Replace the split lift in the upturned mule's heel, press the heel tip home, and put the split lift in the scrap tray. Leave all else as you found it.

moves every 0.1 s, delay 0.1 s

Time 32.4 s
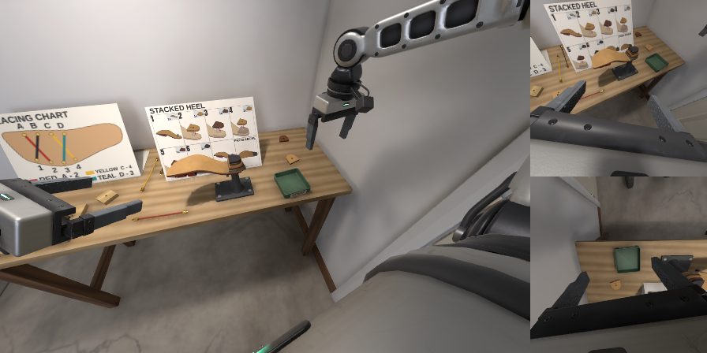C545 R543572356500600500410500456110e589492307 L431562303527559576592508461110e393581215

hold
B496500505
B487500519
B475499537
R499498498 L500499497 B465498552
B459498560
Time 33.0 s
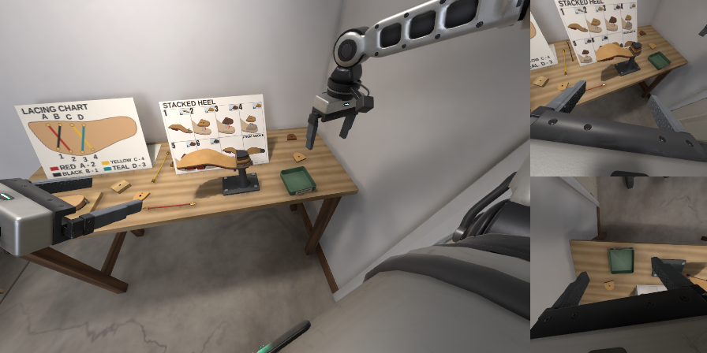C545 R543573356500600500410500456110e590492306 L431562303527559576592508461110e392581218

B457498562
L499500500 B460498559
L500500500 B467498549
R500501501 B477499534
B490500516
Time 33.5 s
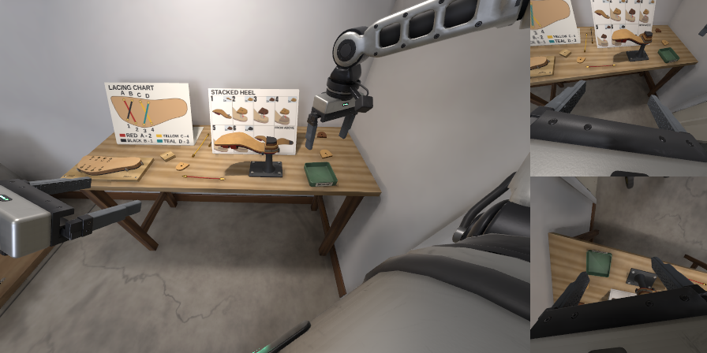C545 R543572356500600500410500456110e589492307 L430562302527558577592508461110e392581217

B505500510
R501501502 L500501503 B519500518
R500501502 L499501503 B533501533
R498501501 B544502547
B553503558
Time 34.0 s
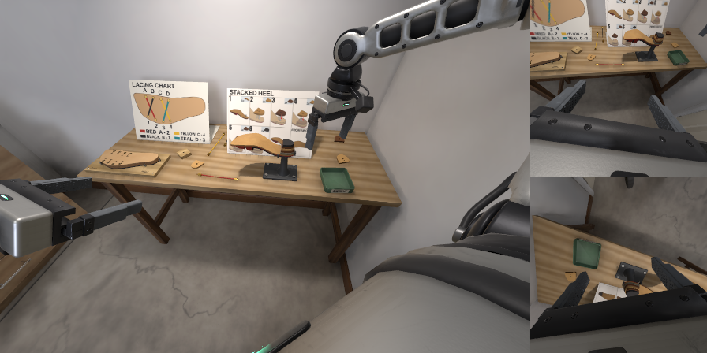C545 R543572356500600500410500456110e591492303 L430562303527559577592508462110e394581215

B558503564
R499500501 L499500500 B559503565
B556503562
B550503555
B541502545
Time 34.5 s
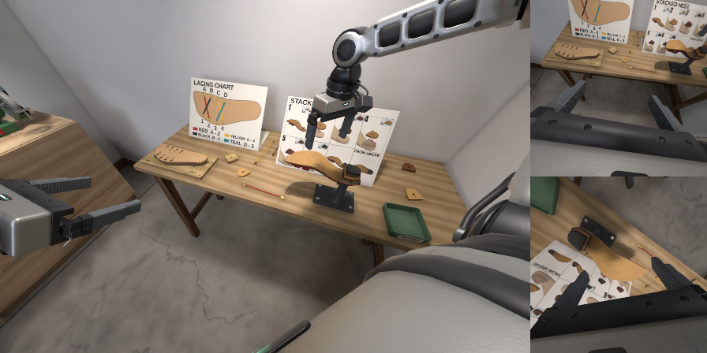C545 R542573356500600500410500456110e591492302 L431562302527559576592508461110e394581214

L501500499 B529501532
B514501516
R503499498 L502499499 B503501502
B499500490
B499499481
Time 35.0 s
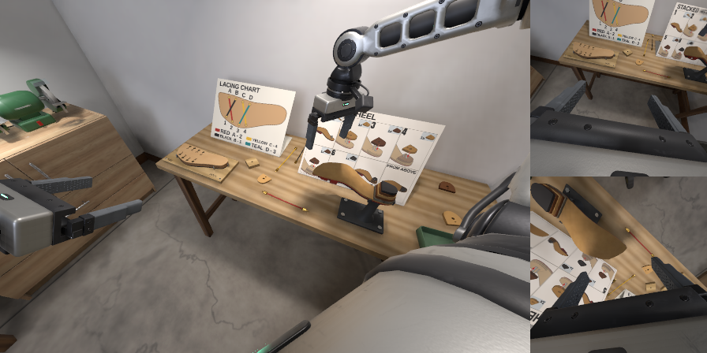C545 R543572356500600500410500456110e588492307 L431562303527559576592508461110e393581214

R500501501 B500500472
L501500501 B500500464
R501499499 B500500456
B500500449
B500500442
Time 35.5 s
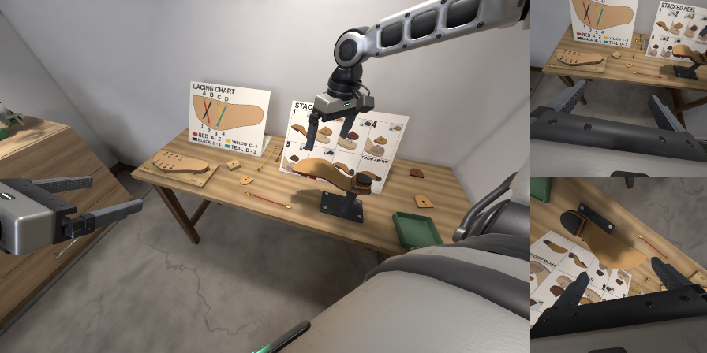C545 R543572356500600500410500456110e587492308 L431562303527559576592508461110e393581213

B500500436
B500500431
R501500500 L501500500 B500500426
B500500423
B500500420
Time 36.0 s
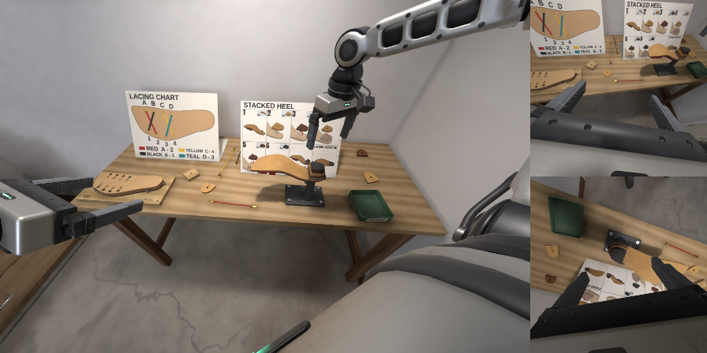C545 R543572356500600500410500456110e587492309 L431562303527559576592508461110e394581212

L500500500 B500500419
B499500419
B499500420
R500500499 B499500421
B500500424
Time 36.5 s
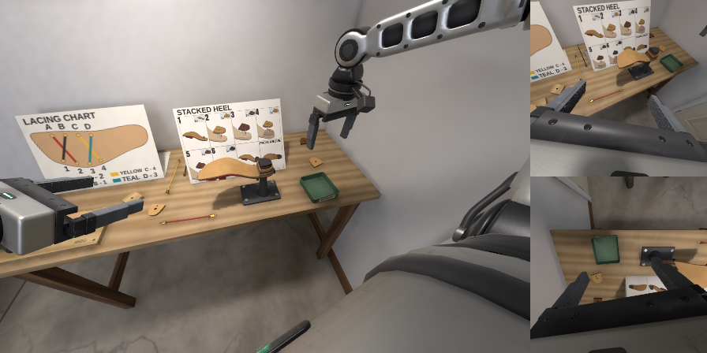C545 R543572356500600500410500456110e587492309 L431562303527559576592508461110e393581212

B500500428
B500500433
B500500439
B500500446
B499500453
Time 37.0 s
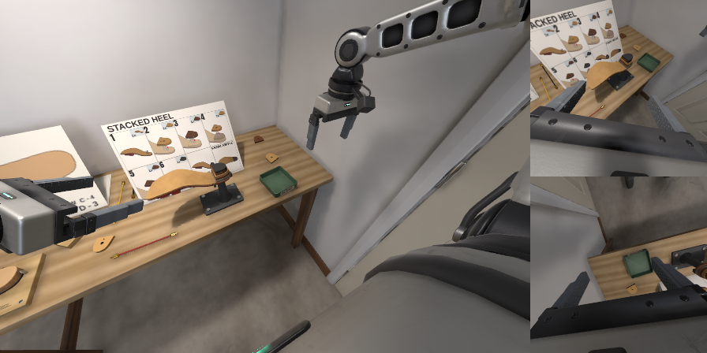C545 R543572356500600500410500456110e587492308 L431562303527559576592508461110e393581213

R499500500 L499500499 B499500460
R499500500 B500500468
B500500477
B500500486
R499500500 L499500499
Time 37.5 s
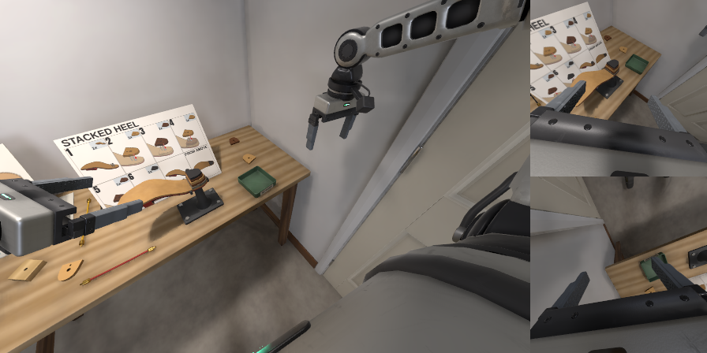C545 R543573356500600500410500456110e589492307 L431562303527559576592508461110e393581214

hold
hold
hold
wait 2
R500503500 L500503500
R500507500e500507500 L500507500e500507500
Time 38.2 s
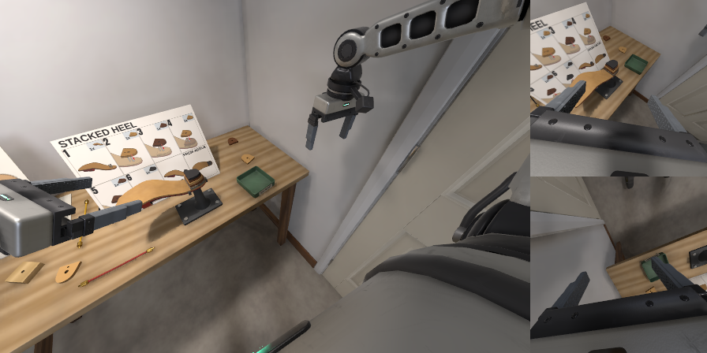C545 R543573356500600500410500456110e589492307 L431562302527559576592508461110e393581214

R500513500e500514499 L500512500e499513501
R500517500e500518499 L500517500e499518502
R500520500e500520500 L500521500e500521500
R500524500e500522501 L500524500e501523498
R500527500e500523502 L500526500e502523496
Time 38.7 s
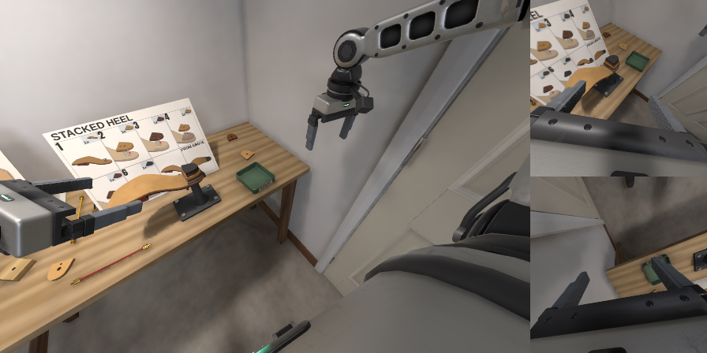C545 R543573356500600500410500456110e589492307 L431563302527559576592508461110e393581214

R500524500e500522501 L500524500e501522497
R500520500e500521500 L500521500e500521500
R500519500e500521500 L500520500e500520501
R500521500e500520500 L500520500e500520500
R500520500e500520500 L500520500e500520500
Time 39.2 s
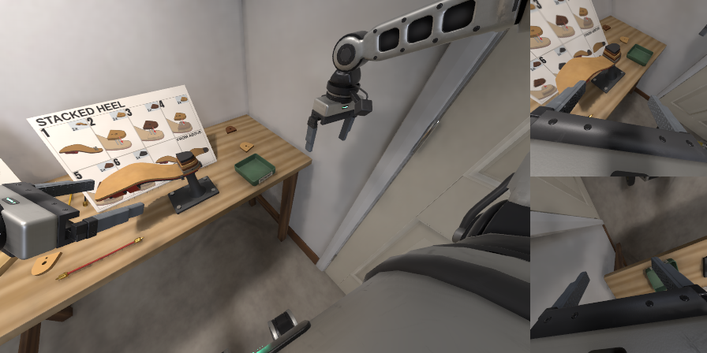C545 R543574356500600500410500456110e589492307 L431564302527559576592508461110e394581213

R500520500e500520500 L500520500e500520500
R500519500e500520500 L500519500e500520501
R500521500e500520500 L500520500e500520500
R500520500e500520500 L500520500e500520500
R500519500e500520499 L500519500e499519501
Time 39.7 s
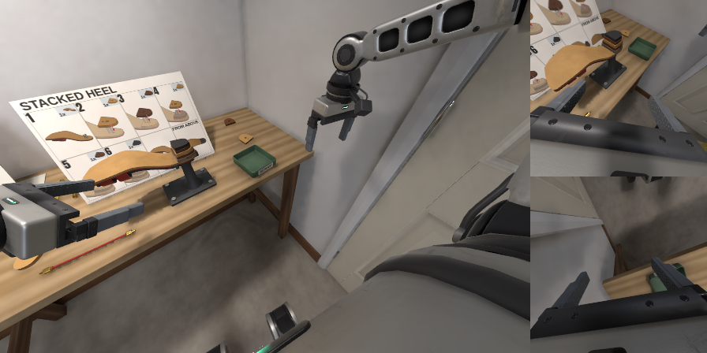C545 R543574356500600500410500456110e589492307 L431564302527559576592508461110e394581213

R500519500e500520499 L500520500e499520501
R500522500e500521500 L500522500e500522499
R500522500e500522500 L500522500e501522499
R500521500e501521500 L500520500e500521501
R500520500e500521500 L500520500e500521501
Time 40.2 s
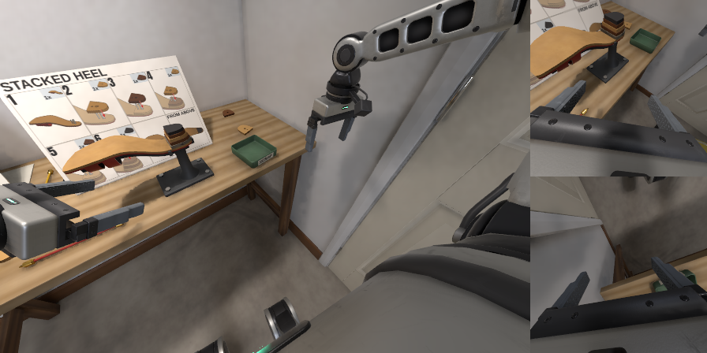C545 R543574356500600500410500456110e589492307 L431564302527559576592508461110e394581213

R500520500e500520500 L500520500e500520500
R500519500e500519500 L500519500e500519500
R500520500e500519500 L500520500e500519500
R500520500e500520500 L500520500e500520500
R500517500e500519499 L500517500e499519502
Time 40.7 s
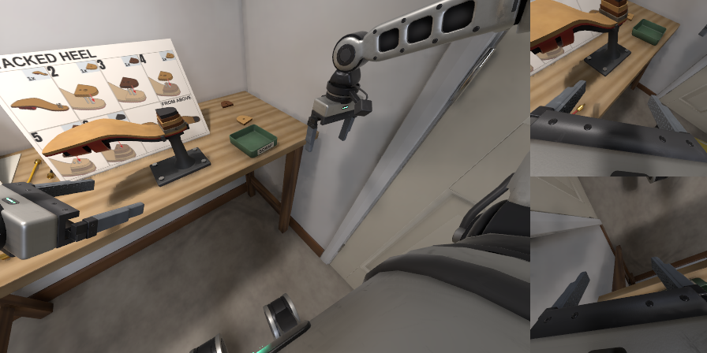C545 R543574356500600500410500456110e589492307 L431564302527559576592508461110e394581213

R500512500e501517498 L500512500e497516506
R500507500e501511498 L500508500e498510504
R500503500
hold
hold
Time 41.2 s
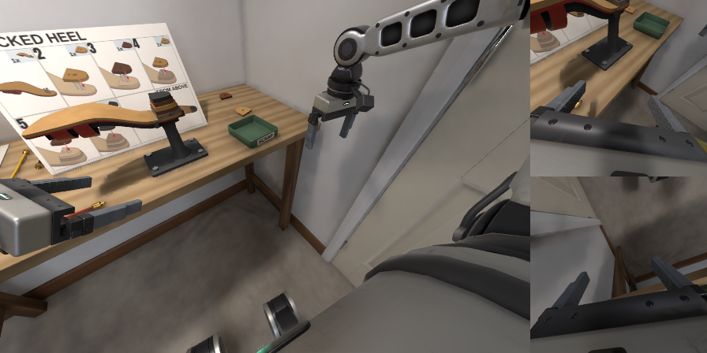C545 R543572356500600500410500456110e589492307 L431562302527559576592508461110e393580215

hold
hold
hold
R500501501501499501500
R501501503503498503500e504500497
R502502506505496505500e507499493
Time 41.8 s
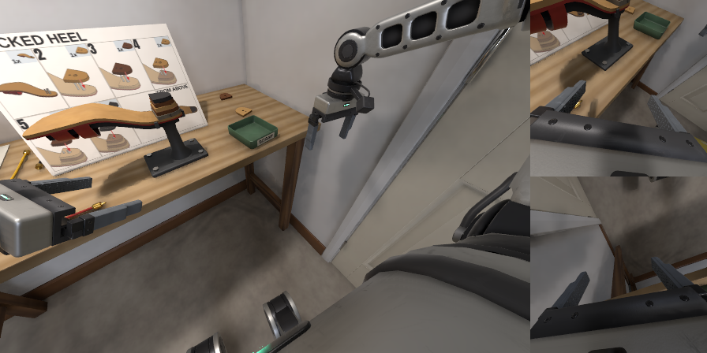C545 R543573356499600501411499455110e589492306 L431562302527559576592508461110e393581214

R503503509508493507500e510500490
R503504511511491509500e515502487
R502503512514489511500e518504485
R499503512517487512500e519505483
R496501511520485513500e520508482
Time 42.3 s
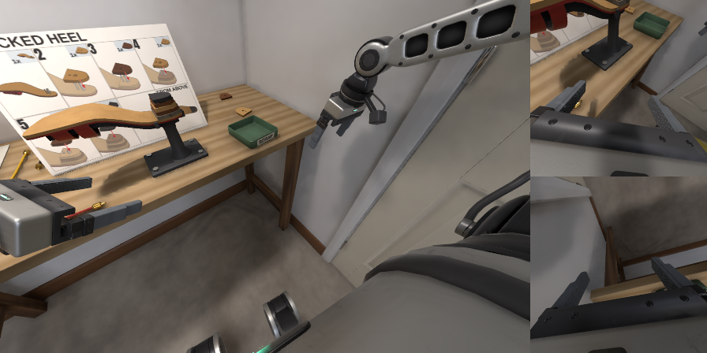C545 R544574362481596519420496441110e596493301 L431562302527559576592508461110e393581214

R493499510522484514500e522511481
R489496508524485514500e521513482
R485492505525485513500e519516484
R481488501526486513500e518519485
R479485499527488513500e516519487
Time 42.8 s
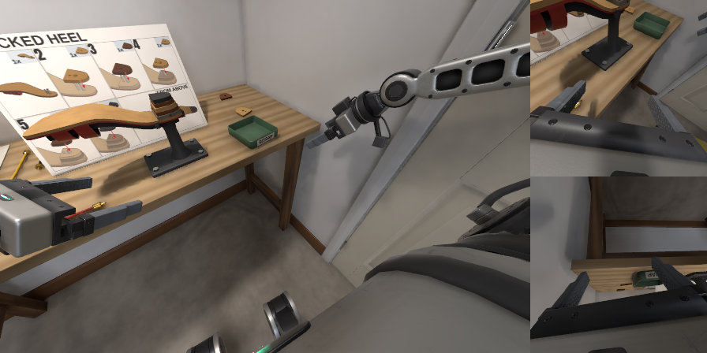C545 R538572366449572547440510421110e607499291 L431562303527559576592508461110e393581214

R478482496527489513500e513518489
R479480493525491512500e511519492
R481479493522494510500e508517495
R483479492520495509500
R487482492517497508500e505513498
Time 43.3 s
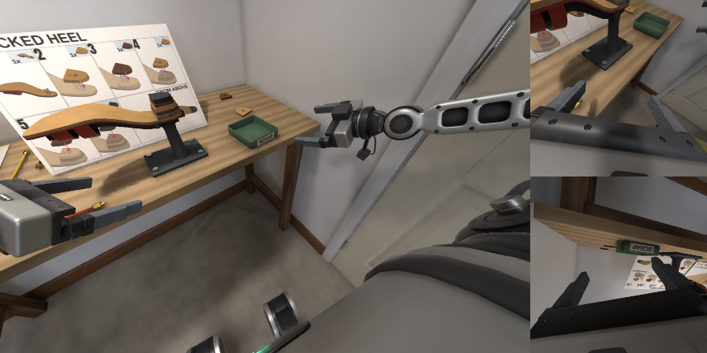C545 R527561363429533562449535422110e613509286 L431562302527559576592508461110e393581214

R490486493512498506500e503511499
R494491496508499504500e502507500
R497496498504499502500e501504500
hold
hold
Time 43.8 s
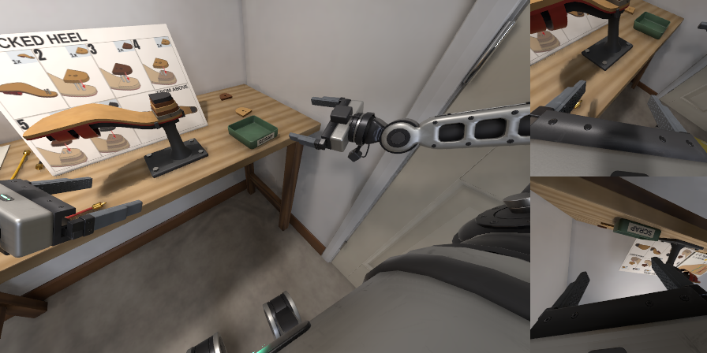C545 R523556360425516564448544427110e615514285 L431562302527559576592508461110e393581214

R500500500
hold
B496500500
B485500500
B471500500
B463500500
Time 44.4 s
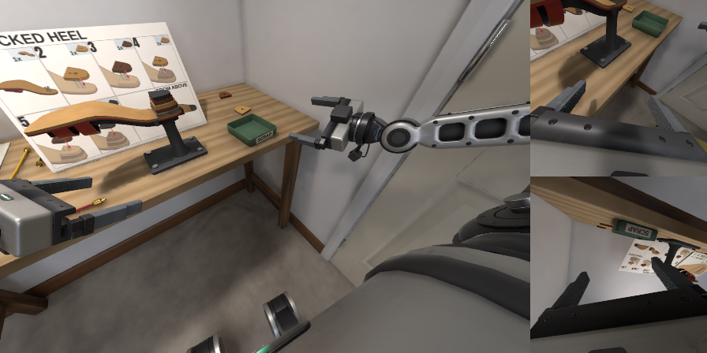C545 R523556360425516564448544427110e614514286 L431562302527559576592508461110e393581216

B467500500
B482500500
hold
hold
hold
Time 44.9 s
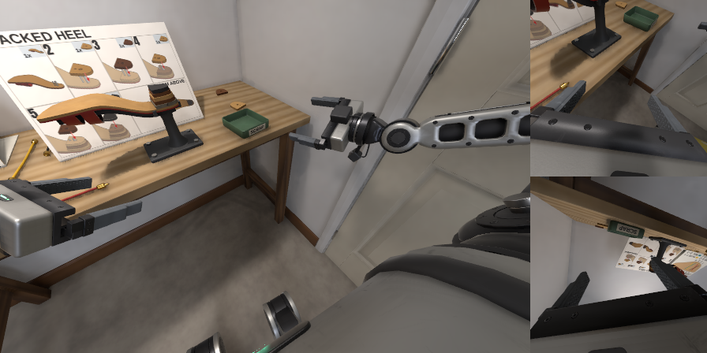C545 R523556360425516564448544427110e615514285 L431562302527559576592508462110e393581214

hold
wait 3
R500499501501500500500
R499496502503499500500
R498494504505499500500
R497492505507498500500
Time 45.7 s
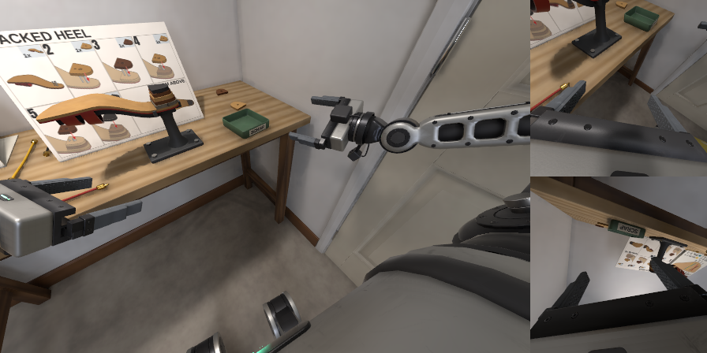C545 R523555361424515563448546428110e615514285 L431562302527559576592508461110e393581214

R497490506508498500500
R496488507510498500500
R495486507512497500500
R495485507514497500500
R494484507515496500500
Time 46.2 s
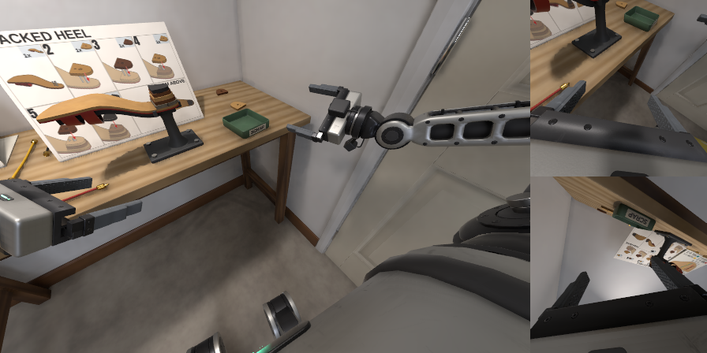C545 R521549364422504562451558434110e615518287 L431562302527559576592508461110e393581214

R493483507516496499500
R493481507518496499500
R492481506519495499500
R491482504520495499500
R490483503521495498500
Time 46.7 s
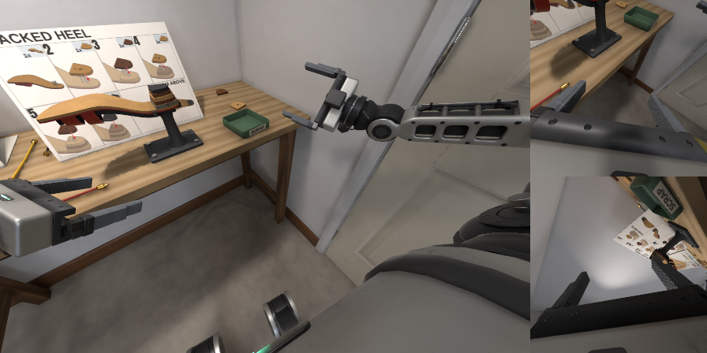C545 R517540368417487554457577453110e614525292 L431562302527559576592508461110e393581214

R490483502522495498500
R489485501522495497500
R487488500522495496500
R486491500523495495500e490515514
R486494500523495494500e488513515
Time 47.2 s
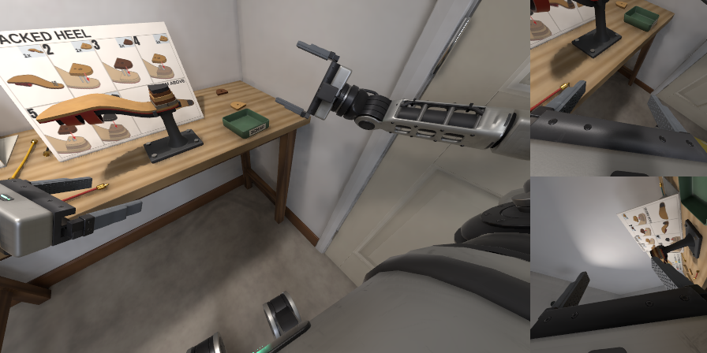C545 R511531369411473537465592484110e610536298 L431562302527559576592508461110e393581214

R485497500523495493500e487514515
R484502501522495491500e486517514
R483505502522496490500
R482509504522497490500
R482512506521497489500e481513516
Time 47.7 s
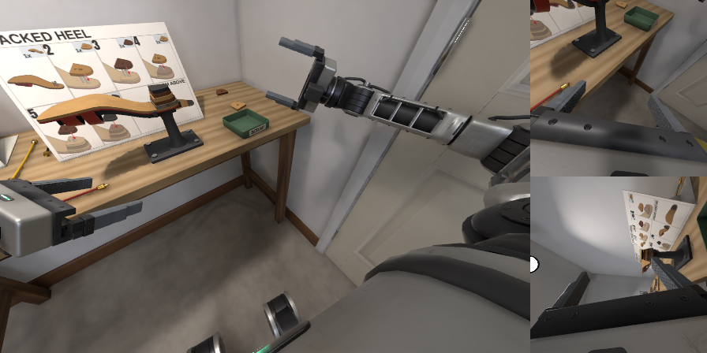C545 R503531369405475516479595523110e603544306 L431562302527559576592508461110e393581214

R482515508520497487500e480512516
R482517511519498486500e479510516
R482519514518500485500e478508516
R483521517517501485500e478508514
R484522518516501484500e477506514
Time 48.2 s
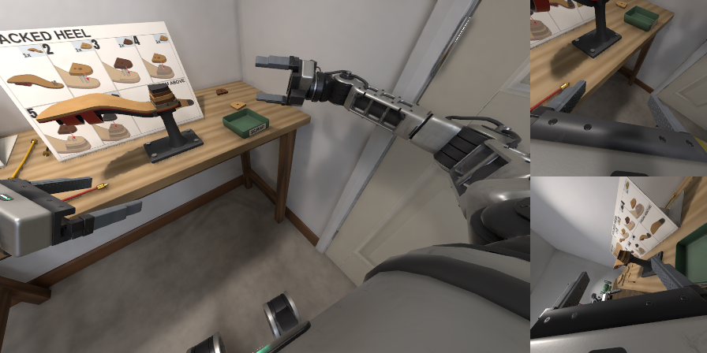C545 R493539374400495506499583556110e592550315 L431562302527559576592508461110e393581214

R485522520515501483500e476504514
R486521522514502483500e476502513
R488522524512503483500e476501512
R490521524511504483500e477501511
R492519525510505483500e477500510
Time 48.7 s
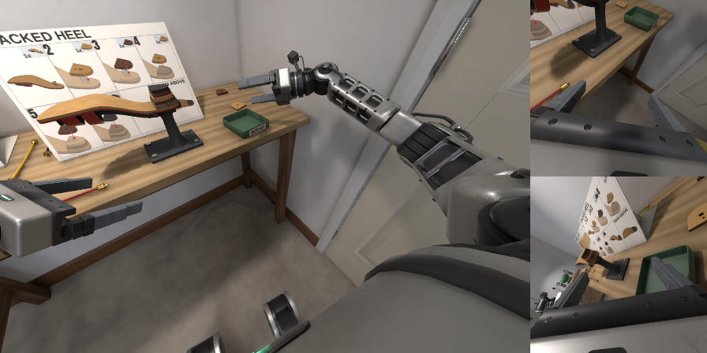C545 R485551386403524511524561576110e579552322 L431562302527559576592508461110e393581214

R494517525510505484500e478498509
R495516524509505484500e479496508
R497515522508505484500e479498507
R498512521507505485500e480497506
R500510520506506486500e481496506
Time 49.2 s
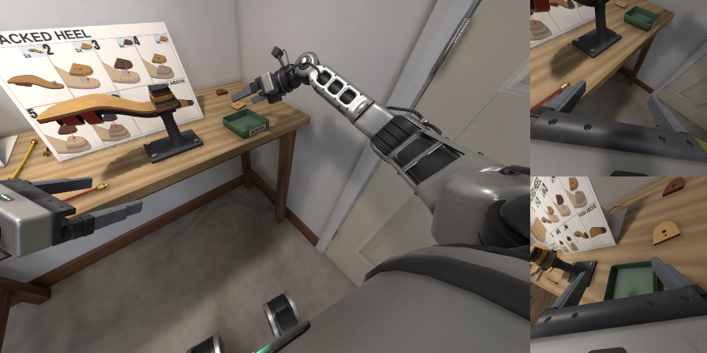C545 R482560399416549525545536581110e566551327 L431562302527559576592508461110e393581214

R501509519506506487500e482496505
R501507517505505488500e482496504
R501505515505505489500e485496503
R502504513504505490500e487496503
R503503511503504491500e488496502
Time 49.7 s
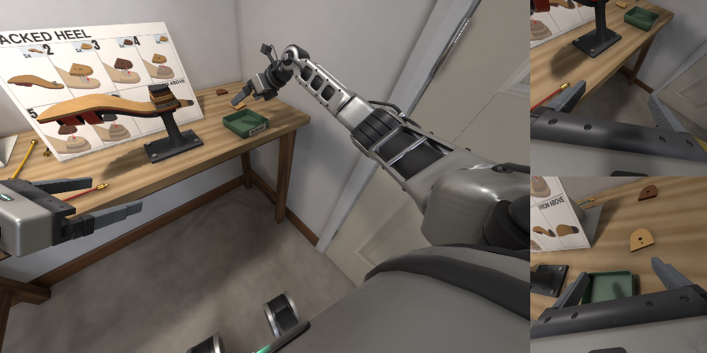C545 R482565409433564538559515579110e556549329 L431562302527559576592508461110e393581214

R502502510503503492500e489496501
R502501508503503494500e492497501
R502501506502503495500e494498501
R502500505502502496500e495498501
R501501503501501497500e496499500
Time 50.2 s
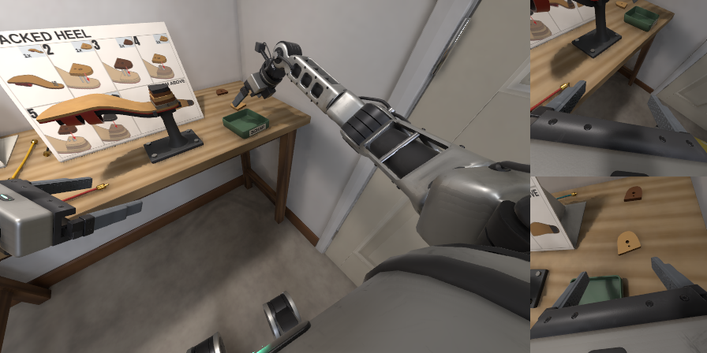C545 R483565414445570546566503575110e551547330 L431562302527559576592508461110e393581214

hold
R500500500
R500500500500501500500
hold
hold
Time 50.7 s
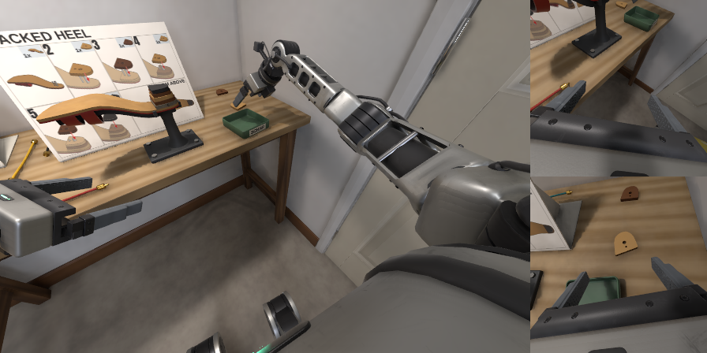C545 R483566415447571547567500575110e550547330 L431562302527559576592508461110e393581214

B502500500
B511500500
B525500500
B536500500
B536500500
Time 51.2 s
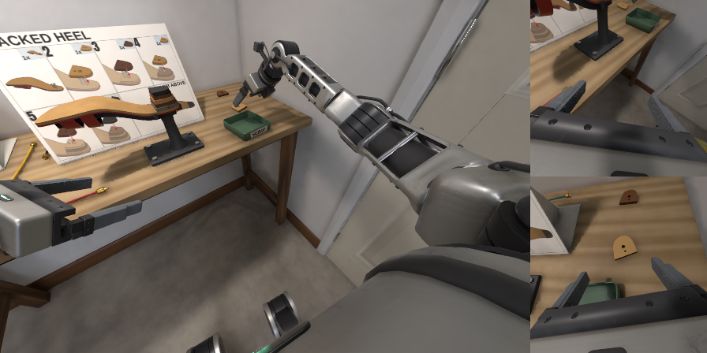C545 R483565415447571547567500574110e550547331 L431562303527559577592508462110e393581215

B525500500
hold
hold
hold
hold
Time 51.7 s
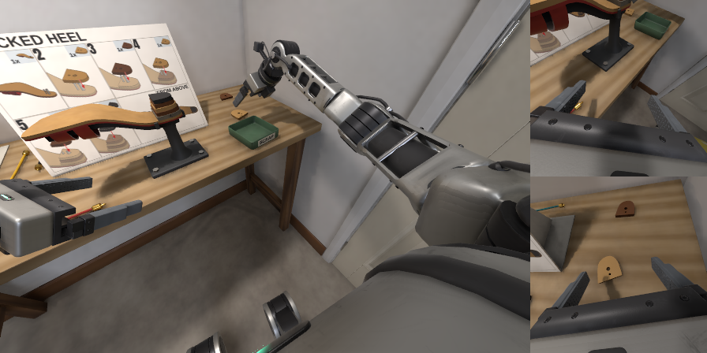C545 R483566415447571547567500574110e550547331 L431562303527559576592508461110e393581214

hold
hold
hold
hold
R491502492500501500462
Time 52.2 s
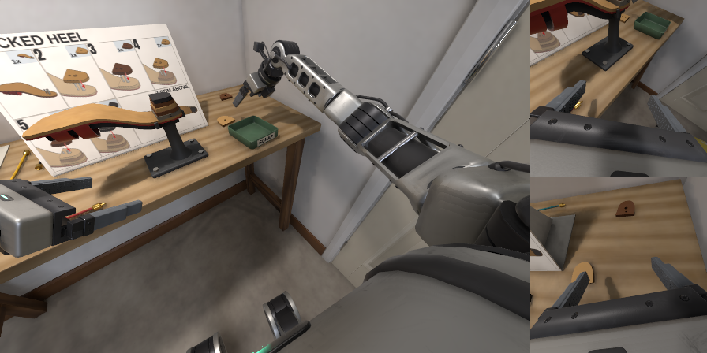C545 R483566415447571547567500574110e550547330 L431562302527559576592508461110e393581214

R482503484499503499500
R475505478499504499500
R473506476499505499500
R475507478499504499500
R479508482499503499500
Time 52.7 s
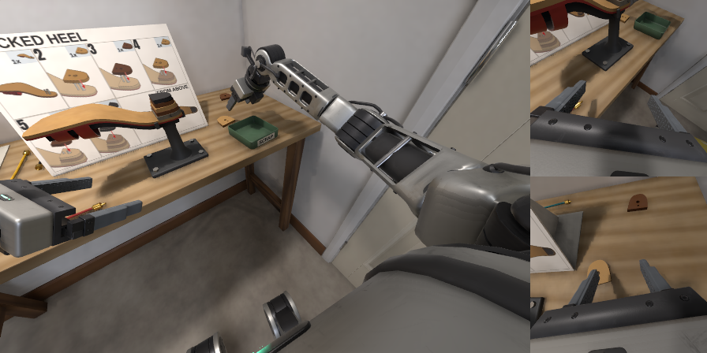C545 R474568406451572549571500570072e549550330 L431562302527559576592508461110e393581214

R488515489499502499500
R495522495
R498520498
R499514499
R500508500
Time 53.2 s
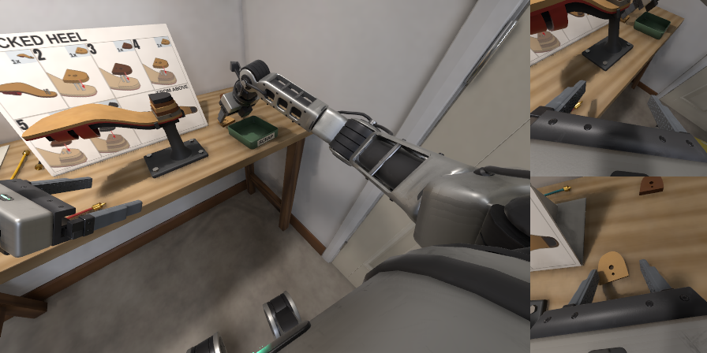C545 R468576401454573550573500568072e547554328 L431562302527559576592508461110e393581214

hold
R501506500
hold
R501505500
R500498499
R498492497500501498500
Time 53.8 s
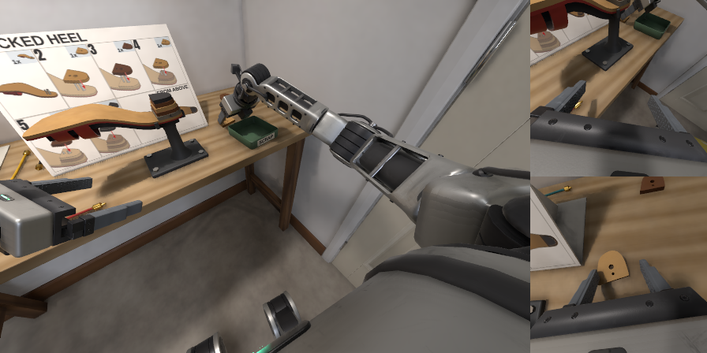C545 R468577401453572550573501568072e547555328 L431562303527559576592508461110e393581214

R495493495500502499500
R494500493500503500500
R496508495
R498511498
R500507500
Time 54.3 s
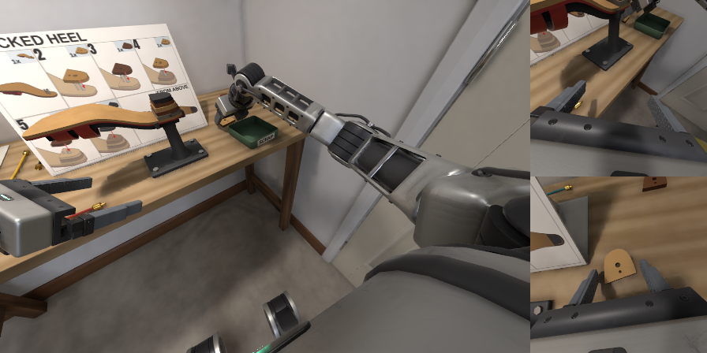C545 R466577398455573551576500566072e546555328 L431562302527559576592508461110e393581214

hold
hold
hold
R500501500500500500460
R500501500500501500460
R500500500500501500460
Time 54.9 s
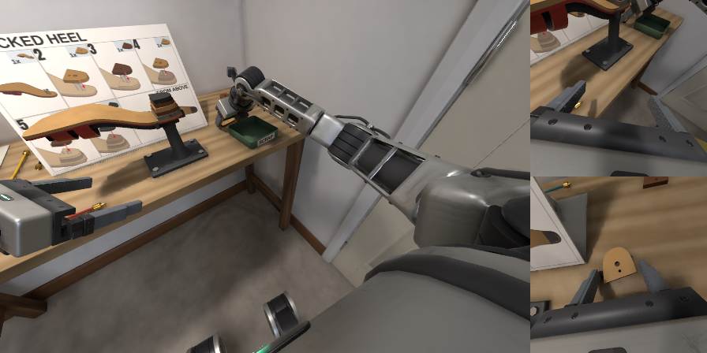C545 R465578398455573552575500566057e546556328 L431562302527559576592508461110e393581214

R500500500500500500490
R500493500500500500490
R500480500500500500490
R500469495500501500500
R502466486500503500500
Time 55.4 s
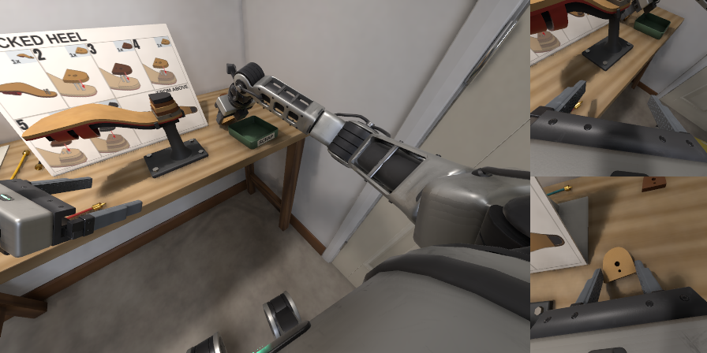C545 R465574398455573552576500565057e546554328 L431562302527559576592508461110e393581214

R504471474500506500500
R505480462500509500500
R506489455500510499500
R506496452499511499500
R507501451499512500500e500512496
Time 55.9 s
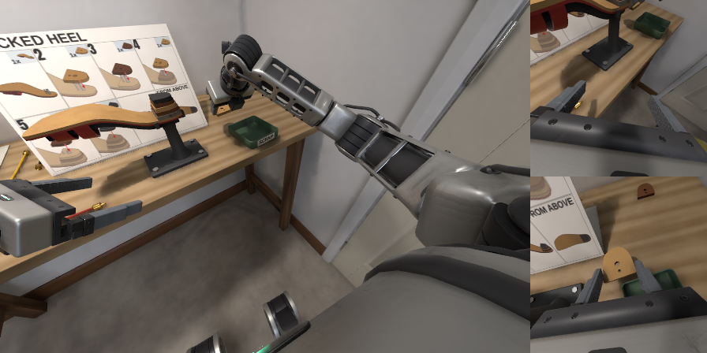C545 R468561382462573557583500555057e550552329 L431562303527559576592508461110e393581214

R507505451500512500500e499506498
R506510452500511500500e503494502
R506513453499511500500e501487504
R506518461499509499500e499487504
R504525475499506499500e502490503
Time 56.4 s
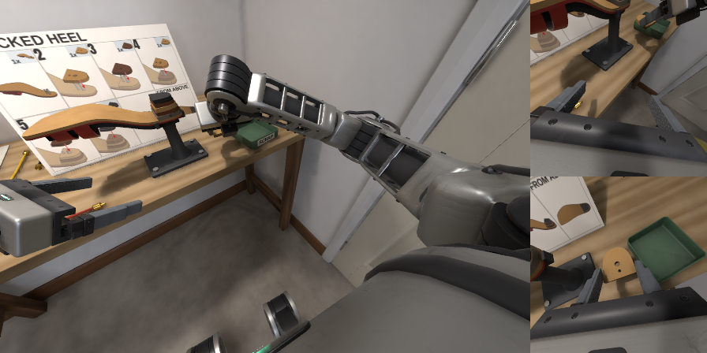C545 R471564356475572564593500536057e551552329 L431562302527559576592508461110e393581214

R502528487e506493502
R501526495e505498500
R500520498e504503499
R500514500500500500500
R500507500
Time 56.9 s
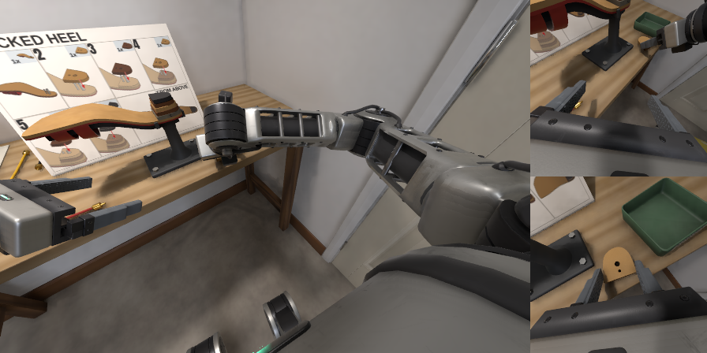C545 R472577349479573565595500531057e553550330 L431562302527559576592508461110e393581214

hold
hold
R500502500500500500516 L500500500500500500460
hold
hold
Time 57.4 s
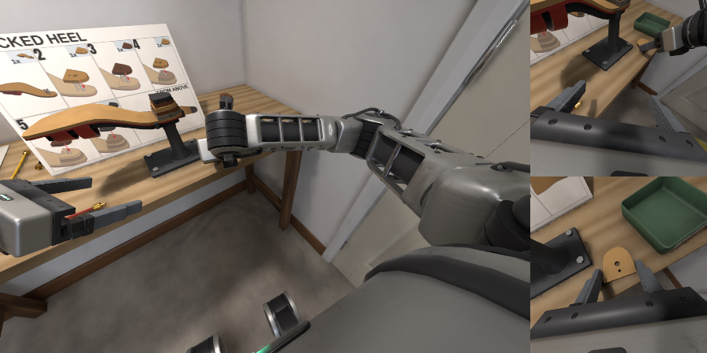C545 R472578349479573565595500531072e553551329 L431562302527559576592508461101e393581214

hold
R500493500 L502493504
R499479499e497481505 L504480510499501500500
R494465495501498501500e494471507 L507468516498501499500
R488457489503494501500 L509459520498502499500
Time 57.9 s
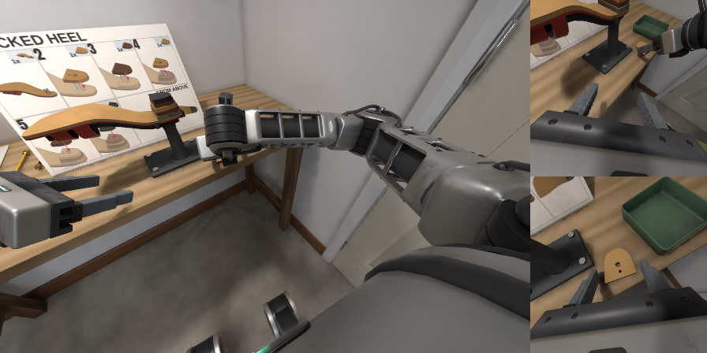C545 R472574348479573565595500531073e552547330 L432558304527559576592508461070e392579220

R483454484504492502500e485471504 L510454522498502499500
R480453482505491503500e484468503 L510452523498502499500
R478453485505491503500e484469502 L507456526498502499500
R475453491505490503500 L501462532498502499500
R472454498506490503500 L491473538497502498500
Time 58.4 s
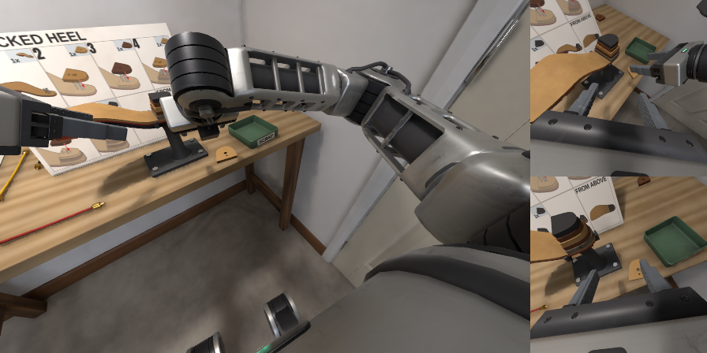C545 R463549341467566567590501544073e545531332 L436534317531562572590504457070e392561248

R469456505506490503500 L481488543497502498500
R471462509505491502500 L476500540499502499500
R477471510504493502500 L478507531500502499500
R486482508503496502500 L485507519
R494492504 L493504508500500500500
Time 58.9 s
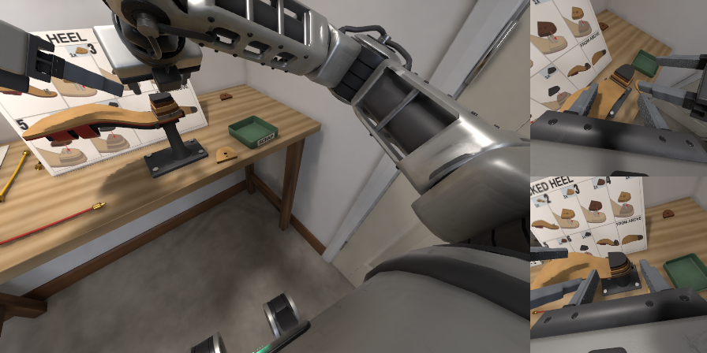C545 R448528343453559566581499558073e537521331 L428529337536564567588500453070e395550258

hold
hold
R500500500
hold
R499501502500499500482 L500502501500500500460
R493505511 L502510504500500500460e504509500
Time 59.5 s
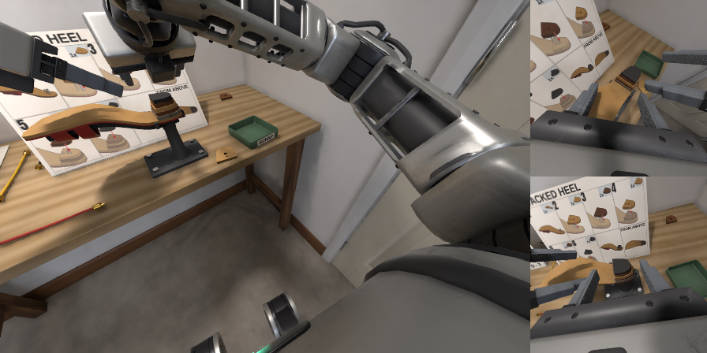C545 R446526344452557566581500559073e536520331 L427529339536564567588500453070e395550258

R488509520 L504520508500500500460
R487517519 L504526509500499500469
R491522513 L503525508
R496521506 L502520505
R499516501 L501515502
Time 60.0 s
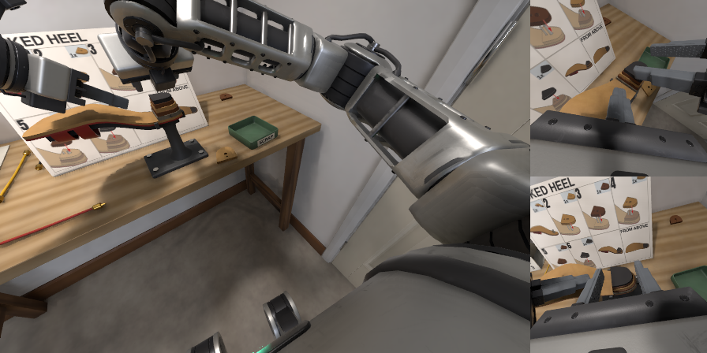C545 R442533352451558566580500560055e535525331 L428540342536564568589500454000e397557257

R500509499 L500512501
L500511500
L500510500
hold
hold
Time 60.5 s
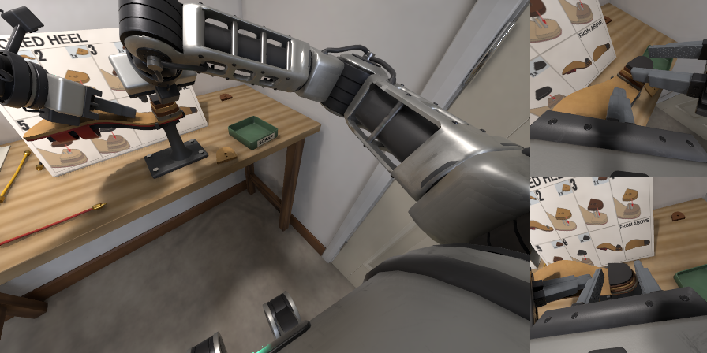C545 R441537352451557566580500560055e535527332 L428544343536563569589501454000e397560255

R500501501499500500460
R500500501499500500460
R499500501500500500460
hold
R499499501
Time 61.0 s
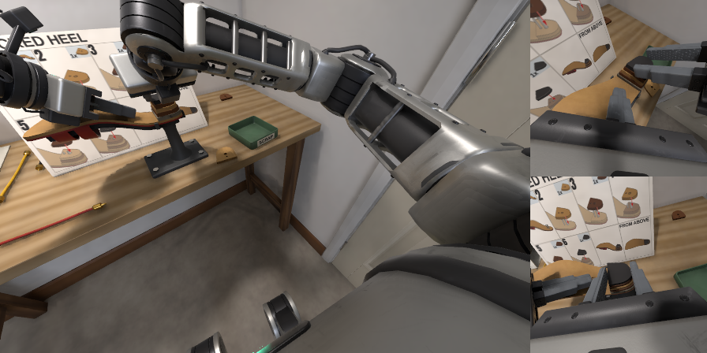C545 R441537352451558565580500560040e535527332 L428544343536562570589501454000e397560255

R499496501
R499494501
R499492501
R500491501
R500492501
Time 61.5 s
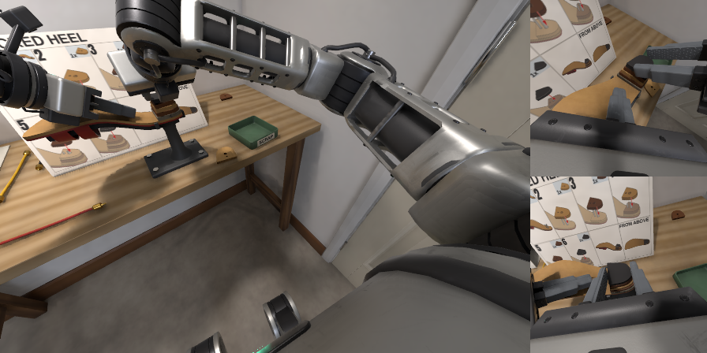C545 R441537352452559565580500560040e535526331 L428544343536562570589501454000e397560255

R499496501
R499502500
R499503500
hold
hold
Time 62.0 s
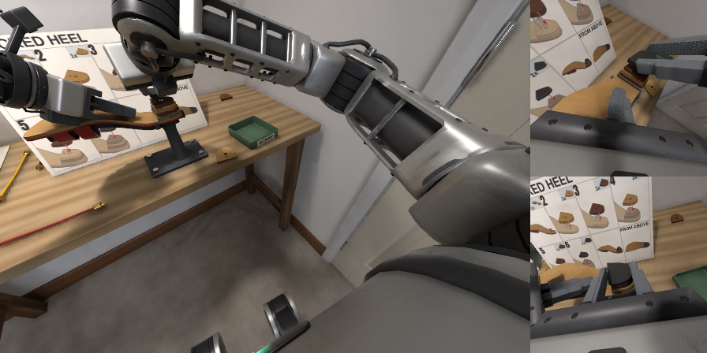C545 R441534352451557566580500560040e535526331 L428544343536562570589501454000e397560255

hold
hold
hold
R500502501
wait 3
R500493502 L500510500497500500540
R503487503500499500500 L500509500497500500540
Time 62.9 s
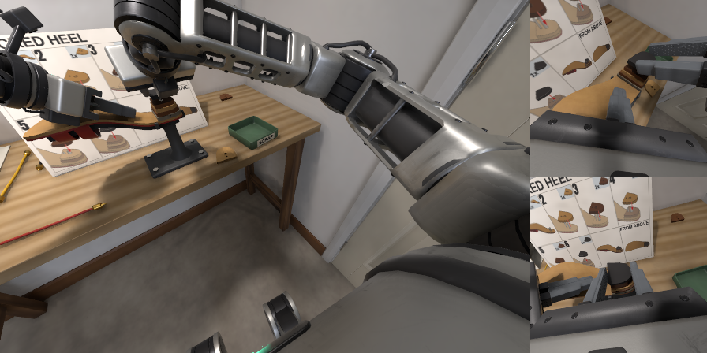C545 R441535352451557565580500560040e535526331 L428544343536562570589501454000e397560255

R515488508500496500500 L499503501497495500540
R529492515500494500500 L498495501498490500540
R539496520499492500500 L497486501500485500540
R543496521500491500500 L498480500501483500540
R545497522500490500500 L499484500501482500540e505493509
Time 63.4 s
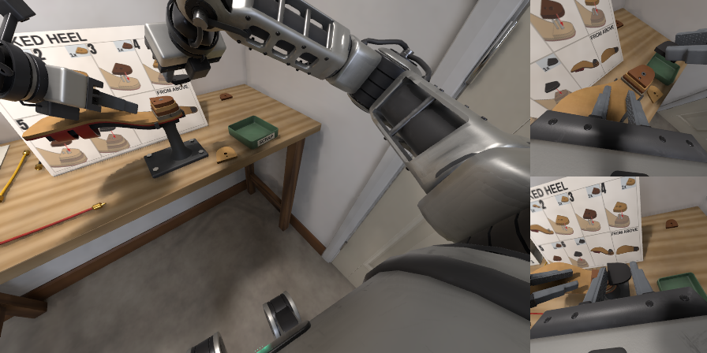C545 R455530359445558560574500568040e549526332 L428540343524563574595501469039e397559256

R545497522500490500500 L499491499501482500533
R545497521499491500500 L499494499501482500500
R544497520500491500500 L500495498502482500500
R536498517500493500500 L500496498502482500500e503492507
R526499513500495500500 L500496499501482500500e499486506
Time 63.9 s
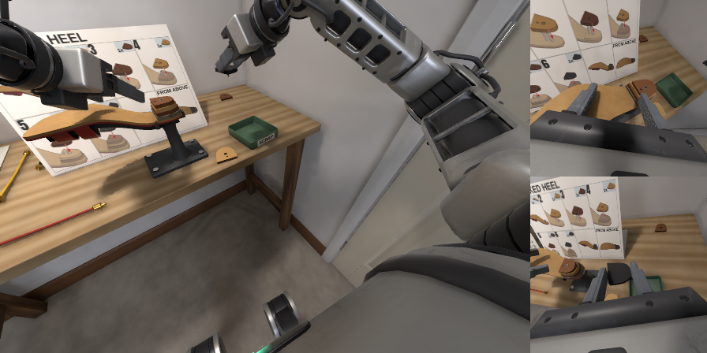C545 R479528370435557550561500580040e575530327 L427535343497561579600501503073e399556260

R513499507500497500500 L501497499501482500500e499482507
L503498500501482500500e502481509
R500500500 L507499504501482500500e507480513
L513499508501482500500e514477518
L522500515501482500500e522471523
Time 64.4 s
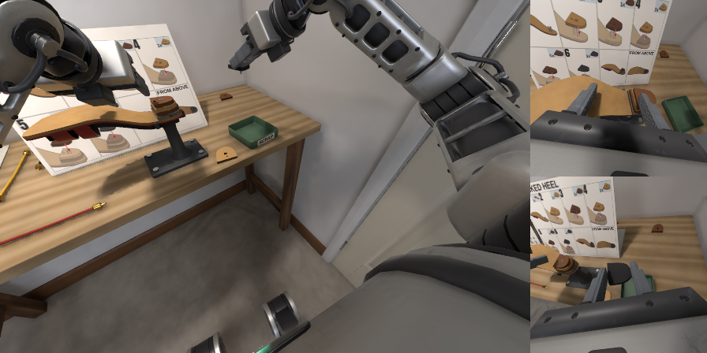C545 R484527373433557547558500582040e580531325 L430534344470559575593501537073e401546265

L527501520502483500500e527466524
L525502519502486501500e527471520
L519502514501489500500e524478515
Re502497499 L510501507e515488509
L503500502e504498502
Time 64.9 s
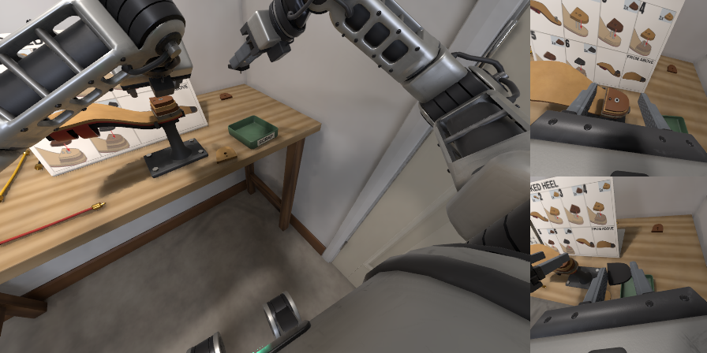C545 R484527373433557547558500582040e580531325 L441534352451557566580500560073e414531276

L500501500500500500500e500501500
Le500500500
hold
hold
hold
hold
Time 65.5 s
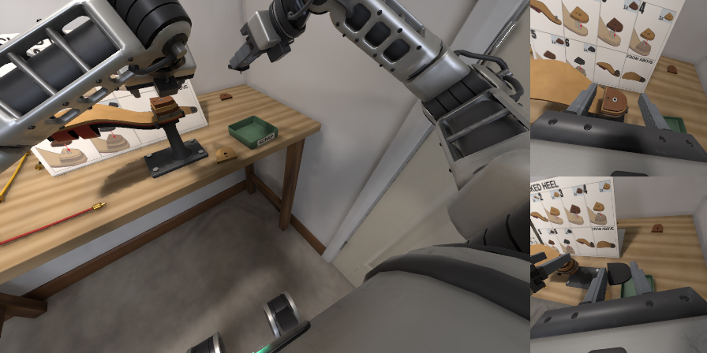C545 R484527373433557547558500582040e581530325 L442535352450557565580500560073e415531276

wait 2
L500513500500501500503e495499498
L501526500e491498496
L501526500500500500497e492498497
L501519500500500499500e494497497
L500511500e496498499
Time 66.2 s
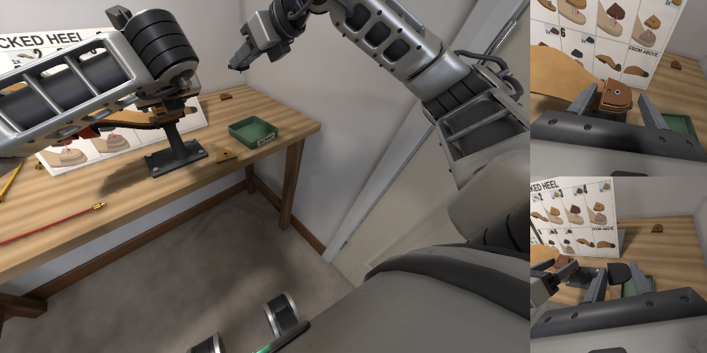C545 R484527373433557547558500582040e581530325 L442544352451557566580500560071e413530275

Le499498499
hold
hold
hold
hold
L500500500500500500460
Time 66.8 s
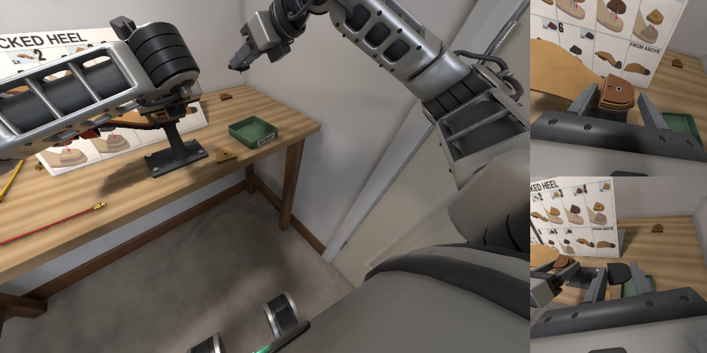C545 R484527373433557547558500582040e581530325 L442545352451557566580500560071e412529274

L500500500500500500460
L500500500500500500460
L500500500500500500490
L500499500500500500490
L500492500500500500490e499490499
L500484500e500480499
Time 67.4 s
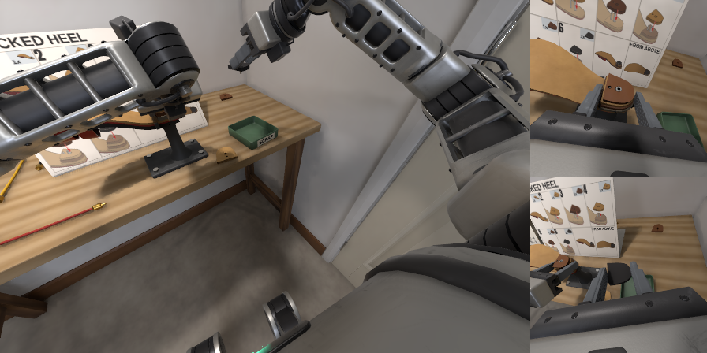C545 R484528373433557547558500582040e581530325 L442545352451558566580500560055e412529274

L500481499e500476498
L501481499e502475498
L501481497e501474496
L504483492e499479495
L509490479e498483495
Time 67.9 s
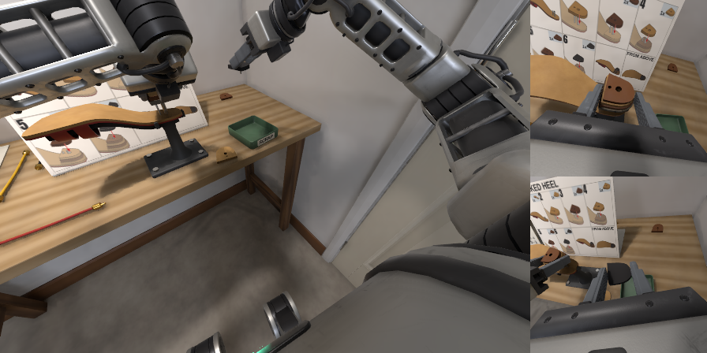C545 R484527373433558547558500582040e581530325 L442536352451557566580500560055e412517273

L515497466e496480492
L517503457e495474488
L514509454e497470486
L504521460e494476485
L492533468e490486486
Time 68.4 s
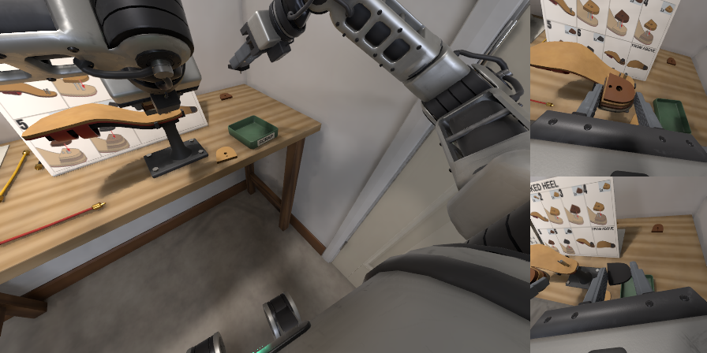C545 R484527373433557547558500582040e581530325 L449535334452557567581499559055e410504268

L482542478e486498489
L477544486e482511492
L475545490e480520493
L476544491e483522494
L480541493
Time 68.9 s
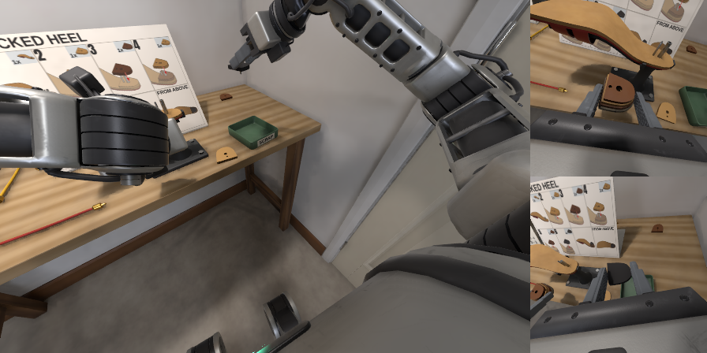C545 R484528373433557547558500582040e581530324 L440556322451557566580499560055e401505262

L486537495
L493531498
L498524499
L500517500
L500511500
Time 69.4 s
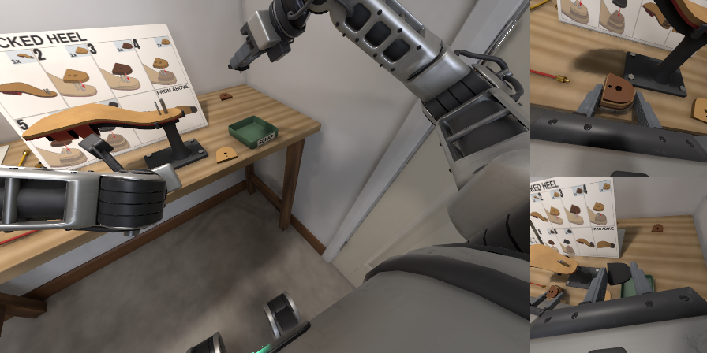C545 R484527373433557547558500582040e581530325 L433575320451557566580499560055e397516262

hold
hold
hold
R500500500 L500502500499500500514
hold
hold
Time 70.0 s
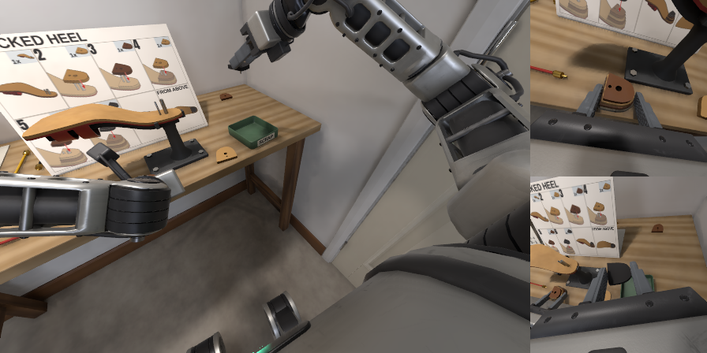C545 R484527373433557547558500582040e581530325 L433577320451557566580500560055e397518263

hold
L500496500
L499490500e499491497
L499485500e499488496
L499485500500501500500
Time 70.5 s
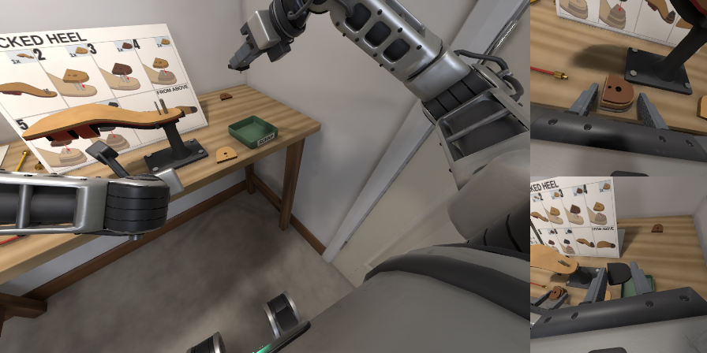C545 R484527373433557547558500582040e581530325 L433576320451558566580500560069e397516262

L499490500
L500496499
hold
hold
hold
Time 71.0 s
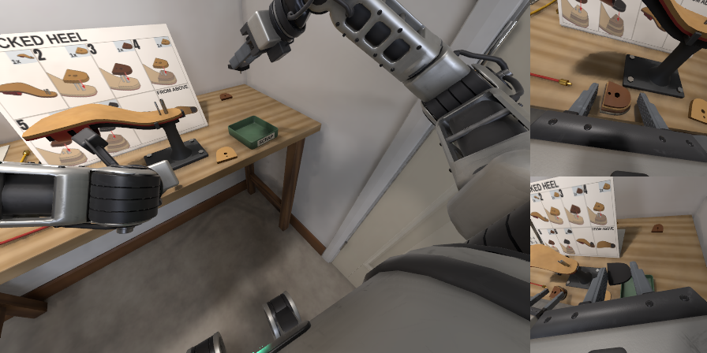C545 R484527373433557547558500582040e581530325 L433572320452558566581500559069e396513260

L500500501500500501460
L500500501500500500460
L500500500500500500460
L500500499500500500490
L504498502500500500490
L510493508500500500490
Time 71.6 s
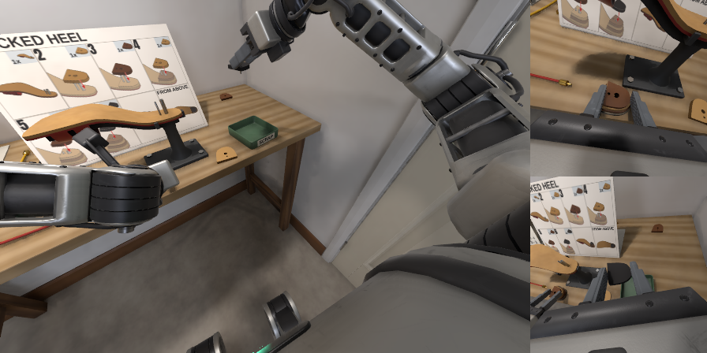C545 R484527373433557547558500582040e581530325 L433572320451557566581500559043e397513261

L520492516
L532496524500499500500
L536501527e537504528
L532504524e532504522
L521509516
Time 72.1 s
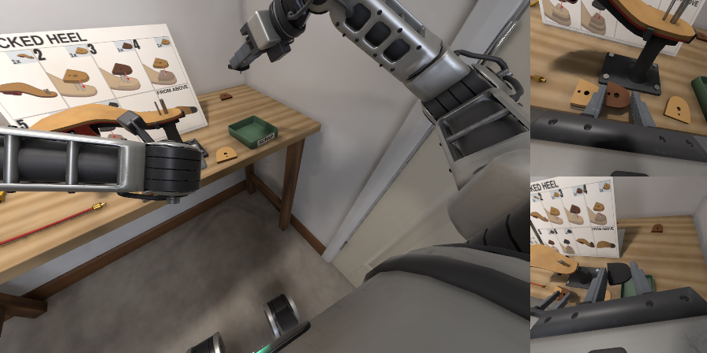C545 R484527373433558547558500582040e581530324 L446570330451558565580501560043e409514270

L510517507
L503519502
L500514501501500500500
L500509500
hold
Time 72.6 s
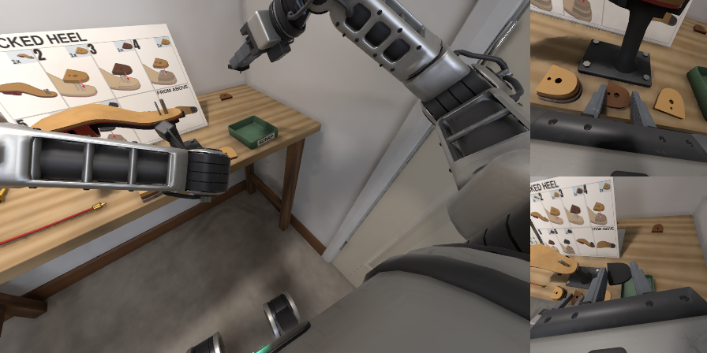C545 R484527373433557547558500582040e581530325 L451577334451557566580500560043e415519275

hold
L500501499499500500520
hold
L500501500500500500500
hold
hold
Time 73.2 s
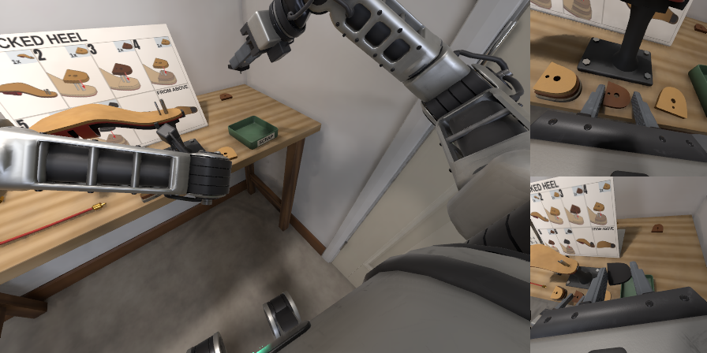C545 R484527373433557547558500582040e581530325 L452578334451557566580500560062e415520275

hold
L500498500
L499487500
L498477498
L492480493
L483488487
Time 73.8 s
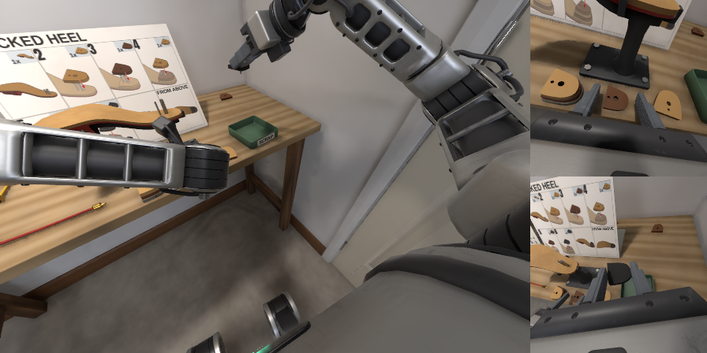C545 R484527373433557547558500582040e581530325 L451573334451557566580500560063e414517274

L472494480e474490481
L465498475e468491475
L468501477e471496476
L476504482500501500500e477500480
L487509490e488503490
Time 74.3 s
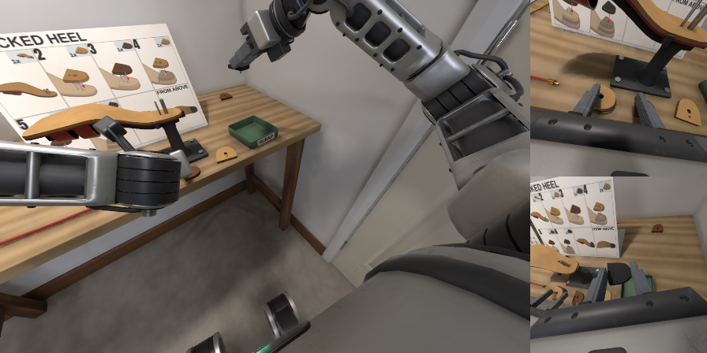C545 R484527373433557547558500582040e581530325 L437570323451557566580500560063e400512264

L494513496
L498510499
hold
hold
hold
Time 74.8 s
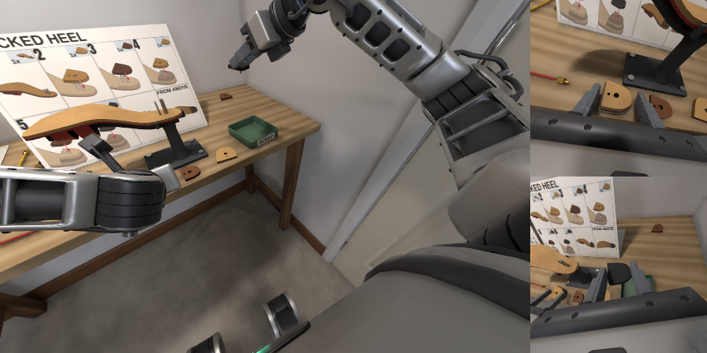C545 R484527373433557547558500582040e581530325 L433574320451557566581500559063e397514261

L501500500500500500460
L500500500500500500460
L500500500500500500460
L500500500500500500490
L503497502500500500490
L508493506500499500490
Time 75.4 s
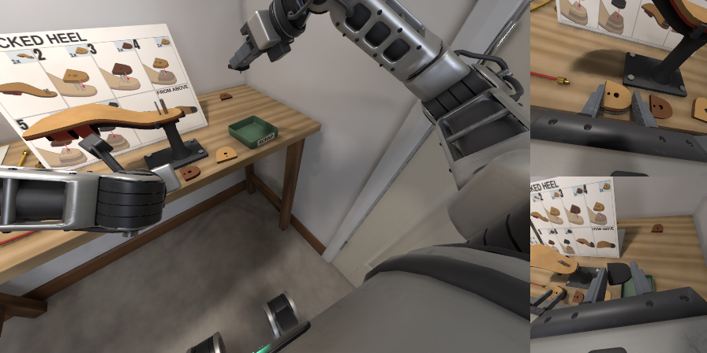C545 R484527373433557547558500582040e581530325 L433574320451557566581500559047e397514261

L517492513
L528496521
L533500525
L533501525e532503522
L525503518
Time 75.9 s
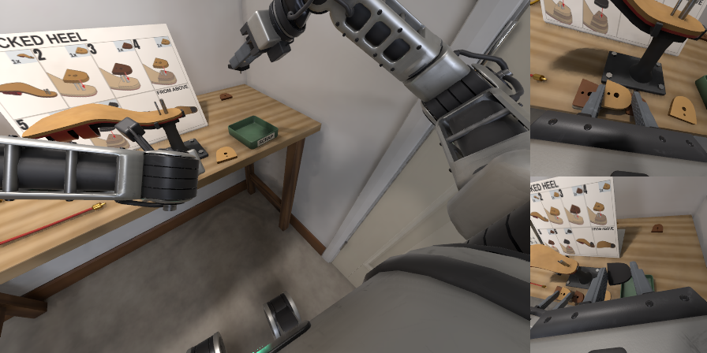C545 R484527373433558547558500582040e581530325 L444571329451557566580500560047e407515270

L514506510
L505509504
L501509501
L500507500
hold
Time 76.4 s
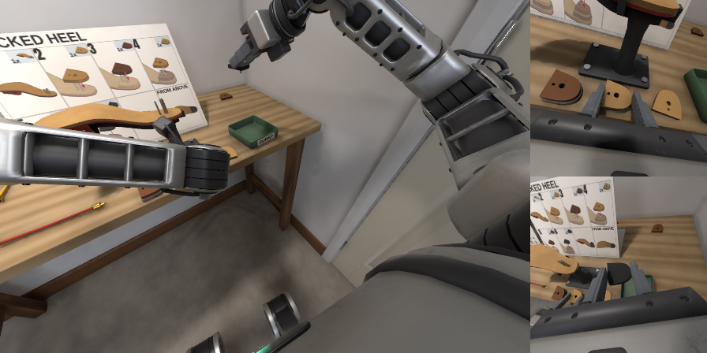C545 R484527373433557547558500582040e581530325 L452575334451557566580500560047e415518275

hold
hold
L500502500
L500504500
hold
hold
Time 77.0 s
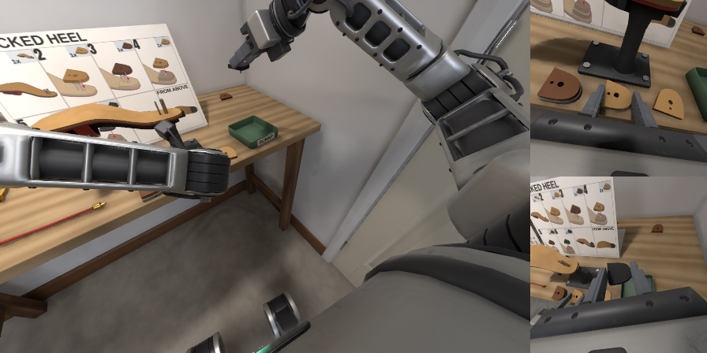C545 R484527373433557547558500582040e581530325 L451576334451556566580500560047e415518275

L500504500499500500526
hold
hold
hold
L501497500
L502488501
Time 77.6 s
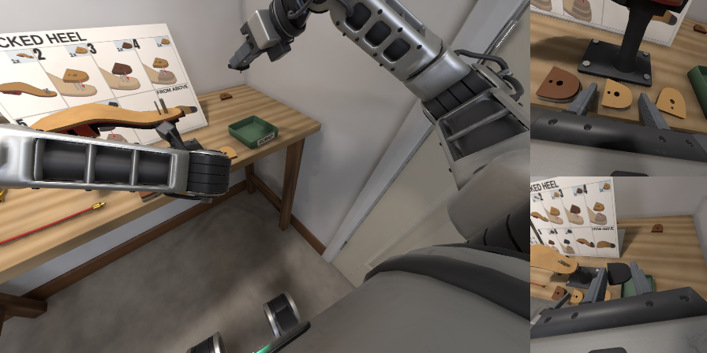C545 R484527373433557547558500582040e581530325 L452577334451557566580501560073e415519275

L505478503500501499500
L511481507497505498500
L518490511494509497500
L524496514492511496500
L528498515491512495500
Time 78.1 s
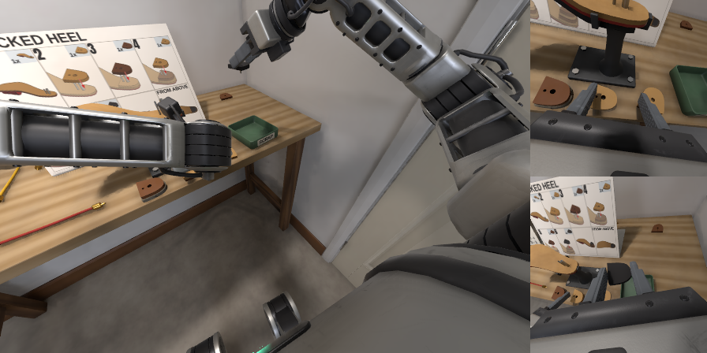C545 R484527373433557547558500582040e581530325 L458569338459563566585501552073e416515275

L529499516490513494500
L528499516491513495500e509499504
L523499513493510496500
L516499509495507497500
L509500504497504498500
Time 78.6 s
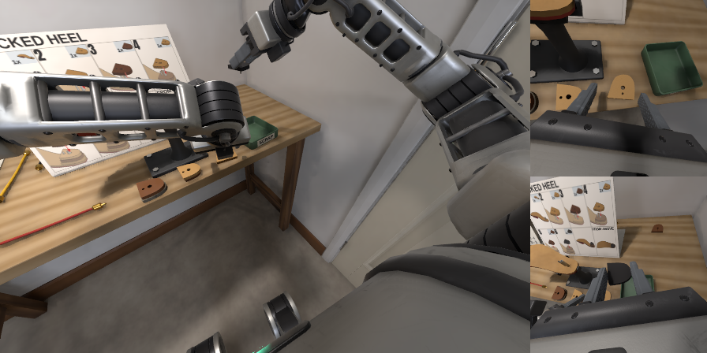C545 R484527373433557547558500582040e581530325 L472569345478576562594500533073e421515277

hold
L500500500
hold
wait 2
L499512505500500500503
L498523509
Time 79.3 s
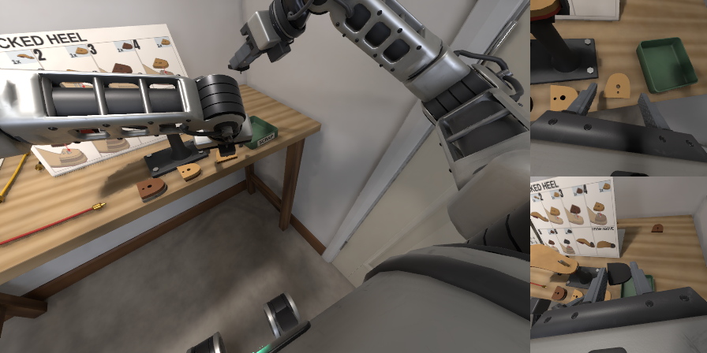C545 R484527373433557547558500582040e581530325 L473569346480577561595500531073e422516277

L499524507501501500496
L500517503
L500509500500500500500
hold
hold
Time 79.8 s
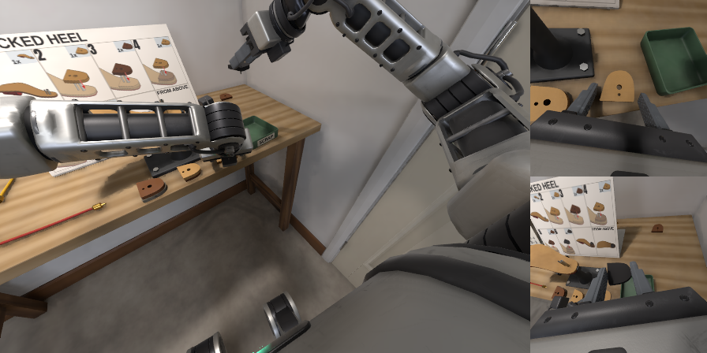C545 R484527373433557547558500582040e581530325 L473578349481576561595500530072e422522279

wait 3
L499500500500500500460
L500500500500500500460
L500500500500500500460
L500500500500500500490
L500492500500500500490
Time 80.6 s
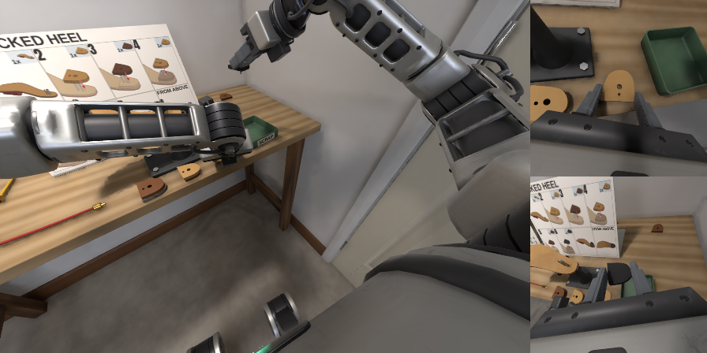C545 R484527373433557547558500582040e581530325 L473578349481577561595500530056e422522279

L500478500500500500490
L499468500500503500500
L499466501500508500500
L499467501500513500500
L498469501500516500500
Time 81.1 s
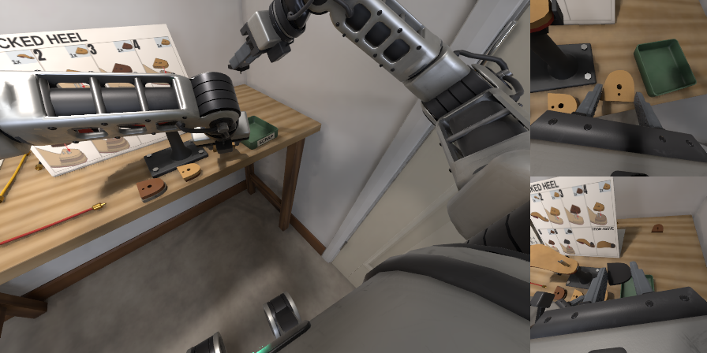C545 R484527373433557547558500582040e581530325 L472567349484577562597500525056e420516277

L497470502500518500500
L497470502500518500500
L497470501500517500500
L496471501500517500500
L494474501500518500500
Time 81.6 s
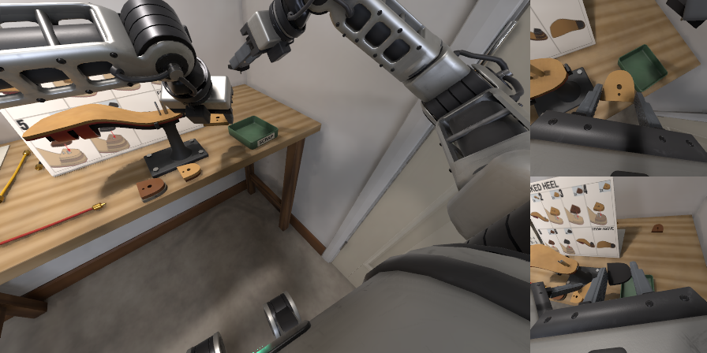C545 R484527373433557547558500582040e581530325 L471550349505577564600500493056e411511271

L493477501500518500500
L490480500500518500500
L488482500500518500500
L485485500500518500500
L482489500500518500500
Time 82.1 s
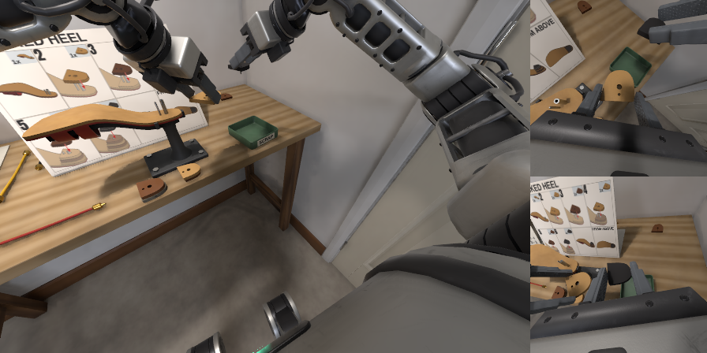C545 R484527373433557547558500582040e581530325 L466537350526577559592500460056e404511266

L479492500500518500500
L477495500500518500500
L475498500500518500500
L473500499500518500500
L471501499500518501500
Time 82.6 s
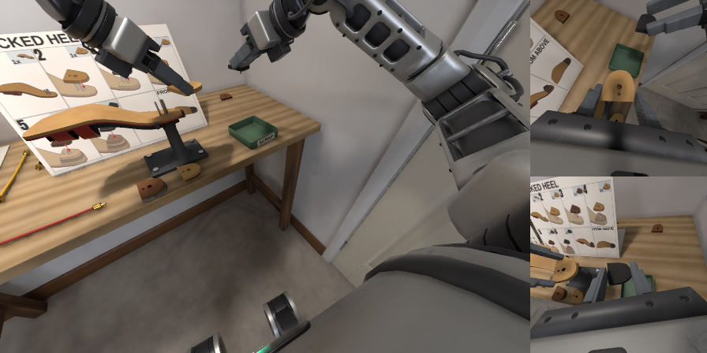C545 R484527373433557547558500582040e581530325 L455533350544577547573499432056e399516264

L471502499500517501500
L476502499500515500500
L482503500500512500500
L489505500500508501500
L495509500
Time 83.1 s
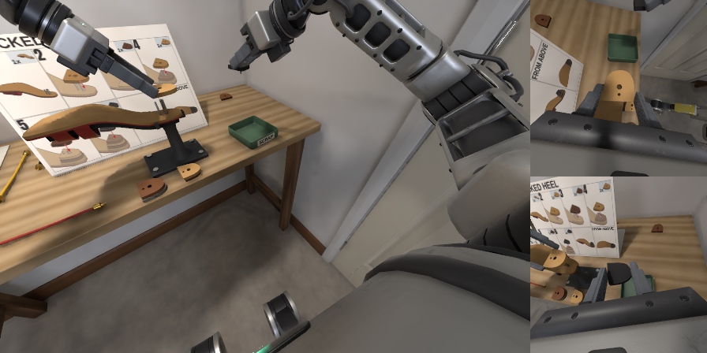C545 R484527373433557547558500582040e581530325 L441534349556576532550499413056e400519265

L497509500
L498505500500500500500
hold
hold
L501500500
L502500501
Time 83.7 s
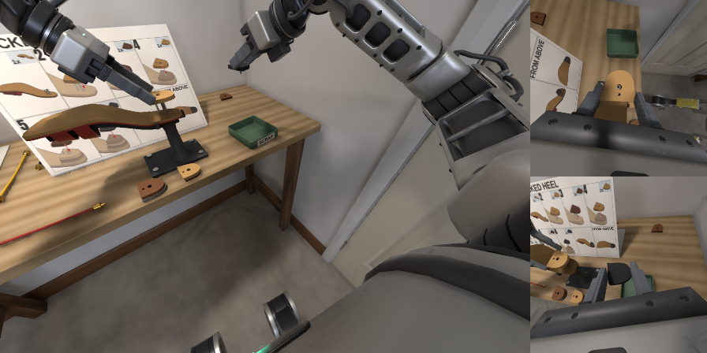C545 R484527373433557547558500582040e581530325 L439537349557577530547500412056e400520266

L502501501
hold
L500503500
L499504500
L500503500
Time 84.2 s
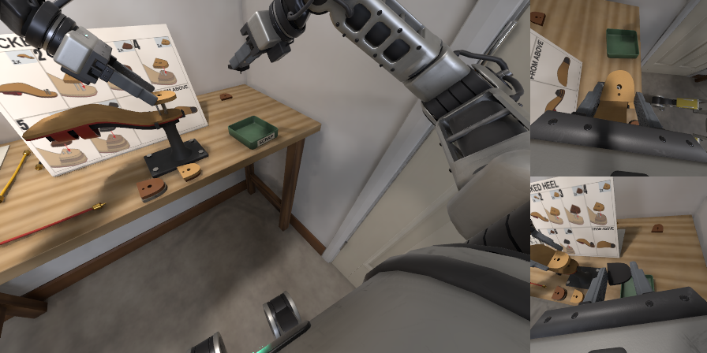C545 R484527373433557547558500582040e581530325 L440538350556577530547500412056e400521266

L500501500
hold
hold
L500507500
L500514500
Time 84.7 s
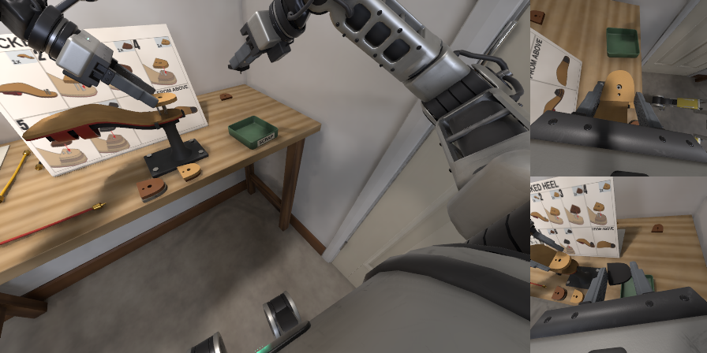C545 R484527373433557547558500582040e581530325 L440539350556577530547500412056e400521266

L501517500
L501515500
L500510500
hold
hold
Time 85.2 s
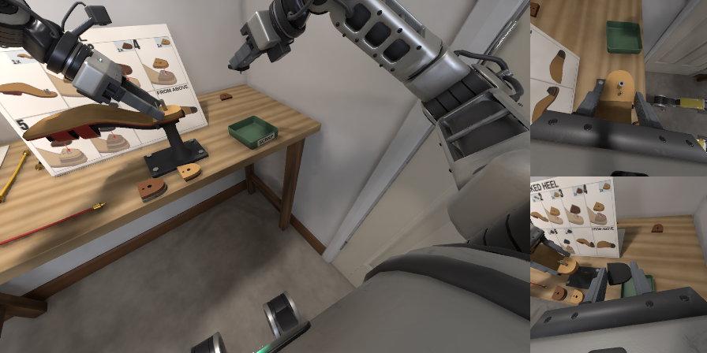C545 R484527373433557547558500582040e581530324 L440546350557577530547500412056e399525265

L500500500500500500515
hold
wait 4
L500497500
L500485500
L501473499
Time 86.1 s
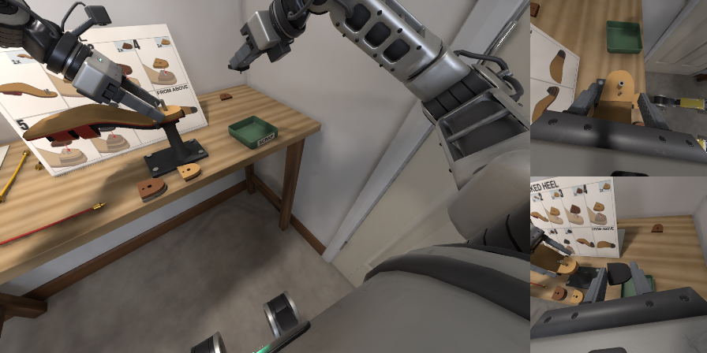C545 R484527373433557547558500582040e581530325 L440546350557577530547500412071e399525265

L502472496501498500500
L502479493501495500500
L502488489502490499500
L503495484503485499500
L504499480503483499500e475498472
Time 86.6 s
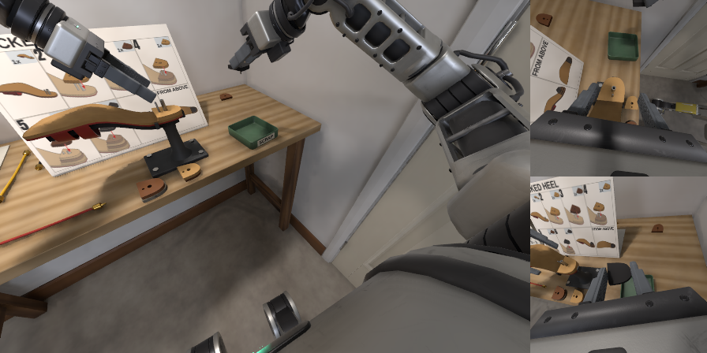C545 R484527373433557547558501582040e581530324 L441534347554576536554501416071e396520262

L505500479503483499500
L505500479503482499500
L504501479502482499500
L504501480502483499500
L503502481503483499500
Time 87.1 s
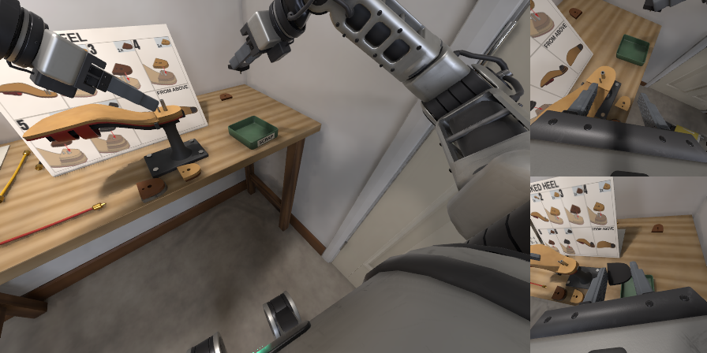C545 R484527373433557547558500582040e581530325 L443534335539573556579505439071e385519247

L502505482503483499500
L501507484503483499500
L499510487502482499500
L498511488502482499500
L498513489502482499500
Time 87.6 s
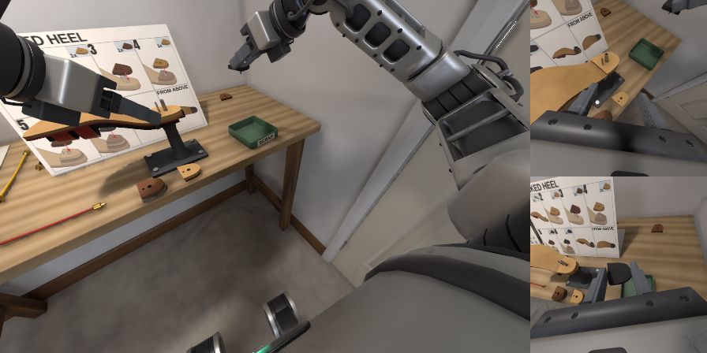C545 R484527373433557547558500582040e581530325 L444537326519568570595506468071e381516240

L497514491503483499500
L496516493503483500500e503499506
L495518494503482500500e505499510
L495519496503482499500e506502513
L494521497503482499500
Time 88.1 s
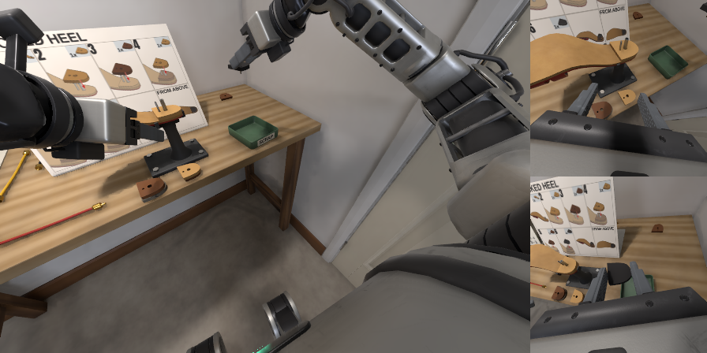C545 R484527373433557547558500582040e581530325 L442545322495564577600506501071e382516242

L493523497502482499500
L493523497503483499500
L493523497503483499500
L493523497503482500500
L493523498503482500500e513511520
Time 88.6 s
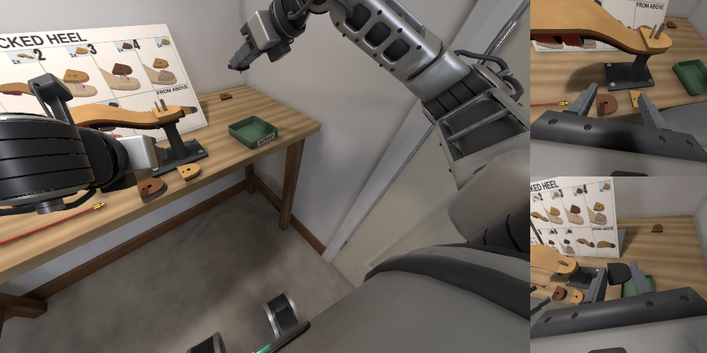C545 R484527373433557547558500582040e581530325 L438557320471560575594503534071e387521251

L493523497502483499500e513504517
L495518497502487499500e513500514
L496512498502490500500e508501510
L498507499e506500506
Le502500502
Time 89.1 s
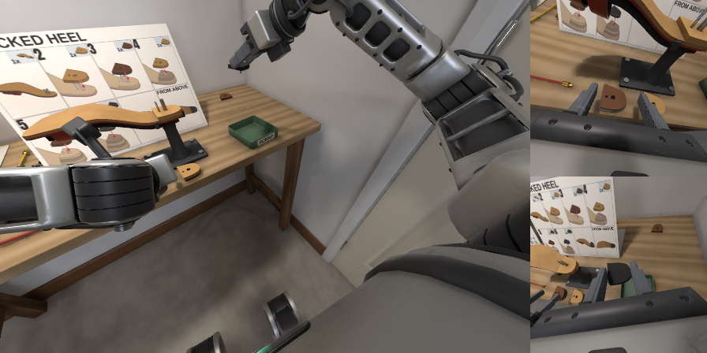C545 R484527373433557547558500582040e581530325 L435568319452557567581500558071e393524260

L500500500
hold
L499502500500500500495
L497509503e500498500
L495516505499500500500e502496501
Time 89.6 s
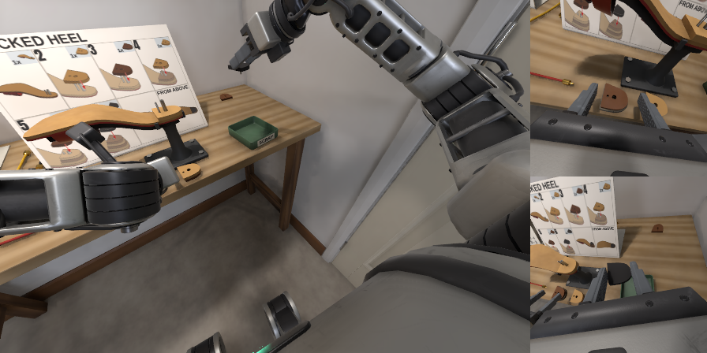C545 R484528373433557547558500582040e581530324 L434569319451557566580500559066e394524260

L497517504e502499502
L499513502
L500507500
hold
hold
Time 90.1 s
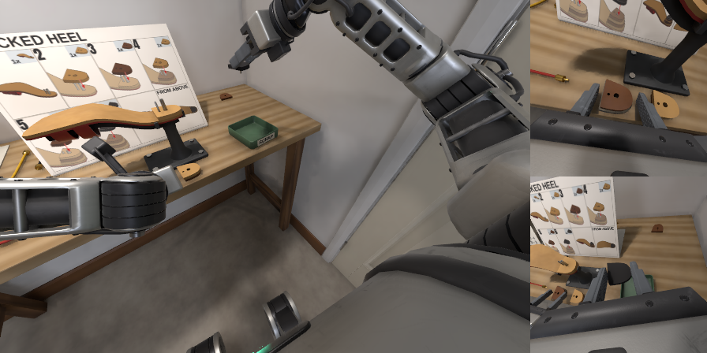C545 R484527373433557547558500582040e581530325 L433575320451557566580500559066e394524261

hold
L500500500500500500460
L500500500500500500460
L500500500500500500460
L500500500500500500490
L501493500500500500490
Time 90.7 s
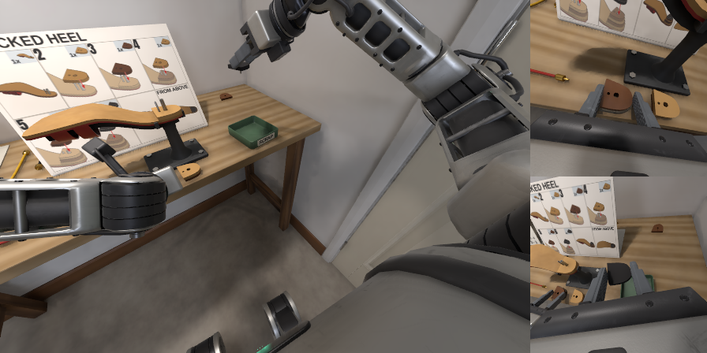C545 R484527373433557547558500582040e581530325 L433575320451558566580500559051e394524261

L501479501500500500490
L505466502
L512459503
L519456506e517467508
L524456508e524460509
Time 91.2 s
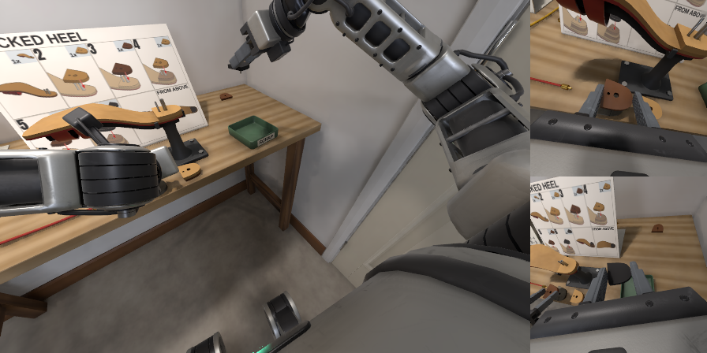C545 R484527373433557547558500582040e581530325 L436563321452558566581500559051e395518261

L526456510e526465509
L525456513e527465505
L518460521e524470503
L509467532501500500500
L497478541
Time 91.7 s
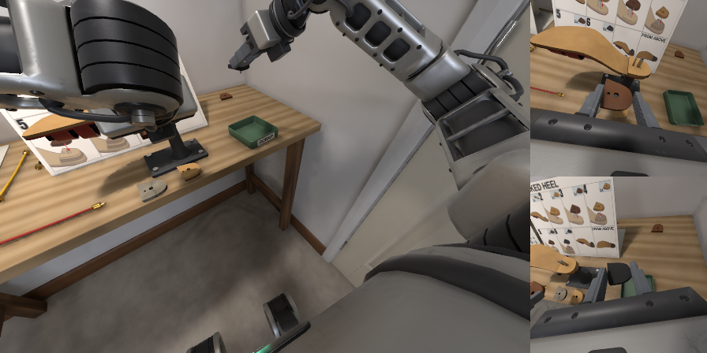C545 R484527373433557547558500582040e581530325 L448539328451558565580501560051e409499264

L487490546
L482498542
L485502533
L490505521
L495510511
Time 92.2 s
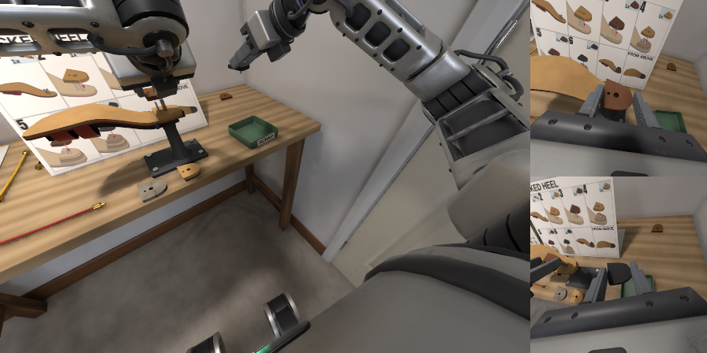C545 R484527373433558547558500582040e581530325 L443533349451558565580500560051e413500268

L498510504
hold
hold
hold
L500501500499500500500
L500502500
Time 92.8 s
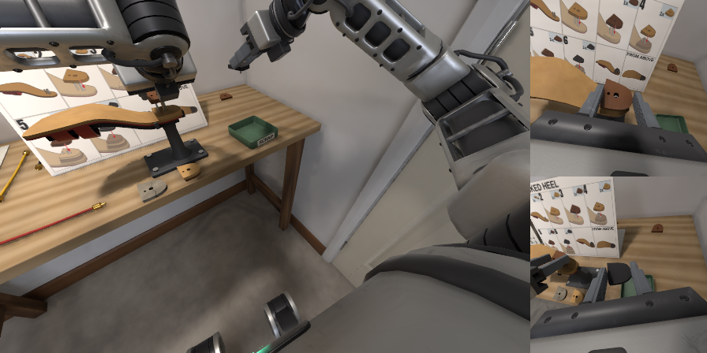C545 R484527373433557547558500582040e581530325 L442536352451557566580500559051e413502269

hold
L500502500
L500504500
L500506500
hold
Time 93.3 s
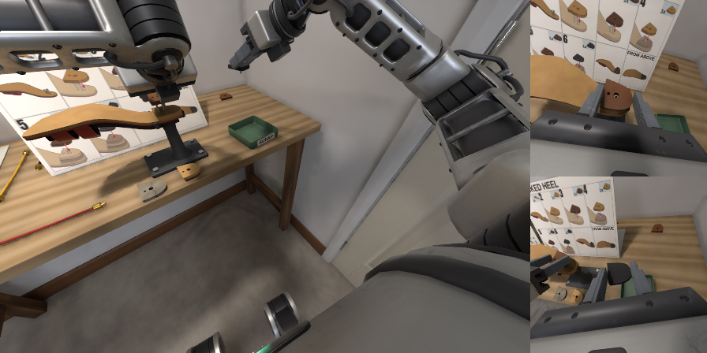C545 R484527373433557547558500582040e581530325 L442537352451558566580500559051e413503269

L500506500
hold
hold
L500502500
L500498500
R500500500
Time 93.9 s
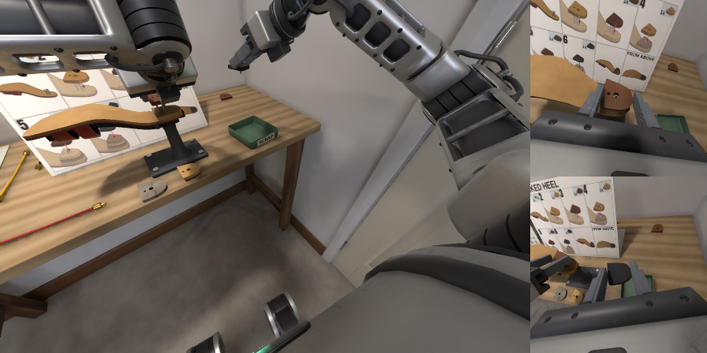C545 R484527373433557547558500582040e581530325 L442537352451557566580500559051e413503269

L500500501
L500504501
L500506500
hold
L500501500
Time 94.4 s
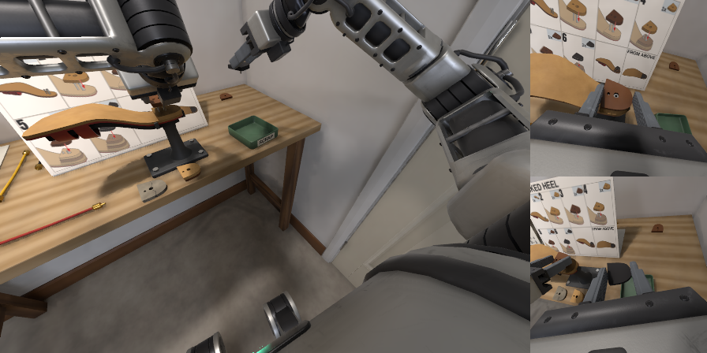C545 R484527372433557547558500582040e581530325 L442539352451558565580501559051e414503270

hold
hold
L500505500
L500510500
L499511500
L499509499
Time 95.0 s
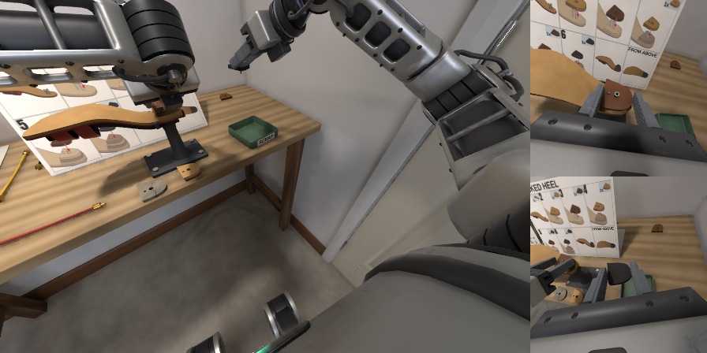C545 R484527372433557547558500582040e581530324 L442541352451558566580500559051e413505270

L499506499
hold
hold
hold
L500500500500499500515
hold
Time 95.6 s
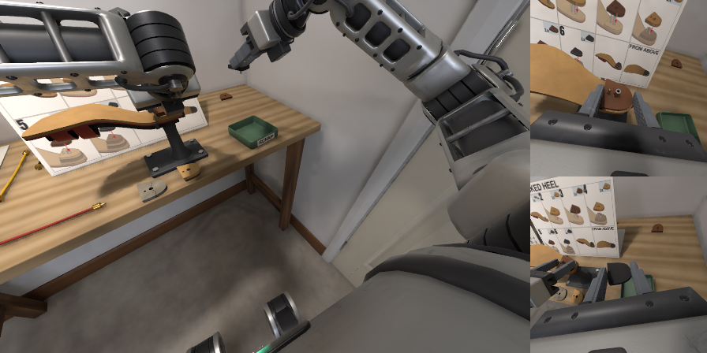C545 R484527372433557547558500582040e581530325 L442543352451558566581500559051e413506270

hold
L500500500
L500493500
L500481500e502488496
L502475497
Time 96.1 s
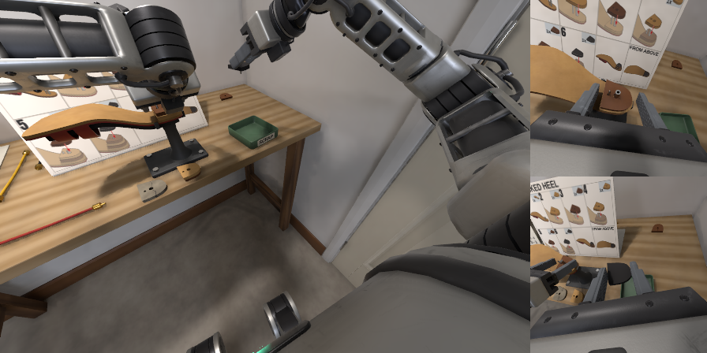C545 R484527372433557547558500582040e581530324 L442541352451558565580500560066e413505270

L506479490
L511488480
L516496470
L518510468
L516525472
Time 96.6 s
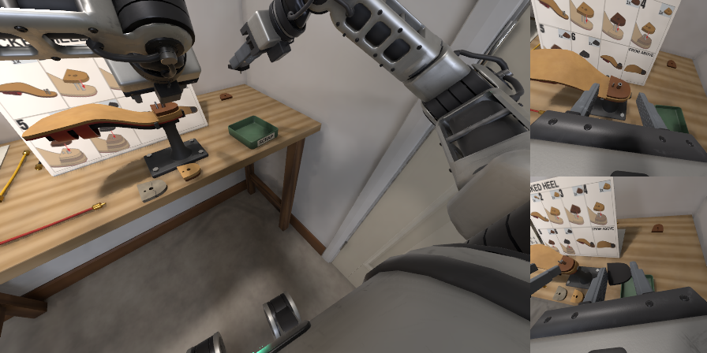C545 R484527372433557547558500582040e581530325 L448534342451558566580500560066e413499267

L511538479
L507545487
L504548493
L503548495e504520510
L502542496
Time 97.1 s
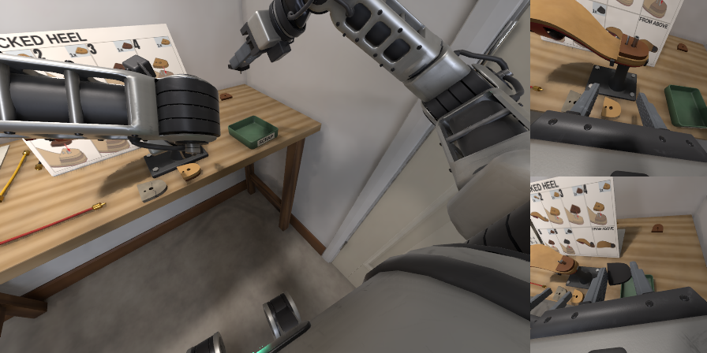C545 R484527372433558547558500582040e581530324 L452556333451558565580500560066e413507271

L502532497
L501521498
L500509499
hold
hold
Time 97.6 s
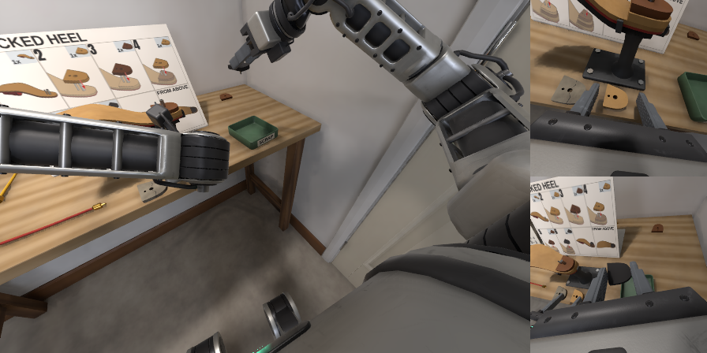C545 R484527372433557547558500582040e581530324 L453569332451558565580500560066e415514274

L498508503500500500496
L497517505500501500500
L498518504
L499513501
L500507500
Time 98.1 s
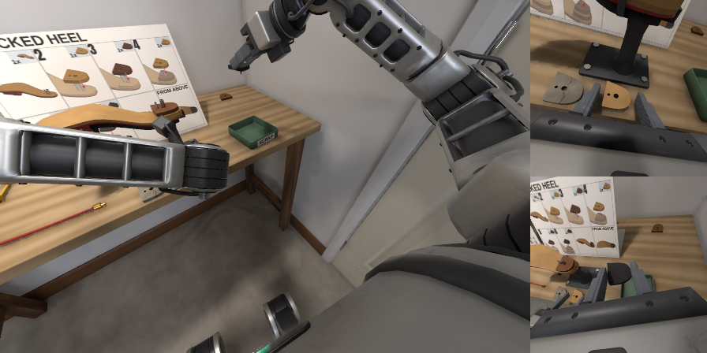C545 R484527372433558547558500582040e581530324 L452575334451558566581500559062e415517275

hold
hold
hold
L500500500500500500460
L500500500500500500460
L500500500500500500460
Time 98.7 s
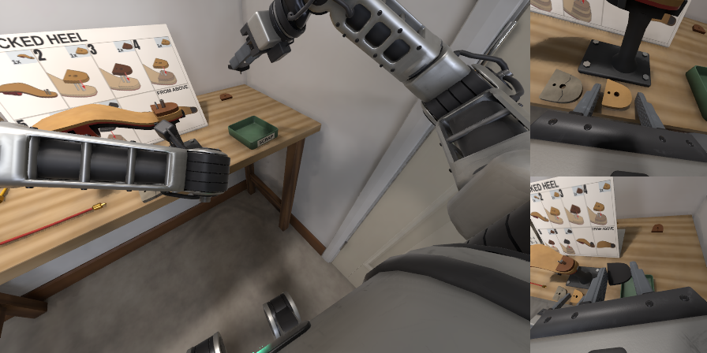C545 R484527372433557547558500582040e581530324 L452576334451558566581500559048e415518275

L500500500500500500490
L500492500500500500490
L500480500500500500490
L501468499
L504460497e499476493
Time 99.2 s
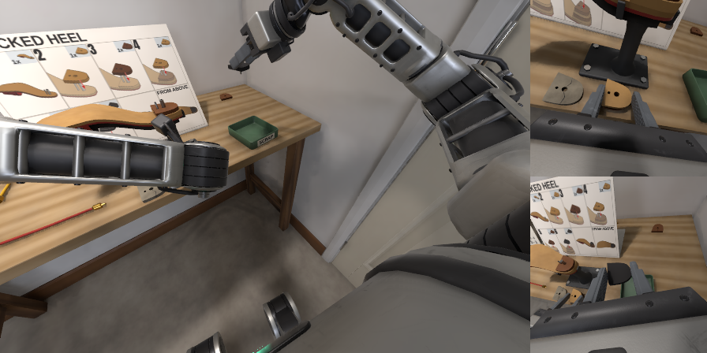C545 R484527372433557547558500582040e581530324 L452572334451558566581500559047e414516274

L506456495e502474493
L508453494e504475493
L507452496e503476492
L505452500e504477492
L498458509
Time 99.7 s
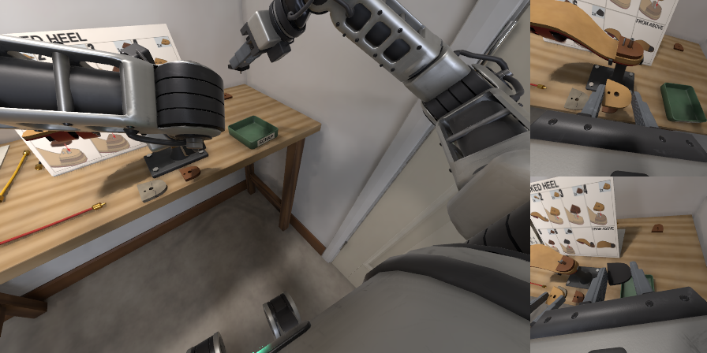C545 R484527373433557547558500582040e581530325 L455548331452558566581500559047e415503270

L488469521
L480481531
L475492536501499500500
L476499533
L482502526
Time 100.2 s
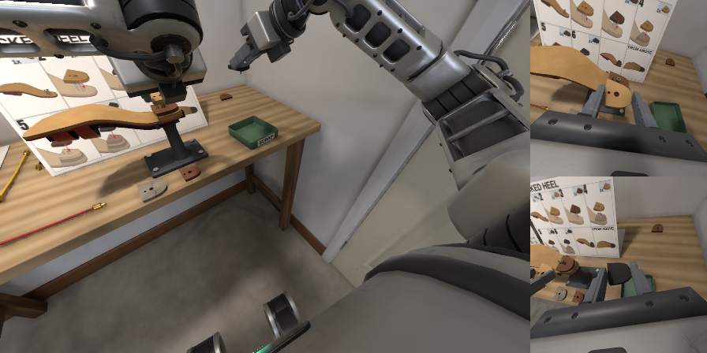C545 R484527372433557547558500582040e581530325 L448533343451558565580500560047e414499268

L489505516
L495510507
L498509502
hold
hold
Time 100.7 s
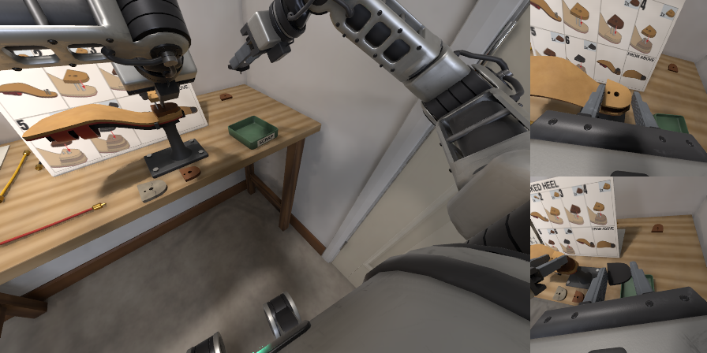C545 R484527372433557547558500582040e581530324 L442536351451557565580500560047e414502269

hold
L500501501
L500502502499501500500
L500503501
L500502500500500500500
L500504500
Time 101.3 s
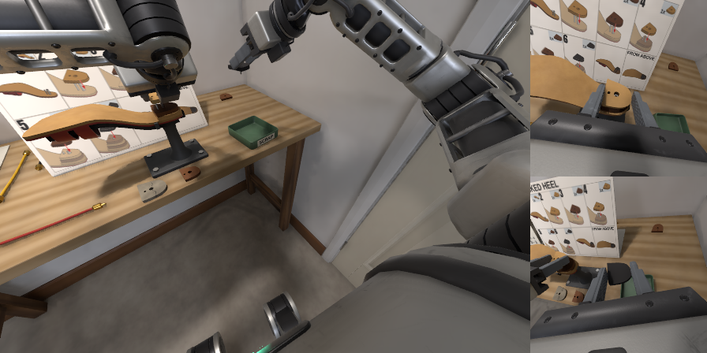C545 R484527372433557547558500582040e581530324 L442537352451558565580500559047e413503269

L501506500
hold
L500501500
hold
hold
L500505500
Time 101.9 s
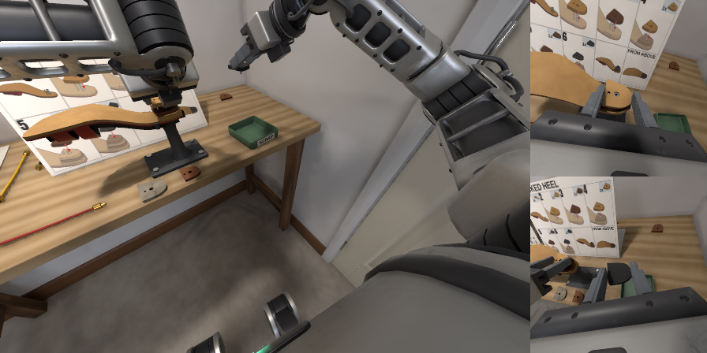C545 R484527372433557547558500582040e581530324 L442539352451558565580500560047e413504270

L500509500
L501508500
hold
hold
L500500500
L500500500500500500515
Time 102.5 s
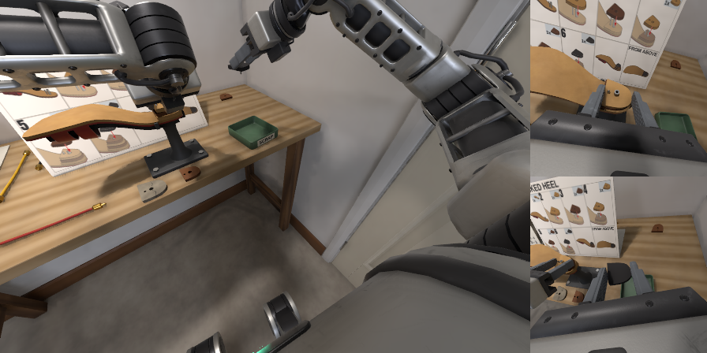C545 R484527372433557547558500582040e581530324 L443542352451558566580500560047e413505270

hold
hold
hold
L500497500
L500486499
L502476496
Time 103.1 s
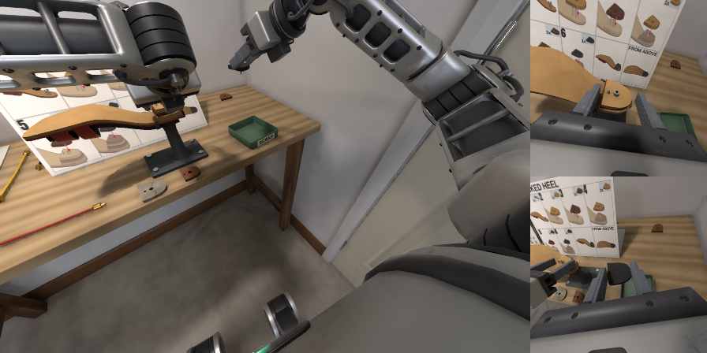C545 R484527372433557547558500582040e581530324 L443541352451558566580500560062e413505270

L508480484
L515492472e499488493
L518509467e499493496
L517524468
L513540476
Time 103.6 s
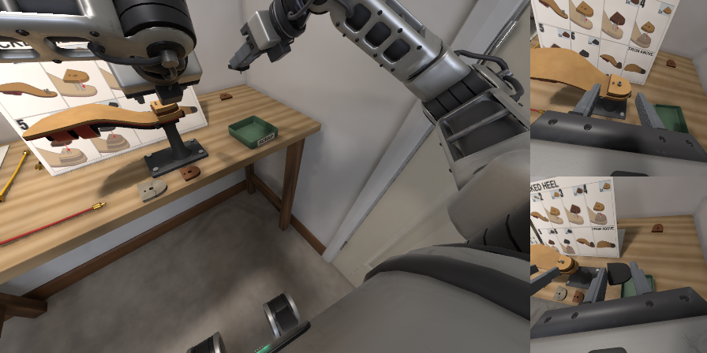C545 R484527373433557547558500582040e581530325 L448535342451557566580500559062e413499268

L508551485
L504555492
L503554495
L502545496
L502534497
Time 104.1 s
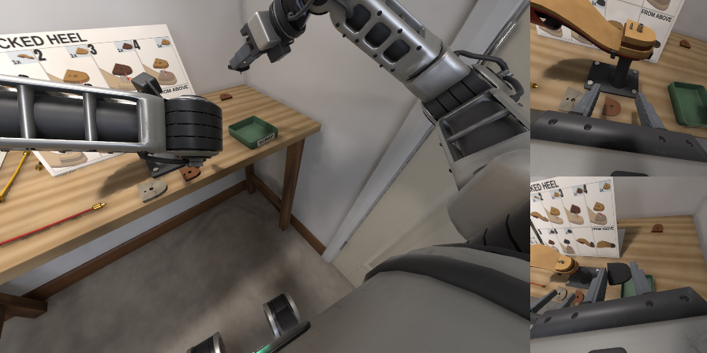C545 R484528372433558547558500582040e581530325 L452561333451557566580500560062e414511273

L501518498
hold
L500500500
hold
L500501501500500500496
L498509503e502501501
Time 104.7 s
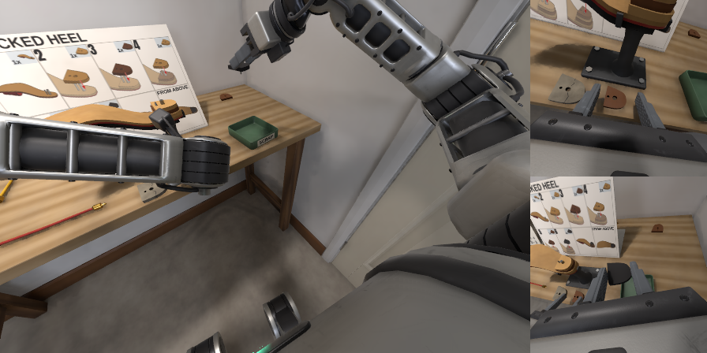C545 R484528372433557547558500582040e581530324 L453571333451558566580500560062e415516274

L496517504
L497517503
L499513501
L500507500
hold
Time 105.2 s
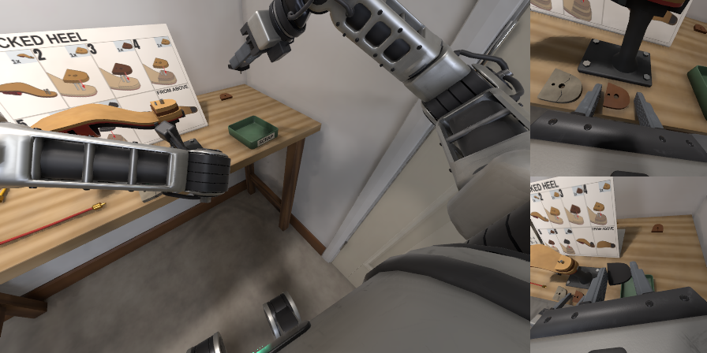C545 R484527373433557547558500582040e581530325 L451577334451558566580500560058e415519275

hold
L500500500500501500460
L500500500500501500460
L500500500501500500460
L500500500500500500490
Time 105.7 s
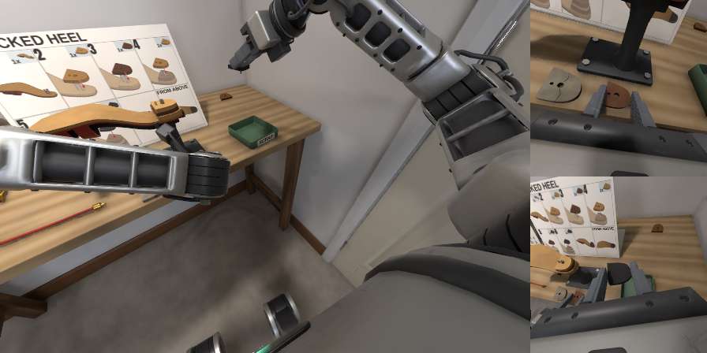C545 R484527372433557547558500582040e581530325 L451578334452557566581500559043e415519275

L500498500500500500490
L500487500500500500490
L501473499
L502462498
L504457497
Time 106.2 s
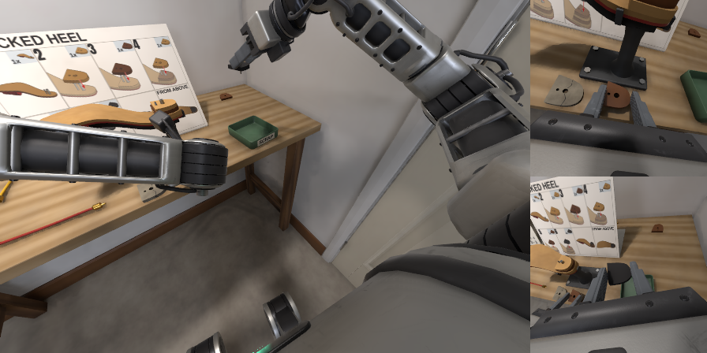C545 R484527372433557547558500582040e581530325 L452570334452557566581500559043e414516274

L507453495
L508451494500499500500e505473493
L506451497e505473492
L503452503e503477491
L494461514e500484492
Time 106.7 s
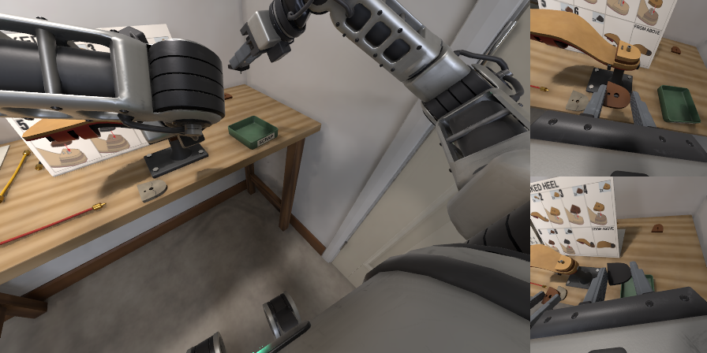C545 R484527373433557547558500582040e581530325 L455544332451557566580500559043e415503270

L485471525
L478484533
L475495536
L478501531
L484504523
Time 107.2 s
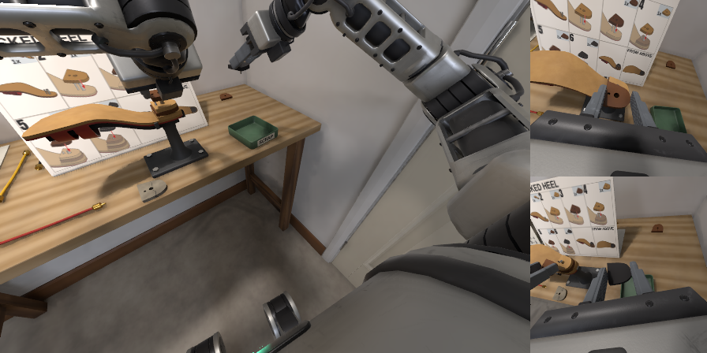C545 R484527372433557547558500582040e581530324 L445533347451558565580500560043e414499268

L491508512
L497510505
L500506501
L500503500
L500501500
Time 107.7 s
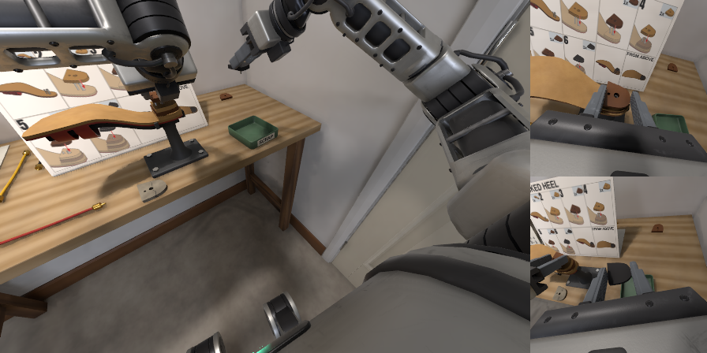C545 R484527372433557547558500582040e581530325 L442536352451557566580500559043e413502269

hold
hold
L499500501
L498501501
L499501501
L500502500
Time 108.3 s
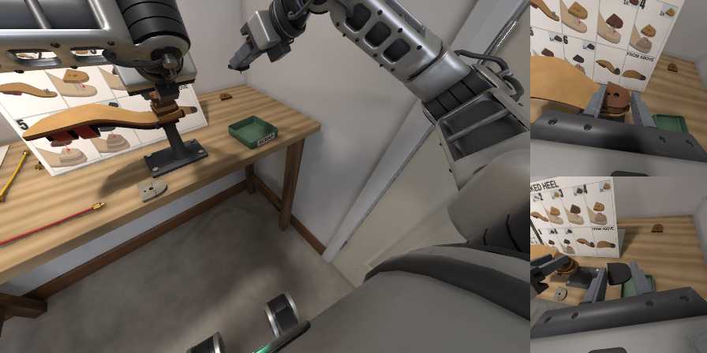C545 R484527372433557547558500582040e581530325 L442537352451557566580500560043e413503269

L500504500
L500506500
L500504500
hold
hold
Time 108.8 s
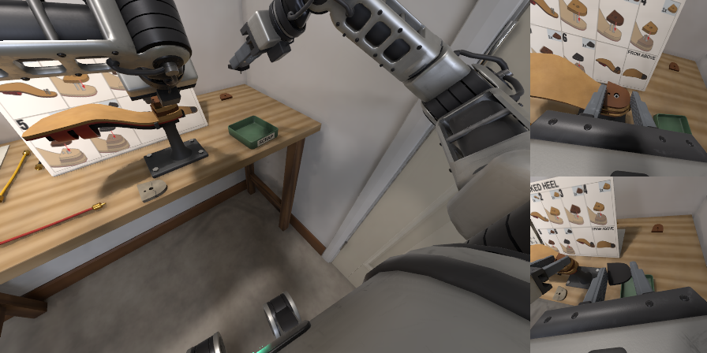C545 R484527372433557547558500582040e581530324 L442539352451557566580500560043e413504270

L500501500
L500502500
L500502500
hold
hold
L500500500500500500515
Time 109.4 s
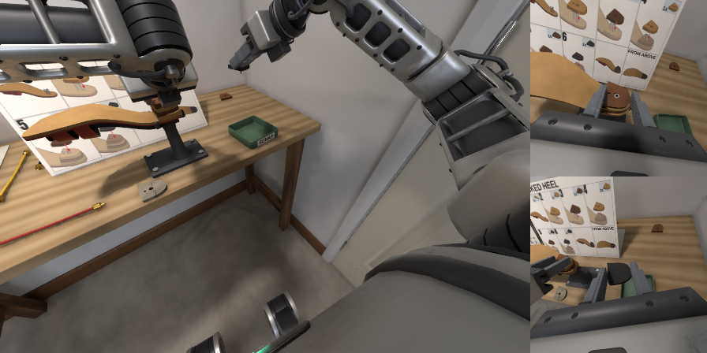C545 R484527372433557547558500582040e581530325 L442539352451557566580500560043e413504270

hold
hold
hold
R498500498 L500498500
R489502491500503500500 L498489498
R478503482500506500500 L495480494500501500500
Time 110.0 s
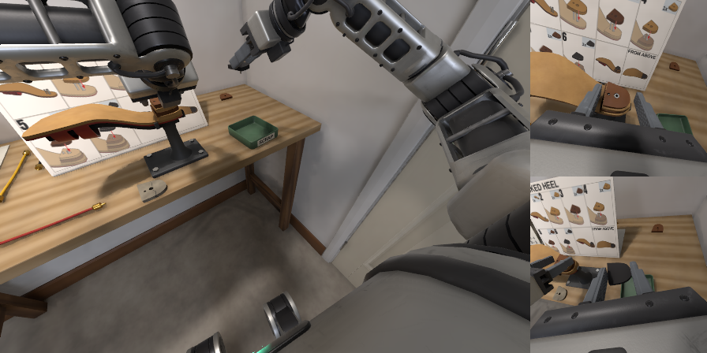C545 R484527372433557547558500582040e581530325 L442539352451557566580500559058e413504270

R469504473500508500500 L486482483500504500500
R463505469500509500500 L477489472500507500500
R460505467501509500500 L471493465500508500500
R461506466501510500500 L469494462500509500500e457499455
R462506466500510500500 L469494461500509500500e459502450
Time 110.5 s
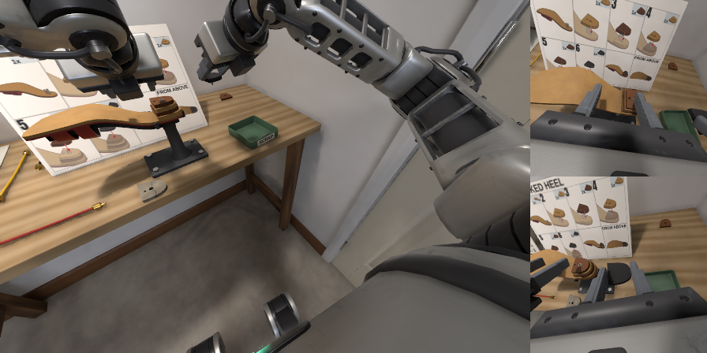C545 R467530358441557556569500572040e566528330 L433531341457557570585500552058e400501258

R463505468500509500500 L468494460499509499500e463507446
R469504474500508500500 L468494461499509499500e467512443
R478503481500506500500 L470494463500509500500e473514443
R489501490 L476495469500507500500
R497501497 L483496478500505500500
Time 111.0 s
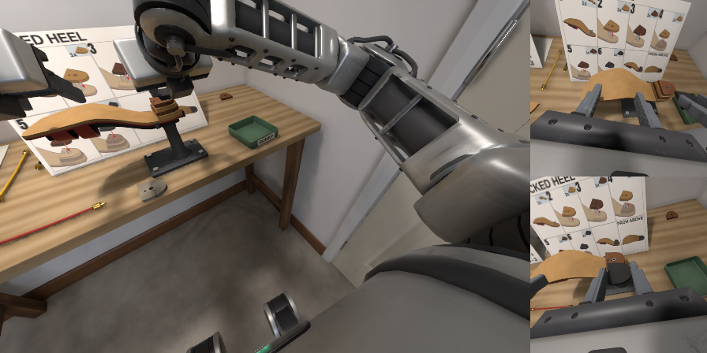C545 R450532343450557566580500561040e541524332 L415528320470557577593500536058e380505228

L491499489
hold
L500500500
hold
R499500501
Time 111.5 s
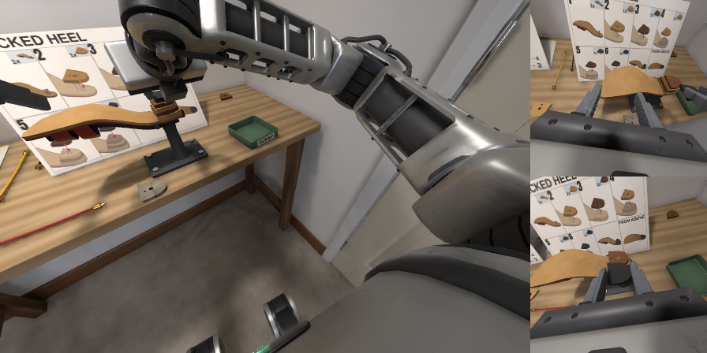C545 R449532342450557566580500560040e540524332 L411527314474557578595500532058e377509219

R494501508
R488501515
R486501518
R487500518500501500500
R490501513
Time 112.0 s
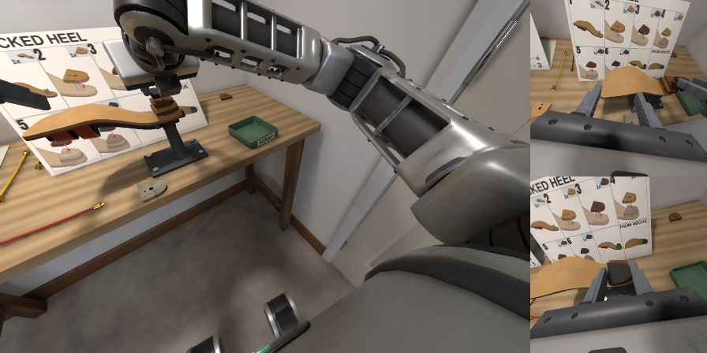C545 R444533349451557566580500560040e537524331 L411527314474557578595500532058e377508219

R494502507
R498503503
R500503501
R500504500
R500506500
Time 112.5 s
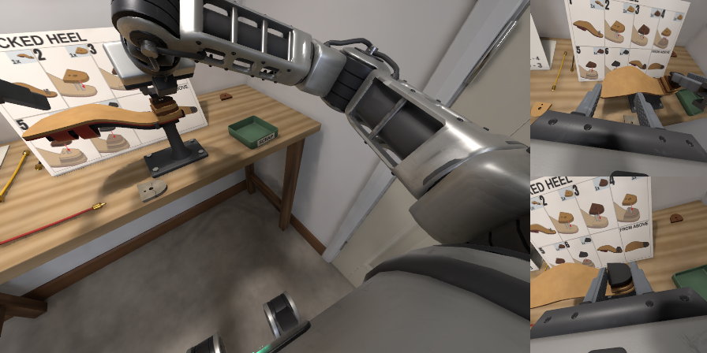C545 R442534352451557566580500560040e535525331 L411527314474557578595500532058e377508219

R500505500
hold
hold
R500505500
R500508500
R500510500
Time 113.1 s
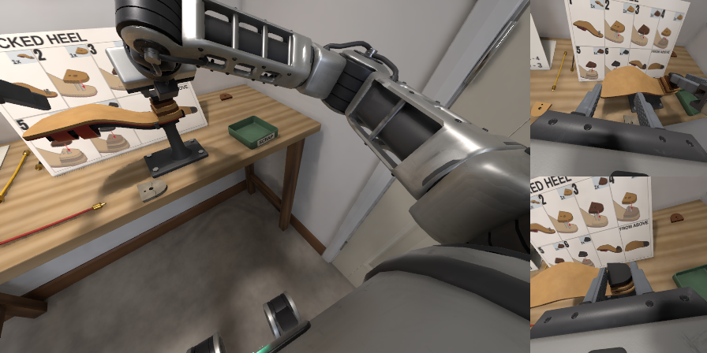C545 R442535352451557566580500560040e536526331 L411527314474557578595500532058e377508219

R500512500
R500514500
R499514500
hold
hold
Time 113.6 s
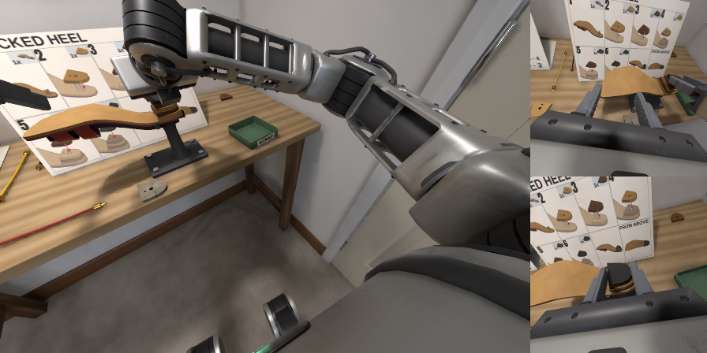C545 R442537352450555567580500560040e536528332 L411527314474557578595500532058e377509219

R500507500
R500502500
R500501500
hold
hold
hold
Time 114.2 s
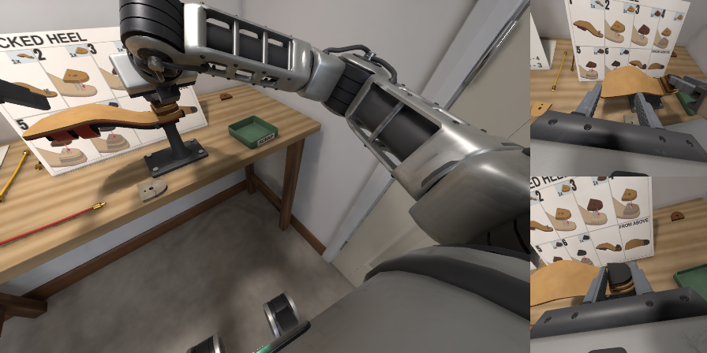C545 R442537352451557566580500560040e536527331 L411527314474557578595500532058e377508219

R500501500500500499533
hold
hold
hold
R500494499
R500484497
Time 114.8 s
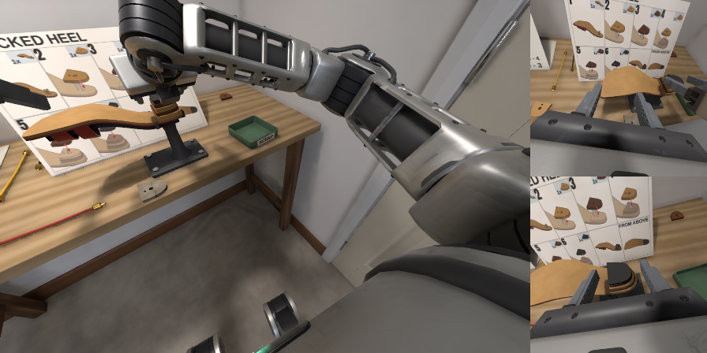C545 R442538352452557566580499560073e536527331 L411527314474557578595500532058e377508219

R503482488
R507490476e500489499
R508501466
R506512462499500500500
R500524463
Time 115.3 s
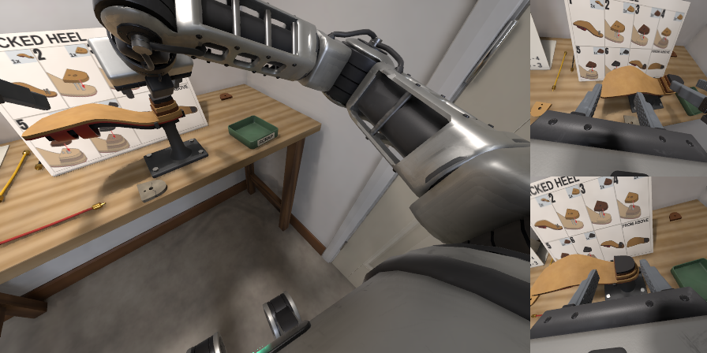C545 R444532342451557566580499560073e535523331 L411527314474557578595500532058e377508219

R494534468
R490540474
R487542478
R486542480e481513494
R487542481e481507493
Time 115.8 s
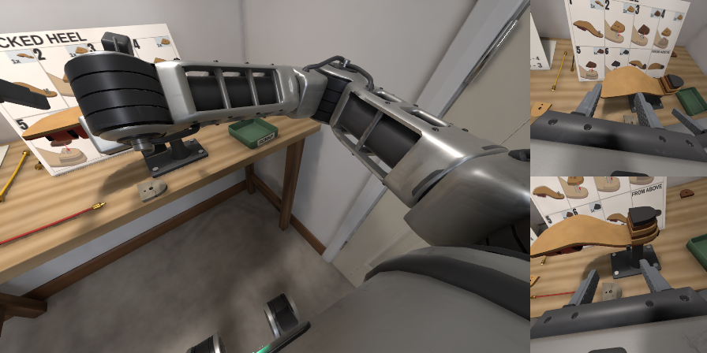C545 R441550326451558566580500560073e526531329 L411527314474557578595500532058e377508219

R489537483e483509493
R491529487e486507494
R494518492e491503496
R498508496e497499499
hold
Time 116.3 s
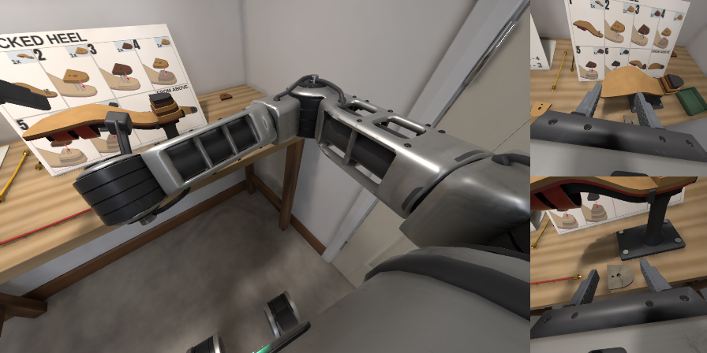C545 R435568318452558566580500559073e519534326 L411527314474557578595500532058e377508219

hold
hold
hold
R496511505500500501503
R492522509
R494524507500501500500
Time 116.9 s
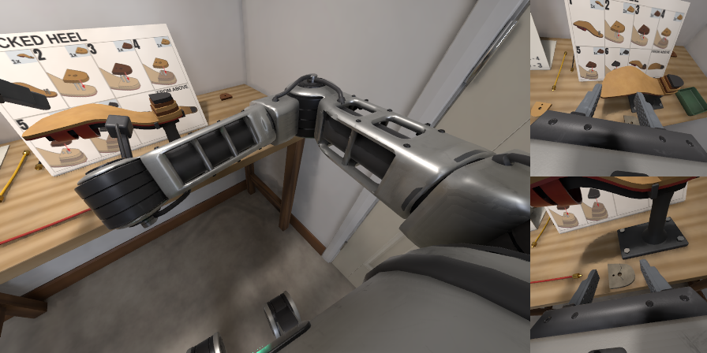C545 R434570318451557566580500560073e518535326 L411527314474557578595500532058e377508219

R498518502
R500510499500500500503
R501503500500500500496
hold
hold
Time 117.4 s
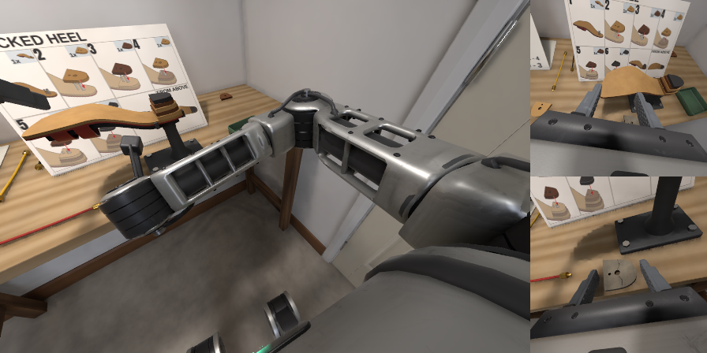C545 R433578320451557566581500559071e518539326 L411527314474557578595500532058e377508219

hold
hold
R500500500500500500460
R500500500500500500460
R500500500500500500490
R500500500500500500490
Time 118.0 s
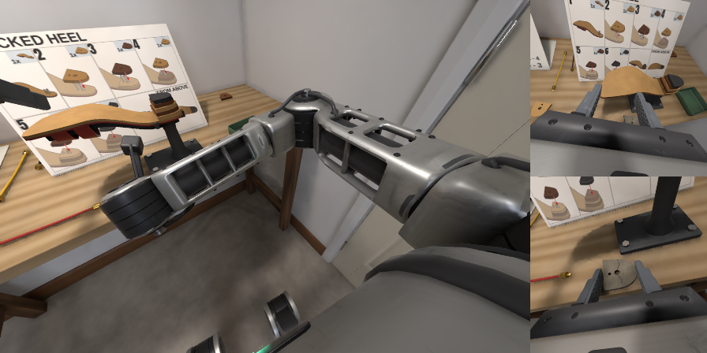C545 R433578320452557566581500559056e518539326 L411527314474557578595500532058e377508219

R500492500500500500490
R501479501
R509472505
R521475512500499500500
R533483519
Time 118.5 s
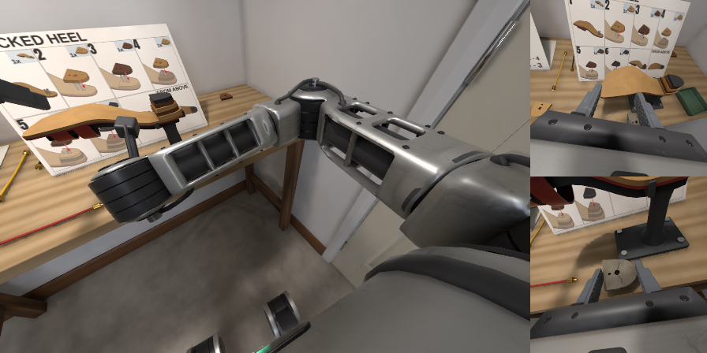C545 R436569322451557566580500559056e520536327 L411527314474557578595500532058e377508219

R540491524500498500500e550491513
R544496526e557493510
R545498526500499500500e561496506
R544498527500498500500e560498499
R542498530e560498494
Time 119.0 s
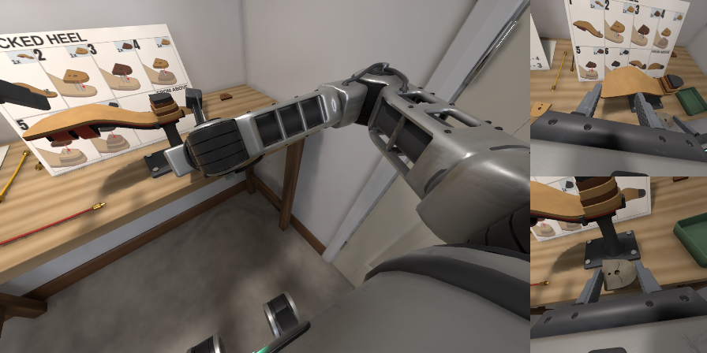C545 R459565335449557564579500562056e547531332 L411527314474557578595500532058e377508219

R539498534500499500500e558496490
R536498537500498500500
R533498540
R530498543500499500500
R527499545500499500500
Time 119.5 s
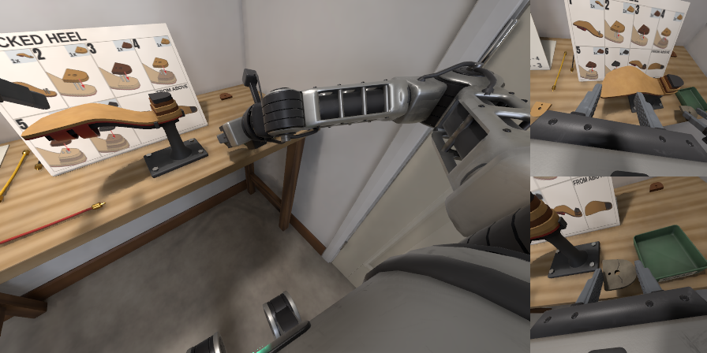C545 R479563354447557563577500564056e578530326 L411527314474557578595500532058e377508219

R526498546500498500500
R523498540e516496491
R518498531501499500500e510495494
R511499520
R505501509
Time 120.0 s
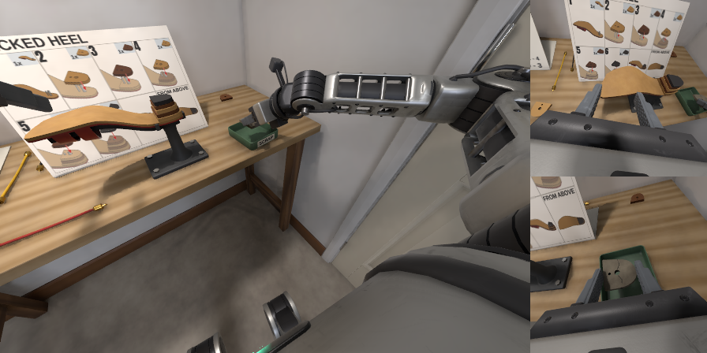C545 R491564375445557562575500566056e589530320 L411528314474557578595500532058e377509219

hold
hold
R496511502
R493523505499500500500
R495528505
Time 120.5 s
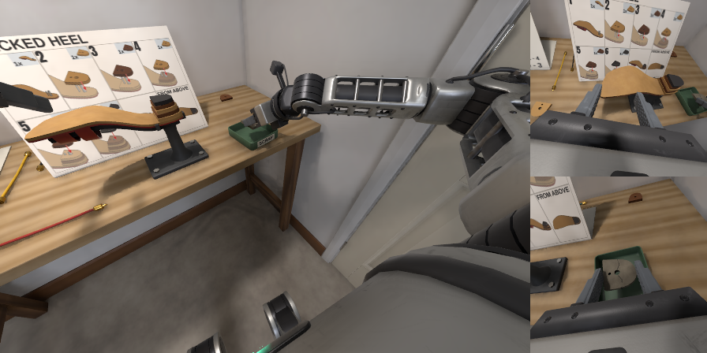C545 R490567377446557561575500566056e589531320 L411528314474557578595500532058e377509219

R498525502
R500519500
R500512499
R500505500
R500501500
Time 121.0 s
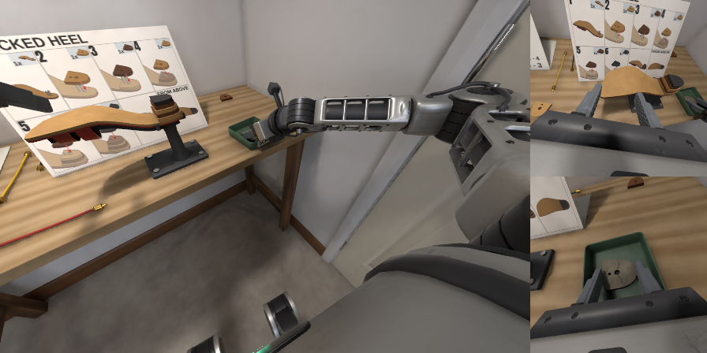C545 R489578378446557561575500566056e587536321 L411528314474557578595500532058e377509219

hold
hold
R500501500500500500514
R500501500500500500507
hold
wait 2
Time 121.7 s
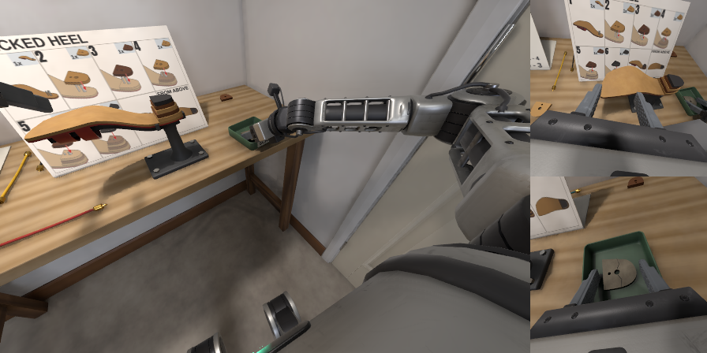C545 R489578378446557561575500566070e587536321 L411528314474557578595500532058e377509219

hold
hold
hold
R500492500
R500480500
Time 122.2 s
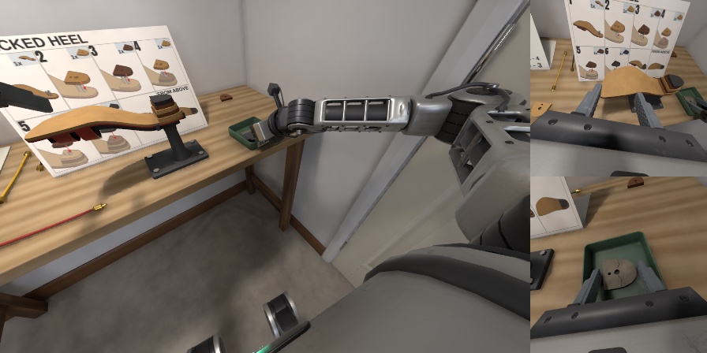C545 R489578378446557561575500566063e587536321 L411528314474557578595500532058e377509219

R500469499e501484501
R499464497
R498460494
R495456488
R495459486
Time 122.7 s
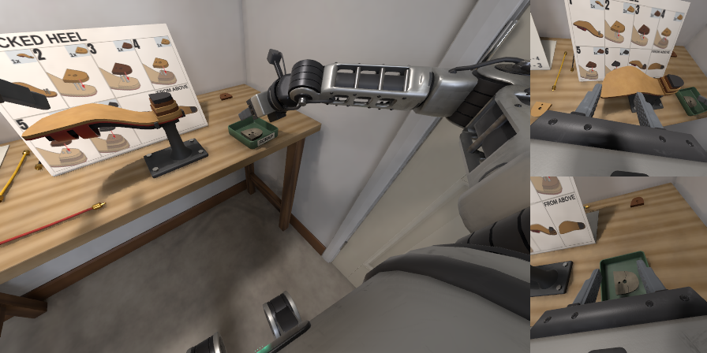C545 R489558376446557561575501566063e588528321 L411527314474557578595500532058e377508219

R495467488
R497479493
R498491498
R499498500
hold
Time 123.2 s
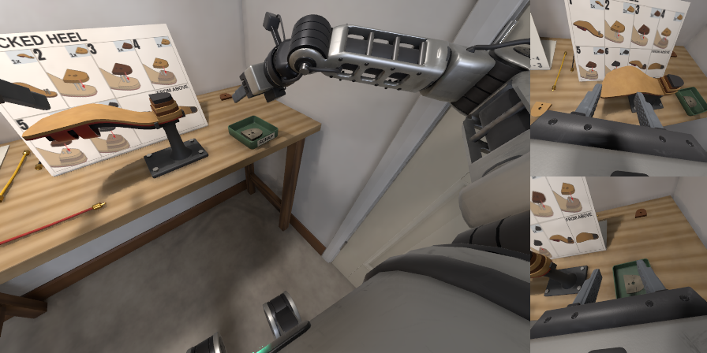C545 R487546371446557561575500566063e586523321 L411527314474557578595500532058e377508219

hold
hold
hold
hold
hold
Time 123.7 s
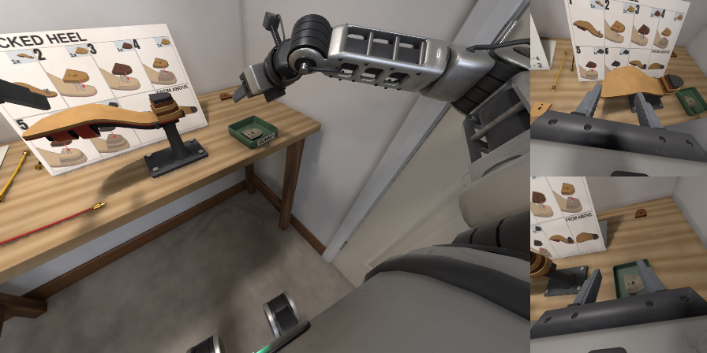C545 R487546371446557561575500566063e586523321 L411527314474557578595500532058e377508219

hold
hold
hold
hold
hold
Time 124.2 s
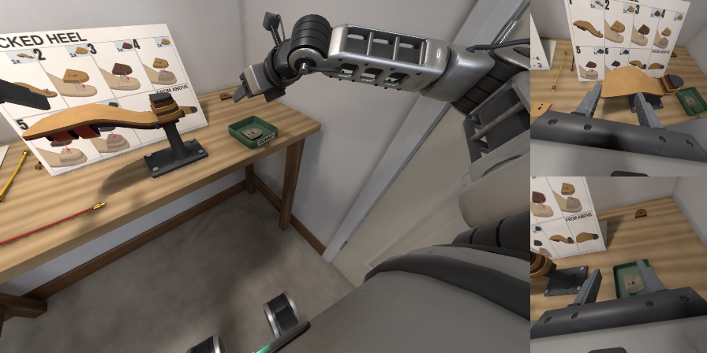C545 R487546371446557561575500566063e586523321 L411527314474557578595500532058e377508219

done
